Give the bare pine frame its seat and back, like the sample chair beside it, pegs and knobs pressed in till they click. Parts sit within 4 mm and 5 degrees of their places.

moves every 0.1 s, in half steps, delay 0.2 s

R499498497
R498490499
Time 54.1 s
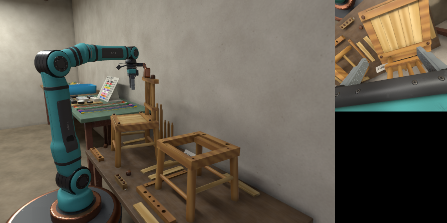C513 R439544619500600500473500596110

R498480499500498500500
R497460503500494500500
R495440507500488500500
R488434497500484500500
R477436477500480500500
R467462454500478500500
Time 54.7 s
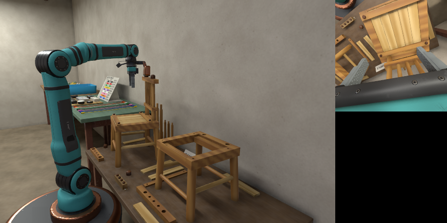C513 R439539620500600500471500596110

R464492435500476500500
R468522426500476500500
R476540427500478500500
R482538434500482500500
R485526448
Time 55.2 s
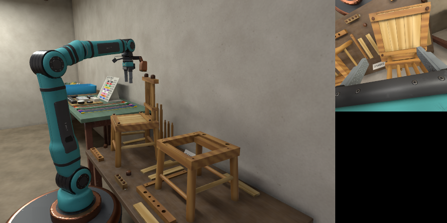C513 R434534612500600500457500590110

R489512465
hold
hold
hold
hold
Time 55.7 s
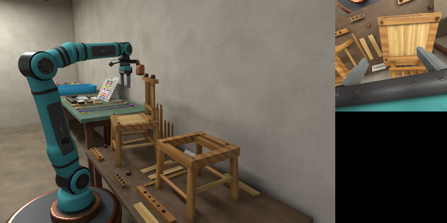C513 R431539602500600500450500587110

hold
hold
R497496497
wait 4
B500497500
B499488500
B498475500
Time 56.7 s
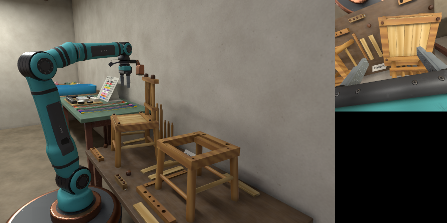C513 R431539602500600500450500587110

R499496493 B497462500
B496451500
B495443500
B495437500
B495434500
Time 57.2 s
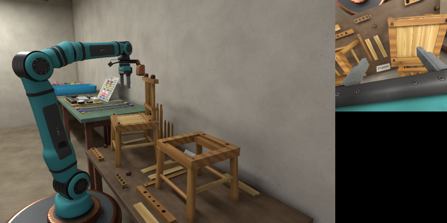C513 R434539588500600499450500587110

B495433499
B495435499
B495439500
B496446500
B497456500
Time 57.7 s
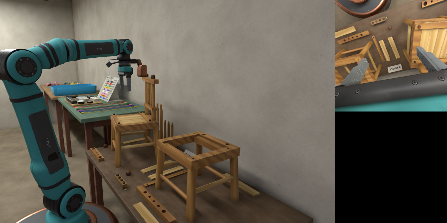C513 R441539555500600500450500587110

B498467500
B498479500
hold
hold
hold
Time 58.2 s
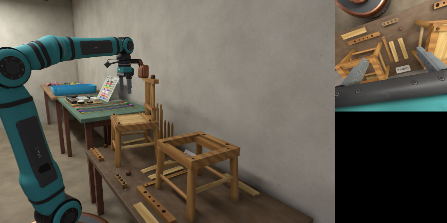C513 R445538533500600500450500587110

hold
hold
R500488500500500500488
R505474509500500500476
R517456527501500498500
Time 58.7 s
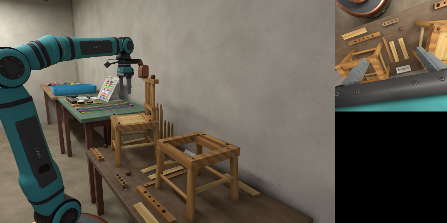C513 R445538534500600500450500587107

R531444550501498498489
R547450574502498496500
R560470595502496496488
R570514607504496495500
R574558613505496493500
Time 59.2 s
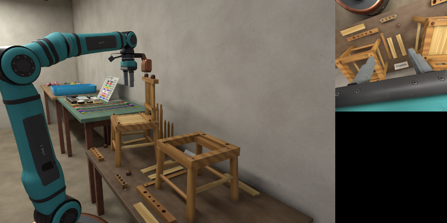C513 R450530542501600500450500586065

R570602603506496492500
R563634587506496492500
R550656562506494492500
R539670540506494492500
R527678522508494490500
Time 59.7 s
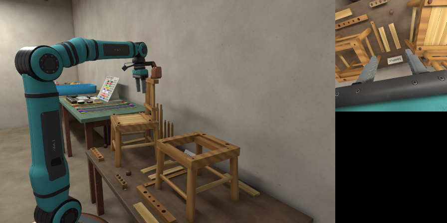C513 R464545562505600503447500585063

R521684513508494490500
R514686508508494490500
R510686506506494492500
R508684506505494493500
R508684506505494493500
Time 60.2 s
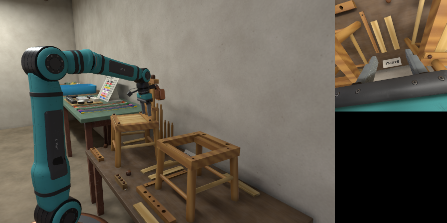C513 R469584568511599507443500582063

R509684504504494495500
R509684504504494495500
R507684503
R507682505501494498500
R507674505
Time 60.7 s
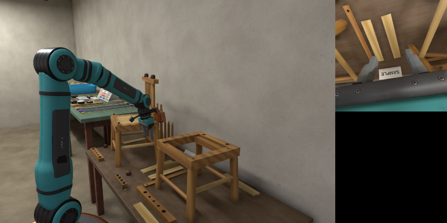C513 R471617569513599510440500580063

R508664506500496500500
R507640505
R506614502502498501500
R503582503
R502558501
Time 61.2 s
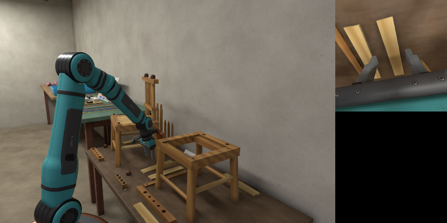C513 R473650570513599510438500579063

R500534500
hold
hold
hold
hold
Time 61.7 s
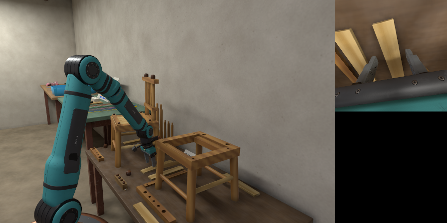C513 R473660571513599511438500578063

R502504501
R504512502
R504526502499498497500
R504534502499498497489
R502534501
R502528501500500500500
hold
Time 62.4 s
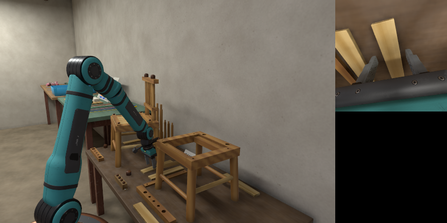C513 R474664571514598511437500578063

hold
hold
R499498497500500500496
hold
R499498497500500500460
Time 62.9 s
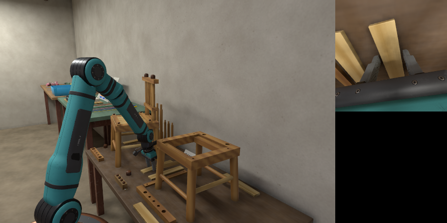C513 R474668571514598510437500578052

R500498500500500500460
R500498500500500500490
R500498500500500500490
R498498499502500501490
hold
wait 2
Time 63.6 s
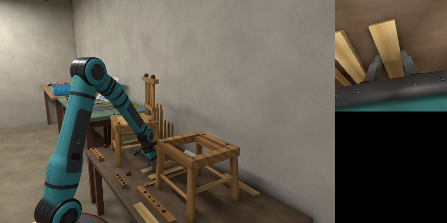C513 R474668571514599510437501578042

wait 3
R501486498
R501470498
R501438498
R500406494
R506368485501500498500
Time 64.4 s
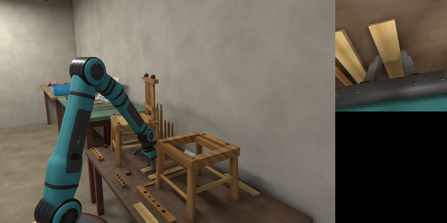C513 R474664571513599511437500578042

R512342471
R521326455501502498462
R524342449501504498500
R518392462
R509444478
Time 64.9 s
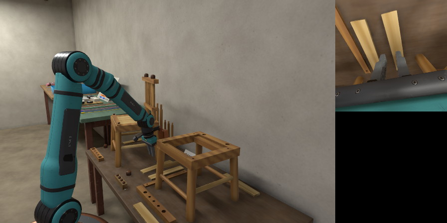C513 R477636566514598512438500578001

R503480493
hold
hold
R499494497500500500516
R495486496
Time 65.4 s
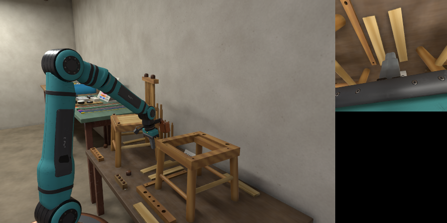C513 R478629564515598511439500579000

R489474495500500500531
R468454489
R445442486500500500516
R422454480
R406480480500500500516
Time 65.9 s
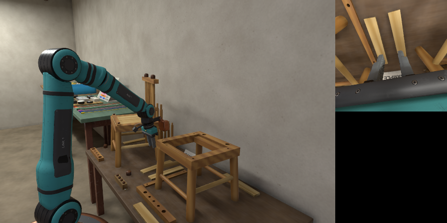C513 R476625563515598511439500579041

R410524488
R425562499499498502500
R461600514
R499624528
R540636539
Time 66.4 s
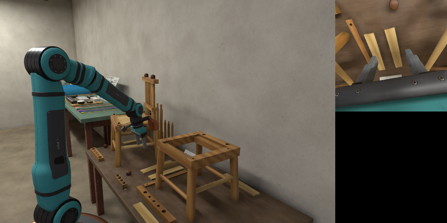C513 R460627561515598511438500579063

R565632542
R572616539
R564596533
R545570521
R529548512500498500500
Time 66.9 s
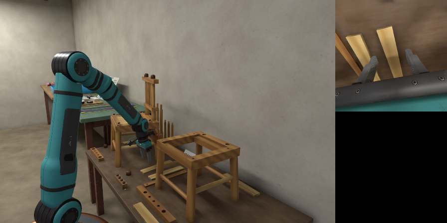C513 R469652568514599511438500579063

R515526506
R506512502
hold
hold
hold
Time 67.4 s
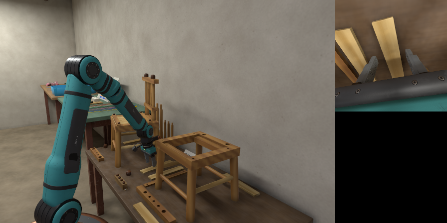C513 R474660571513599510437500578063

R499504497
R499512497502500501500
R499526497
R501536498502500501489
R500536500
R500530500
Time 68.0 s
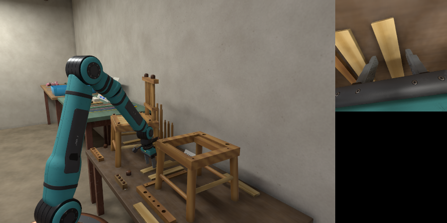C513 R474664571513599511437499578052

hold
hold
hold
R499498497500500500496
hold
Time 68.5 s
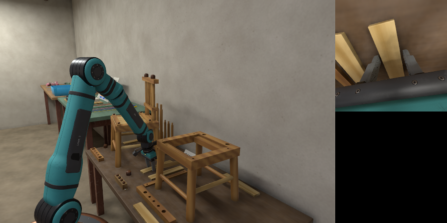C513 R474668571513598511437499578052

hold
hold
R500498500501500498460
R500498500501500498460
R500498500501500498490
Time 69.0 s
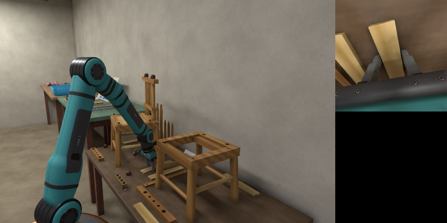C513 R474668571513599511437499578043

R500498500500500500490
R501498498500500500490
hold
R499498497
hold
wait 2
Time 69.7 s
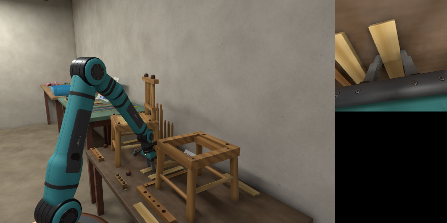C513 R474668571513599511437499578042

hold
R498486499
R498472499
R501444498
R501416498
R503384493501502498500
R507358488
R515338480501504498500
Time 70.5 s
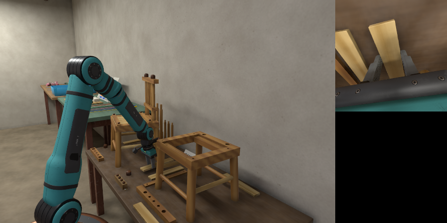C513 R474662571513599511437500578042

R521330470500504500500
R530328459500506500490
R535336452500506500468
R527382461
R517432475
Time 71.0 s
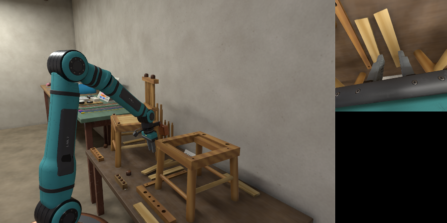C513 R478629566514598511439500580020

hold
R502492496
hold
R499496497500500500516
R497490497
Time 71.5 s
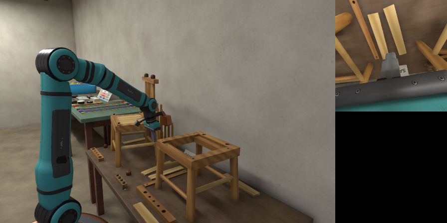C513 R481618562514598511441500580000

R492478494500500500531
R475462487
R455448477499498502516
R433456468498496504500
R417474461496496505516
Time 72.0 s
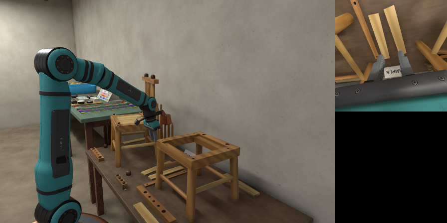C513 R479614561514598511441500581041

R412514461495494507500
R419552466494494508500
R442590482494492510500
R470616498492492510500
R506636518491490511500
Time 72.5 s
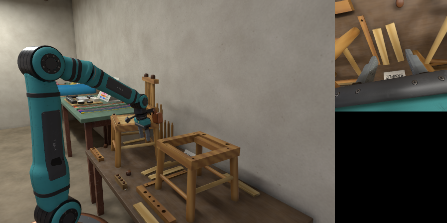C513 R465613555511599509438500579063

R534646534491490511500
R552646541491492511500
R559638545492494510500
R555620538493496506500
R546602530
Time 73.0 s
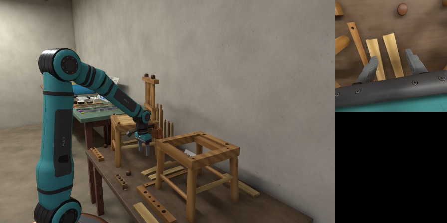C513 R467641560502600502433500575063

R531576519499498502500
R519554512
R508530506
R502514501
hold
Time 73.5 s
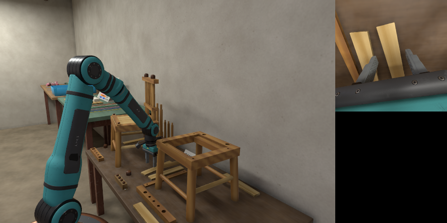C513 R475659565500600500432500573063

hold
hold
R501504503
R503512503
R502526505498502499500
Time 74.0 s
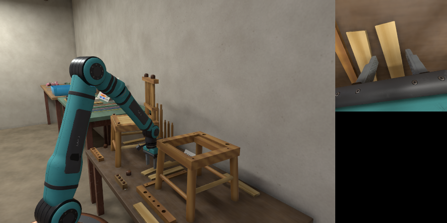C513 R475661565500600500432500573063

R503536503498502499489
R501536503
R500528500500500500500
R499516497
hold
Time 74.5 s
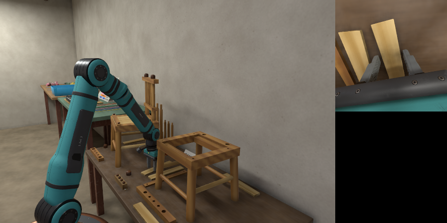C513 R475667566500600499433500574052

hold
R500498500500500500496
hold
hold
hold
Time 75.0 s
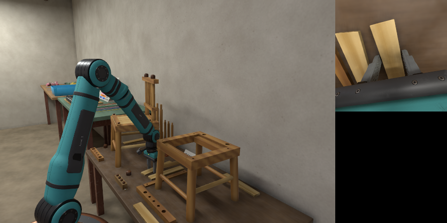C513 R475668566500600499432500574048

R499496497500500500460
R499496497500500500460
R499496497500500500490
R498498499501500498490
R498498499503500499490
hold
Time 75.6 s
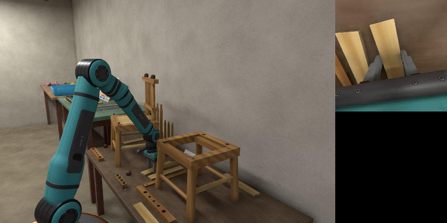C513 R475668566500600499432500574042

hold
R501498498500500500500
hold
hold
hold
hold
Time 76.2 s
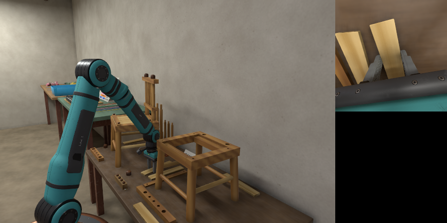C513 R475668566500600500432500574042

R498496499
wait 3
R499484497
R501470498
R501440498
R502410496
R505374487501502498500
R512346477501504498500
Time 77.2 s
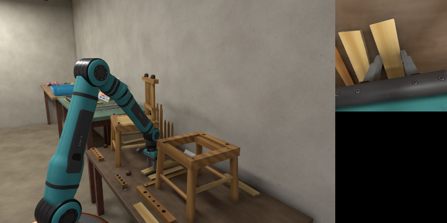C513 R475663566500600500432500574042

R521328465503506499500
R528320455503508499500
R535320448502510496500
R540320441502510496500
R544322436502510496500
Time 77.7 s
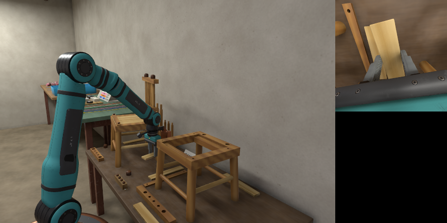C513 R478637562500600501434500575042

R548324431502510496500
R557332422502512496500
R567344413502512496500
R580368397501512498500
R590396384501510498500
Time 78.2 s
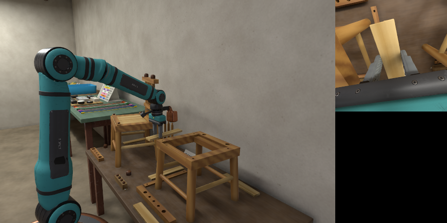C513 R487603550503600502440500580042

R592440378501508498500
R587482380499508497500
R572524396
R557548416498504499500
R537554444
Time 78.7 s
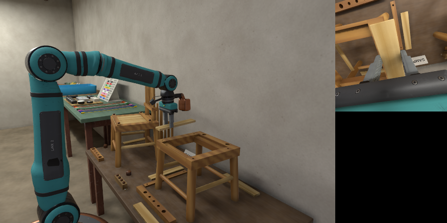C513 R504584529504600503446499584042

R521546465
R510528482
R503512493501502498500
hold
hold
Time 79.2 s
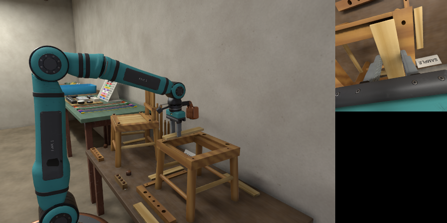C513 R512593517504600502447500585042

R498498499
hold
R498500499
R498510499
R498520499
R499526497
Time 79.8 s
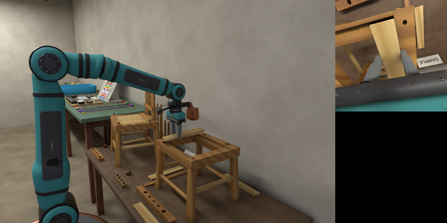C513 R512594517504600503448500585042

R499524497
R494516498
R490508498
R490504498497500503500
R494504500496500505500
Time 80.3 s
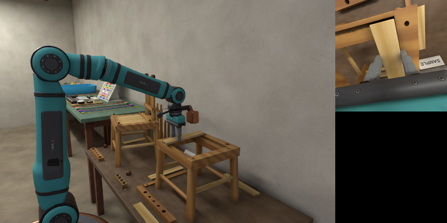C513 R512598517504600503448500585042

R498504499495500507500
R498504499497500507500
R500502500
hold
hold
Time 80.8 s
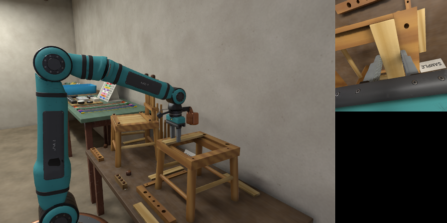C513 R511599517501600500448500585042

R498498499
hold
R498498499500500500500
R498498499500500500510
hold
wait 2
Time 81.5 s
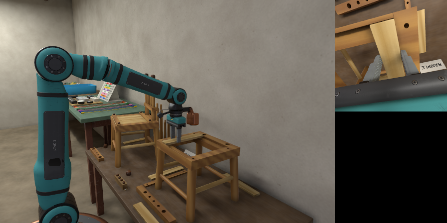C513 R511600517500600500448500585052

R498496499
R498486499
R499470497500500500514
R505438493
R517410485500500500521
R543384466
R569374444500502500515
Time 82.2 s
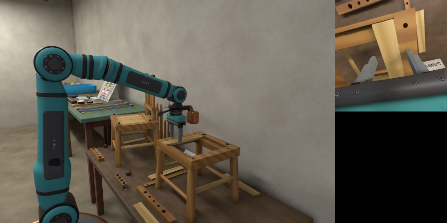C513 R511596517500600500448500585066

R598378422500512500500
R618394404500524500513
R633418391498538499500
R642440384498548499500
R649466387498556499500
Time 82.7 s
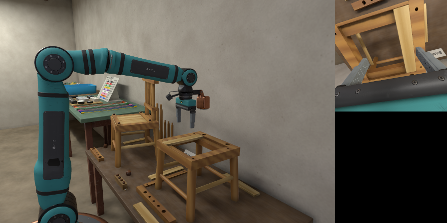C513 R527572505500600500454500589109

R655488396500562500500
R658524419499566502500
R659558441498572504500
R652594469499576513500
R642618488501578522500
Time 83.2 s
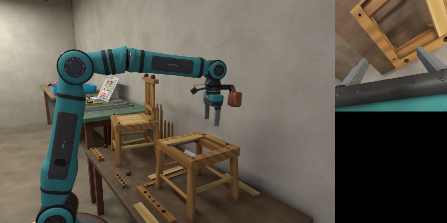C513 R557568485499600501491499600109

R630636507508578534500
R618644519512578538500
R609650529520576541500
R603652534524574541500
R594656540528570538500
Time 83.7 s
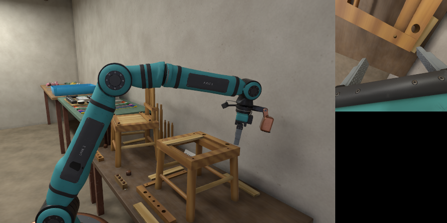C513 R581589484485599507537500593109

R588660544528566531500
R581666545525560523500
R572668545520554515500
R558670544512542507500
R541666541506530502500
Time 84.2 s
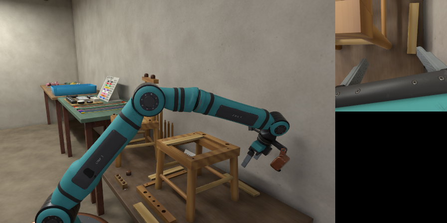C513 R600620492471590534576500565109

R526646537
R511624531
R502590520
R498560514
R496534509
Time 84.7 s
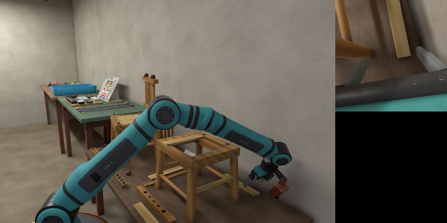C513 R609652499475586544587501549109

hold
hold
hold
hold
hold
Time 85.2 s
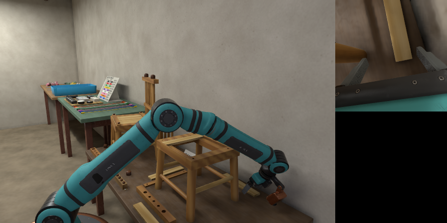C513 R609660501476587544587500549109

hold
R499496502
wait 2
R498502506
R499510508
R497524512
R495534513500500500494
R494534510
R494526508
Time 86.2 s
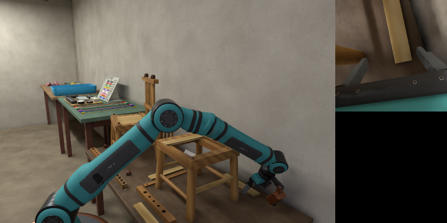C513 R609661502476587544587500549109

R497514503
R497506501
hold
R498498499500500500496
hold
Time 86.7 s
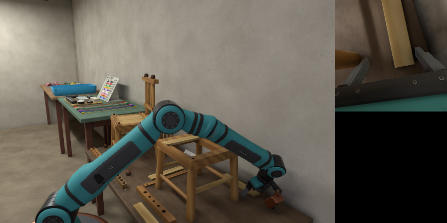C513 R608667504476587544587500549103

R500496500500500500460
R499496502500500500460
R499498502500500500460
R497498501500500500460
R498498499500500500460
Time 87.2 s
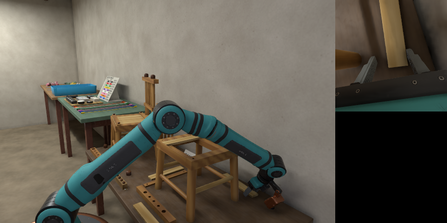C513 R608667504475587544587500549049

R498498499500500500490
R498498499500500500490
R498498499500500500490
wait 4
R499486502
R499470502
R499440502
R498412499
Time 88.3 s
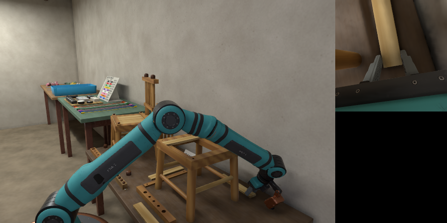C513 R608666504475587544587501549042

R500378494
R501352487
R501330481
R501320472
R500316465
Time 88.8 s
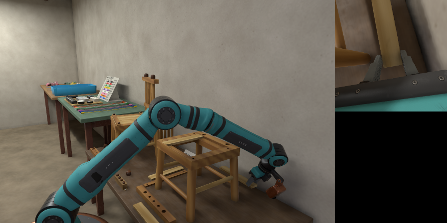C513 R608647503476587543587500549042

R496316459
R490318452
R481320447502496501500
R467324440502482501500
R447332434502464501500
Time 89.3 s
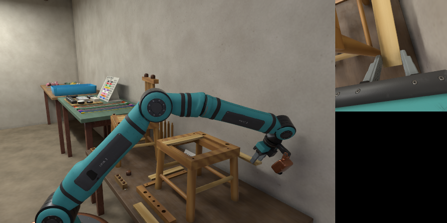C513 R608615496475587543587500549042

R418350433501448503500
R389372429501436503500
R356402435503426503500
R333432443503418503500
R317464460501412503500
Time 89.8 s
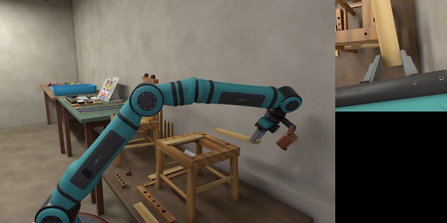C513 R597584484466586537574500567042

R312488477500408504500
R318502504500410504500
R335510531500412504500
R367510563498418504500
R404510588498426504500
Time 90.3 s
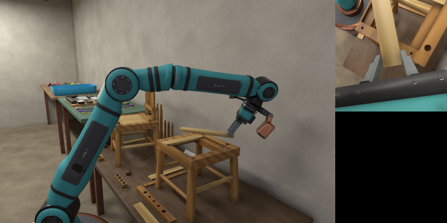C513 R561576477449585511520500598042

R455514602499434502500
R501522600501442503500
R548536583501448503500
R578550561501452503500
R589560535499458502500
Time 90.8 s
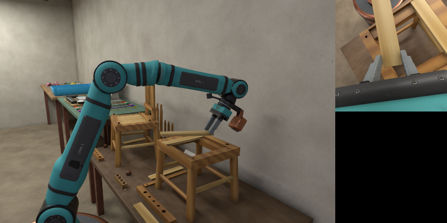C513 R547579491448584487476501597042

R582560517499466502500
R559550503500476500500
R538538498500484500500
R519522497
R507510499
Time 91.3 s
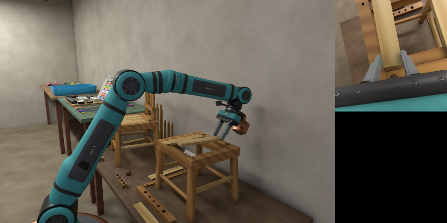C513 R563590499453584473450500586042

hold
hold
hold
hold
hold
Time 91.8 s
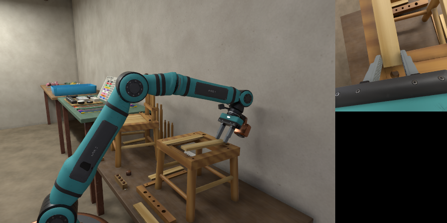C513 R565593499454584471447500585042

hold
R499498497
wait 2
R500496496498500499500
R502498496498498499500
R502506496
R499518497497498501500
R499524497
R498524499
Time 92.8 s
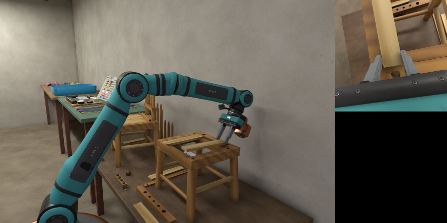C513 R565594499454584470447501585042

R503516499500500500500
R506508500501500498500
R506502500502500496500
R503500499502500494500
R501502498503500493500
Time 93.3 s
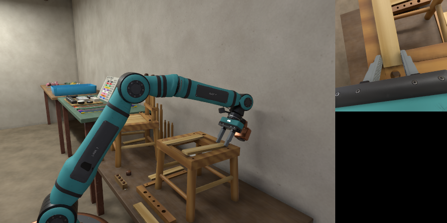C513 R566598499454584470446501584042

R501502498506500492500
hold
hold
hold
hold
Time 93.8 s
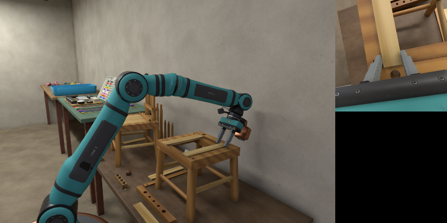C513 R566598499457586472447501585042

R501498498499500497510
hold
hold
hold
R498494499
R500488500
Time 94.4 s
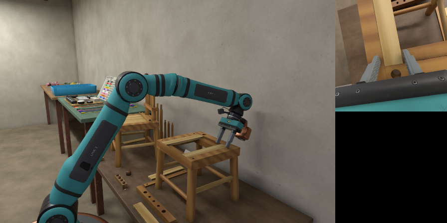C513 R566598499458586472447502585052

R502476501
R505454498503500497500
R507434488505500493500
R505416463510498487500
R498412432513498479500
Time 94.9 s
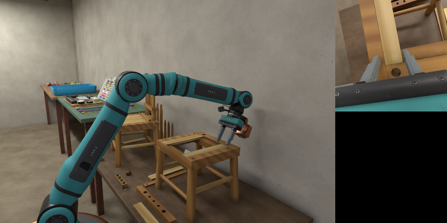C513 R567594499459587472447501584052

R491424397519498471500
R486446373523498466500
R479472359524498464500
R476490362523498466500
R473498378518498473500
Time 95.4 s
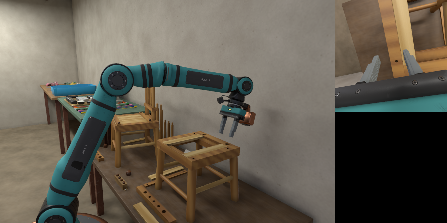C513 R567581483473595482446500584052

R475498399513498479500
R481496427
R486494451503500493500
hold
R495494487
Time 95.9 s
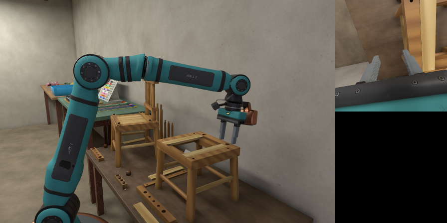C513 R562580462488599492445500583052

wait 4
R497498501
hold
R497498503
hold
hold
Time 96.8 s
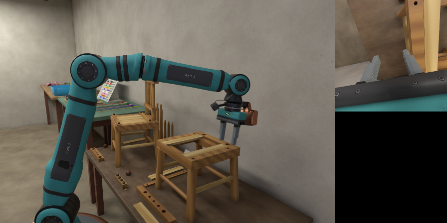C513 R562580459489599492445500584052

R497498501
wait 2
B499502500
B498507500
B495515500
B492524500
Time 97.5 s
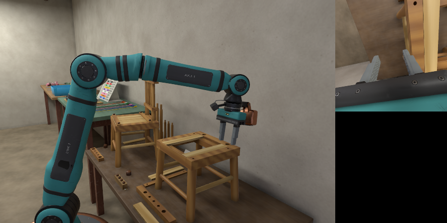C513 R561580460489599493445500584052

B489532500
B487539500
B485546500
B482552500
B480558500
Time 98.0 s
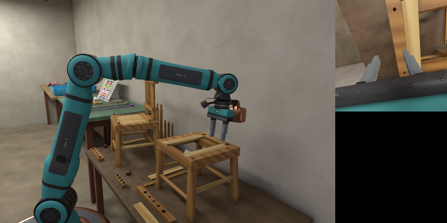C513 R552580473489599493445500584052

B479562500
B478566500
B477568500
B477570500
B477571500
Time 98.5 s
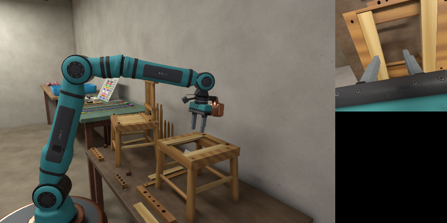C513 R532580504489599493445500584052

B477570500
B477569500
B478566500
B479563500
B480558500
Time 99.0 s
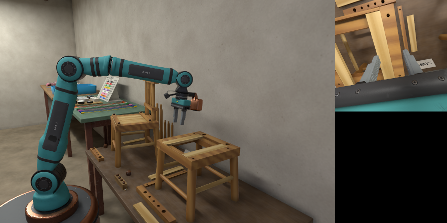C513 R513580532489599492445500584052

B482553500
B484547500
B486541500
B488534500
B491526500
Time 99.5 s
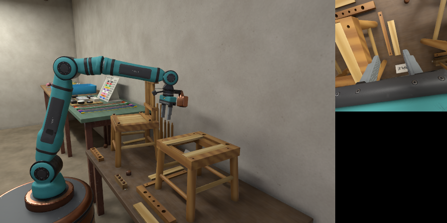C513 R495580559489599492445500584052

B494517500
B497509500
hold
hold
hold
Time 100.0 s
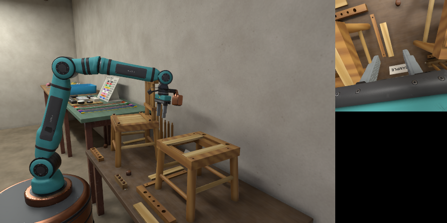C513 R490580566489599492445500584052

hold
R497496501500500500503
R502486501
R507474499
R530456491
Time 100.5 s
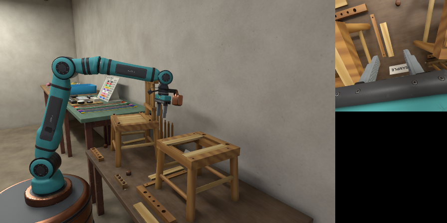C513 R490580565489599492445500584055

R553448483500500500505
R577464472501500498500
R591492464501500498503
R591542460502500496500
R582586459502500496500
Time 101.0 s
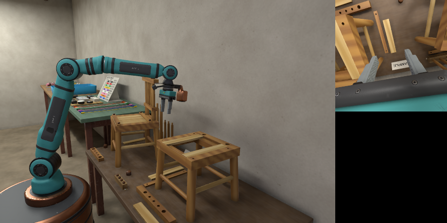C513 R499573563489599493445500584063

R553628466502500494500
R522652474502498494500
R481666483503500493500
R451668488505500493500
R428666489506500492500
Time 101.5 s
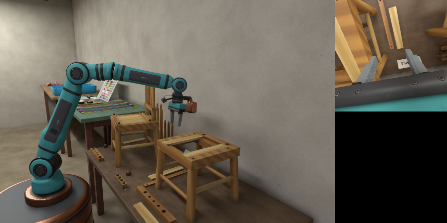C513 R511593556491599494445500583063

R418664489506498492500
R416666488
R420666488503500493500
R431662488503500493500
R443656491
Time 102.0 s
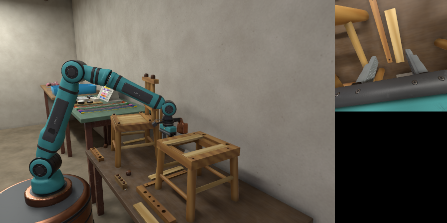C513 R498626554496600498444500583063

R457638493504500495500
R472616495
R484584497
R492558499
R496532500
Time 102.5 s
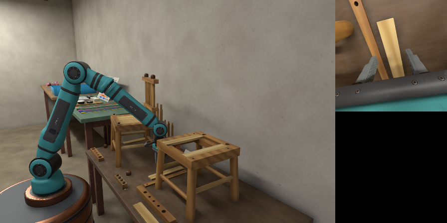C513 R489656552499600500445500583063

hold
hold
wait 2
R499504502
R499512502
R499526502
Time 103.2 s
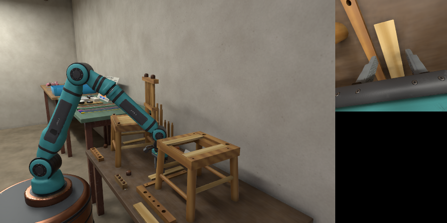C513 R488661552500600500445500583063

R499538502501500498489
R499536502
R499528502
R499516502
hold
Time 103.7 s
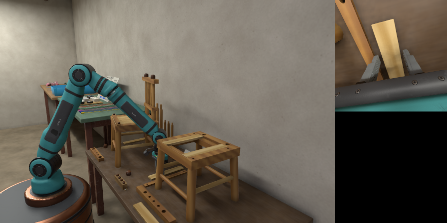C513 R488667552500600500445500583052

hold
R498498499498500499496
hold
hold
hold
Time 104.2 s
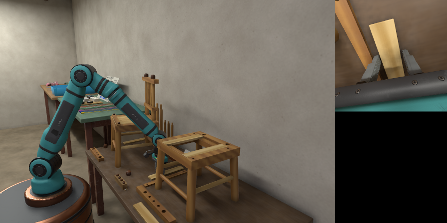C513 R488668552500600500445500583048

hold
R497498501500500500460
R497498501500500500460
R497498501500500500490
R499498502500500500490
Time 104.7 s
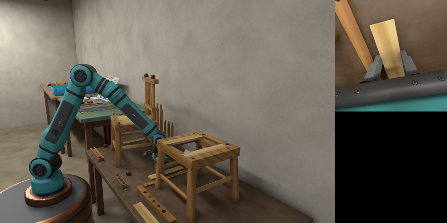C513 R488668552500600500445500583042

R500498500500500500490
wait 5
R497484501
R497468501
R497436501
R500406500
R500368500
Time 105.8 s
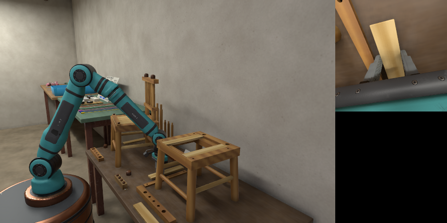C513 R488666552500600500445500583042

R503340497
R507318494501500498500
R511310489
R516306483503502497500
R523306477
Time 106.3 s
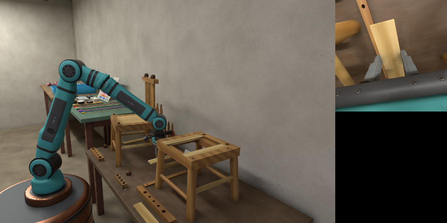C513 R489635551501600500444501583042

R530308465
R538316451501502498500
R551328430502502496500
R561344411
R576372387502502496500
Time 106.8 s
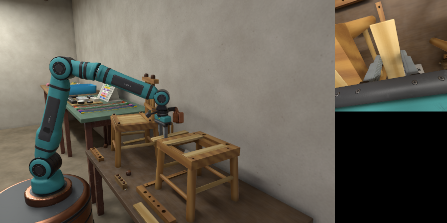C513 R496599544502600502446500584042

R584406368
R585454360501502498500
R578500366501502498500
R563540387
R545560415499502497500
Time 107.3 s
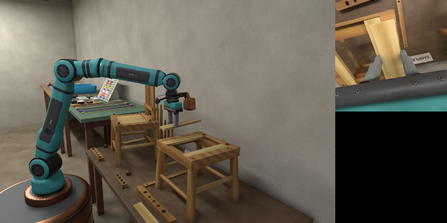C513 R510582522504600503447499584042

R527560446
R512548471
R504530486
R500514496
hold
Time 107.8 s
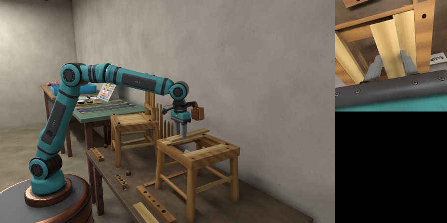C513 R518592508505600503447500585042

hold
hold
R497508501
R497520501
R497526501
R497522501
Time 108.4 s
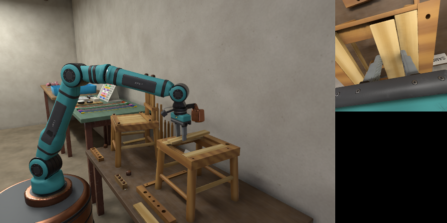C513 R518594508505600503447500585042

R493512501
R489504500500500500500
R489502500499500502500
R493502501498500506500
R497504503497500507500
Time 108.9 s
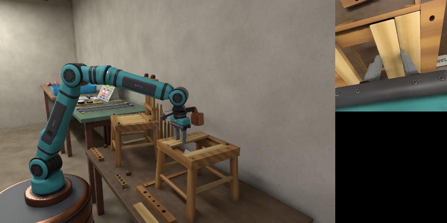C513 R517598508504600503447500585042

R498504504495500507500
hold
hold
hold
hold
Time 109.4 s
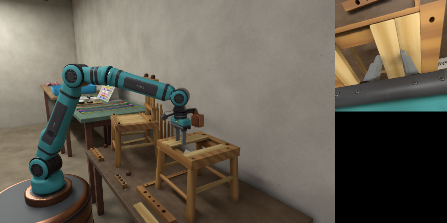C513 R517600508501600500448500585042

R497498501500500500510
hold
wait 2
R499490502
R499478502
R493460497500502500500
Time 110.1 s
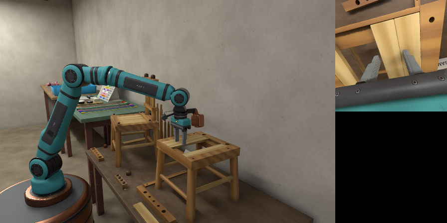C513 R517600508501600500448500585052

R480442490500508500503
R458428471500518500505
R428420450500530500500
R401436426500542500503
R384464410500552500500
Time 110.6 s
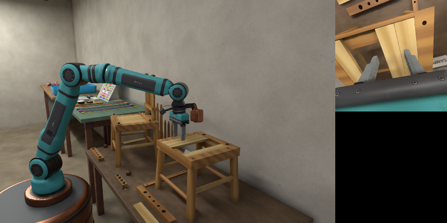C513 R513591505501600500452500588057

R379508401500562500500
R380554399499572502500
R385596402499580502500
R395626410499584502500
R407646422500588500503
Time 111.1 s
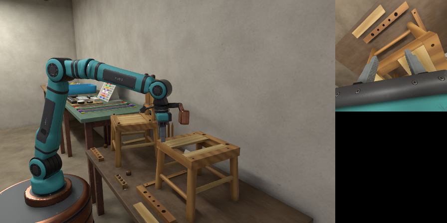C513 R492590488501600500489500599060

R422660433500588500500
R439672444499588502500
R457680452499584502500
R472682458499578502500
R484678465498570499500
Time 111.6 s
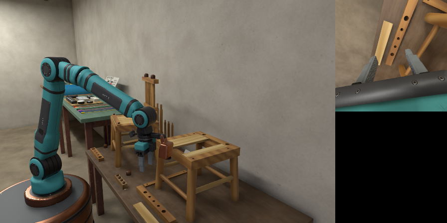C513 R475623472500600501551499586063

R491662475498558499500
R496640483498544499500
R498608490500532500500
R498576495500520500500
R498546499500512500500
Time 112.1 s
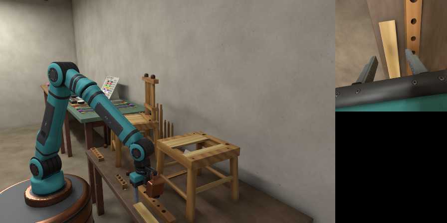C513 R474652467500600500579500561063

R497522501
hold
hold
hold
hold
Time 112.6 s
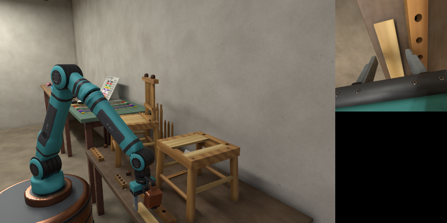C513 R473661466500600500583500556063

hold
hold
R500496500
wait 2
R499504502498500499500
R499512502
R497526501
R497536501500500500489
R498536499
R500528500
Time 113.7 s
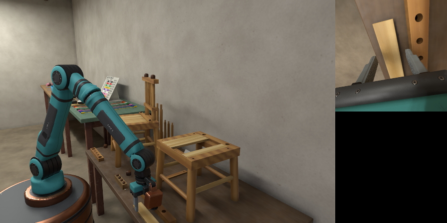C513 R474663467500600500583500556063

hold
hold
hold
R497498501500500500495
hold
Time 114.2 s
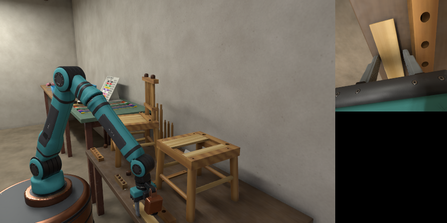C513 R474668466500600500583500556052

R497498501500500500460
R499498502498500499460
R499498502498500499490
R499498502500500500490
R498498499500500500490
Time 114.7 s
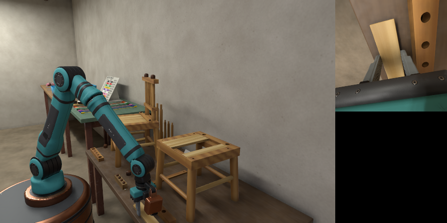C513 R474668466500600500583500556042

R498498499
hold
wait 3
R499484502
R499468502
R499436502
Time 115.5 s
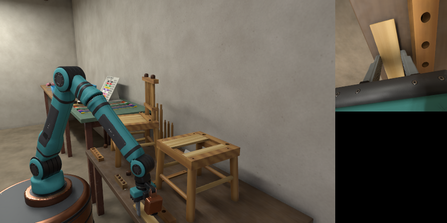C513 R474668466500600500583500556042

R498406499
R499368497
R499342497
R502320496500494500500
R506310496498486499500
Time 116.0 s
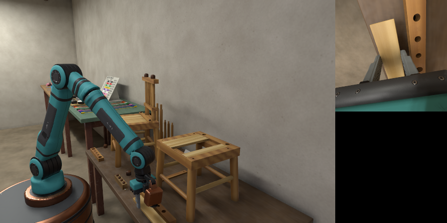C513 R474653466500600500583500556042

R511306494498468499500
R517304496498452499500
R529306499498434499500
R542310504499422497500
R565322516499414497500
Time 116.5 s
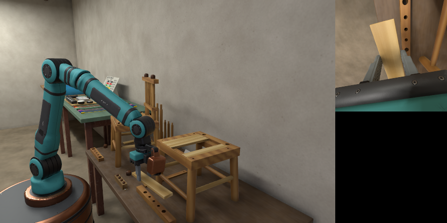C513 R475621465500600499575500566042

R587336530499408497500
R612362547499406497500
R632388562500404496500
R649424574500404496500
R661460581502408496500
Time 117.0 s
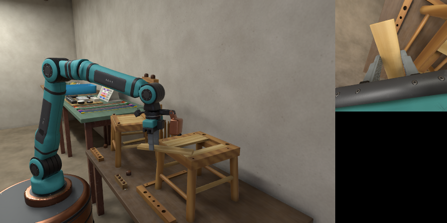C513 R491585470502600499521501598042

R659506582502416496500
R644544576502426496500
R613570563502440496500
R579580549501456498500
R548570531501472498500
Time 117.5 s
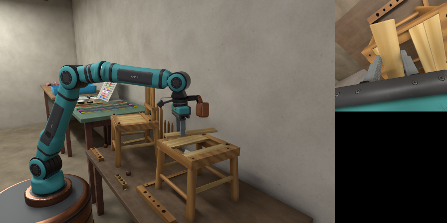C513 R518580483504600501468500595042

R525554517501482498500
R510532508
hold
hold
hold
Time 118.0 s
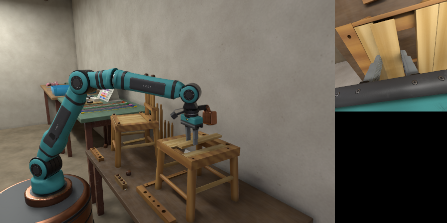C513 R529593489504600502448500585042

hold
hold
R497508501
R497518501
R497524501
R498522499
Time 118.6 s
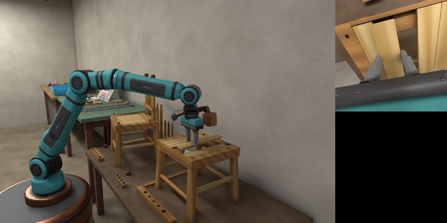C513 R529594489505600503447500585042

R495514496
R492508494499500502500
R493504495498500504500
R494502498498500506500
R498504499495500507500
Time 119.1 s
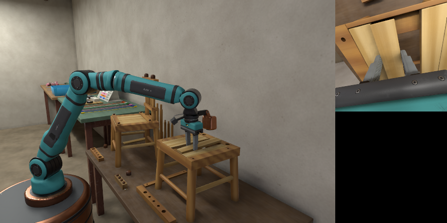C513 R529598489504600502447500585042

R500502500495500507500
hold
hold
hold
hold
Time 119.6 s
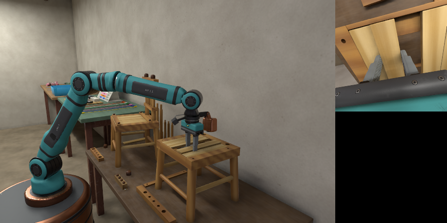C513 R529599488500600501447500585042

R497498501498500499510
hold
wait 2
R497496501500500500500
hold
R497490501
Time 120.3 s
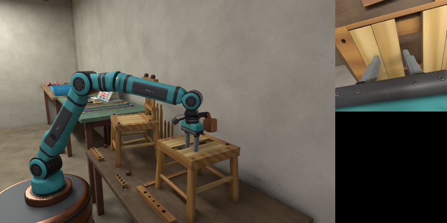C513 R529600488500600500447500585052

R497478501
R493468506
R486460513
R470460531500500500503
R447464554
R421468580500500500505
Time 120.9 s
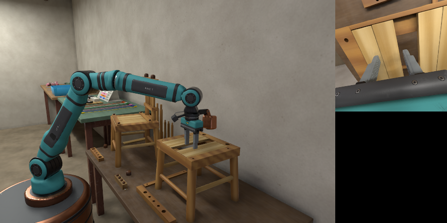C513 R528595489500600500447500585052

R397470604
R380470621500500500503
R369472631
R365472634
R365474636
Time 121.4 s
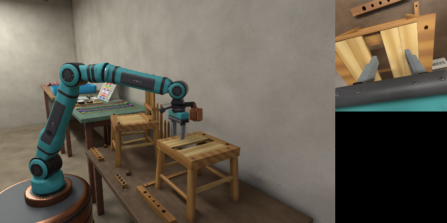C513 R511590506500600500447500585060

R365474636
R365474636
R365474636500500500503
R365474636
R365472636
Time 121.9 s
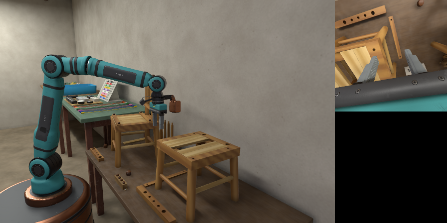C513 R482585535500600499447501585061

R366470639502500501500
R368470640
R371470641502498501500
R376470645
R381472649
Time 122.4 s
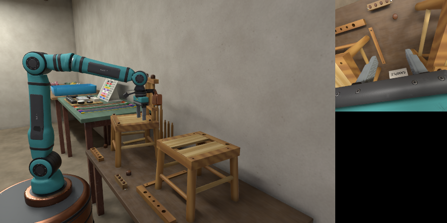C513 R459580559500600499447501585063

R387478654
R394484659
R402490665
R407496669
R411502671502498501500
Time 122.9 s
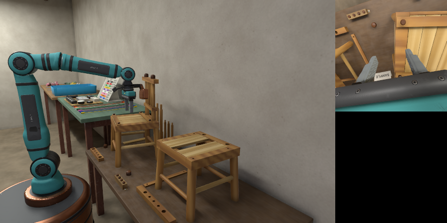C513 R437576589500600499446501584063

R416506675
R421510677
R428514680
R437520682
R447528684
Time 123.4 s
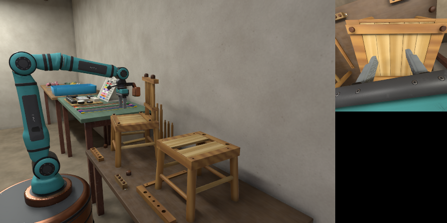C513 R421577622500600499446501584063

R459536685504498502500
R474544685
R491560681
R508578672
R521602656
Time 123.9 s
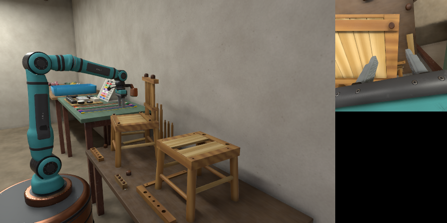C513 R412584657500600499445501584063

R530626634
R533648607
R532666583
R529676560
R523684544501498498500
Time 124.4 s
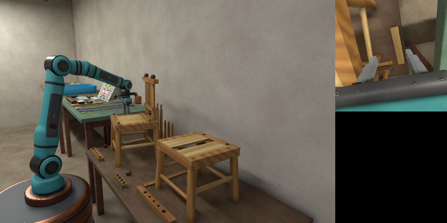C513 R416606685500600499445500583063

R517682531
R513678521
R508658512
R504630506
R501600503
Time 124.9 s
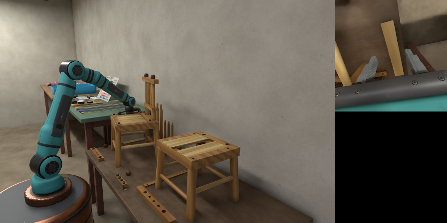C513 R420641693500600499444501583063

R500574500
R499552497
R501528498
hold
hold
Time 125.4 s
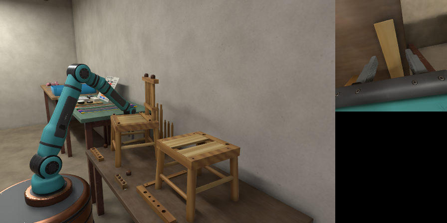C513 R420660693500600500444501583063

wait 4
R499496497
hold
hold
R499504497
R500512496501500503500
R500526496
R499536497501500503489
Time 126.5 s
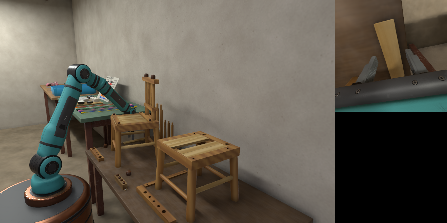C513 R420661693500600500444500583063

R499536497
R499528497
hold
hold
R498500499
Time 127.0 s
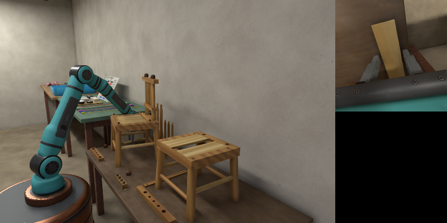C513 R420667693499600500444499583052

R498498499501500498495
hold
hold
R501496498500500500500
hold
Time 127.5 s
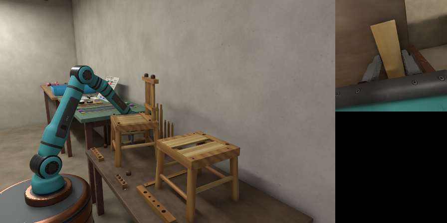C513 R420668693499600500444500583047

R500498500500500500460
R498498499500500500460
R498498499500500500490
R498498499500500500490
R499498497500500500490
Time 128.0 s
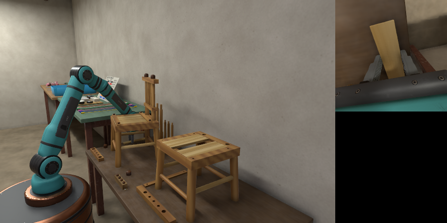C513 R420668693499600500444500583042

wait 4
R498486499
R498470499
R498438499
R496408498
R490372498
R481344494
R475324487
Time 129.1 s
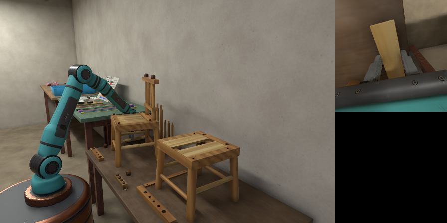C513 R420661693499600500444500583042

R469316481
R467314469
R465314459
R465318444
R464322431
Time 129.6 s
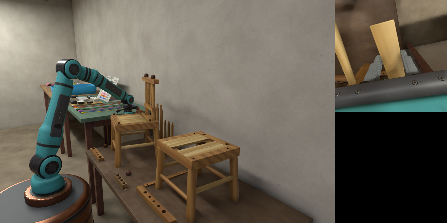C513 R415626690500600500444500583042

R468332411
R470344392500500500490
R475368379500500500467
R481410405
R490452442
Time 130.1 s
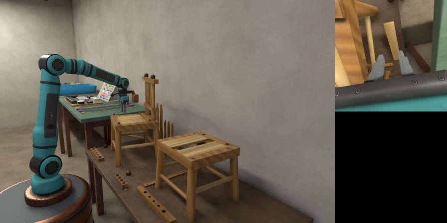C513 R409593674500600501444499583013

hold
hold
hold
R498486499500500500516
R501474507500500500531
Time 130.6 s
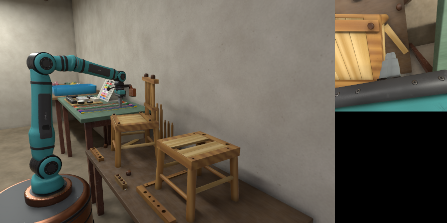C513 R408585665500600500444499583000

R507458525
R515448547500500500529
R527454574
R537474594500500500515
R547516604
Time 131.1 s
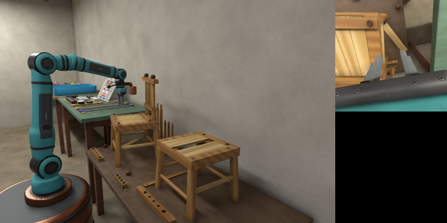C513 R409580668500600500444499583048

R553558605503500499500
R554602592504498495500
R550634573506496492500
R542656546506488490500
R531668524509480489500
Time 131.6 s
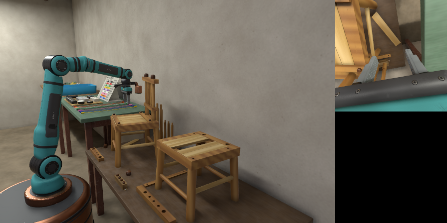C513 R418584687500600501444499583063

R523672507512470488500
R518676499512464488500
R514676497512460488500
R513676499511458489500
R510668502508460490500
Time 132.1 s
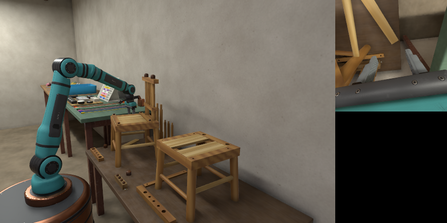C513 R424620694507599507431499573063

R507654503507466494500
R505632504506474496500
R503606503503480497500
R501578503
R501552503500492500500
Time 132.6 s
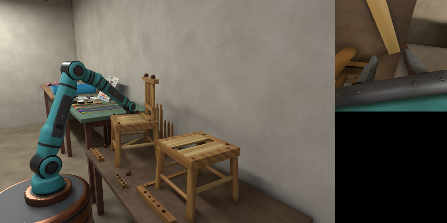C513 R426649695509599514417500555063

R499530502
hold
hold
hold
hold
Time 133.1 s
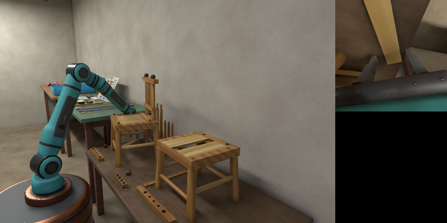C513 R427660695508599515413500550063

R500504500
R499512502503500499500
R501526503
R501534503503498499489
R501534503
R501528503500500500500
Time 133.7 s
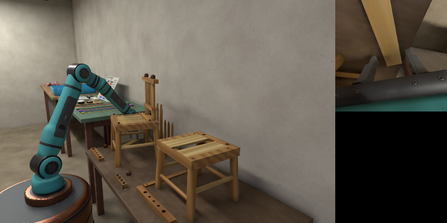C513 R427663696509598516413500550063

R500516500
hold
hold
R499496497500500500496
hold
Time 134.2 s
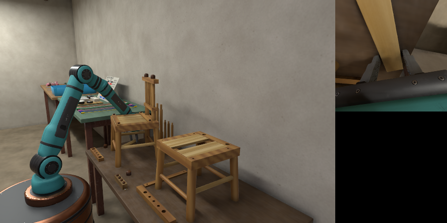C513 R427668696508598515413500550052

R500496500500500500460
R500496500500500500460
R500498500500500500490
R499498497501500498490
R499496497501500498490
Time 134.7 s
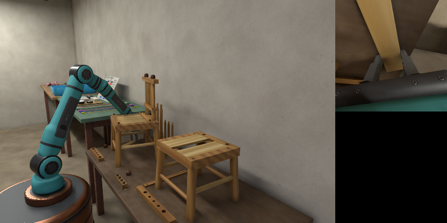C513 R427668696508598515413500550042

hold
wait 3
R498486499
R500470500
R501444503502502501500
R506418507503510499500
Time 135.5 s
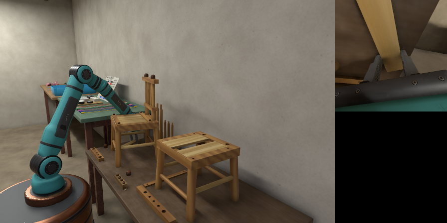C513 R427668696509598515413500550042

R512392514503526497500
R515370517504544495500
R506348502502554496500
R490334478496558498500
R472326453492552503500
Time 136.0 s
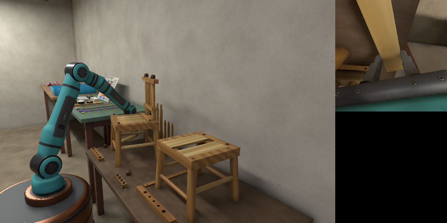C513 R429650699513598516422500562042

R458324435489546506500
R452326423485540509500
R451328414485536509500
R455332405485530509500
R463340393488524508500
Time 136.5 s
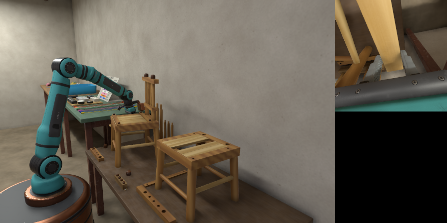C513 R424620691515599507444502583042

R476364371491516505500
R491394351493508501500
R510428331497502497500
R526456320499496491500
R543476316502492490500
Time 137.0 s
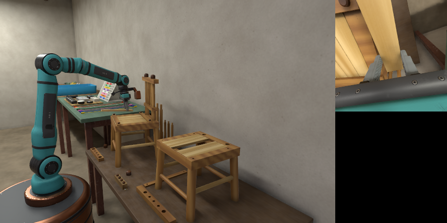C513 R418591669511599498458506591042

R554486314504490491500
R566492317504490491500
R574494319504490491500
R582494322504490491500
R586496326503492493500
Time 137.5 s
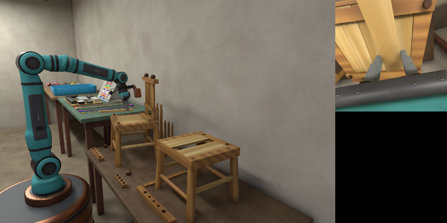C513 R428585631517599501454506589042

R594500329502492494500
R601502332502492494500
R609504338502492494500
R618506343502494496500
R629508353501496498500
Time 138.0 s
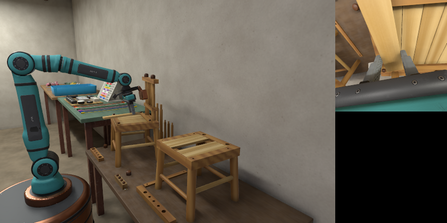C513 R443585602520598505450505587042

R637510360500496500500
R645510368499498502500
R649510374499498502500
R653512378498498504500
R656512381498498504500
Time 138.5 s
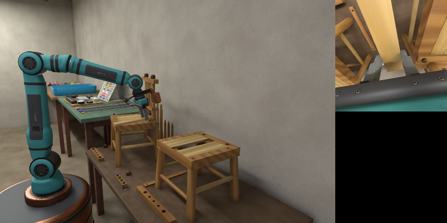C513 R468586574520598508448504585042

R657514384498498504500
R657514384498500504500
R655514383498500504500
R655514383500500504500
R654514382500500504500
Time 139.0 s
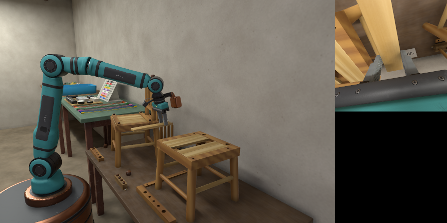C513 R501588549517598507447503585042

R653512384500500504500
R649510389498500506500
R639506396498500506500
R622508410
R601508425498500504500
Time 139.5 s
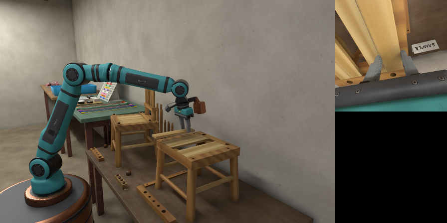C513 R528591528513599508447500585042

R569512449
R544514467
hold
hold
R503500499
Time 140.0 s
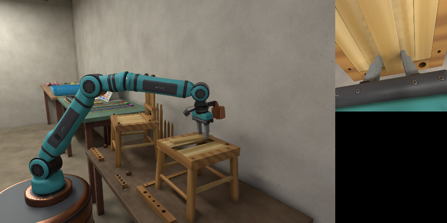C513 R548594514511599507447500585042

hold
hold
R497496501
hold
hold
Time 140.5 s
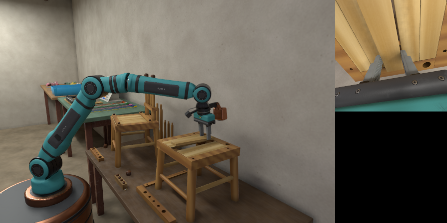C513 R549594513511599507447500585042

R497496503
R496496505
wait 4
R497492503
R497490503
R497500503
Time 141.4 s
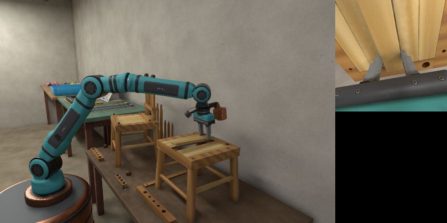C513 R548594514511599507447500585042

R497514503
R497522501
R497522501
R501514503
R504506506
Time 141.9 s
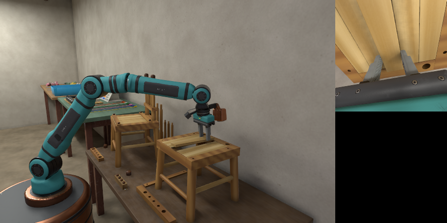C513 R548596514511599507447500585042

R504502506501500498500
R500502504502500494500
R497502501503500493500
R496500500505500493500
hold
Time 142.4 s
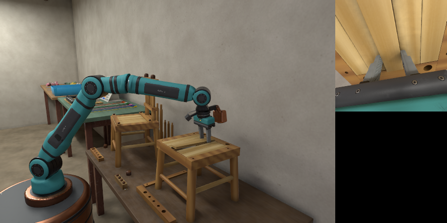C513 R549599515512599508447500585042

hold
R497498501
hold
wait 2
R497496501498500499510
hold
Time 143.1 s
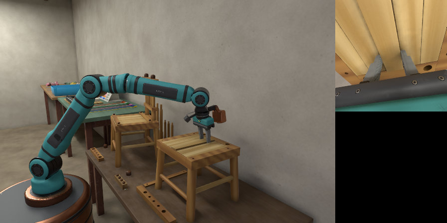C513 R549599515514598510447499585042

hold
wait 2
R497486501
R496474500501500498514
R488462503
R475454509501500498514
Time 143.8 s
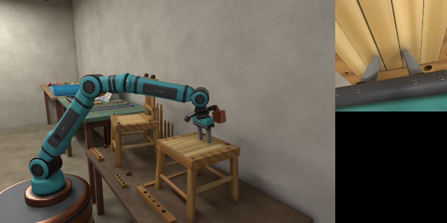C513 R549598515515599509447500585056

R447450523
R420446536501500498514
R389444553
R365446563503500497514
R349450571503498497500
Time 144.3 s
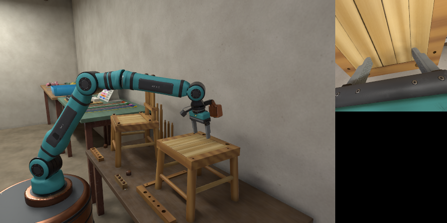C513 R541590518516598509447500585094

R341456574504498495500
R336470576504498495500
R337488577504498495500
R341520574504498495500
R351552572504498495500
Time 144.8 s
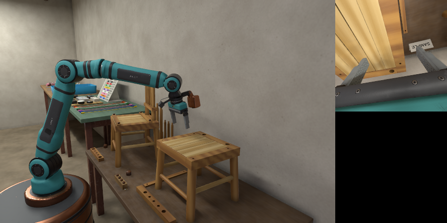C513 R512582532519598512446500584108

R363584568505498493500
R376608563
R394630545504498495500
R415648527504498495500
R438660502505498493500
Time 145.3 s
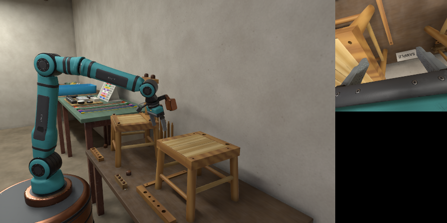C513 R485595545522596515445500584108

R455668483
R470672468504500495500
R480672461502500494500
R486666457502500494500
R490654457
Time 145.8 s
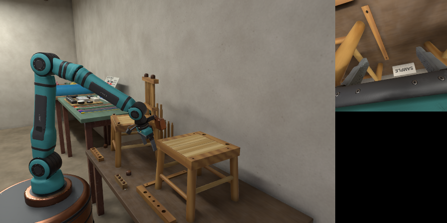C513 R474627544526595518445499583108

R494632463502498496500
R495608470
R498578480
R498554488
R500528496
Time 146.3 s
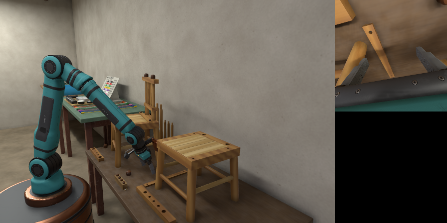C513 R473653537528594519444500583108

hold
hold
hold
hold
hold
hold
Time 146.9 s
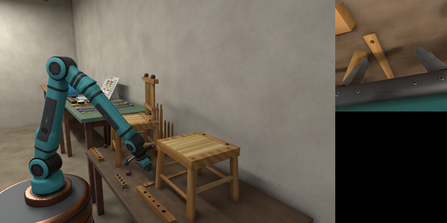C513 R473660536528594519444500583108

R500498500
hold
R500500500
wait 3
R499504502
R501512503
R503526503
R505536504500502500493
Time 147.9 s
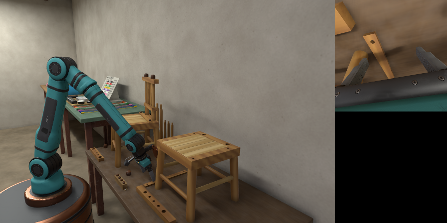C513 R473661536528594519444500583108

R503536503
R503528503
R499516502
hold
hold
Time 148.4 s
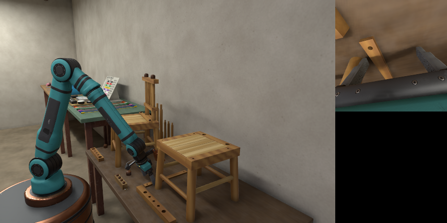C513 R474667536528594519444500583101

R500498500500500500496
hold
R500498500500500500460
R497498501501500498460
R497498501501500498460
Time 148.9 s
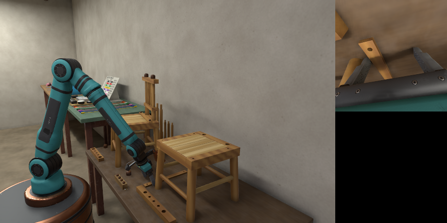C513 R474668536528594519444500583076

R497496501500500500460
R499496502500500500463
hold
hold
R498498499
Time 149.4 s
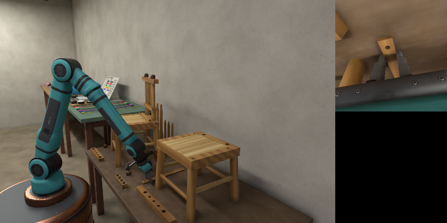C513 R474668536528594519444500583025

hold
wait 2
R499486502
R499470502
R498440504
R497410507
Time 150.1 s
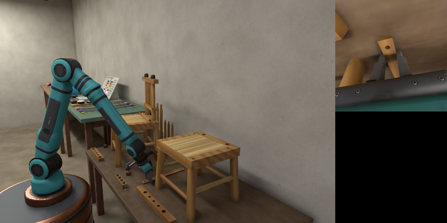C513 R474668536528594519444499583025

R491376520
R488350534
R484332548
R484322554
R486318555500512500500
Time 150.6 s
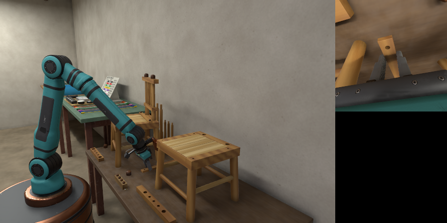C513 R473644540528594519445500583025

R488316549500528500500
R491312542500548500500
R497312529500564500500
R508314508501578498500
R518320484501588498500
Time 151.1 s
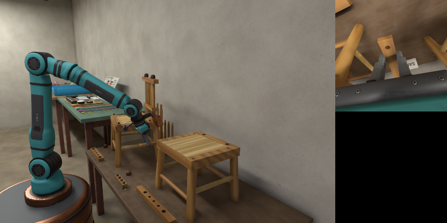C513 R471613549531594514458500591025

R533332453501594498500
R544350425500594500500
R557380400500594500500
R567412383498592499500
R578460372498590499500
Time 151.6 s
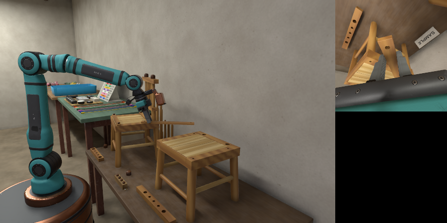C513 R478577540533594493522499598025

R585504371498586499500
R584552383498580499500
R576584402498570499500
R555602432498558499500
R533602457498544499500
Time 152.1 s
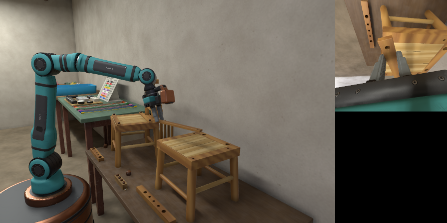C513 R492576519525594477568499573025

R515584480498530499500
R505560493498518499500
R501534498
hold
hold
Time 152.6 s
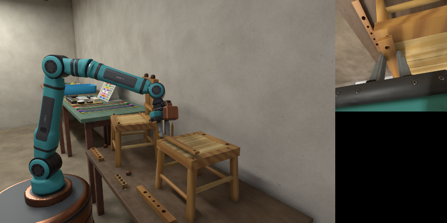C513 R498593512518594471585500553025

hold
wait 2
R497498501500502500500
R497500501
R497506501499502502500
R497514501
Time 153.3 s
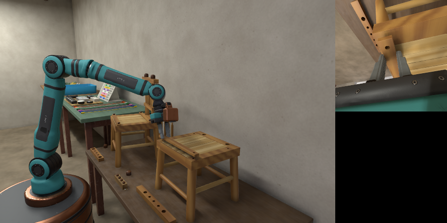C513 R498594512518594471585500553025

R497518501
R497516501
R497512501
R497508501
hold
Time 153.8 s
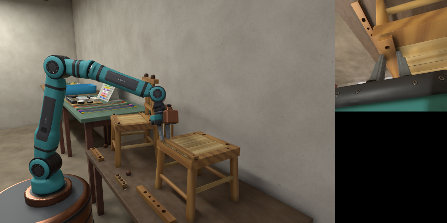C513 R498597512517594470585501552025

hold
hold
R499500502500502500510
hold
hold
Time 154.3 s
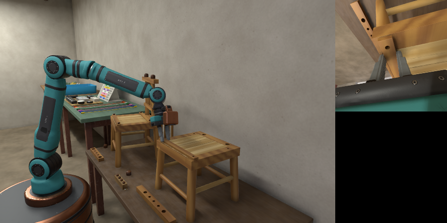C513 R498598512517594470585501552025

R497496501
R497488503
R497478503
R492468510500498500500
R486458518500494500503
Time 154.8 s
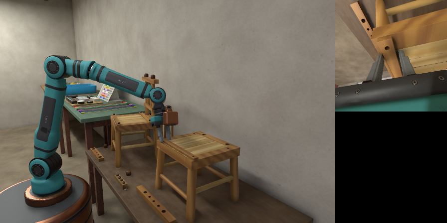C513 R498598512517594470586501551035

R472460540500486500505
R457468566501476503500
R434478596500464504503
R414484622500454506500
R400486640500448506503
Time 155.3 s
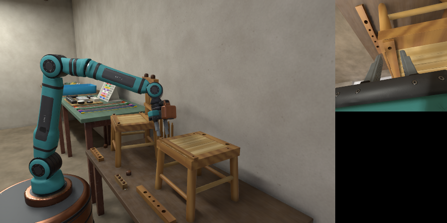C513 R494592519519594472581501558043

R392484648500444506500
R391484651500442506500
R388482653500442506500
R389484655499442508500
R391484656499442508500
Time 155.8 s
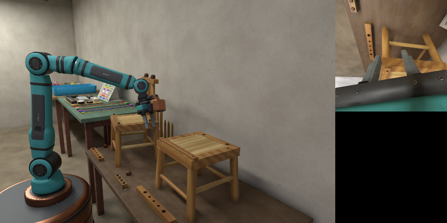C513 R475589546524595478556505583046

R393486657496442509500
R396490660496442509500
R397492663495442511500
R402496665495444511500
R406498667495446511500
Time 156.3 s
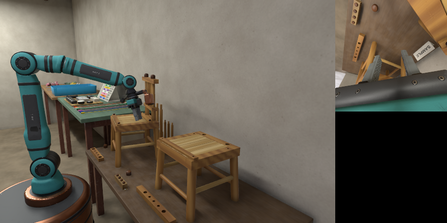C513 R454587576526595485520510598046

R410502668495446513500
R412506669495450513500
R413510670495452513500
R415512670496456516500
R419514672497458516500
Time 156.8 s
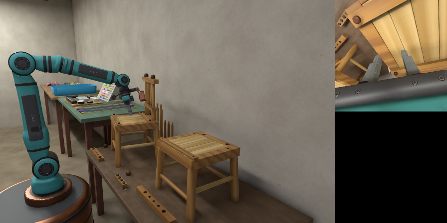C513 R437587608523597489483515597046

R424510674499462519500
R434504678500466520500
R447500682499468523500
R461496685499470528500
R477508679495472533500
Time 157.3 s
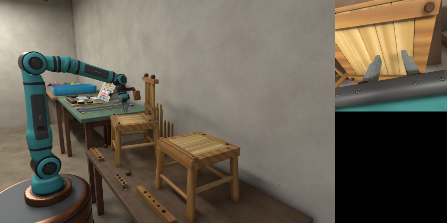C513 R422589642515598492456514589046

R489530665492474540500
R502566644486474544500
R515604619482472549500
R529634590480468548500
R541652563478462547500
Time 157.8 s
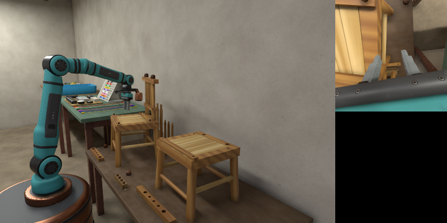C513 R419597677491598485436506577046

R552658537480454543500
R565660516480446537500
R576660504482436532500
R587658493482428527500
R594650492485420520500
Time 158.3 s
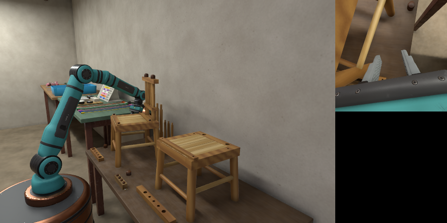C513 R429627685472589465415494553046

R601638492490414513500
R600614501498410506500
R598590515507408499500
R587562530516410494500
R578536541524416490500
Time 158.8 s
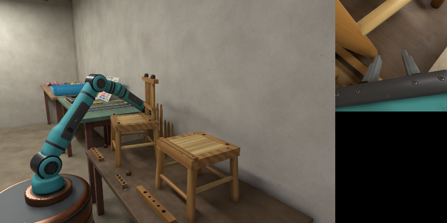C513 R447652684486584448401487506046

R562516548530426491500
R549502549532438492500
R535498541528452495500
R523502529521468496500
R513504516514480497500
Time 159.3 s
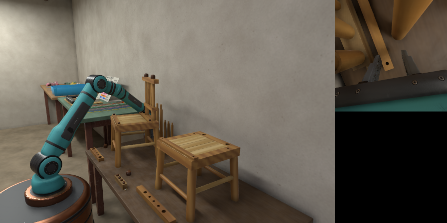C513 R461660693515592464413496452046

hold
R502498505
hold
hold
R500498504503498499490
hold
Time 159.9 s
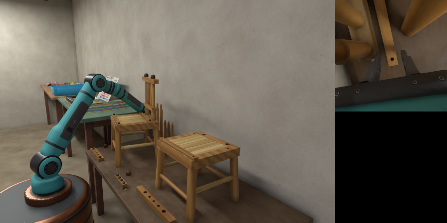C513 R462660695519594471417499445044

hold
hold
R501496498
R503506499
R503518497503500499500
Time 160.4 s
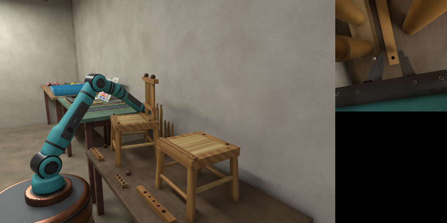C513 R462661696519594471417500444034

R504534495
R505538493
R503534493
R502522494
hold
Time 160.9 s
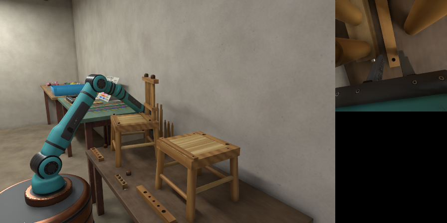C513 R463665695520594472417501444034

R501502498
hold
R500498500500500500497
hold
R499496497500500500469
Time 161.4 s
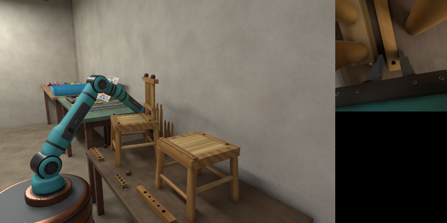C513 R464668695520594473417501444034

R499496497
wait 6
R499496497
hold
hold
R499484497
R499468497
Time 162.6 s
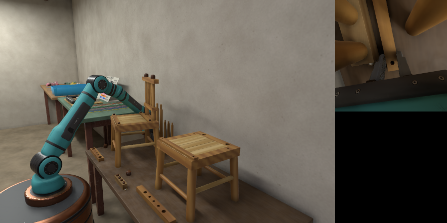C513 R464668695519594473417501444025

R500444494496500500500
R498422488487498501500
R499396476470494500500
R500372465457492499500
R500346463461490494500
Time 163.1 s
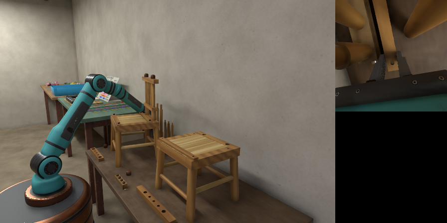C513 R464660694519593469418499443025

R498326469475490492500
R498312480494492489500
R498306490507494488500
R497306501515496491500
R497308512518498494500
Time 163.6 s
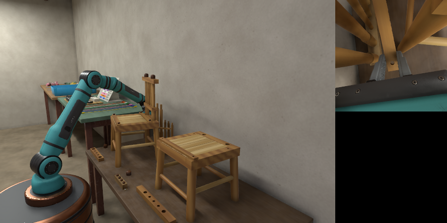C513 R464630688525586455421492439025

R497308523513500501500
R498312530508504508500
R508318527498508514500
R523326516495512517500
R549338488497514518500
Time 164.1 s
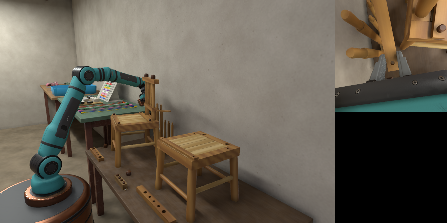C513 R464589693525589463421497439025

R572352457501516513500
R589370422508514508500
R601390395512514503500
R600414371513512499500
R596434354514512497500
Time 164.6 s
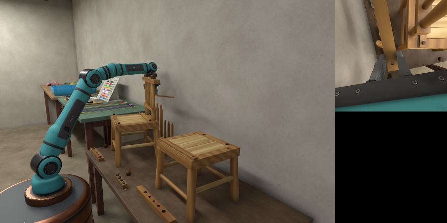C513 R475564687514591462417490446025

R589456340514510497500
R583472333514510497500
R577488326512508498500
R574498325510504498500
R572508324509502499500
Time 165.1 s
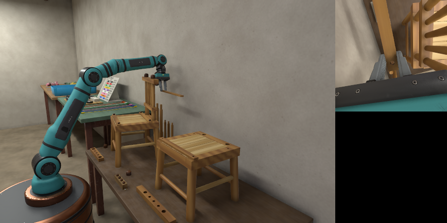C513 R495553655512595471412496452025

R570514323509500499500
R568522323507500499500
R567530324505498498500
R567538326503498497500
R566548328502496496500
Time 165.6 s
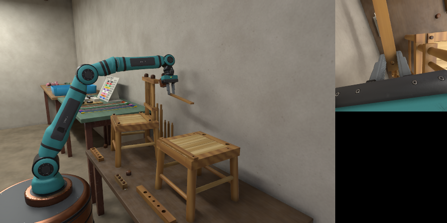C513 R508556625512597477412499452025

R565554330
R564562332497498497500
R563570334495498496500
R563576335493498497500
R560580337493496497500
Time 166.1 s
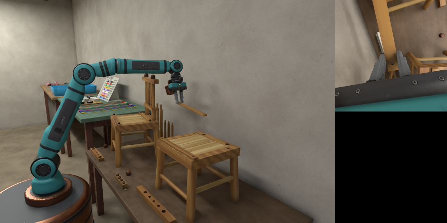C513 R522568588514596478413501451025

R557582338493496497500
R557582344493496497500
R556578352493496497500
R549570373493498497500
R541560398493498495500
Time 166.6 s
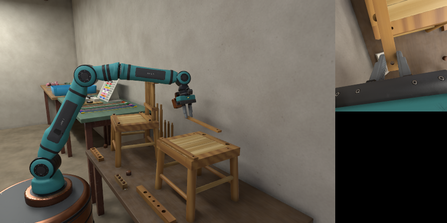C513 R533582560516595474414500449025

R527548431
R517536459
R508520482
hold
hold
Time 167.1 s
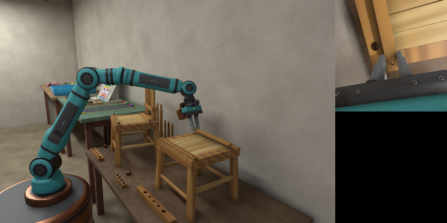C513 R540593543518594472415500448025

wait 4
R497498503
R496498505
hold
hold
hold
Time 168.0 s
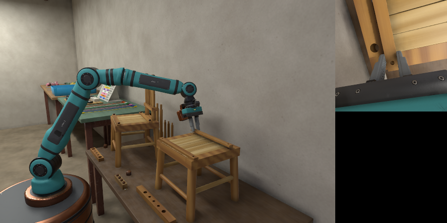C513 R540595543518594472415500448025

hold
R497494501498498499500
R497496501
R497504501
R497512501
R499516502
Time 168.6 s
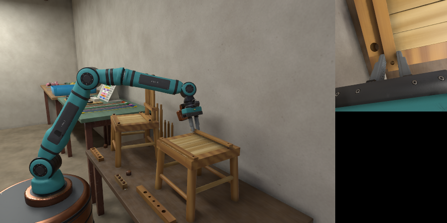C513 R540594543518594471415500447025

R499516502
R497512501
R498508499
hold
hold
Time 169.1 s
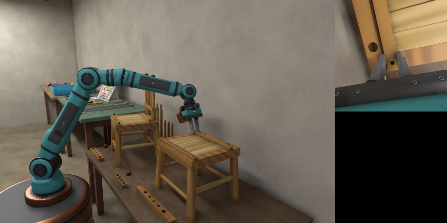C513 R540598543518594471415500447025

R497498501
hold
hold
R497498501500500500510
hold
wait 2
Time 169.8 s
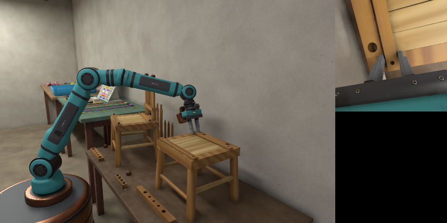C513 R540598543518594471415500447035

R499490502
R497480503
R491468505
R481462505
R460462503502502501497
R432468497502506501500
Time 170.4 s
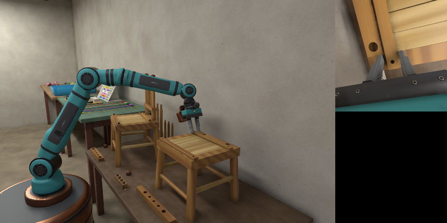C513 R539595543518594471415500447035

R396478489505510504500
R364486484507514505500
R337494479510518506497
R323500478511522505500
R317510475512524507500
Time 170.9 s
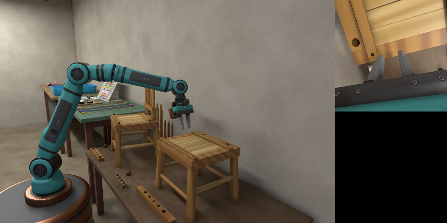C513 R523591542515595473413500451029

R315520474514526508500
R318534473517528507500
R323552471518530508500
R334574471517530505497
R350598470517528505500
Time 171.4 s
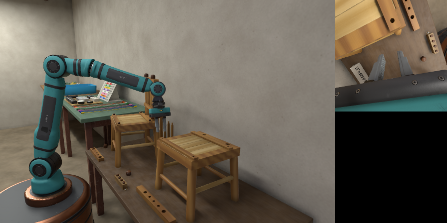C513 R488595536508598480406501466029

R365616469517526505500
R378630464517526505500
R388638462516524504500
R397644457516522503500
R406644454514516502500
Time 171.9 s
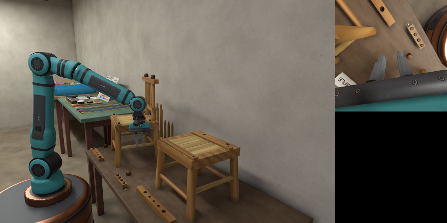C513 R459619529501600492401500486026

R418640452513510501500
R433628459
R447612467
R463588476502500501500
R476564485
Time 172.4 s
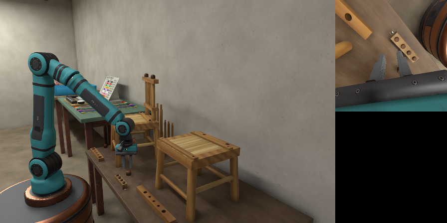C513 R443646521500600500400500494026

R486538492
hold
hold
hold
hold
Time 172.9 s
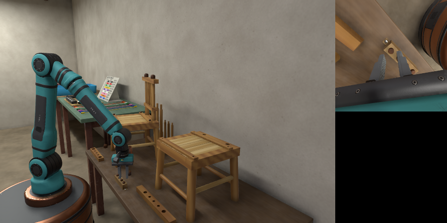C513 R440654519500600500400500493026

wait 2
R498512499
R499528497500500500497
R499540497
R500540500
R499528502
hold
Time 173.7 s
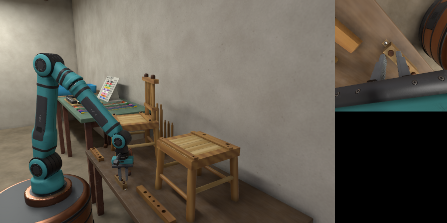C513 R440658518500600500400500493023

hold
R497500501500500500497
hold
R498498499500500500480
hold
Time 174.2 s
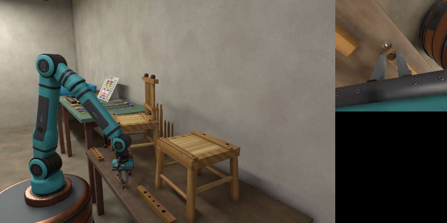C513 R441662518500600500400500493020

hold
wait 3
R499486502
R499470502
R499440502
R500412500
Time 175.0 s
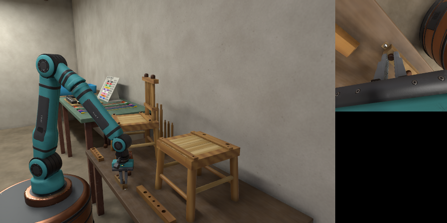C513 R440662518500600500400500493013

R500378500
R504352500
R510330502
R519318501
R532314502500502500500
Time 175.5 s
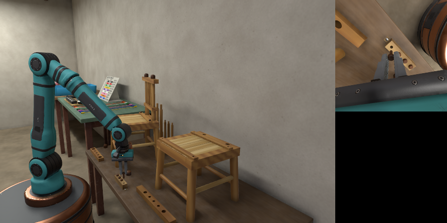C513 R441641518500600500400500493013

R544312503
R558316507
R568318509500502500500
R583326509500504500500
R596336508
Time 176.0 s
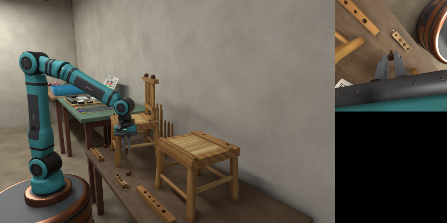C513 R447609519500600500400500494013

R615358505
R630386500500502500500
R642432497
R646476492500502500500
R633516493
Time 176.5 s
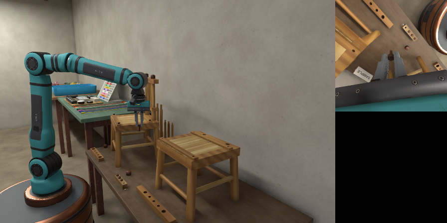C513 R466579520500600500400500496013

R612540493
R576544495
R546538498
hold
R508510501
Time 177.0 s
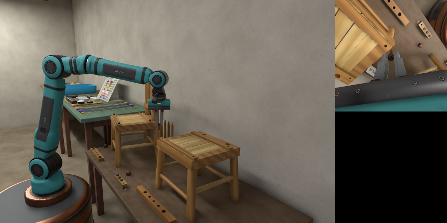C513 R491580518499600500400499497013

hold
hold
hold
hold
R497512501
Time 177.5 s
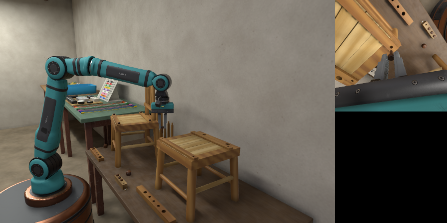C513 R494583518500600500400500497013

R497524501
R497534501
R497534501
R497530501501500498500
R497526501
R497522501
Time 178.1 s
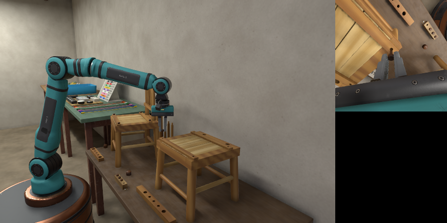C513 R494588518500600500400500497013

R497520503
R499518502
R499514502
R499512502
hold
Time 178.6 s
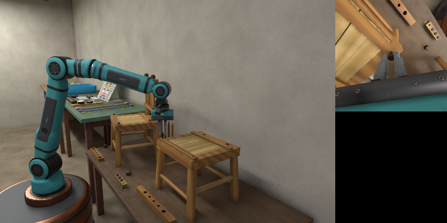C513 R494593518500600501400500497013

hold
hold
hold
R497500501500500500511
hold
hold
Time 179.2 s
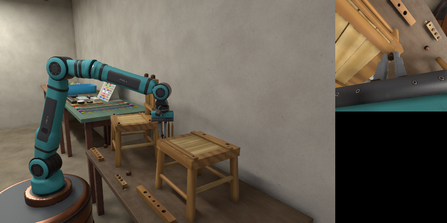C513 R494594518500600501400500497013

hold
R497488503
R497478503
R499474502
R499476502
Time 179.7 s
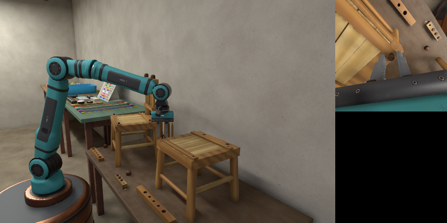C513 R494594518500600501400500497024

hold
hold
hold
R497496501500500500475
hold
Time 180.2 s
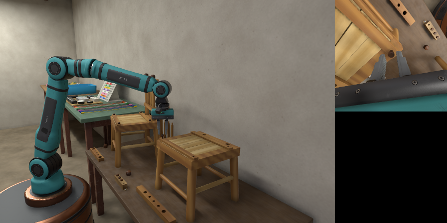C513 R494591519500600501400500497024

hold
hold
R497498501
R497508501
R497520501
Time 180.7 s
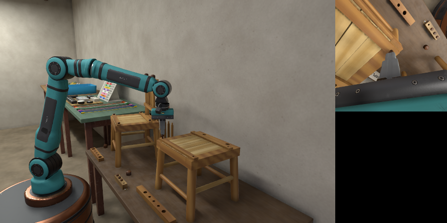C513 R494591519500600501400500497000

R497530501
R497534501
R497542501
R500546500
R497536501
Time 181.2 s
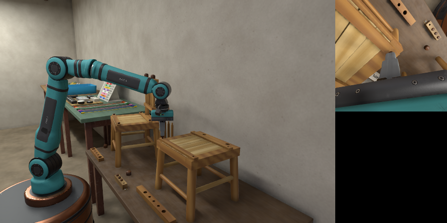C513 R494594519500600501400500497000

hold
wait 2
R498522499
R498506499
R494482500
R487456501500500500510
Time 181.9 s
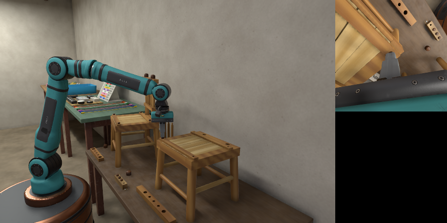C513 R494595519500600501400500497000

R458430506501500498508
R425418514501500498504
R392438520
R371470524500500500507
R359518525
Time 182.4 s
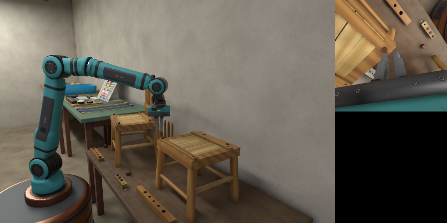C513 R485585520500600501400500497013

R353562525497500501506
R360602524
R370630519499498502500
R385646515500498500500
R394656510
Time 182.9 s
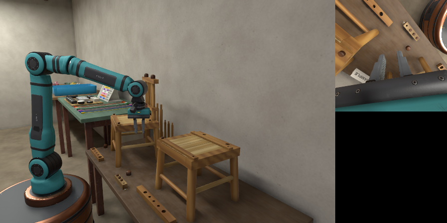C513 R461594524500600500400500496026

R406664506500498500500
R416668504
R432670502500496500500
R446664499
R463644500
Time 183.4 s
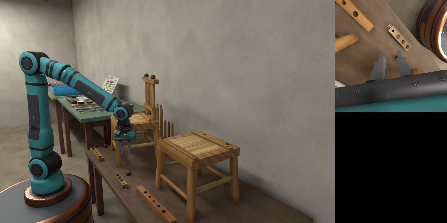C513 R442626525500600500400500495026

R476620501
R487588501
R493560501
R496532500
hold
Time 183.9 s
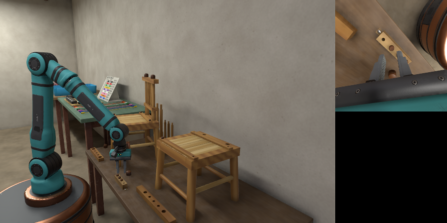C513 R436651525500600500400500494026

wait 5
R500498500
hold
hold
R499506497
R499514497
R499526497499500502500
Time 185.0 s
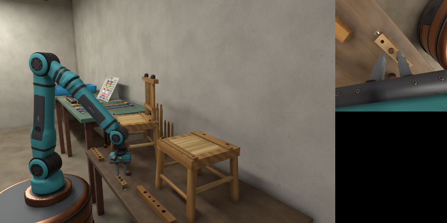C513 R436654525500600500400500494026

R498536499499500502497
R498534499
R497528501
R498516499
hold
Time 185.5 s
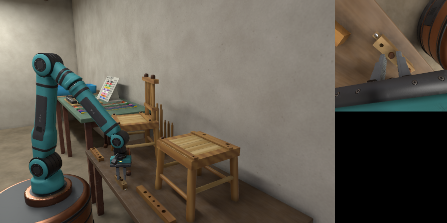C513 R436661525499600500400499494023

hold
R499498502498500499497
R499498502
hold
hold
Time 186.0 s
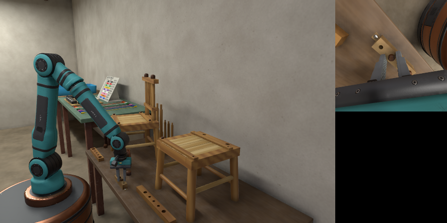C513 R436662525499600500400499494020

hold
R497498501501500498480
hold
hold
R500498500500500500500
hold
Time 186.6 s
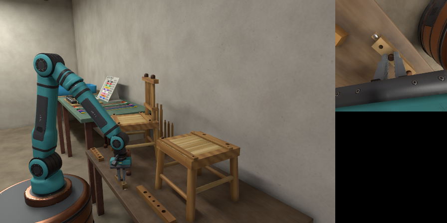C513 R436662525500600499400500494013

hold
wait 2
R497486501
R497470501
R500442500
R503416497
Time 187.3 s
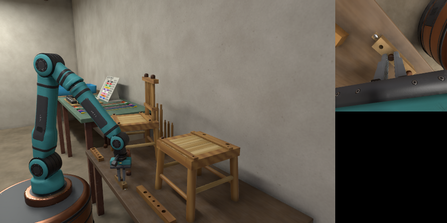C513 R436662525500600500400500494013

R515390489
R531368478
R546350467
R560338460
R575336456
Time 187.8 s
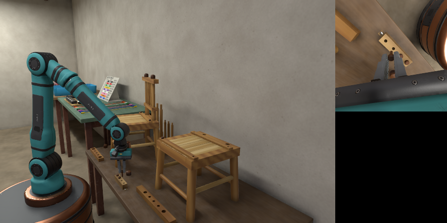C513 R439643523500600500400500494013

R586338450
R603348441500502500500
R612360434
R621370425
R626382416500502500500
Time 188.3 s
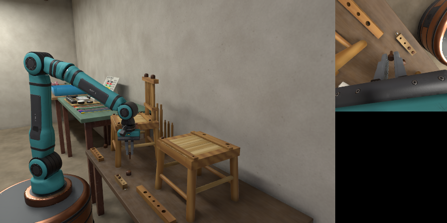C513 R453615515500600500400500494013

R632394408
R638410404
R645426398498502499500
R648440395
R652454391
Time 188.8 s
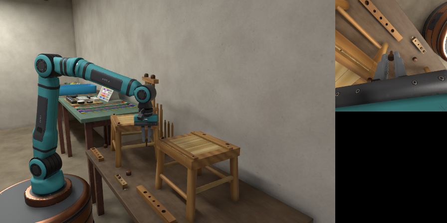C513 R480591497499600501400499495013

R652464391499502497500
R651474394
R643482397
R627490410
R605498425
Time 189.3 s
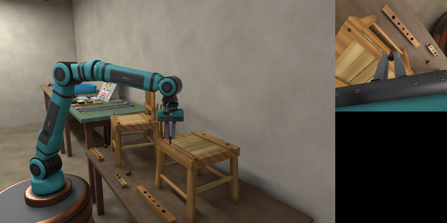C513 R507583478500600500400500496013

R576504447
R550508464
R527508481
hold
hold
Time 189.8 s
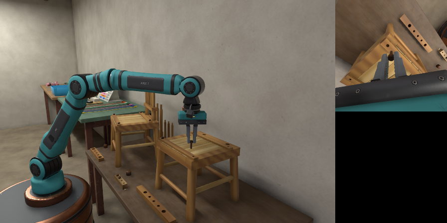C513 R527582464500600500400500497013

hold
hold
R497510503
R497522503497500501500
R497532503
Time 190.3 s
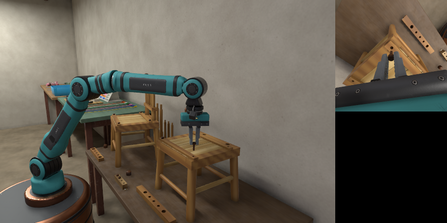C513 R528584463500600500400500497013

R497532503
R497528501
R497526501
R497522501
R497520501
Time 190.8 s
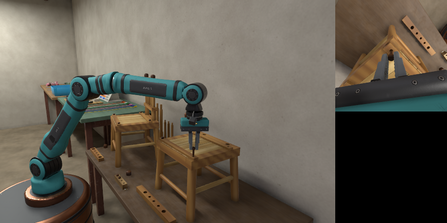C513 R528590463500600499400500497013

R497518501
R497514501
hold
R497508501
hold
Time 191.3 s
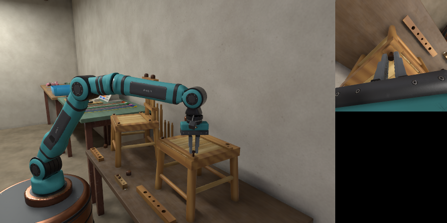C513 R528594463500600499400500497013

hold
hold
R497500501500500500511
hold
hold
hold
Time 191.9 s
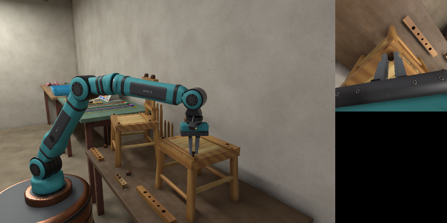C513 R528594463500600499400500497019

R497492501
R497484501
R498474504
R498472504
R498476504
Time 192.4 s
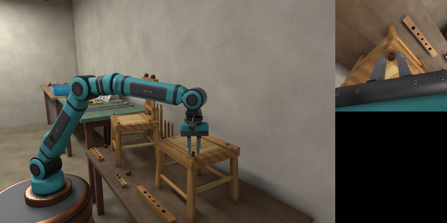C513 R528593463500600499400500497024

hold
hold
hold
R497496501500500500475
hold
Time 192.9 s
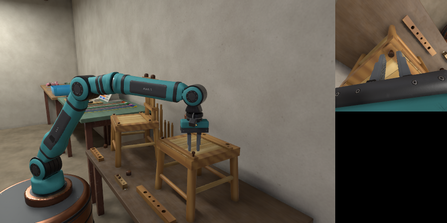C513 R528591463500600499400500497024

hold
hold
R497504501
R497514501
R497526501
R497532501
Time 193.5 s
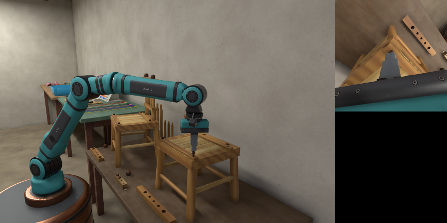C513 R528591463500600499400500497000

R497536501
R500544500
R500542500
hold
hold
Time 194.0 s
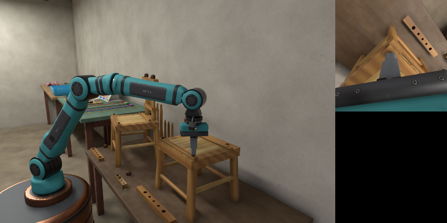C513 R528595463500600499400500497000

hold
R497520501
R497508501
R497490503
R491472505500500500510
R474464520500500500508
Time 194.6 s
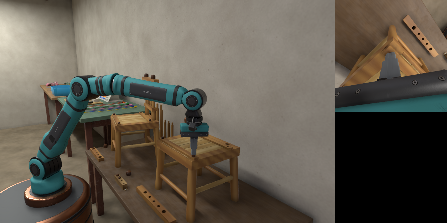C513 R528595463500600499400500497000

R450460537500500500510
R418470561
R393482579500500500507
R371492595
R358498605501498498506
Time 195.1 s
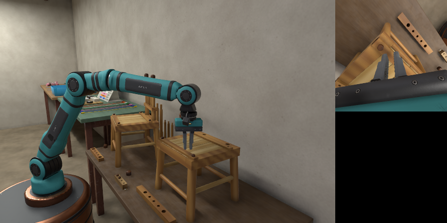C513 R520590469500600499400499497020

R349506610
R347512611
R347520611
R349530610502498501500
R354550606
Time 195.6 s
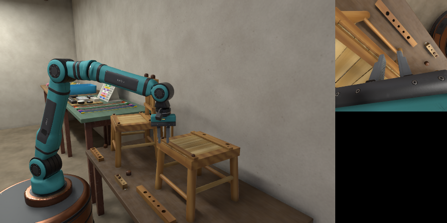C513 R493591489501600499400501496026

R360570600
R372594594
R381612587502498501500
R388624585
R391630580
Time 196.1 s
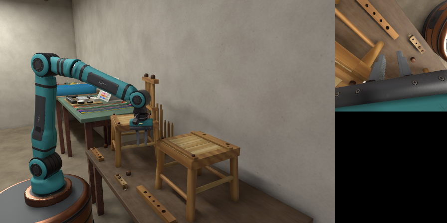C513 R464606511500600499400500495026

R394636577
R395638569
R401638560
R408632553
R423618544
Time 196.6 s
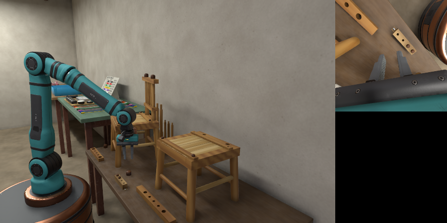C513 R446631524500600500400500494026

R440600535
R458574523
R473550513
R486528507
hold
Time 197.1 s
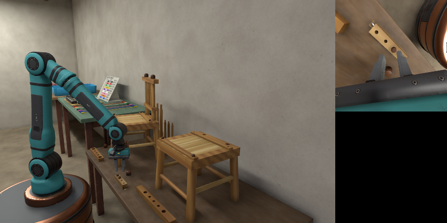C513 R433652531500600500400500494026

hold
R497500501500498500500
hold
hold
R498504499
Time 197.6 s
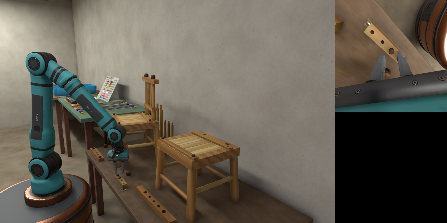C513 R432654532500600500400500494026

R498512499
R498526499
R497536501500500500497
R497536501
R499528502
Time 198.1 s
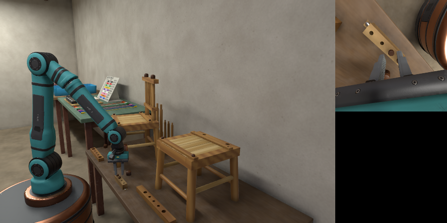C513 R431657531500600500400500493026

hold
R500506500
hold
R498498499500500500496
hold
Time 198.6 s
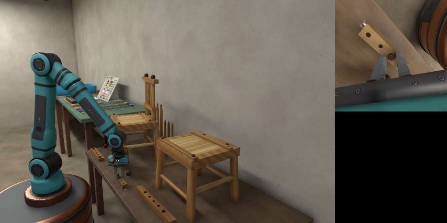C513 R431662532500600500400500493023

R497498501500500500480
hold
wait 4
R500486500
R500472500
R500446500
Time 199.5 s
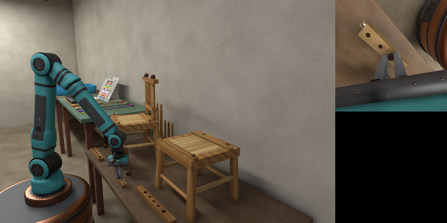C513 R431662532500600500400500493013

R504426502
R521410502
R540402504
R568388505500502500500
R589374505
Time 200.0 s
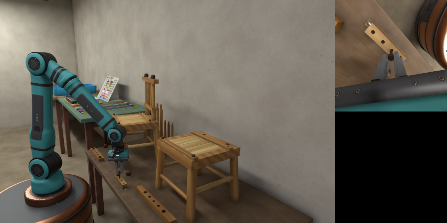C513 R432652532500600500400500493013

R604360505
R612354506500502500500
R616352508
R619352507500502500500
R621354507
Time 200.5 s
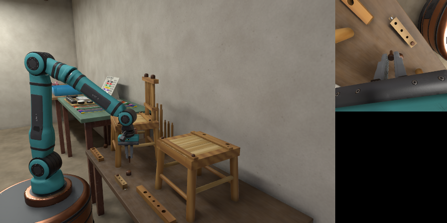C513 R449628532500600500400500494013

R621356507500502500500
R624356509
R627360508500502500500
R633366508
R639374511501504498500
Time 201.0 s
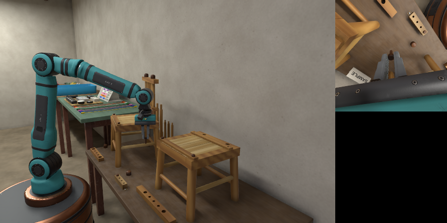C513 R475597534499600500400499495013

R649388517
R657402523
R665426530
R670452535
R664490539
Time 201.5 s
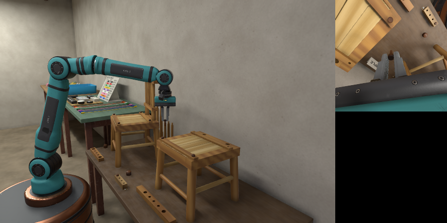C513 R500576536500600501400500497013

R648524540
R620552535
R590564529
R557560520
R531546513
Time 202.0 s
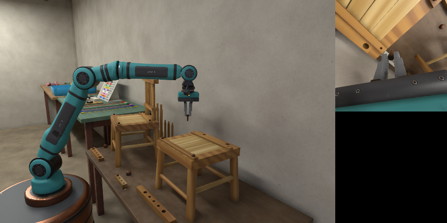C513 R532575544499600500400499497013

R513528505
hold
R499502502
hold
hold
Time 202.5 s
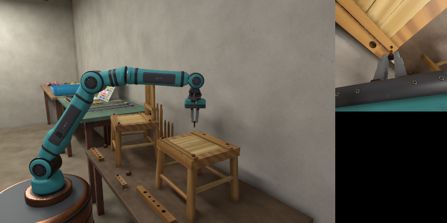C513 R538583546500600501400500497013

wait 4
R497508503
R495522502
R497532503
R497534503
R497528503
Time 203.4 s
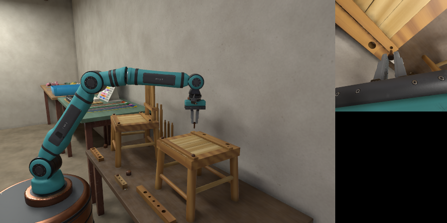C513 R538585546500600501400500497013

R497526503
R497522501
R497520501
R497518501
R497514501
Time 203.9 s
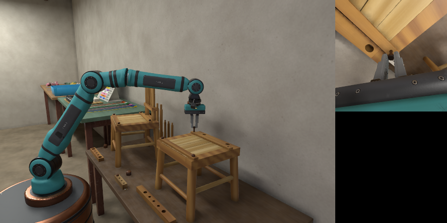C513 R538591546500600501400500497013

R497510501499500502500
R497508501
hold
hold
hold
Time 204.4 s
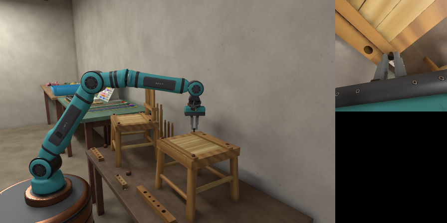C513 R538593546500600500400500497013

R497500501500500500511
hold
R497500501
hold
R497494501
R497484501
R497474501
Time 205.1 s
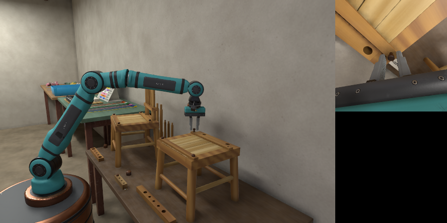C513 R538594546500600500400500497024

R497472501
R497478501
hold
hold
hold
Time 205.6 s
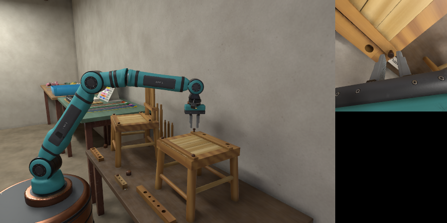C513 R538591546500600500400500497024

R497496501500500500475
hold
hold
hold
R499498502
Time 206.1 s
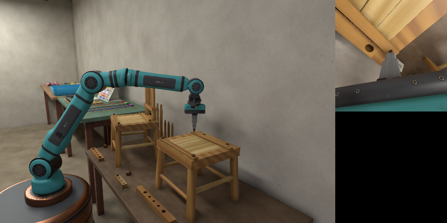C513 R538590546499600500400499497000

R497506501
R497516501
R497522501
R497524501
R497528501
R499534502
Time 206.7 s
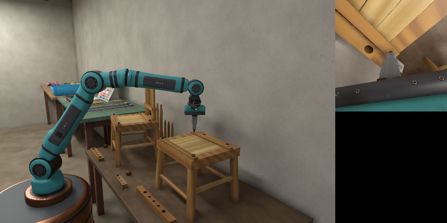C513 R538592546500600500400500497000

R498540504
R498538504
R497532503
hold
hold
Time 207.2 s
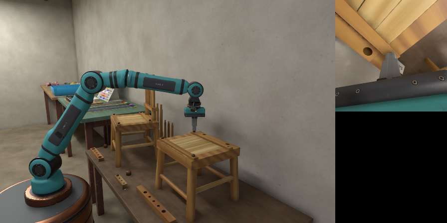C513 R538595546501600500400501497000

hold
R497520503
R497508503
R497488503
R490472504499500502510
R470462505502500501508
R441458506503500499510
R404468505504500500500
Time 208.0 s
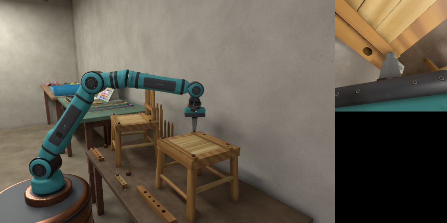C513 R538595546499600500400499497003

R371480507504500500513
R345488507506498500500
R326496507509498499507
R318506504511498500500
R316516503511498500500
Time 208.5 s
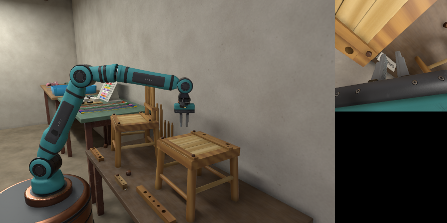C513 R517589547500600503400500497027

R317528497510498502500
R320542494513498501500
R326558485513498501500
R333574480513498501500
R344590473513498501500
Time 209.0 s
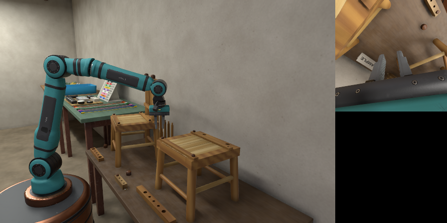C513 R485593547500600510400500495027

R353602468512498503500
R360612467512498503500
R364618467512498503500
R371626472511500500500
R379632479511500500500
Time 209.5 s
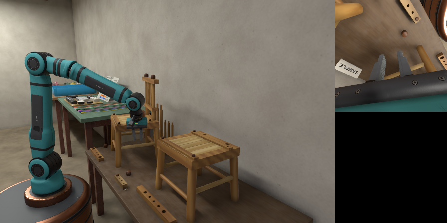C513 R453613541499598519400500494027

R393638485508500501500
R411636491508500501500
R436626497
R454606500
R472578504502500501500
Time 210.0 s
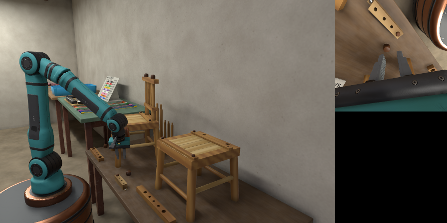C513 R431640537498597526400500493027

R485554505
R494530504
hold
hold
hold
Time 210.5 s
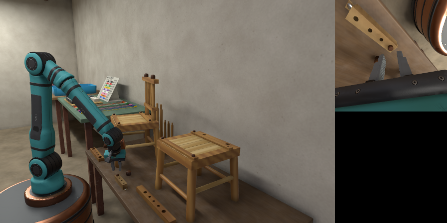C513 R427653538498596527400500494027

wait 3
R500498500
hold
hold
R500504500
R499514502
R498526504
R498536506501500498497
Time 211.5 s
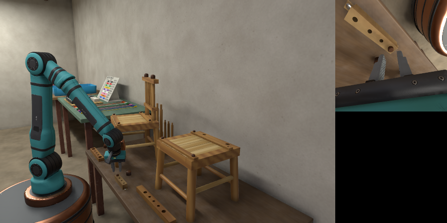C513 R427654538498596527400500494027

R498534506
R498528504
hold
R499508502
hold
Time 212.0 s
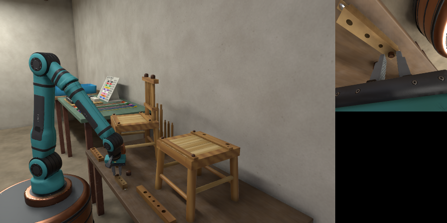C513 R427660538499596528400500494024

R497500501500500500496
hold
hold
hold
R500498500500500500480
hold
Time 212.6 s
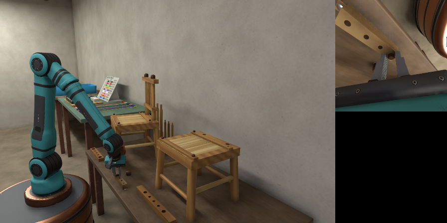C513 R427661538498596528400500494020

hold
hold
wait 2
R497484501
R497470501
R500444500
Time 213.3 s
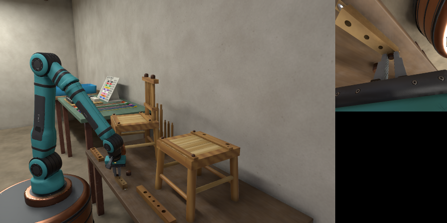C513 R427661538498596528400500494013

R505424498500502500500
R521408487500512500500
R541396476500522500500
R565382460500536500500
R586366450500548500500
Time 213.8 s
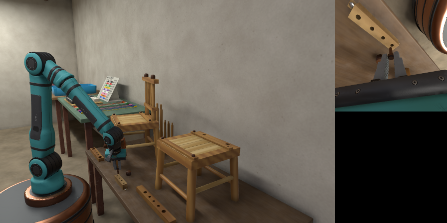C513 R430647537500596528400500498013

R600356442500562500500
R608352439500572500500
R613352437500580500500
R619352435499584497500
R622356436499588497500
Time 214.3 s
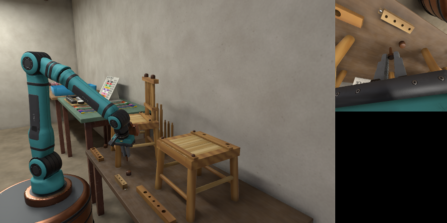C513 R449621526510596526407499538013

R626360438499590497500
R633364441501592498500
R641372444501592498500
R651382451499592497500
R659392458498588499500
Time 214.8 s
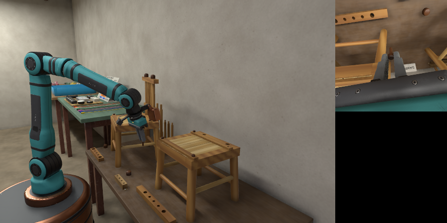C513 R471596515522596517440499580013

R667404464498584499500
R672412468499580497500
R676424468499572497500
R679432467499564497500
R682450464499548497500
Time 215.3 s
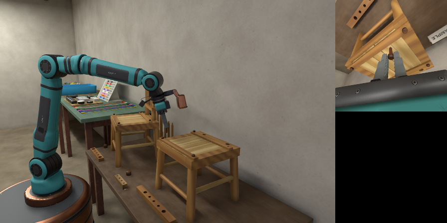C513 R506575506527596501499500600013

R685470463499534497500
R686496459
R684518456
R677538455
R665550459500500500500
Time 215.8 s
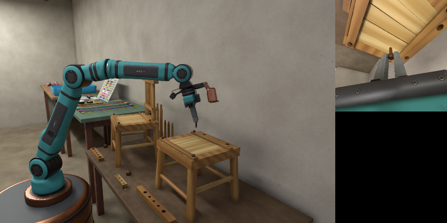C513 R538569499527596494522500597013

R641556464
R614554472
R579546481
R549534488
R524520495
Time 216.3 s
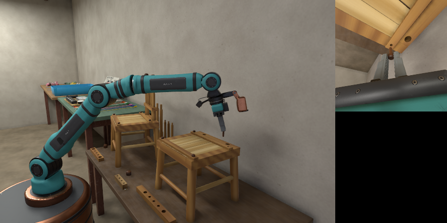C513 R569580491527596494523500597013

R510510498
hold
hold
hold
hold
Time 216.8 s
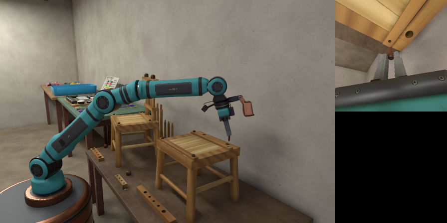C513 R572582490527596494523500597013

hold
hold
R497496503
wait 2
R495508502
R492520503
R492530503
R495530502
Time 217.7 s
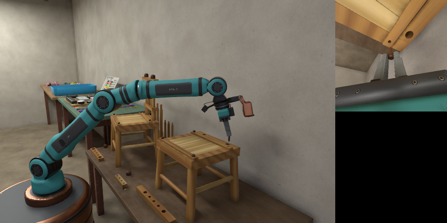C513 R572583491527596494523500597013

R497528503
R497524501498500499500
R497522501
R497520501
R499518502
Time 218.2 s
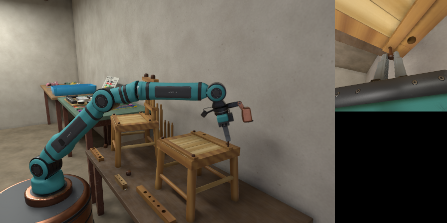C513 R572590491527596494523500597013

R499516502
hold
hold
hold
hold
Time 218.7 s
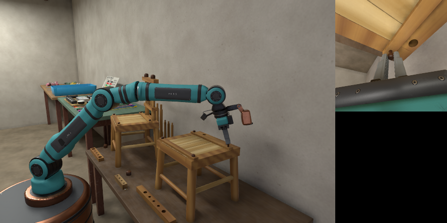C513 R572593491527596493523501597013

hold
R497500501500500500511
hold
hold
hold
R497488501
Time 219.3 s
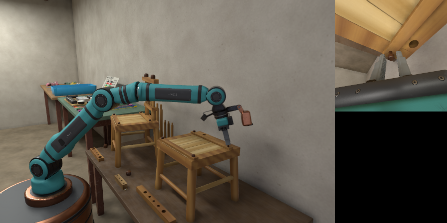C513 R572594491527596493523501597024

R497478501
R497472501
R497474501
hold
hold
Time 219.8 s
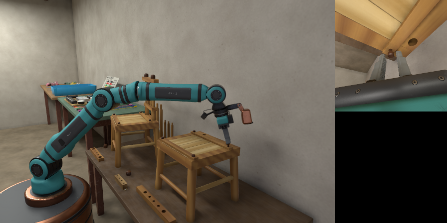C513 R572590491527596493523501597024

hold
R497494501500500500475
hold
hold
hold
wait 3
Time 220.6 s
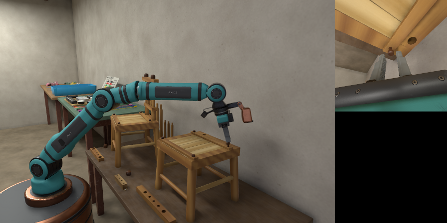C513 R572590491527596493523501597024

hold
R499498502
R497506501
R497516501
R497522501
R497524501
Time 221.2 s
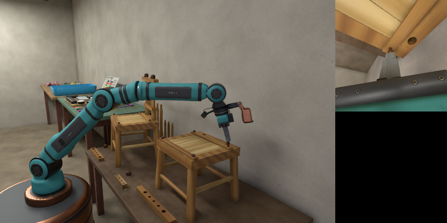C513 R572590491527596493523501597000

R499528502
R502534501
R504540502
R504544500
hold
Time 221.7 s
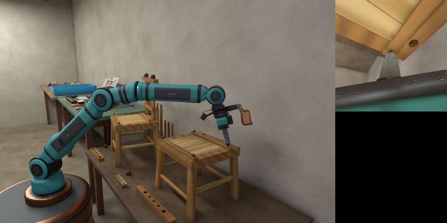C513 R572593491528596493523501597000

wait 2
R499518502
R499504502
R495484507
R492462514502502501511
R484444539
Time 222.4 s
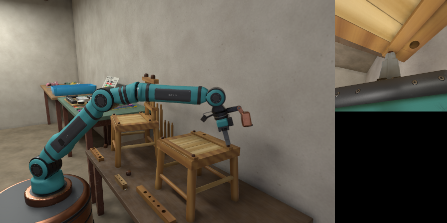C513 R572595491528596493523501597000

R472428566499504497523
R461424603499508497500
R456422631497510497511
R450418650498512495500
R445418661498514495511
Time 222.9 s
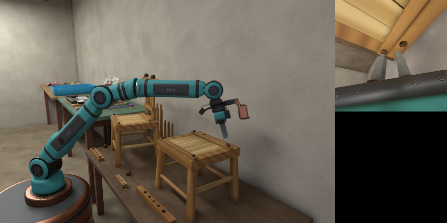C513 R569586499528596493525500597023

R442420664499516493500
R441424666499516493500
R438428667499518493500
R438432669499518493500
R435436670499520493500
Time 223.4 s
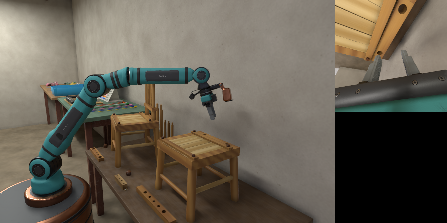C513 R559571529530595488534501594045

R431442670497520492500
R427448669497520492500
R421452668497520492500
R417454667496520494500
R416452664496522494500
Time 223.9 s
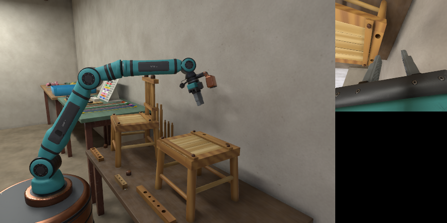C513 R546558565534592482547500588045

R415444662496522494500
R414436657496522494500
R415430655496522494500
R415428655496522494500
R414432657496522494500
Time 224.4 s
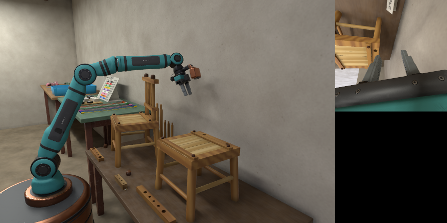C513 R530548597534590474560500580045

R413440656496520494500
R411452660496520494500
R410468662495520496500
R411490664495520496500
R414512663495518496500
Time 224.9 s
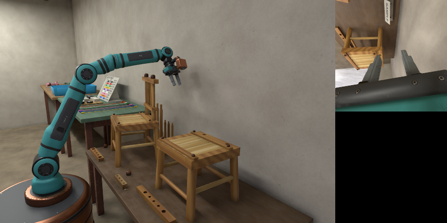C513 R515537625534588467570500572045

R414536659495516496500
R415554655497516497500
R418572650496516498500
R422586645498514499500
R423598641498512499500
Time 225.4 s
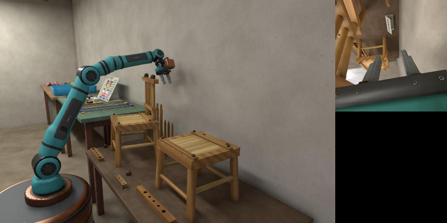C513 R496541660533585459579500562045

R426606636500510500500
R429610627
R437612614
R447602595
R460590574
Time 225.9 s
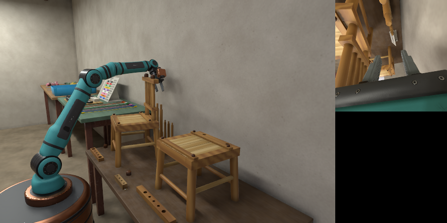C513 R483559685530584456583500556045

R473570549
R484548528
R490526513
R496512505
hold
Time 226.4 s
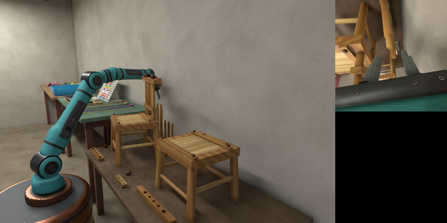C513 R476576699530584456583500555045

hold
hold
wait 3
R500496494
hold
hold
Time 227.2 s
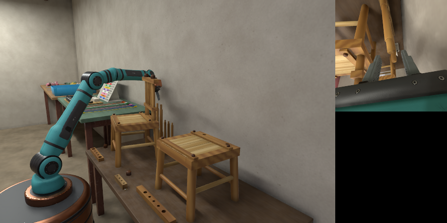C513 R475578700530585456583500556045

hold
hold
R499506493
R501516492
R504538484
R508558482499500502500
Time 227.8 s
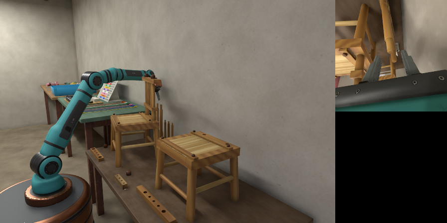C513 R476579699530585456583500556045

R509574478
R509576478
R509572480502500501500
R508564482502500501489
R506550485
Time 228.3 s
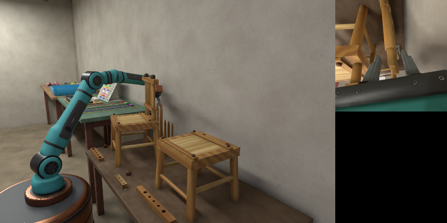C513 R478593696529585455583501556045

R505536487
hold
hold
R501500498
R499498497501500498496
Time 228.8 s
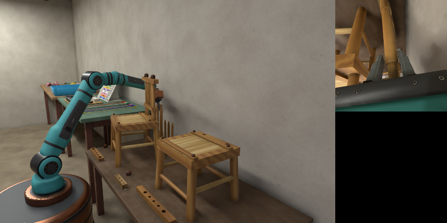C513 R479600694529585456583501556034

hold
R499496497500500500469
hold
hold
hold
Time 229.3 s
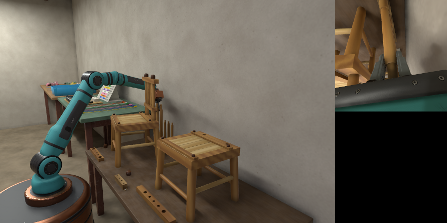C513 R479600694529585456583500556024

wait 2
R498486499
R498470499
R498444499
R499418497
R497392497
R495372496
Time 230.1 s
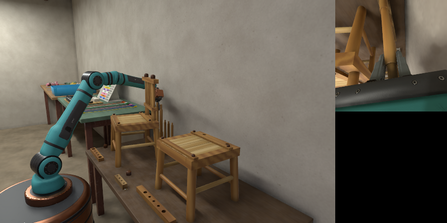C513 R479597694529585456583501556024

R491350496501498498500
R485332494501496498500
R479320487501492498500
R476314479500488500500
R475318461500484500500
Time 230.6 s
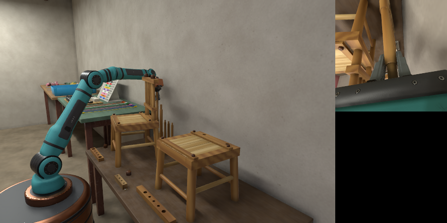C513 R478569694530585457582500557024

R478324443500482500500
R488336415501478498500
R501352390501478498500
R519374367501476498500
R532392353500474500500
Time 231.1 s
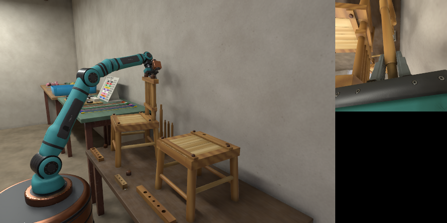C513 R474539687533585460576501564024

R546410344500472500500
R552420340498472499500
R562432337499472497500
R568440338499472497500
R575448336501470498500
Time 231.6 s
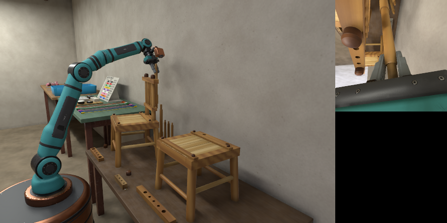C513 R482517656540585467562501578024

R582454337501470498500
R587458339501470498500
R593462342501470498500
R600468345501470498500
R606474347499470497500
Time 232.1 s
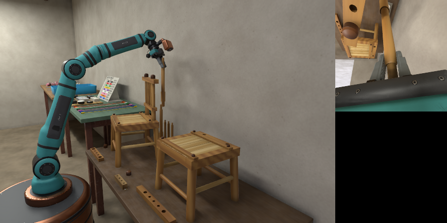C513 R496508628546585475547500588024

R608480350499470497500
R610486351498470499500
R613494355500472500500
R613504355501472498500
R613518355501474498500
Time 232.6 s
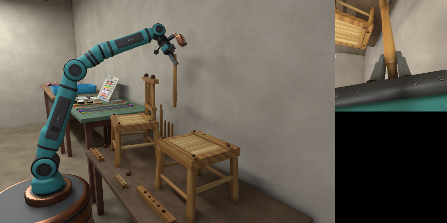C513 R516504599550585485528500596024

R607528354499474497500
R601542354499476497500
R594556355500478500500
R582568361500480500500
R571574372500484500500
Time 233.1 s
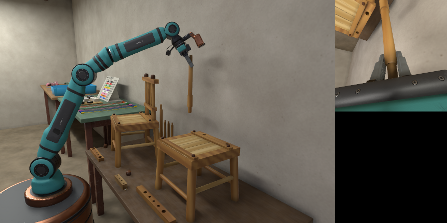C513 R540509568552585496509500600024

R555574391500488500500
R540566415500490500500
R524552443
R513540464498496499500
hold
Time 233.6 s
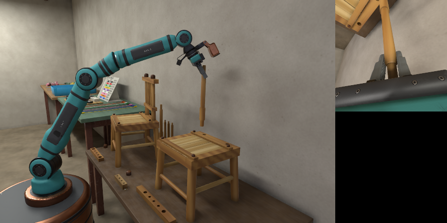C513 R553522546552585501499499600024

hold
hold
R497498501
hold
hold
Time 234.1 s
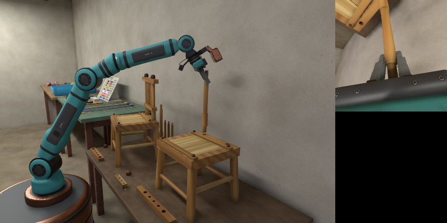C513 R555527542552585501497500600024

R497496501
hold
R496496505
hold
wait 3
R497506503
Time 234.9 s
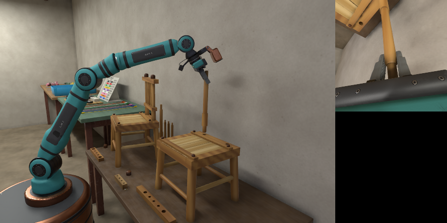C513 R555527542552585501497500600024

R497514503
R497522503
R496526500
R497530501
R497534501
R497538501
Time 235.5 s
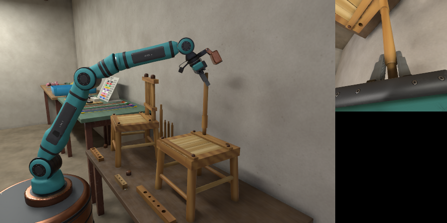C513 R555531542552585501497500600024

R497538503
R495534502
R497526503
R497516501
hold
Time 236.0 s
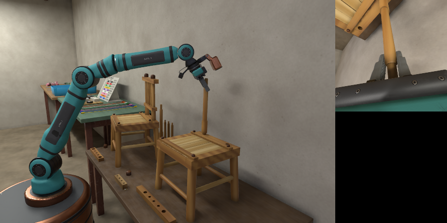C513 R555539542553585501497500600024

hold
hold
hold
R497500501500500500510
hold
hold
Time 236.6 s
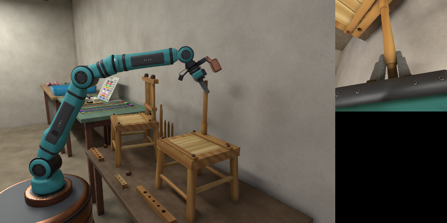C513 R554540542553585501497500600024

hold
R495488502
R493478501
R487458501
R480436500
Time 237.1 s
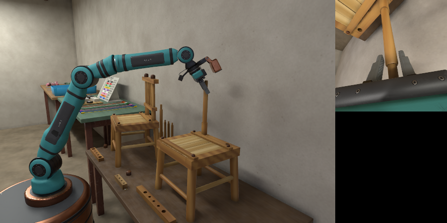C513 R554540542552585501497500600034

R474416500
R471404501
R467408506500500500503
R465418516
R454430537500500500503
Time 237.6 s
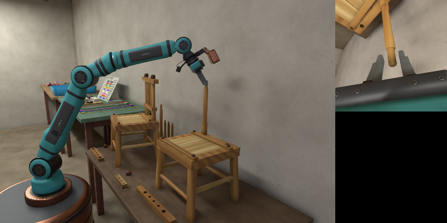C513 R551527542553585501497500600034

R440436566499500497500
R421438595500500496503
R404438620
R396438634500500494503
R391442645500500494500
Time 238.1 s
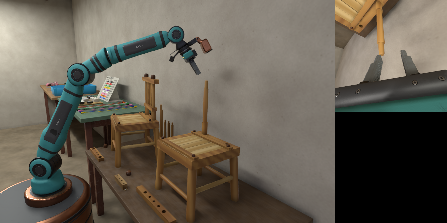C513 R541514552554584501497500600042

R393444650500504494500
R394448653500510494500
R403458659500520494500
R409472664500526494500
R421490668501532492500
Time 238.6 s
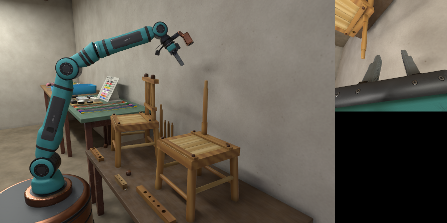C513 R519503584557582498502500600045

R429508670499536491500
R435522670499540491500
R437532671499542493500
R439540670499544493500
R439544670497544492500
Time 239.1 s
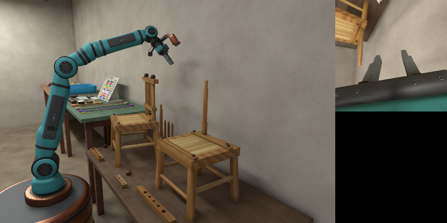C513 R505504617560579484526500596045

R438550667497542492500
R437554665495540491500
R438560663497538492500
R441566660497536492500
R442574658496532494500
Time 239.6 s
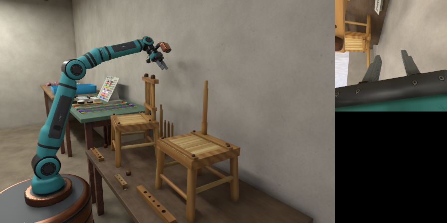C513 R493514650557575465552500585045

R444584654496524494500
R448598645493516495500
R452614634495510496500
R461632614495504496500
R472654588495502496500
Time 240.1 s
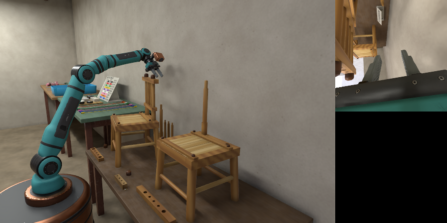C513 R484529677554571454565500576045

R483666556497500497500
R495670522497500497500
R503656499
R508634482499500497500
R507602477
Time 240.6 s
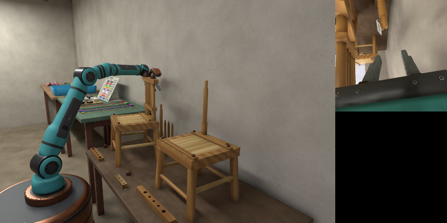C513 R480560692555568451566500575045

R507572477
R504542484
R502520490
hold
hold
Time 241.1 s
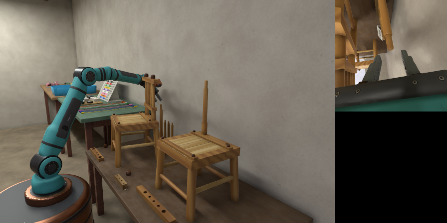C513 R481578688556567451566500575045

hold
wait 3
R500498494
hold
hold
hold
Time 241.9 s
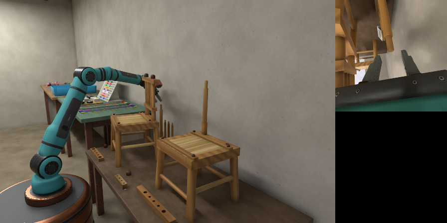C513 R481579688555567451566500575045

R499496497
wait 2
R502504494
R506516492
R513538486
R519556482500498500500
R523568477
R523572477
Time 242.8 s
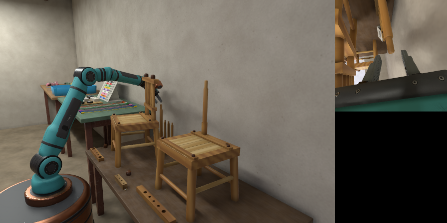C513 R482581687555567451566500575045

R521568476
R519562480500500500489
R516548483
R512534488
R506518492
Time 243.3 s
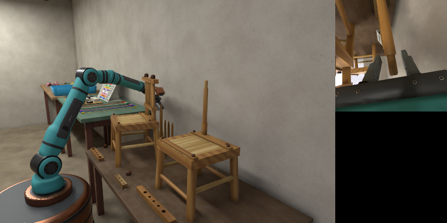C513 R487595683556567451566500576039

hold
hold
R499498497501500498496
hold
hold
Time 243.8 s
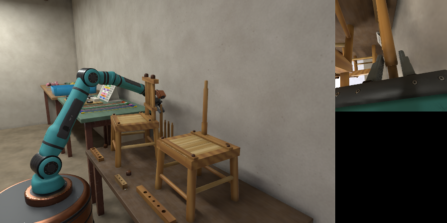C513 R489600682556567451566500575034

hold
hold
R499496497500500500470
hold
hold
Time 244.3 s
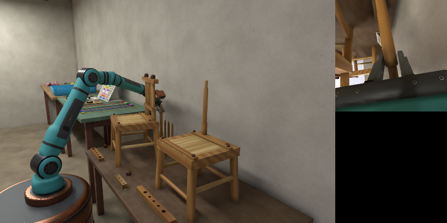C513 R489600681556567451566500575024

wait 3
R498484499
R498470499
R498442499
R496416498
R490392504
R481374514
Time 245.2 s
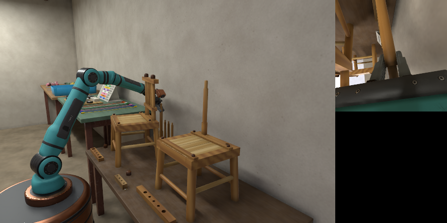C513 R489597682556567451566500575024

R468356524
R458340532
R453326530
R451318523
R461314505
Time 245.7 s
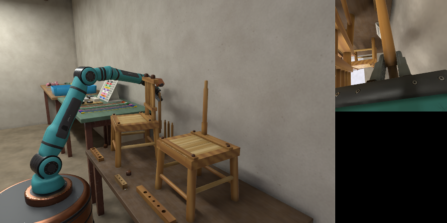C513 R485573685556567451566500576024

R474316485
R496326453
R515342422
R540368389500498500500
R560392367500494500500
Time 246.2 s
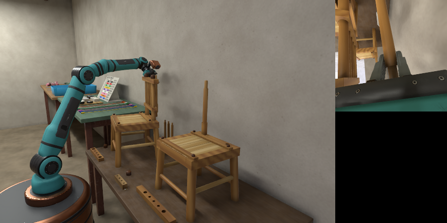C513 R479535685556567451566500575024

R573416353500492500500
R579432342501492498500
R583448338501490498500
R584460336499490497500
R585470334499488497500
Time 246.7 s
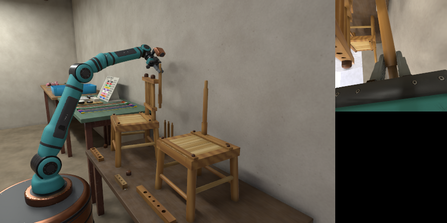C513 R490517662557567453563500578024

R585474334499488497500
R584478331500486500500
R583480329500486500500
R581484328500486500500
R577486328501486498500
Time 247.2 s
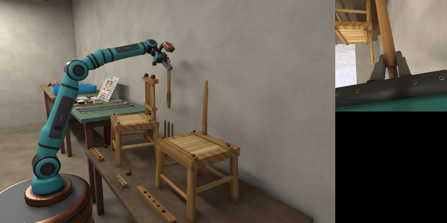C513 R508511627561567458556500583024

R571486326501486498500
R567486324499484497500
R562486322499484497500
R556484320499484497500
R551484317500486500500
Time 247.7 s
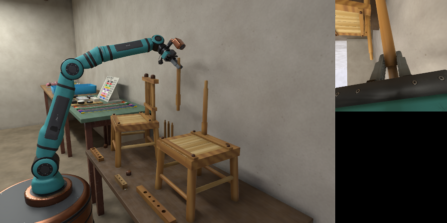C513 R522509597565567464549500587024

R546484318500486500500
R543486316500486500500
R542490318499486497500
R546496320499486497500
R555502323499488497500
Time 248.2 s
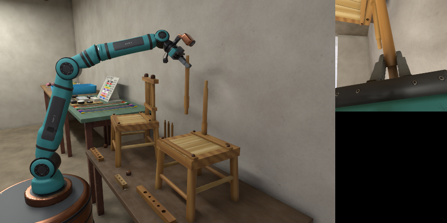C513 R533506562568567471539500592024

R571514332500488500500
R588526342500488500500
R606540360500488500500
R621552377498490499500
R628560398499490497500
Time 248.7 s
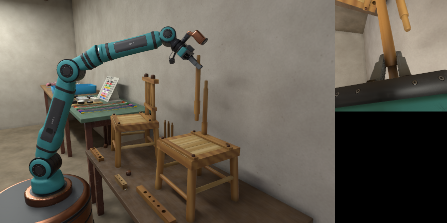C513 R547509525571567478530500595024

R628564417499492497500
R613560437499494497500
R593554454498496499500
R565544473
R541532485500498500500
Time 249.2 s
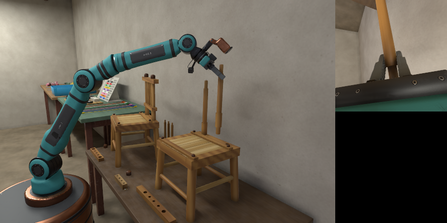C513 R571521506572567482524500597024

hold
hold
R500500500
hold
hold
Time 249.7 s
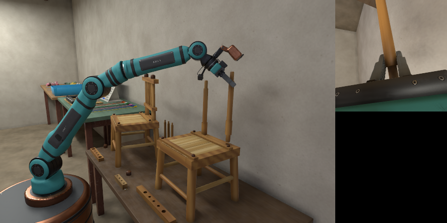C513 R579527503572567483523500597024

R497496501
hold
R496494505
hold
hold
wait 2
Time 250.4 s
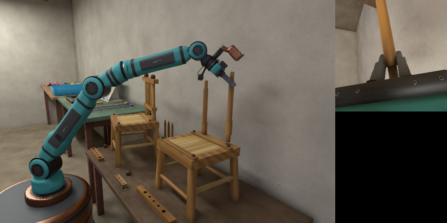C513 R579527504572567483523500597024

R494506504
R494514504
R494522504
R495524502
R497528503
R497534501
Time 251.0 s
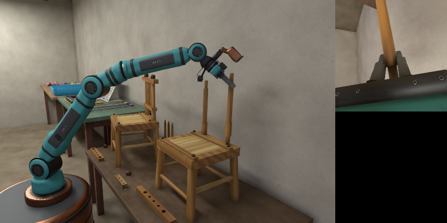C513 R578529504572567483523500597024

R497538503
R497540501
R497534501
R497526501
hold
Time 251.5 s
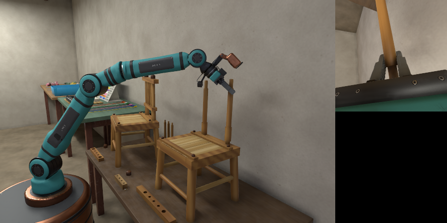C513 R578536504572567483523500597024

hold
R495500502
hold
hold
R497498501
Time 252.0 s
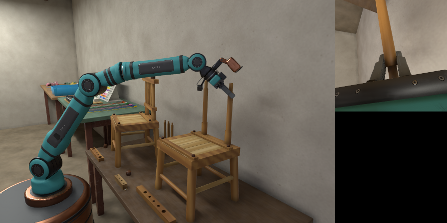C513 R578540504572567483523500597024

R499498502500500500510
hold
R497498501
hold
R495494502
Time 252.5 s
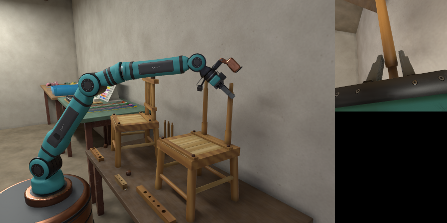C513 R579540504573567483523500597034

R492486503
R488472503
R478450506
R468430508
R461416510
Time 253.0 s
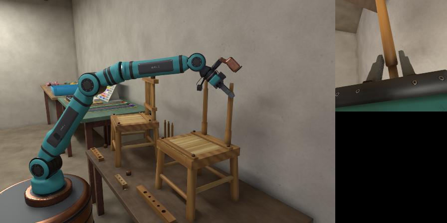C513 R578539504573567483523500597034

R459412511
R457422514
R455438520499502502500
R437462536501504503500
R419482553502506505500
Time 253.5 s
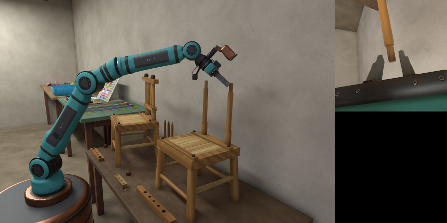C513 R571524506573567483523500597034

R390498575503510508500
R369506590503514512500
R353514601503518514500
R347518607504520517500
R344522608506522518500
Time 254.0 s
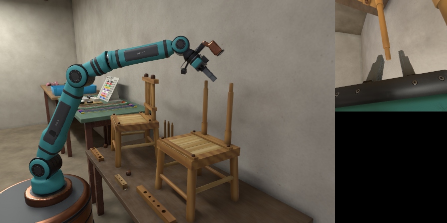C513 R555521516569569480528500596034

R343522610507524518500
R343524610509526519500
R344524612510528522500
R344526612512528523500
R346526613512528523500
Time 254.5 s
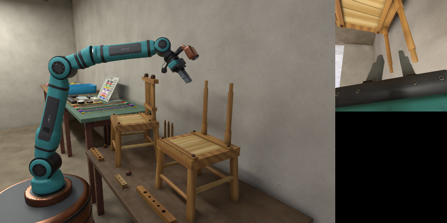C513 R523526539557578473543500590034

R345528615512528523500
R346528618515530521500
R348530618515530521500
R353534623517528520500
R357542624517528520500
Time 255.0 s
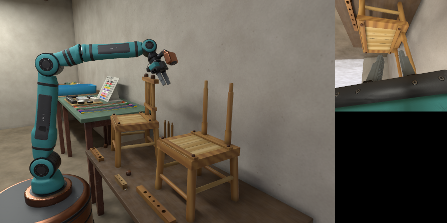C513 R493532561540587471560500580034

R360548628519526521500
R363554629519526521500
R366558628520524519500
R368562629520522519500
R369564627521520517500
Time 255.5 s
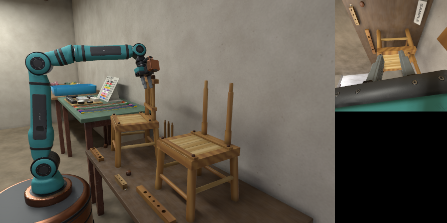C513 R469540583525593474573499569034

R370566628521518517500
R372570628520516515500
R376572630520512515500
R380576632518506514500
R381578632519502512500
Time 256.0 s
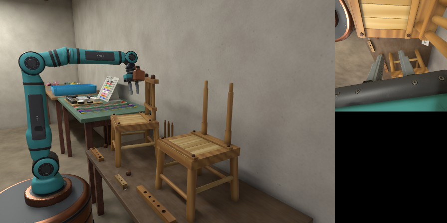C513 R443553607512598484581500558034

R384578631517500511500
R388574627517500511500
R393566620515500511500
R405554603
R416540586510500506500
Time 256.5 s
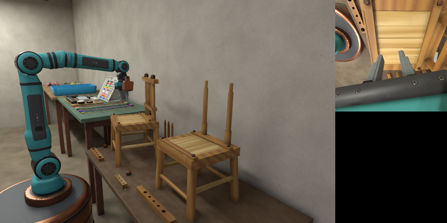C513 R421568633504600494583500556034

R437526562
R456516542
R475506524
hold
hold
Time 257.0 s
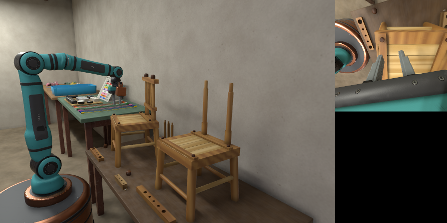C513 R405577649501600499583500555034

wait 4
R501498498
R502498496
hold
R500498496
hold
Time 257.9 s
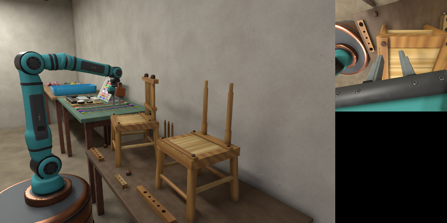C513 R404577650500600500583500556034

hold
B500499500
B502495500
R499498497 B504489500
B506481500
B508475500
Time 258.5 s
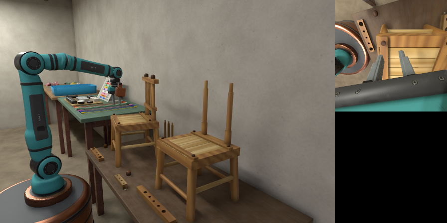C513 R405577649500600500583500556034

B511468500
B513463500
B514457500
B516452500
B518447500
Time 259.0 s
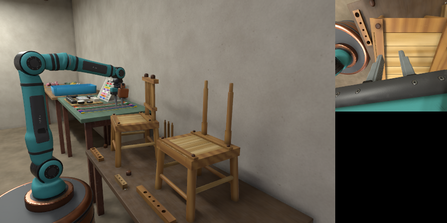C513 R414577635500600500583500556034

B519443500
B520439500
B522435500
B523432500
B523430500
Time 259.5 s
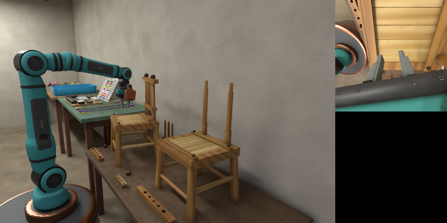C513 R431577610500600500583500556034

B524429500
B524428500
B524427500
B524427500
B524428500
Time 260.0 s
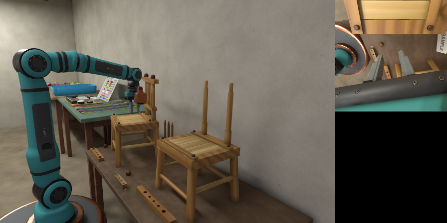C513 R451577581500600500583500556034

B524430500
B523432500
B522435500
B521438500
B519442500
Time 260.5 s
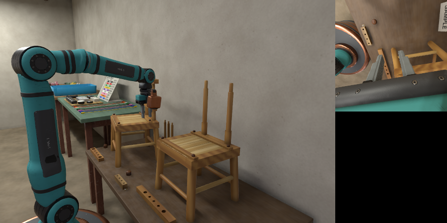C513 R472577549500600500583500556034

B518446500
B516451500
B515456500
B513462500
B511468500
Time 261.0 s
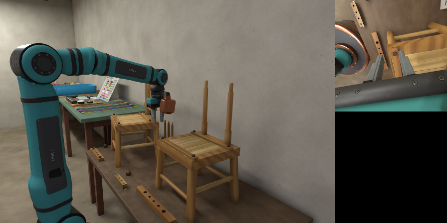C513 R490577523500600500583500556034

B508474500
B506480500
B504486500
hold
hold
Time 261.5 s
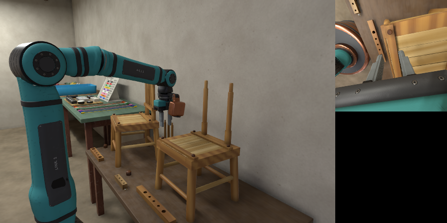C513 R499577509500600500583500556034

hold
hold
hold
R490490502500500500519
R477482508500500500538
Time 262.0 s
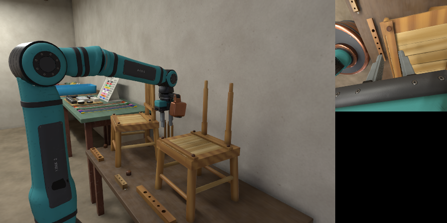C513 R500577508500600500583500556034

R448474521
R419470533500500500532
R383470551
R356474563502500501519
R336482574506500502500
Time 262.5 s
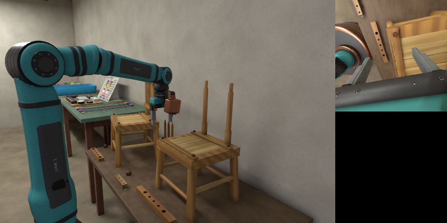C513 R489573513500600499583500555091

R326492579510500506500
R322510583519500512500
R323530586526500520500
R330558585531500524500
R338582581535500526500
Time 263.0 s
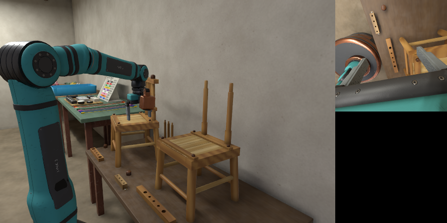C513 R460572526498600505583499555110

R346600578535500526500
R351606576532500522500
R351602576525500517500
R348596577517500511500
R350594584
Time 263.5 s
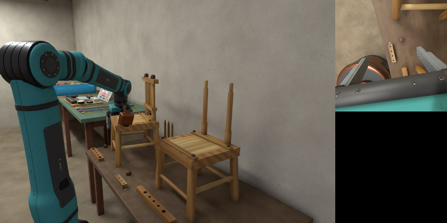C513 R429589543483595525583500555110

R355594591
R369602599
R384612605
R399622612
R411628614
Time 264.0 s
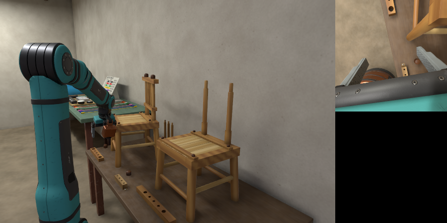C513 R402608560480593530583500555110

R421636615
R428638615
R437638613
R445636605502500501500
R455620592
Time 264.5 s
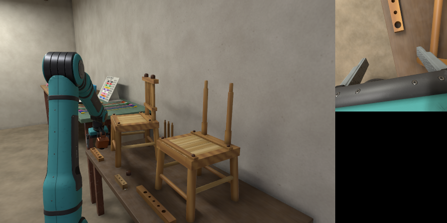C513 R385634582480593530583500555110

R465604574
R476576553
R486554533
R492528518
R497512507
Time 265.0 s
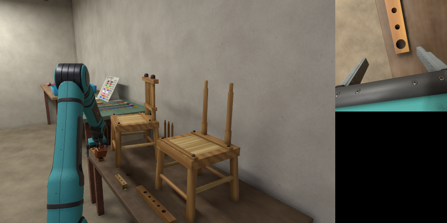C513 R378655598480593530583500555110

hold
hold
hold
R496508500
R492518503502500501500
R491538507
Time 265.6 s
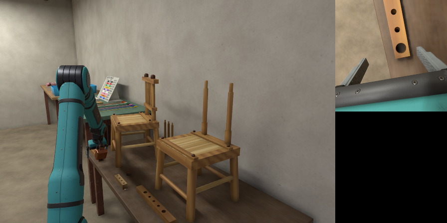C513 R377658600479593531583500555110

R490550509502500501497
R492550508
R494540504
R497522503500500500497
hold
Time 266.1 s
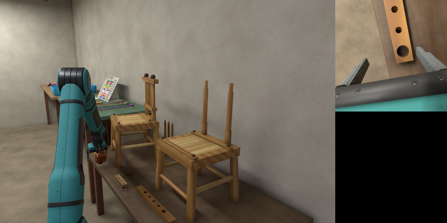C513 R375666601479593531583500555107

R498502499
R499500497500500500497
hold
R499498497500500500497
hold
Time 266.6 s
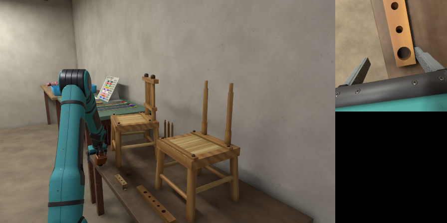C513 R375668602479593531583500555101

R498496499500500500497
hold
R500498500500500500497
hold
R501498498500500500497
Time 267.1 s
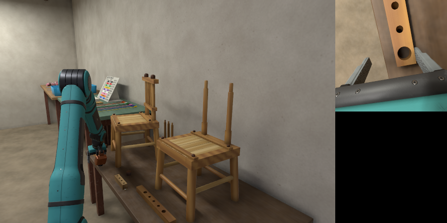C513 R375668602479593531583500555095

hold
R499496497500500500497
hold
R498498499500500500497
hold
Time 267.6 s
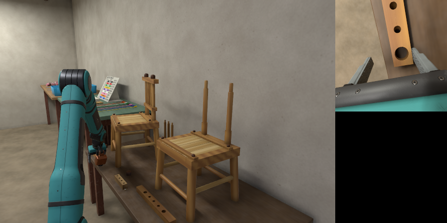C513 R375668602479593531583500555086

R498498499500500500497
hold
R499496497500500500497
hold
R501496498500500500497
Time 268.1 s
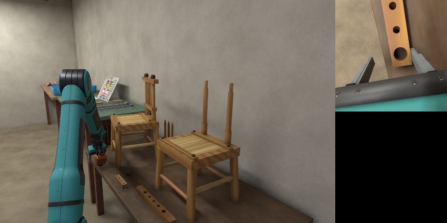C513 R375668602479593531583501555077

hold
R500498500501500498497
hold
R498498499500500500497
hold
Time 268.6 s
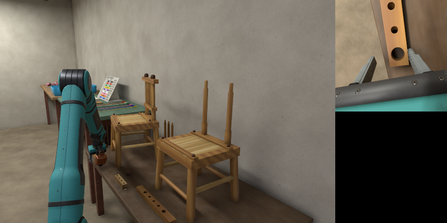C513 R375668602479593531583500555071

R499498497502500501497
hold
R499496497500500500497
R499496497500500500500
R498496499500500500497
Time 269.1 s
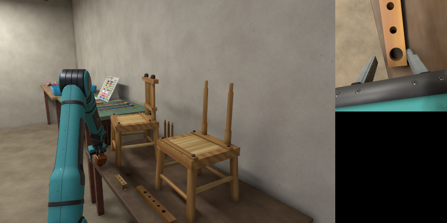C513 R375668602479593531583500555062

hold
R500498500500500500497
hold
R501498498500500500497
hold
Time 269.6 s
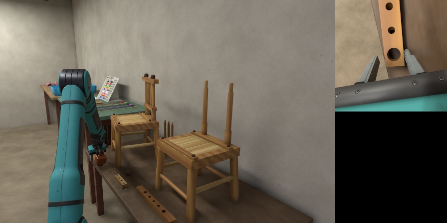C513 R375668602479593531583500555056

R499496497500500500497
hold
R498496499500500500497
hold
R498498499501500498497
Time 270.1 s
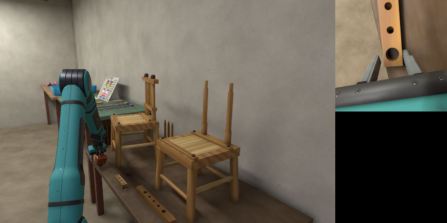C513 R375668602479593531583501555050

hold
hold
hold
hold
R501496498500500500497
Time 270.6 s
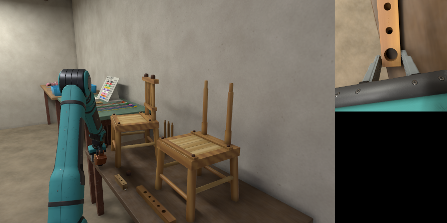C513 R375668602479593531583500555044

hold
hold
R498486499
R497472501500500500497
R494452504500500500496
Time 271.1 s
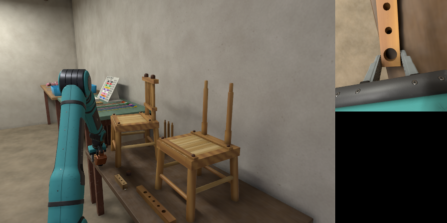C513 R375668602479593531583500555042

R492436508
R491426511
R489422515502500501497
R486424518502500501496
R485428520502500501509
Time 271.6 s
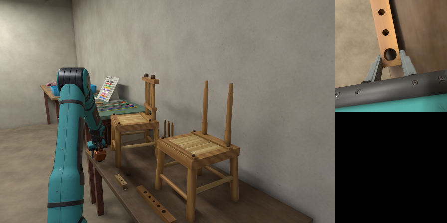C513 R374660603479593531583500555038

R485436520
R489450517
R492468510
hold
R497492501500500500500
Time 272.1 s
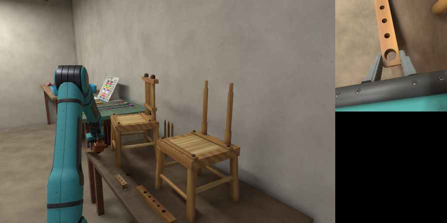C513 R372646607479593531583500555038

R498496499
hold
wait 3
R498498499500500500490
R498496499
R498486499
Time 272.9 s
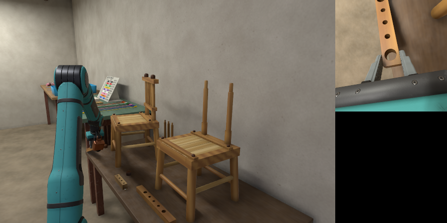C513 R371645607479593531583500555038

R499468497
R501438498
R502408494
R510374491
R521348481
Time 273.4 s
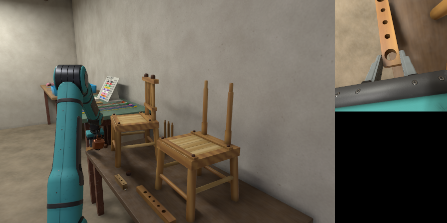C513 R371640607479593531583500555037

R538334471
R556328459
R575334445
R588342435
R601356425502500501500
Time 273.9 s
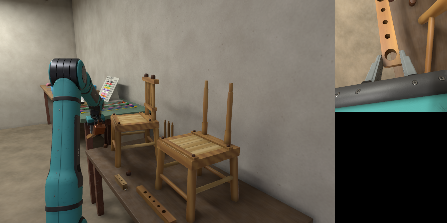C513 R377615604479593531583500555037

R608366419504500502500
R616376414506500502500
R622384410505502504500
R630392407507502505500
R633398406507502505500
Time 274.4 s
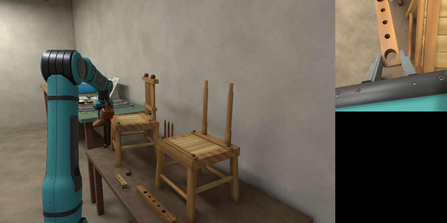C513 R396587590478592532583500556037

R637404406507502503500
R639408407509500504500
R641412407509500504500
R643414408508500506500
R646414412508502506500
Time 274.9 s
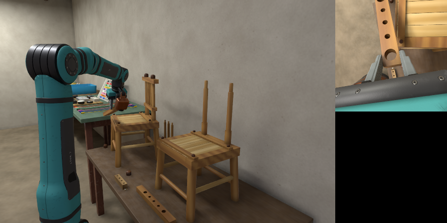C513 R425565571475589537584501555037

R647414414508502506500
R648410417510502506500
R647408419510502506500
R646404420510502506500
R645402422511502505500
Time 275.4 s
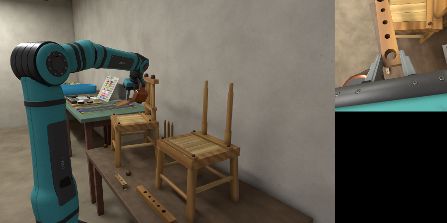C513 R450550556472586542584501555037

R647402423511502505500
R649404424511502505500
R653410425510502506500
R657416427510500506500
R662426429510500506500
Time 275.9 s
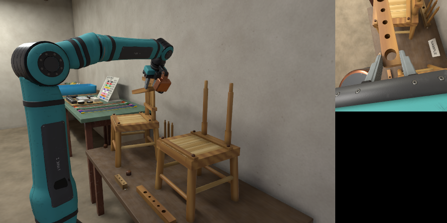C513 R482530539468582548584501554037

R665434428510500506500
R671446429510502506500
R673454429510502506500
R677466431508502506500
R678476432508502506500
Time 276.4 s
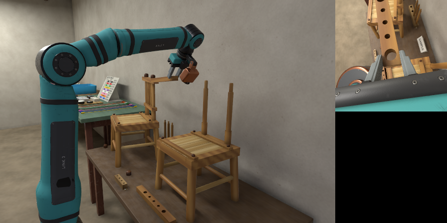C513 R513517526465577554584501554037

R679484434508500506500
R681492435508500506500
R675500439507500503500
R666508442507502503500
R643512449
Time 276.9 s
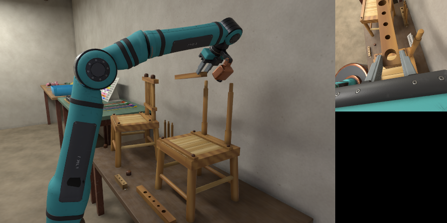C513 R545513514463573557584501554037

R617514458
R584516470504500502500
R553516481
R528510490
hold
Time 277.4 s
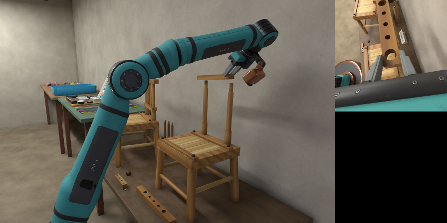C513 R573515504462570560585501553037

R503500499
hold
hold
hold
hold
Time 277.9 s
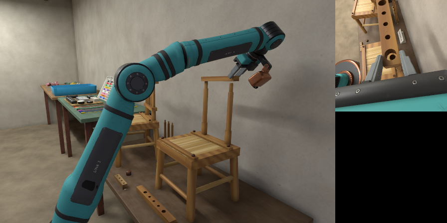C513 R576517504462570560585501553037

hold
R496498500
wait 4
R498494499503500503500
R498492499507500505500
R498492499510502506500
R496492500510502506500
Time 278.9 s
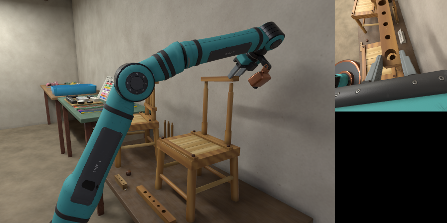C513 R576517504461570560585501553037

hold
R496494498506500502500
hold
hold
hold
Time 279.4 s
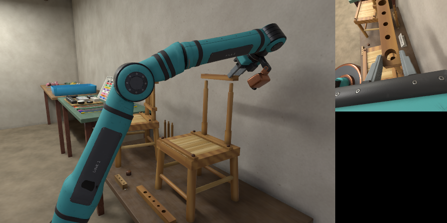C513 R575516504460565564585501553037

hold
R498506499
R498514499
R498524499
R498530499
R496538498
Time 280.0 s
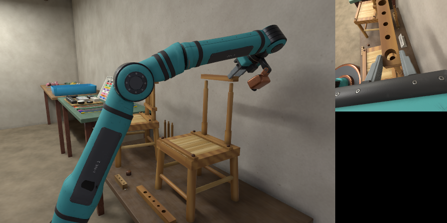C513 R576518504459565564585501553037

R498542499
R496542498
R498538499
R498536499
R498534499
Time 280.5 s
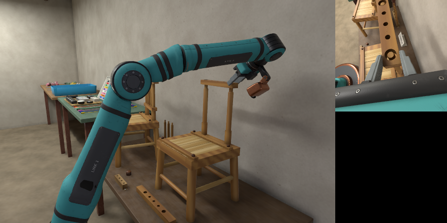C513 R575526504459565565585501553037

R499538497
R499546497
R499566497
R498586499
R496606498
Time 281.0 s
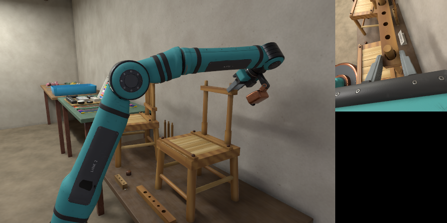C513 R576534504459565565585501553037

R496616498
R496622498
R497622497
R499618497
R499608497
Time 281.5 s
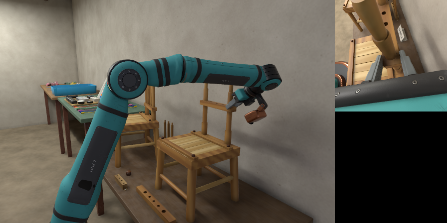C513 R575555504459564565585501553037

R498590499
R498570499
R498548499
R499532497
R499518497
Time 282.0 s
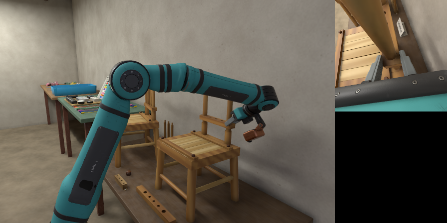C513 R576574504459565565585501553037

hold
R498500499
hold
hold
R498500499500500500510
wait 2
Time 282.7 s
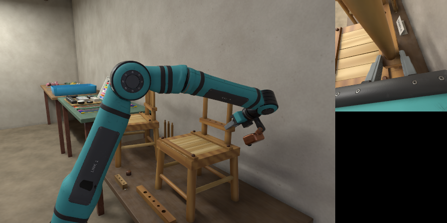C513 R576577504459565565585500553037

hold
R500492496
R505486487
R513472475
R522456459
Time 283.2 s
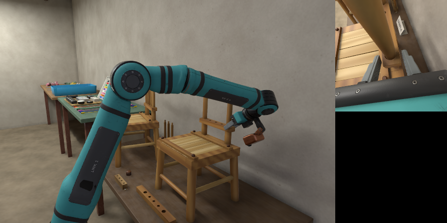C513 R576578504459565565585501553047

R519438449500500500497
R506420448
R486396451500502500500
R463370454
R443348461500504500496
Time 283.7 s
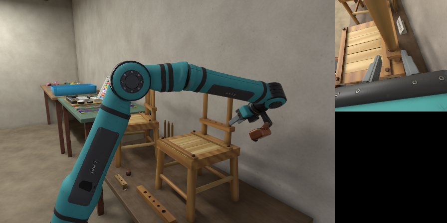C513 R578566495460565565585501552044

R426334469
R416336488500504500500
R406342517500504500500
R401360554500504500500
R398380592500506500500
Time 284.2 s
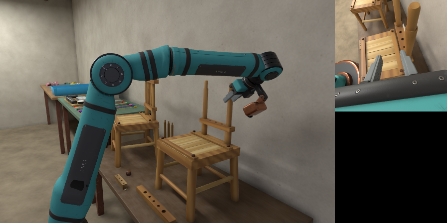C513 R565536490462565566587501550040

R402406626
R406422647502506501500
R414434659502506501500
R420436664502506501500
R428434667502506501500
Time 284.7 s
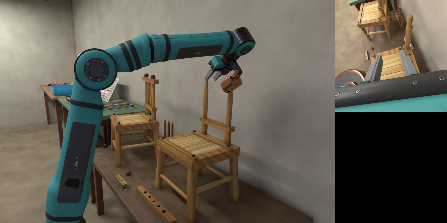C513 R549518510464565566588501547040

R435436670502506501500
R440444674502506501500
R443460678502508501500
R446486681502508501500
R448512680502508501500
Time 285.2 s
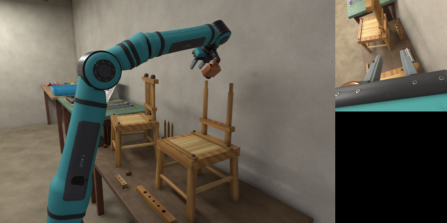C513 R534506547467565568590501543040

R453540678
R458562673503506499500
R460582668503506499500
R460596661501508498500
R462606653
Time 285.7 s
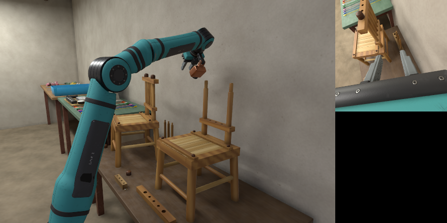C513 R526511578469565569592501540040

R464616648500506500500
R466624642500506500500
R469632637498506499500
R470638628489506495500
R471646620474506489500
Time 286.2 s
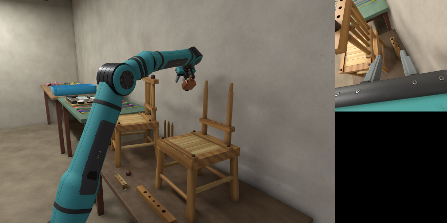C513 R519533608472565570593501536040

R473654610457504484500
R473660599446504479500
R476666592444502479500
R478668584453502482500
R479666576467502486500
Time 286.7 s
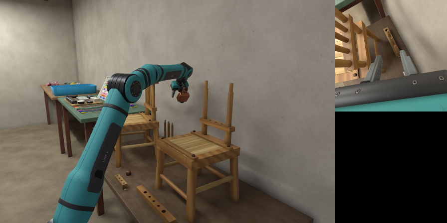C513 R513566633482584551594501533040

R480662568
R481646555
R485626541498500499500
R490598528
R492572518
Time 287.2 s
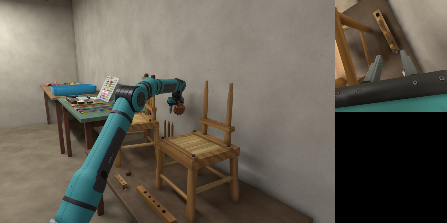C513 R510597646487591538595500532040

R495546511
R496522505
hold
hold
R499498497
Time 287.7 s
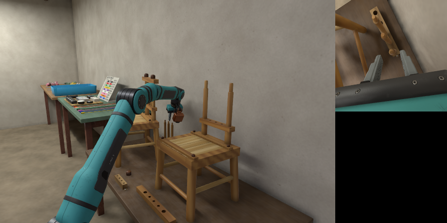C513 R509607649487591538595500532040

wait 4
R500494496
hold
hold
R500506500
R498518504
R497542507
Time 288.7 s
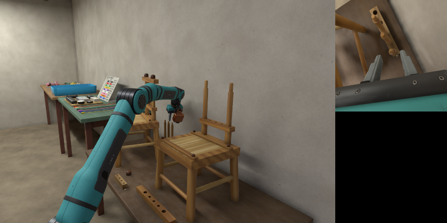C513 R509607649487591538595500532040

R495558511
R495568513
R495566513500500500488
R494554508
R495538507
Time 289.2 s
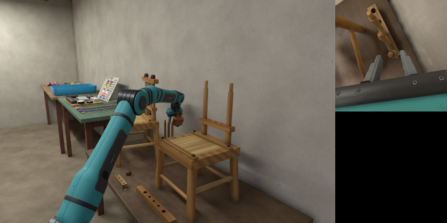C513 R509616650487591538595500532040

R497520503
R497508501
hold
R499498497500500500495
hold
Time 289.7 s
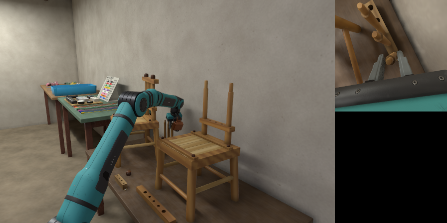C513 R508624652487591538595500532028

R499496497500500500476
hold
hold
hold
hold
hold
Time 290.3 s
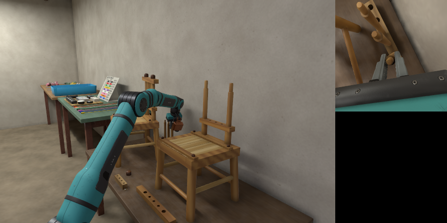C513 R508624652487592538595501532017

R498484499
R498470499
R499448497
R499430493500496500500
R498420473500486500500
R498414447500474500500
R498406412502458501500
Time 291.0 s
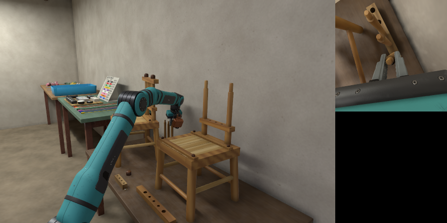C513 R508615651486592538594501534017

R497398384500442500500
R495396361500428500500
R492398349500418500500
R491404346500412500500
R489412346499408502500
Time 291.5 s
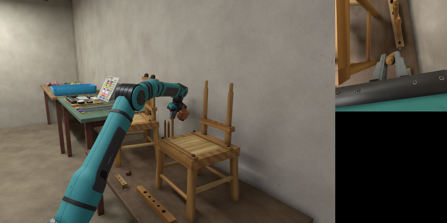C513 R508599633475591532578500562017

R488424347499406502500
R489436350497404501500
R487446351500404500500
R487454351498406499500
R484464352498406499500
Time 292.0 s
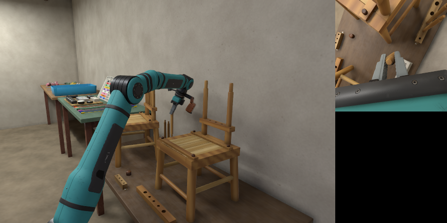C513 R506584604461591511528500596017

R482468356498406499500
R484474359498404499500
R485472361500404500500
R486466364500406500500
R488456369498406499500
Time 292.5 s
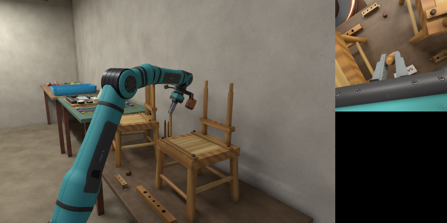C513 R503577576462592486466500594017

R492440380498406499500
R497426388498406499500
R505412400498406499500
R515402409498406499500
R526396418498406499500
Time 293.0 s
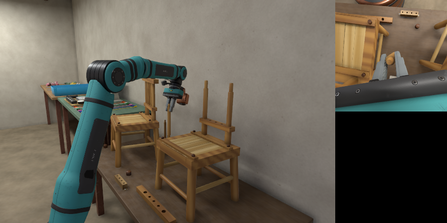C513 R502566551480592465413500550017

R540394421498406499500
R555396426498406499500
R571398430500406500500
R590406436500406500500
R604416438500406500500
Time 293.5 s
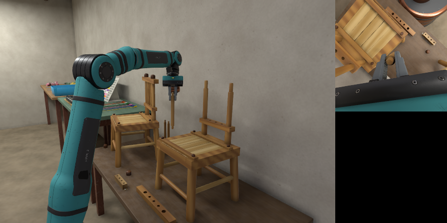C513 R509548537502592460400500495017

R623430439499406497500
R636442440499406497500
R650454442499406497500
R662464445499408497500
R665476448499414497500
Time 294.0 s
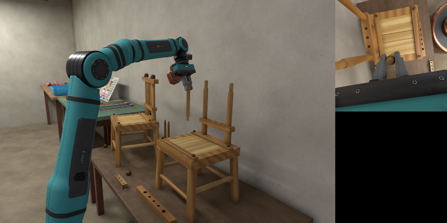C513 R531534526525592469423500437017

R659484452501424498500
R639494459501438498500
R616502466501452498500
R584508477501468498500
R555510484501478498500
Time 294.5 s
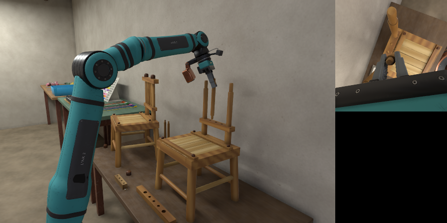C513 R561530516537592486465500406017

R528506490
hold
hold
hold
hold
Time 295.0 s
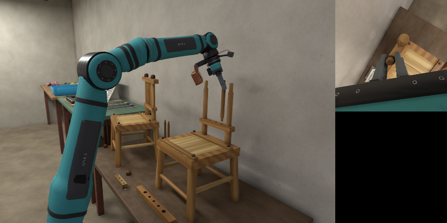C513 R570532514539591491477500403017

hold
hold
R497498497
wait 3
R498504499
R498512499
R499518497
R499522497
R499524497
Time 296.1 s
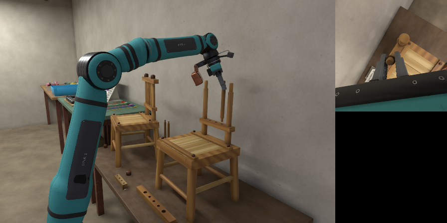C513 R570533514539592491477500403017

R499526497
R497526497
R497524497
hold
hold
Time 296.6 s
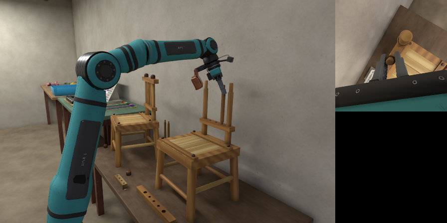C513 R570539514539591491477500403017

hold
hold
R499498497498500499511
hold
hold
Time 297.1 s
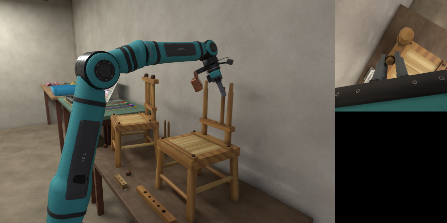C513 R570540514539591491477500403017

hold
hold
R494486498
R492470499
R487444501
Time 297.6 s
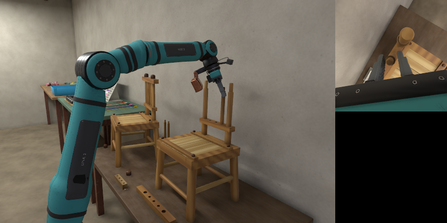C513 R570540514540591490477499403028

R484424502
R478414506502502501500
R470414514502506501503
R451422534500512500500
R430430557500522500500
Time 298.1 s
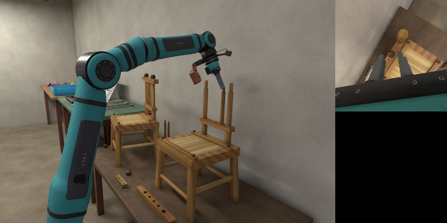C513 R567528515539591490476500403031

R406440589500534500500
R392450613501544503505
R383472633506554511500
R384496647511560520500
R397528658519566527500
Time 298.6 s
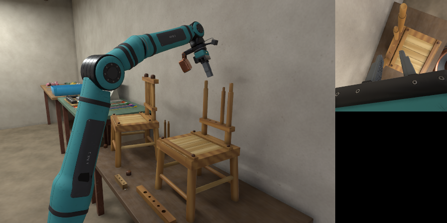C513 R552517530536592483459500409036

R411554664525568532500
R426572671532568533500
R436582673538566533503
R443590671543562531500
R447600668548556531500
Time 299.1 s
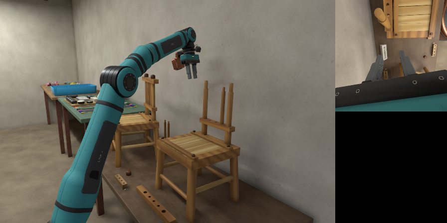C513 R534524561512598487424501435036

R448608665551548528500
R448614660555538525500
R447616656553524522500
R449620652552514520500
R451622648549506518500
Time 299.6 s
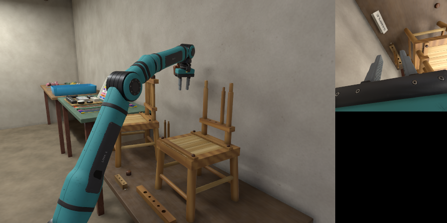C513 R524545594494598517407500464039

R451624647546502515500
R451626642538502512500
R453628638531502509500
R454632635
R456634631
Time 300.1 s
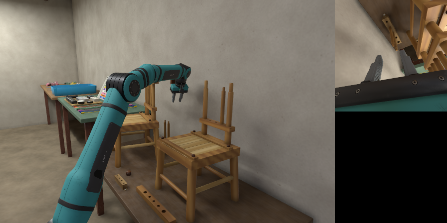C513 R514569623484588544405499468039

R458632626
R457626617
R463612599
R469594580
R479570554
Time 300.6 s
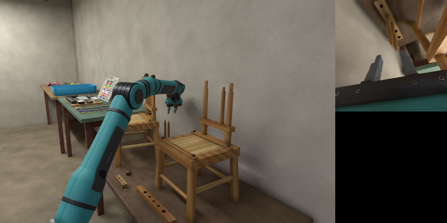C513 R505597650483585549405500468039

R488548534
R492526518
R495510507
hold
hold
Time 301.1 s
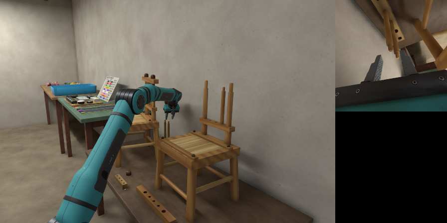C513 R502607658483585550405500468039

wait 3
R501496498
hold
hold
R499504502
R498516506
R495538511502498501500
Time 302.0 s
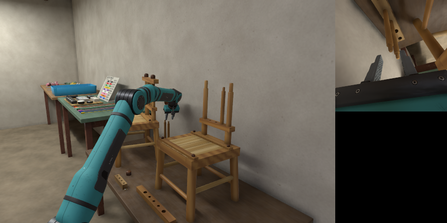C513 R502608658483585550405500468039

R493556517
R492564518
R493564517500500500489
R495554513
R496540509
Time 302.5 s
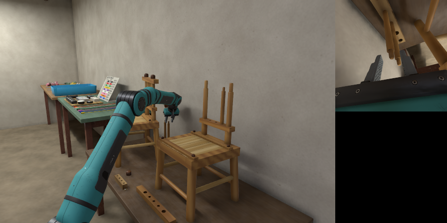C513 R502615661482585550405500467039

hold
hold
hold
R499498497500500500495
hold
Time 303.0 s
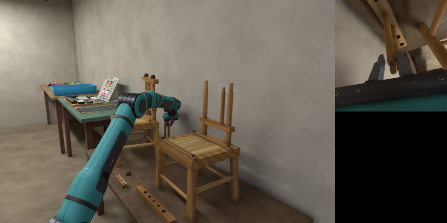C513 R501623663483585550405500468028

hold
hold
R499496497502500501477
hold
hold
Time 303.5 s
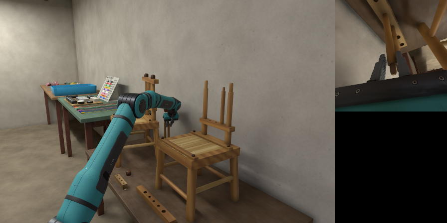C513 R501624663482585550405500468018

R498496499
hold
hold
hold
hold
hold
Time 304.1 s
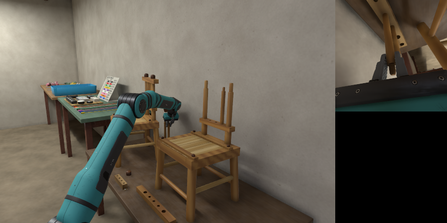C513 R501624663482585550405499468017

R498496499
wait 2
R498484499
R498470499
R497446497
R499428493
R502418475
R505410452
R510398424
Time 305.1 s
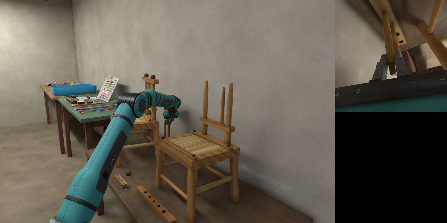C513 R501618663482585550405499468017

R511386401
R514374384
R513368375
R515364372
R516364370498500499500
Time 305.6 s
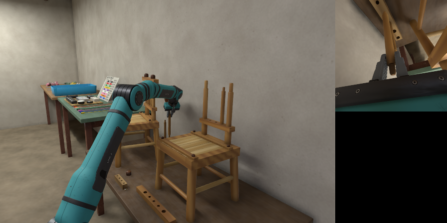C513 R503599649482584551405500468017

R514364369
R514364369
R515366367
R515364367
R515366367500502500500
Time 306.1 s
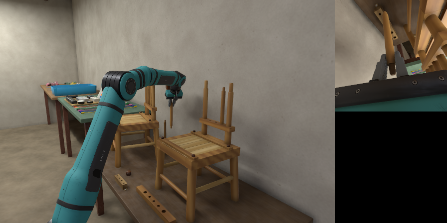C513 R506573625482584551405500468017

R512364368
R509364369
R508364369
R508364369
R509364369
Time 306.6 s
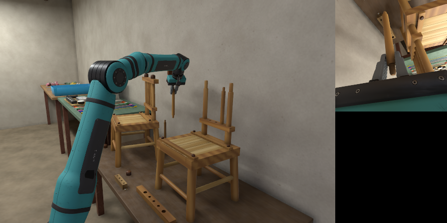C513 R509544597483584551405500469017

R517370366500502500500
R529380365
R550400360
R571416356498502499500
R591434356
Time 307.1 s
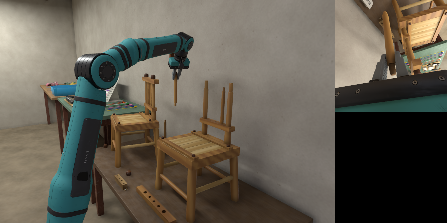C513 R512522574483584551405500469017

R604446357
R615462362
R620480370500502500500
R619510392
R614538415
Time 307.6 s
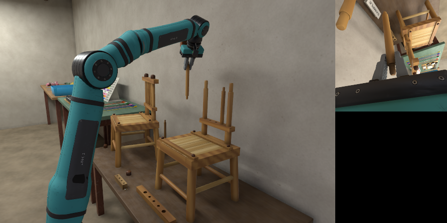C513 R529508547484585551405500470017

R603572452
R591596480
R569604501
R549598512
R528574512
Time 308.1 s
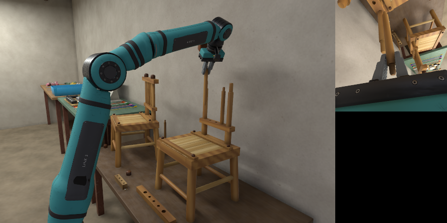C513 R551516532484584551404499471017

R514552508
R505530504
hold
hold
R499498497
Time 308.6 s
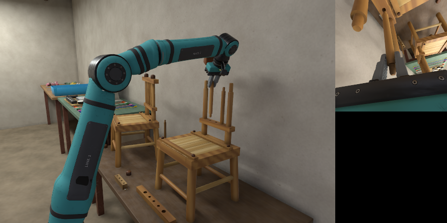C513 R557531534484585551404499471017

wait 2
R499502497
R501510498499500497500
R501516498
R499522497
R499524497
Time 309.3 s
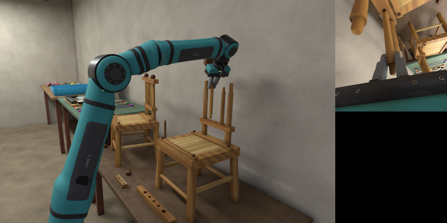C513 R557533534484585551404500471017

R497528497
R499526497
R499524497
hold
hold
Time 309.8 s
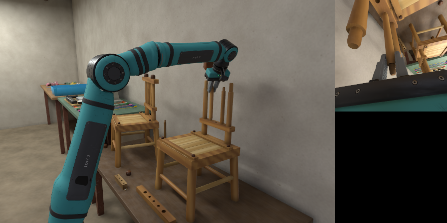C513 R558538534485585551404500471017

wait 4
R499498497
R498498495
hold
hold
hold
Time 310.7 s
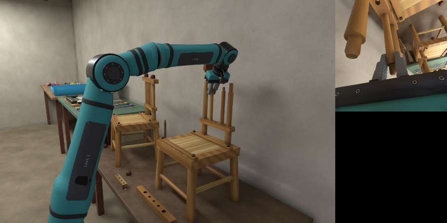C513 R558540534485585551404500471017

R499500497
hold
hold
R499500497500500500510
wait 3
R498490495
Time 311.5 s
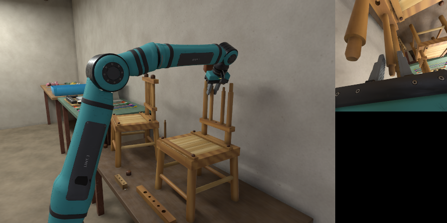C513 R558541534485585551404500471027

R499478493
R501460487
R503438482
R505422478
R502416479
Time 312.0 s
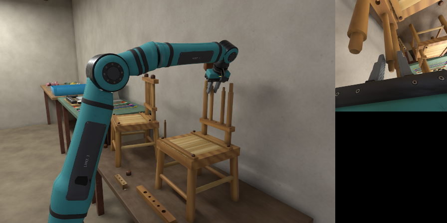C513 R558536533485585551404500471027

R492418494500500500503
R475422518500498500500
R452424552500496500503
R432428584500492500500
R416440612500490500503
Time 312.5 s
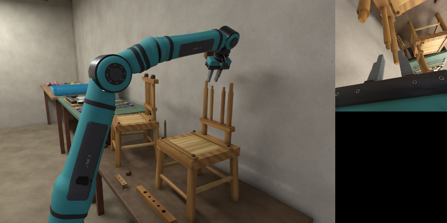C513 R557522532485585551405500470033

R407462634500488500500
R406492647502486501500
R410524651502484501500
R416552649502484501500
R424574646502484501500
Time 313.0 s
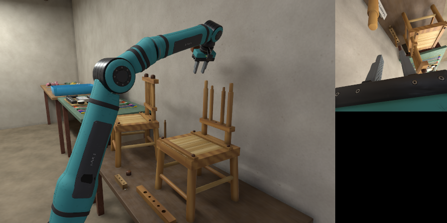C513 R539515559481585549407501462036

R431590643502484501503
R437598640502482501500
R443602641500484500500
R445602642500484500500
R448600643500486500500
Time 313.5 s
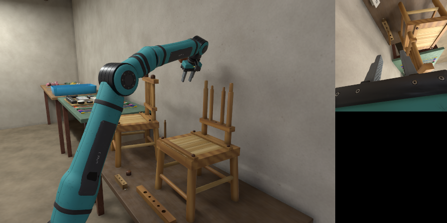C513 R526532588475585546412500452039

R451602642502488501500
R452604640502490501500
R451608638
R450612635502496501500
R449616631
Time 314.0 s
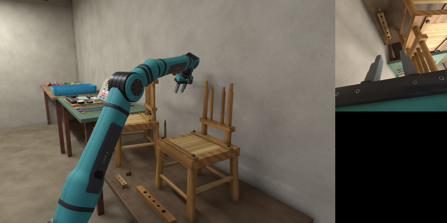C513 R516553616471585544416500445039

R450618629
R449622626
R449622626
R450624624500500500500
R450622620
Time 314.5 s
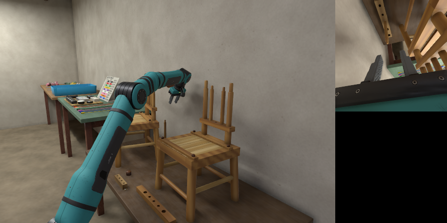C513 R508574639471585544417500445039

R452618614
R456608601
R465592583
R472572562
R480550542
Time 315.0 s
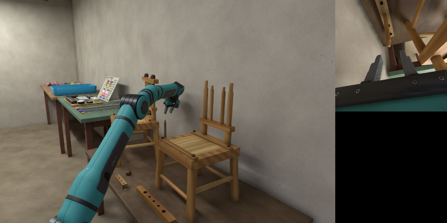C513 R498600664471585544417500445039

R488532523
hold
hold
hold
hold
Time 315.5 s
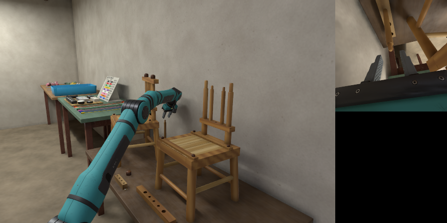C513 R496607669471585544417500445039

R497506501
R495518502
R492540508
R489556511502500501500
R488566512
R488566512502500501489
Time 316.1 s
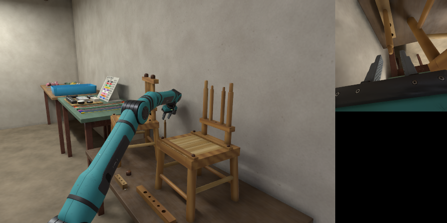C513 R495611670471585544417500445039

R489552511500500500500
R492538508
R496520505
hold
hold
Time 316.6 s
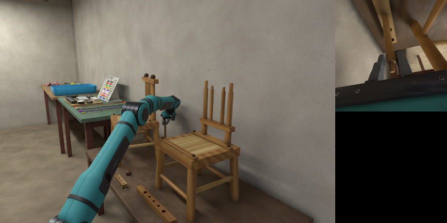C513 R493623673470585544417500445028

R499496497500500500495
hold
R499496497500500500477
hold
hold
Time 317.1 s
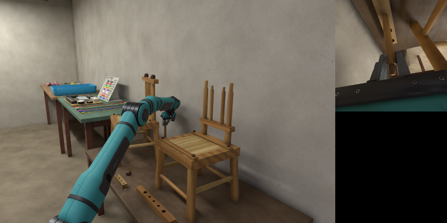C513 R493624673470585544417500445018

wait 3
R499484497
R499468497
R500444496
R502422490
R508406471
R517392449
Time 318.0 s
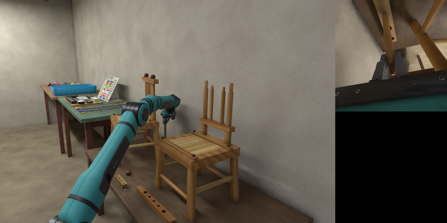C513 R493618673470585544417500445017

R526380422
R534366404
R537358392
R540354384
R539354382
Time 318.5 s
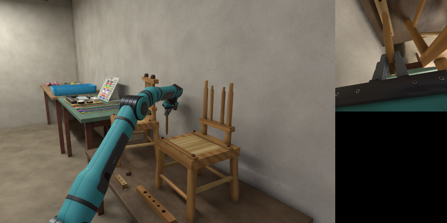C513 R498598661470585544417500445017

R540354380
R540354378
R539356377
R541356376500504500500
R539356376500510500500
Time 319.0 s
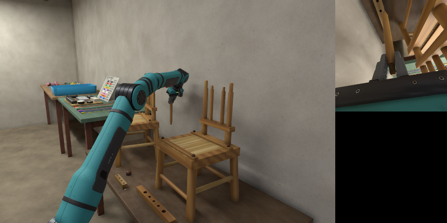C513 R507567636470585544417500445017

R541358376500522500500
R539358376500536500500
R542360374500552500500
R542360374500562500500
R542362370499570497500
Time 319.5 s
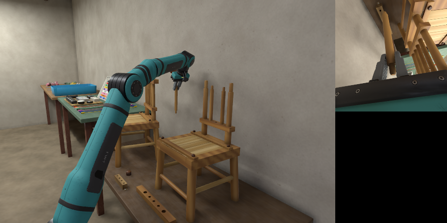C513 R515540613477585548409499459017

R540364369499576497500
R538366364499582497500
R536368359500584500500
R532374353500586500500
R528378347501586498500
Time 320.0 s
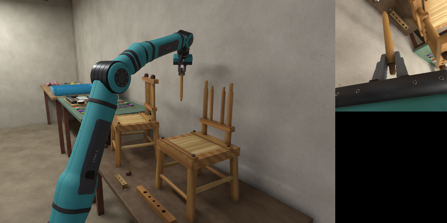C513 R522516590501585553400499503017

R518390338499586497500
R511404329499582497500
R504434320498578499500
R501464312498572499500
R512504312498564499500
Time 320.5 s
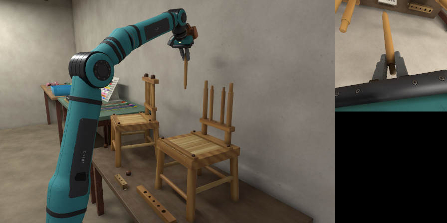C513 R527495560529585544417499556017

R528538319498556499500
R556570341498540499500
R581594369498524499500
R605610410
R621618449
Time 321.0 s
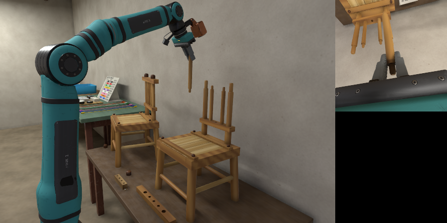C513 R532499526544585530445499583017

R628618491
R622612519
R603596533
R581580534
R555560525
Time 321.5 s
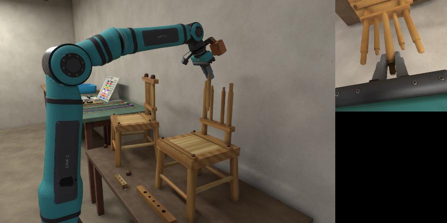C513 R558523521544585528447500585017

R534542517
R517524507
hold
hold
hold
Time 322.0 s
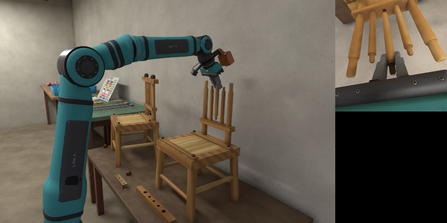C513 R565532524545585528447500585017

R499504497
R501510498
R501516498
R499520497
R499524497
R497528497
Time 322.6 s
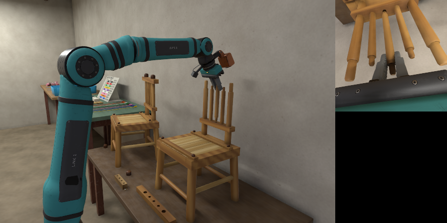C513 R566534525545585528447500585017

R497526497
R497522497
R499514497
hold
hold
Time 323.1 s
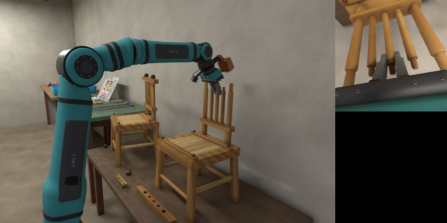C513 R565540524545585528447500585017

hold
hold
hold
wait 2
R498500499501500498510
hold
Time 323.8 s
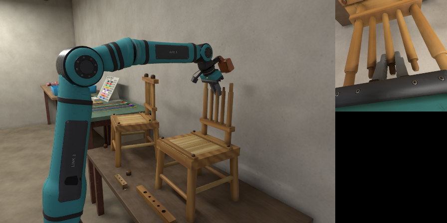C513 R566540524545585528447500585017

hold
R497496497
R497492497
R496482494
R492466492
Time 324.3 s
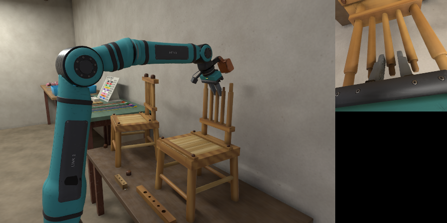C513 R565540525545585528447500585027

R486442487
R478424484
R473414482500504500500
R461418479499508502507
R437426469499516502500
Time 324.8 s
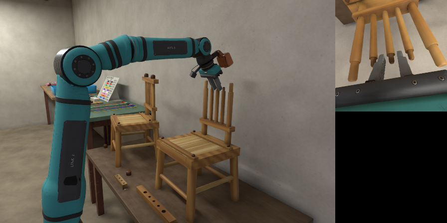C513 R563530523545585528447500585027

R406438456499528502506
R373458440499542502500
R352486429498554504507
R344526421500564506500
R348562419500572506506
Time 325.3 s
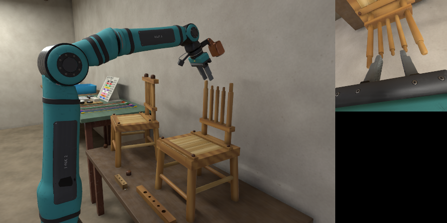C513 R548520516548585520462500592047

R356596420500578506500
R365616424500582506500
R372630429499586508500
R375640437501586509500
R377646446501586509500
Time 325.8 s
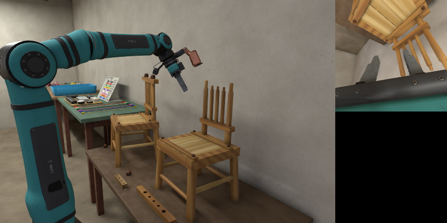C513 R517537500548587493516499599054

R382654457501582509500
R388660466502578510500
R395666475503572508500
R404672486505566509500
R414678492505556509500
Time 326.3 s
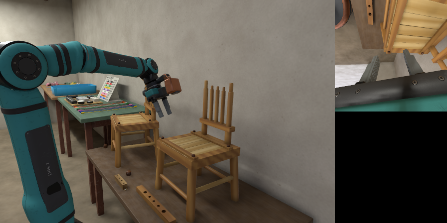C513 R495567492534590472565499576054

R428682496505540509500
R443686496506524507500
R457686493506510507500
R468688489507504505500
R478688486507502505500
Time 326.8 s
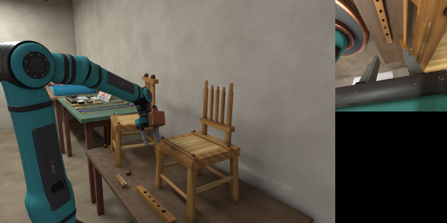C513 R482598491523592467582500557054

R485686483505500504500
R494680482505500504500
R499664482
R503638482504500502500
R503610484504500502500
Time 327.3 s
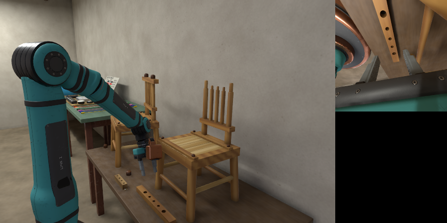C513 R479638488520593470583500556054

R504580486
R502556490
R502532494
hold
hold
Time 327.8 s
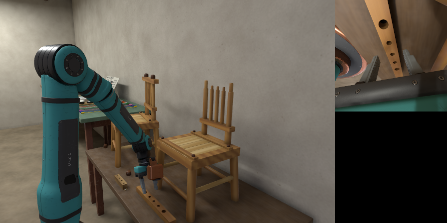C513 R480655486519594471583500556054

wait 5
R500498500
hold
hold
hold
R500508496
R500520494
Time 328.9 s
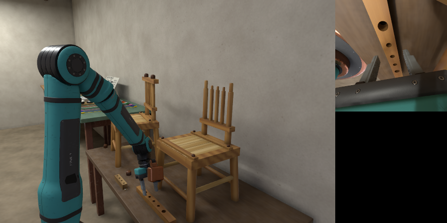C513 R480656486519594471583500556054

R501538492
R504552491502500501489
R504552491
R504542491
hold
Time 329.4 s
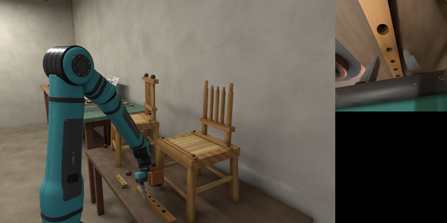C513 R481662485519594472583500556044

R500510496
hold
R500500500500500500496
R500498500
R500498500500500500461
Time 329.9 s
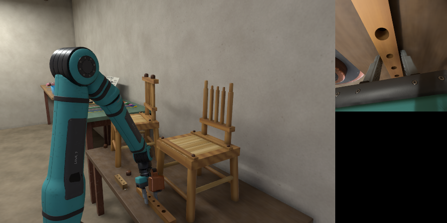C513 R481667484519594472583500556039

hold
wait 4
R499486497
R499470497
R499440497
R498412499
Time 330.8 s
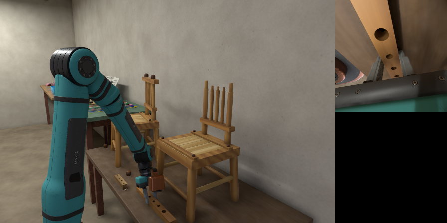C513 R481666484518594472583500556033

R497378497
R496352494
R495330491500494500500
R494318489498486499500
R494310489498472499500
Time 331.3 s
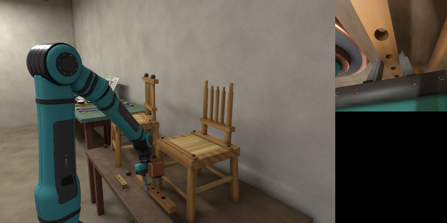C513 R481643484519594472583500556033

R495308487500458500500
R497308488500446500500
R499308487500436500500
R500308489501428498500
R504306491501422498500
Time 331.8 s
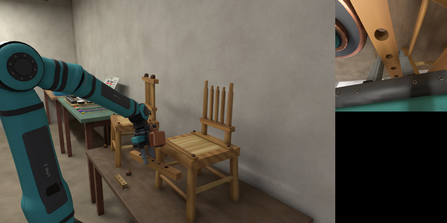C513 R480606482525594478564500577033

R507306494501418498500
R512308497501414498500
R517312501501410498500
R523314507501406498500
R533318514499404497500
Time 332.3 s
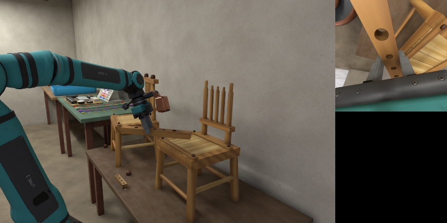C513 R482569481533594496514500599033

R543324520499404497500
R558334527501404498500
R570342534501406498500
R584354542501406498500
R596362549501404498500
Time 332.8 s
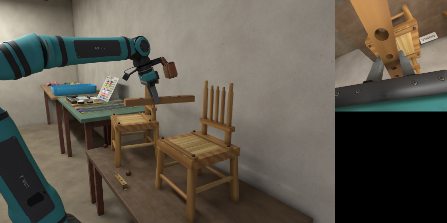C513 R491536485528594516451500587033

R609376555501404498500
R620386559501404498500
R630396561501406498500
R638406564501406498500
R645422563502412501500
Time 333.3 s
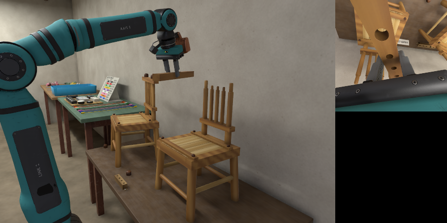C513 R512511496513594530408500540033

R648438560502416501500
R653470560500420500500
R657504560500424500500
R651540559500430500500
R643566558500438500500
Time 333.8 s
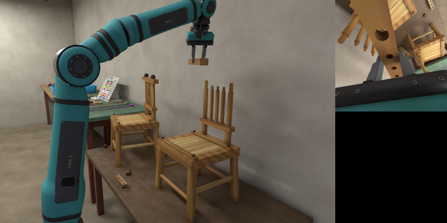C513 R541500508495594533401500483033

R618576550500450500500
R592576539500460500500
R563562525500472500500
R538546514500482500500
R519528506
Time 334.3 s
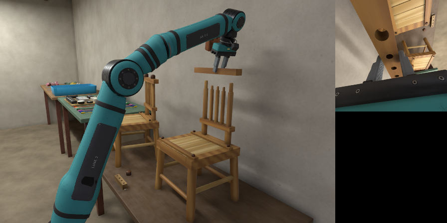C513 R563513517484594529412500453033

hold
hold
hold
hold
R499496497502500501500
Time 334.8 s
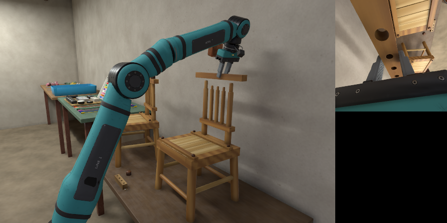C513 R567518519482594528415500448033

hold
hold
R497504497
R498512495
R498518495
R498520495
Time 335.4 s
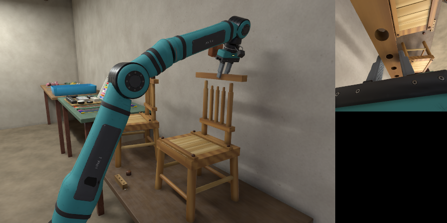C513 R567519519482594529415500448033

R497522497
R497524497
R497524497
R499522497
R499520497
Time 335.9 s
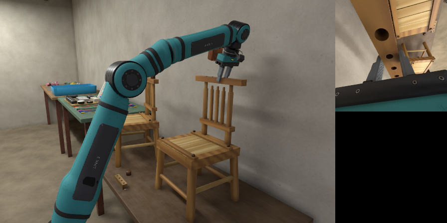C513 R567523519482594529415500448033

R499520497
R499520497
R497520497
R497520497
R497520497
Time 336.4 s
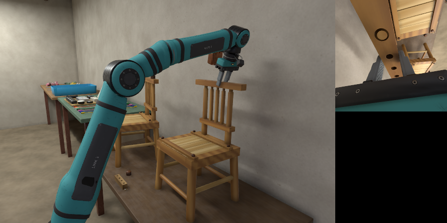C513 R567529519482594529415500448033

R499514497
hold
hold
hold
R499500497500500500510
hold
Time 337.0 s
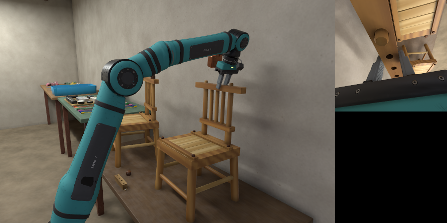C513 R567531519482594529415500448033

hold
hold
R497494497
R500484496
R500472494
R501456492
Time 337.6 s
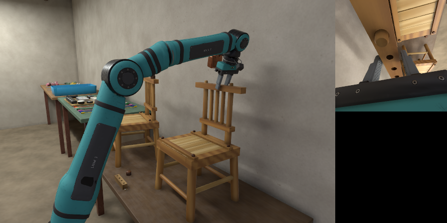C513 R567532519482594529415500448043

R495446491
R474448495500504500500
R445458501500506500504
R407472511498512499500
R372482516498516499500
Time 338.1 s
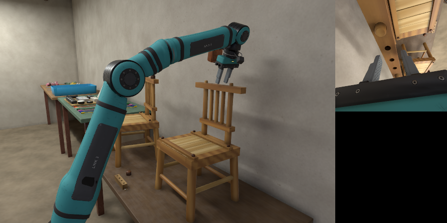C513 R564523518482594529414500449048

R343494523498522499500
R326504527496526498504
R318518530496530498500
R318532530496532498500
R324552532496536498500
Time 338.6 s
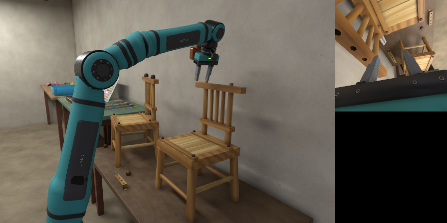C513 R539522522487595529408499460051

R333572532496538498500
R346598531496540498500
R364620530494540500500
R382640528494542500500
R399654529494542500500
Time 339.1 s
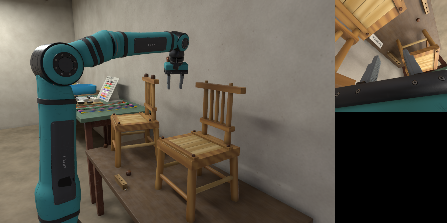C513 R506535529495596528401500484051

R410662529496544500500
R417666528496544500500
R415666532496544500500
R410662534495542502500
R400654536495542502500
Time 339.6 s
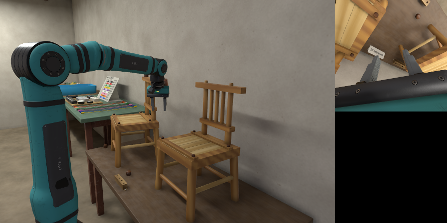C513 R487566535503597524401500513051

R393650537495542502500
R390650539495540502500
R390652539495538502500
R398654537495536502500
R403658535496534505500
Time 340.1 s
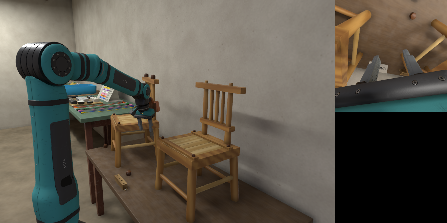C513 R466600544508598517410500543051

R408662533496532505500
R413666533496530505500
R420664529497526503500
R430658527499520502500
R443640522499514502500
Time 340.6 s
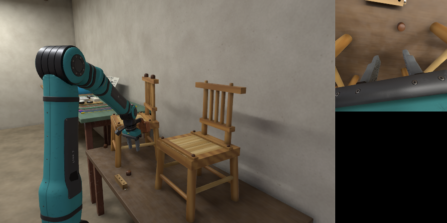C513 R450629550510599512420500560051

R456616516
R471584512
R484558506
R493532501
hold
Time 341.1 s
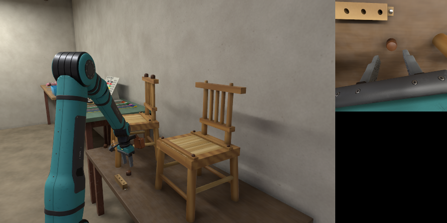C513 R440654554510599510425500566051

hold
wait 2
R500508500499500502500
R502520501
R504542502
R504556502499500502489
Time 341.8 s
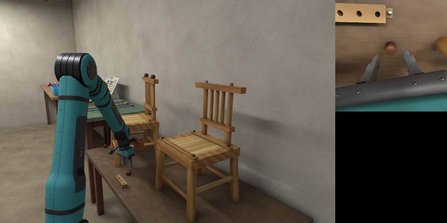C513 R440657555509599511425500566051

R504554502
R502544501
hold
hold
R499502497
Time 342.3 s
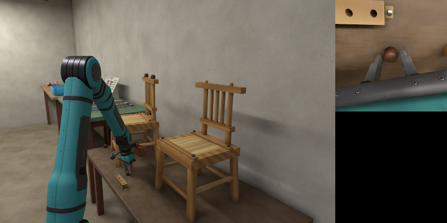C513 R441667555508599510425500566040

R499500497501500498496
hold
hold
hold
hold
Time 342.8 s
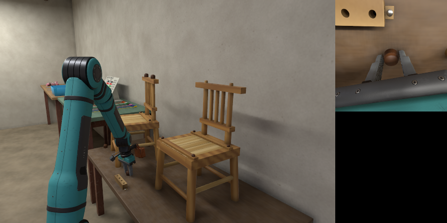C513 R441668555509599510425500566036

R500496500500500500463
hold
hold
hold
hold
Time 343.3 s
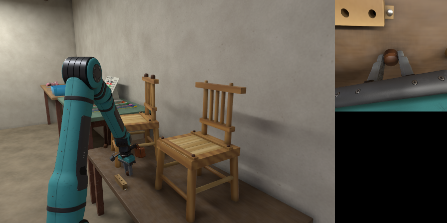C513 R441668555509599510425500566030

R499498497
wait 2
R498486499
R498468499
R500438500
R503408499
R510372498
R518344494
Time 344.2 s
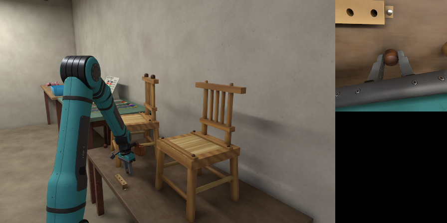C513 R441663555509599510425500566030

R531326489
R543318486
R555316482
R565318480
R575320477
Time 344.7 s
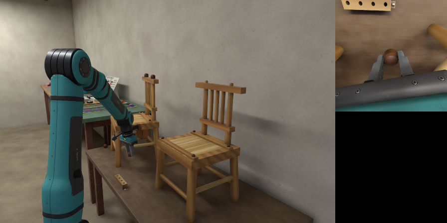C513 R446633554509599510425500566030

R581324473
R588328472500502500500
R593332470
R599336470
R603338467
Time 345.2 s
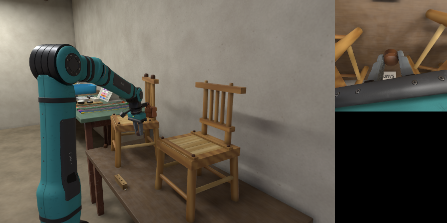C513 R461599550508599510425499566030

R608342465
R610344461
R613348459499502497500
R614350455
R617352449
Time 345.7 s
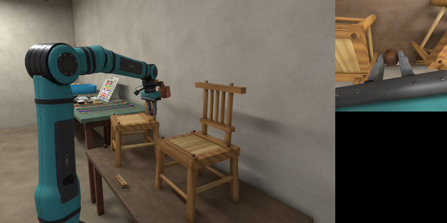C513 R484565543508599510426499567030

R616354445
R619358439
R622364436500502500500
R633378432
R644394430
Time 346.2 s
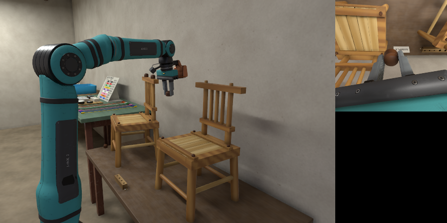C513 R507537533509599510426499567030

R656416429
R665434426
R672452427
R675466428499502497500
R674478432
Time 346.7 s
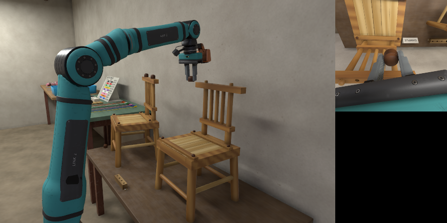C513 R537520519508599511427499568030

R666488435
R646496442
R622504452
R586508465
R556512476
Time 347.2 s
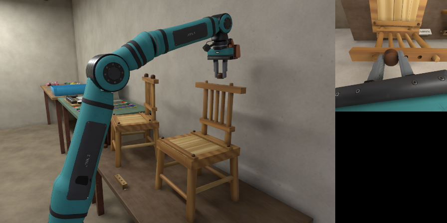C513 R566518509509599510427499568030

R530508486
hold
hold
hold
hold
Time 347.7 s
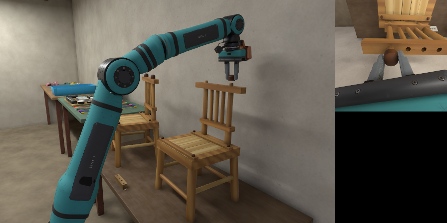C513 R575520505509599510427500568030

R499506497499500502500
R499512497
R499518497
R497518497
R497516497
R496516498
R498514499500500500500
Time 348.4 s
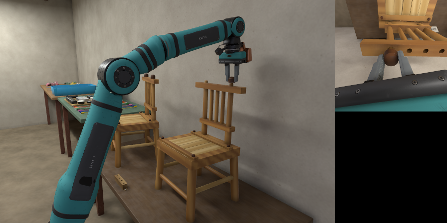C513 R576522505508599509427500568030

R498512499
hold
hold
hold
hold
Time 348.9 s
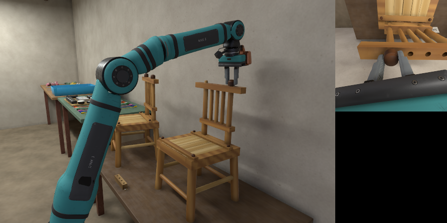C513 R575525505508599509427500568030

hold
R499498497500500500512
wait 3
R497494497
R497474497
R496454494
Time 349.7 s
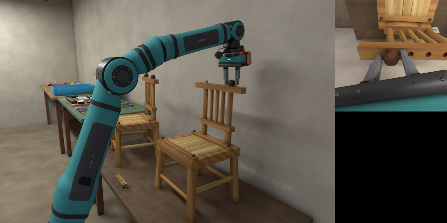C513 R576526505508599509427500568042

R498452495
hold
R499482497
hold
hold
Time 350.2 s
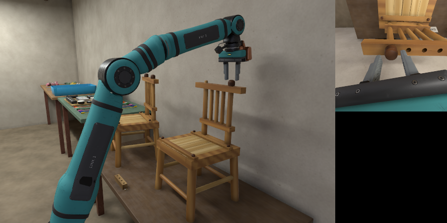C513 R575519505508599509427500568042

R497498497500500500460
R497498497500500500460
R497498497500500500460
hold
hold
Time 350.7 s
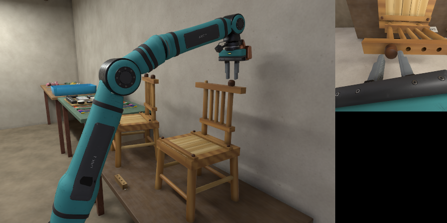C513 R575519505508599509427500568019

hold
R499500497
R499510497
R499520497
R498528499
R500534500
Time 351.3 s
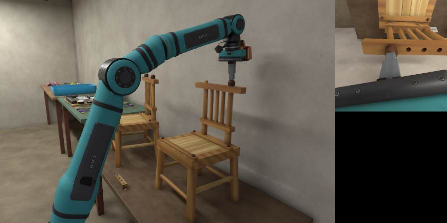C513 R575520505508599509427500568000

R504536502
hold
hold
hold
hold
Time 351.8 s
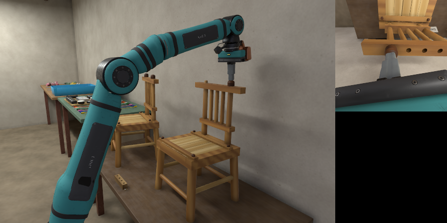C513 R575520504509599510427500568000

hold
R503522503
R501510503
R499490502
R490472502500500500513
R465458511
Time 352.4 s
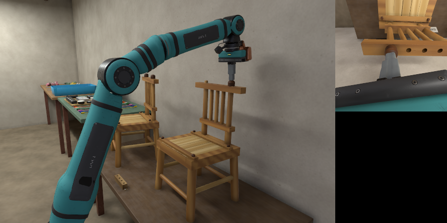C513 R575520505508599509427500568000

R431450519501500498520
R393450533
R364456545500500500513
R340462550
R326468553500500500513
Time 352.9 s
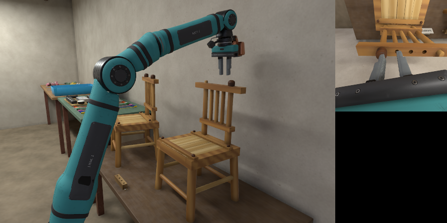C513 R565513509508599509427500568036

R319478550
R315488544
R314504541
R314518539
R319534548502500501500
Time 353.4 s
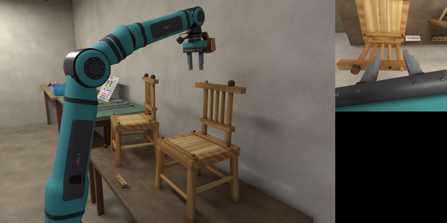C513 R531509519509599509427501569052

R326546557
R336556574504500500500
R345560591
R354560606505500498500
R360560617505500498500
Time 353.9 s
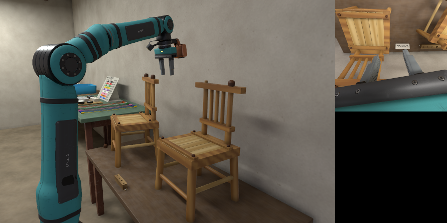C513 R497517530510599509427501569052

R365558625505500498500
R370556630505500498500
R374554636505500498500
R375552638506500496500
R378552642506500496500
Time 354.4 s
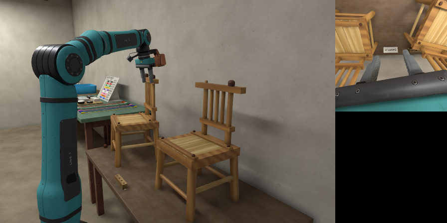C513 R471529553512599512427501569052

R378552642506500496500
R379552642506500496500
R381554643506498496500
R381554643
R382554641505500498500
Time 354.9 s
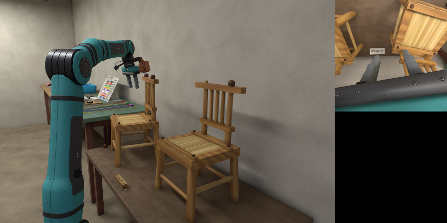C513 R447539581515598515428501569052

R382554641505500498500
R380556641506500496500
R378556640
R379558638505500498500
R379560633505500498500
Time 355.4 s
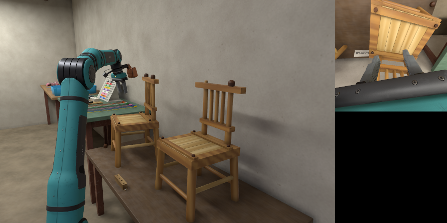C513 R422551611518597518427501569052

R378564631
R376568626
R375574623
R374584614
R375596606
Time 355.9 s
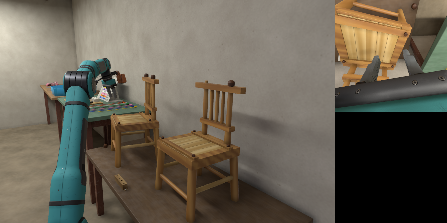C513 R401563635519596519427500569052

R384616590
R397634576
R414652559502504501500
R435666546502508501500
R456676533502514501500
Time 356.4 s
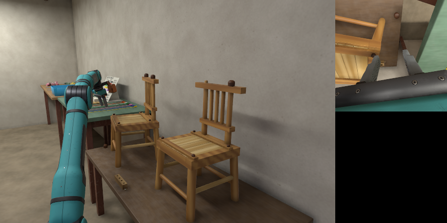C513 R377587656519596520427500569052

R470682524500518500500
R485686520500520500500
R496686516500520500500
R503680512500520500500
R509668510500518500500
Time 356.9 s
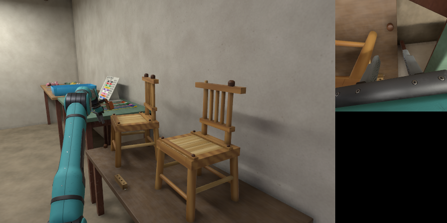C513 R371623662521596517436500577052

R510642508500514500500
R510614506500510500500
R507586503502508501500
R506564502
R504540502
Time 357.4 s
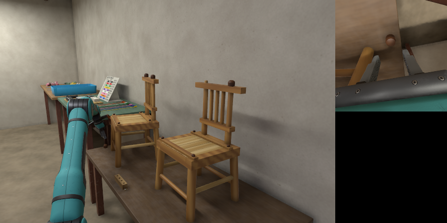C513 R372650663523596515443500582052

hold
hold
hold
hold
R498508499
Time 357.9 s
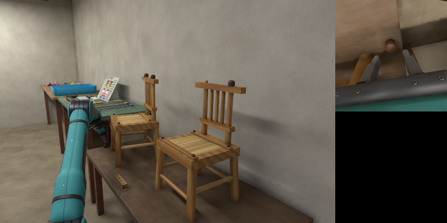C513 R373657664522596516444500583052

R498520499498500499500
R501540503
R503554503499500497489
R505552504
R504542502
R502524501
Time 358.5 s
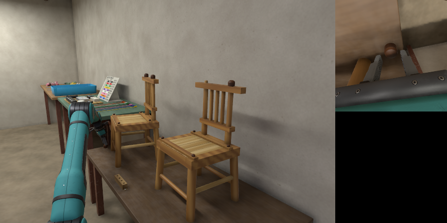C513 R373663665523596515444501583041

hold
hold
R501498498502500501496
hold
hold
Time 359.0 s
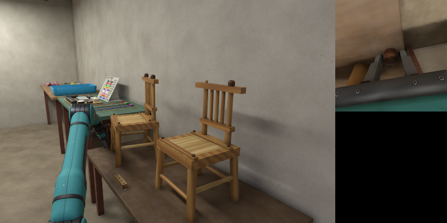C513 R374668665523596515444501583041

hold
hold
R499496497500500500463
hold
hold
hold
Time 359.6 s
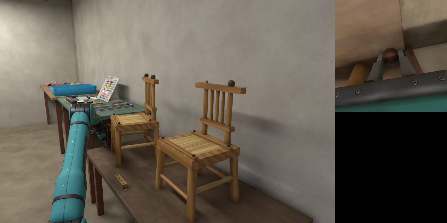C513 R374668665523596515444500583031

R498498499
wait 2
R499484497
R499470497
R501438498
R500410500
R500376500
R501348498
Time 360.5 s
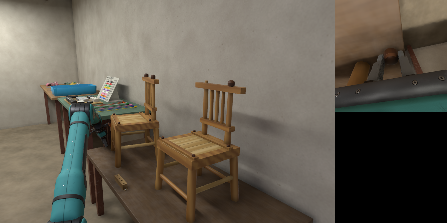C513 R374665665523596515444500583031

R502326496
R504316495
R507310494498502499500
R513310490
R521310485
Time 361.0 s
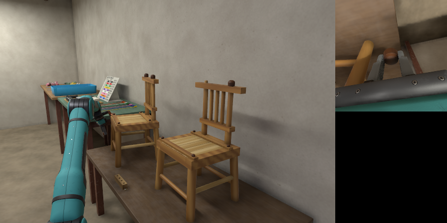C513 R374633665523596515444500583031

R533312479
R548318468
R564328455
R581344441
R598354426
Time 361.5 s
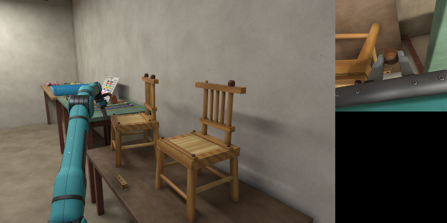C513 R379600662523596515445501583031

R607370415
R615382407500502500500
R620390401
R623396398
R627400395
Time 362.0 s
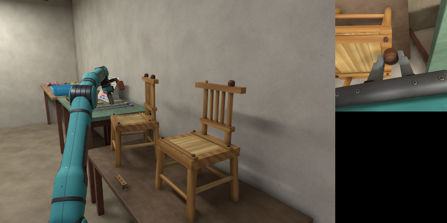C513 R398573649523596515445500584031

R627404395
R627406393
R627408393
R630410392
R629412389501502498500
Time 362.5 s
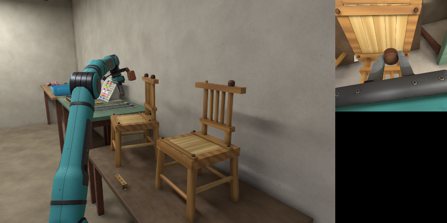C513 R422554630523596514446500584031

R629414389
R629414389
R631416390
R633418391
R633418389
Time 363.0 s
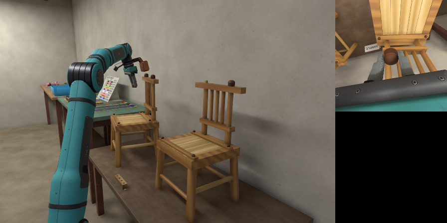C513 R448537609523596515446500584031

R633420389
R633420389
R633422389
R635424390500502500500
R637426391
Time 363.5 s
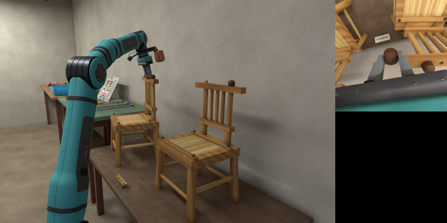C513 R474522588523596515446500584031

R641432392
R643438393
R648450395
R654464398
R660486404
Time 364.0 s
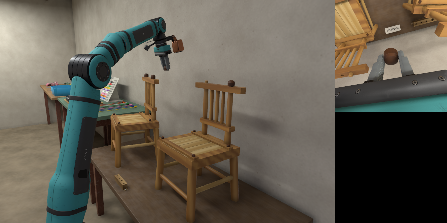C513 R502509567523596515447499585031

R663508412
R658532423
R646550436
R623560450
R598560463501502498500
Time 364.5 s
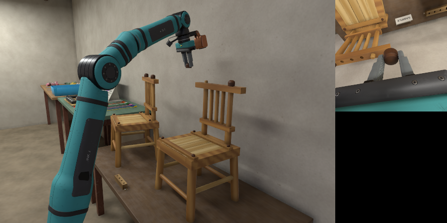C513 R533507550523596515447499585031

R565550475
R539538486
R519522491
hold
R502502496
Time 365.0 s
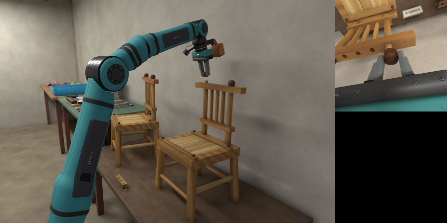C513 R552518543523596515447500585031

hold
hold
hold
R496502498
R496508498
R496514498
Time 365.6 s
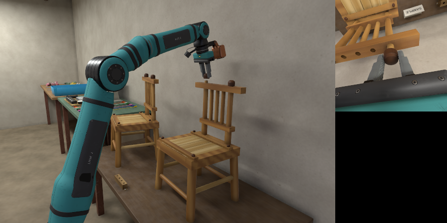C513 R553519542523596515448500585031

R496516498
R496516498500500500500
R497516497
R499514497
R499510497
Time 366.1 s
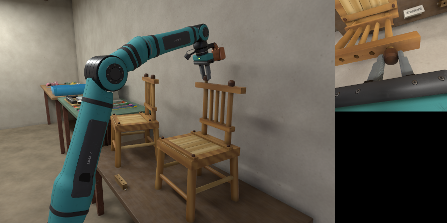C513 R552523543523596515448500585031

R499506497
hold
hold
hold
hold
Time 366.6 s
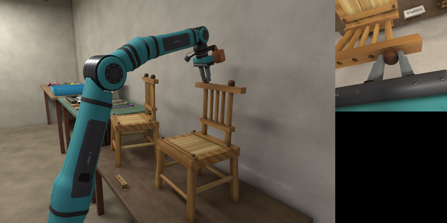C513 R552525543523596515448500585031

hold
hold
R497496497
hold
hold
R497498497500500500511
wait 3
R501484498
R504460500
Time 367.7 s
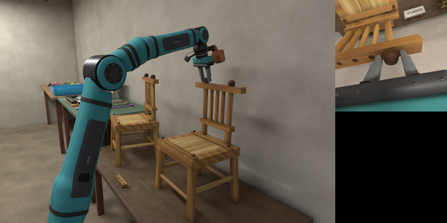C513 R552525543523596514448500585042

R506450500
R504458500
R501474498
hold
hold
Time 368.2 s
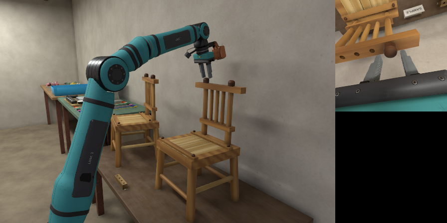C513 R553519543523596515448500585042

hold
R499498497500500500460
R499498497500500500460
R499498497500500500460
hold
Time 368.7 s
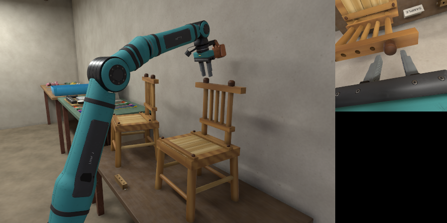C513 R553518543523596514448500585041

hold
hold
R499500497
R499508497
R499516497
R499520497
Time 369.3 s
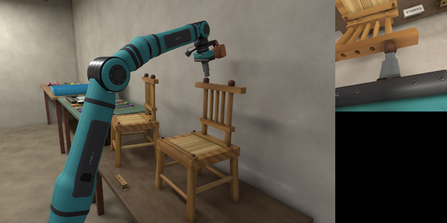C513 R553519543523596514448500585000

R501524498
R502530501
R504534502
hold
hold
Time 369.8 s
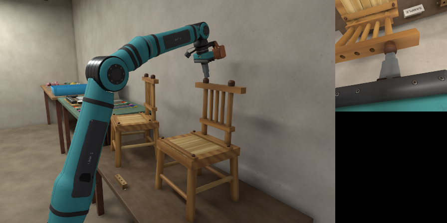C513 R553520543524596515448500585000

hold
R505520504
R502504501
R496476498
R486446487499500502537
R458418465500500500500
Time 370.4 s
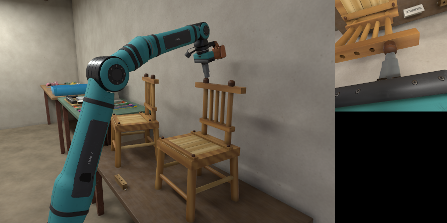C513 R554520543523596514448500585000

R432406439501500498540
R406428413501500498540
R394454397500500500540
R398476396500500500540
R411488406500500500524
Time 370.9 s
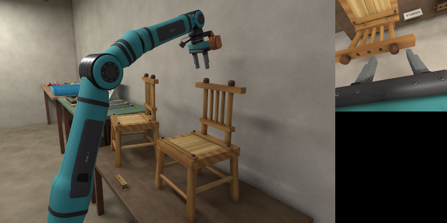C513 R541506532523596514448500585086

R435490432
R455492453
R475492472
hold
hold
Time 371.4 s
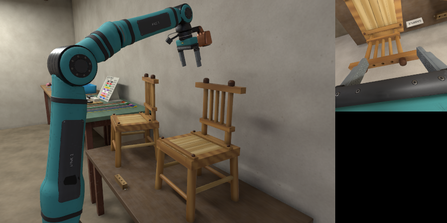C513 R529505520524596515448500585110

hold
hold
hold
hold
hold
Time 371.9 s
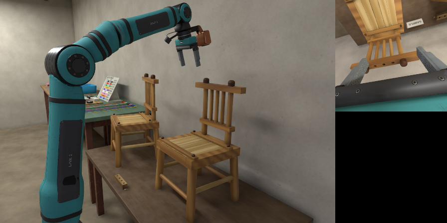C513 R528504519523596514448500585110

hold
hold
hold
hold
hold
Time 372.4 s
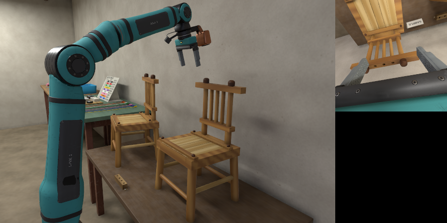C513 R528504519523596514448500585110

done
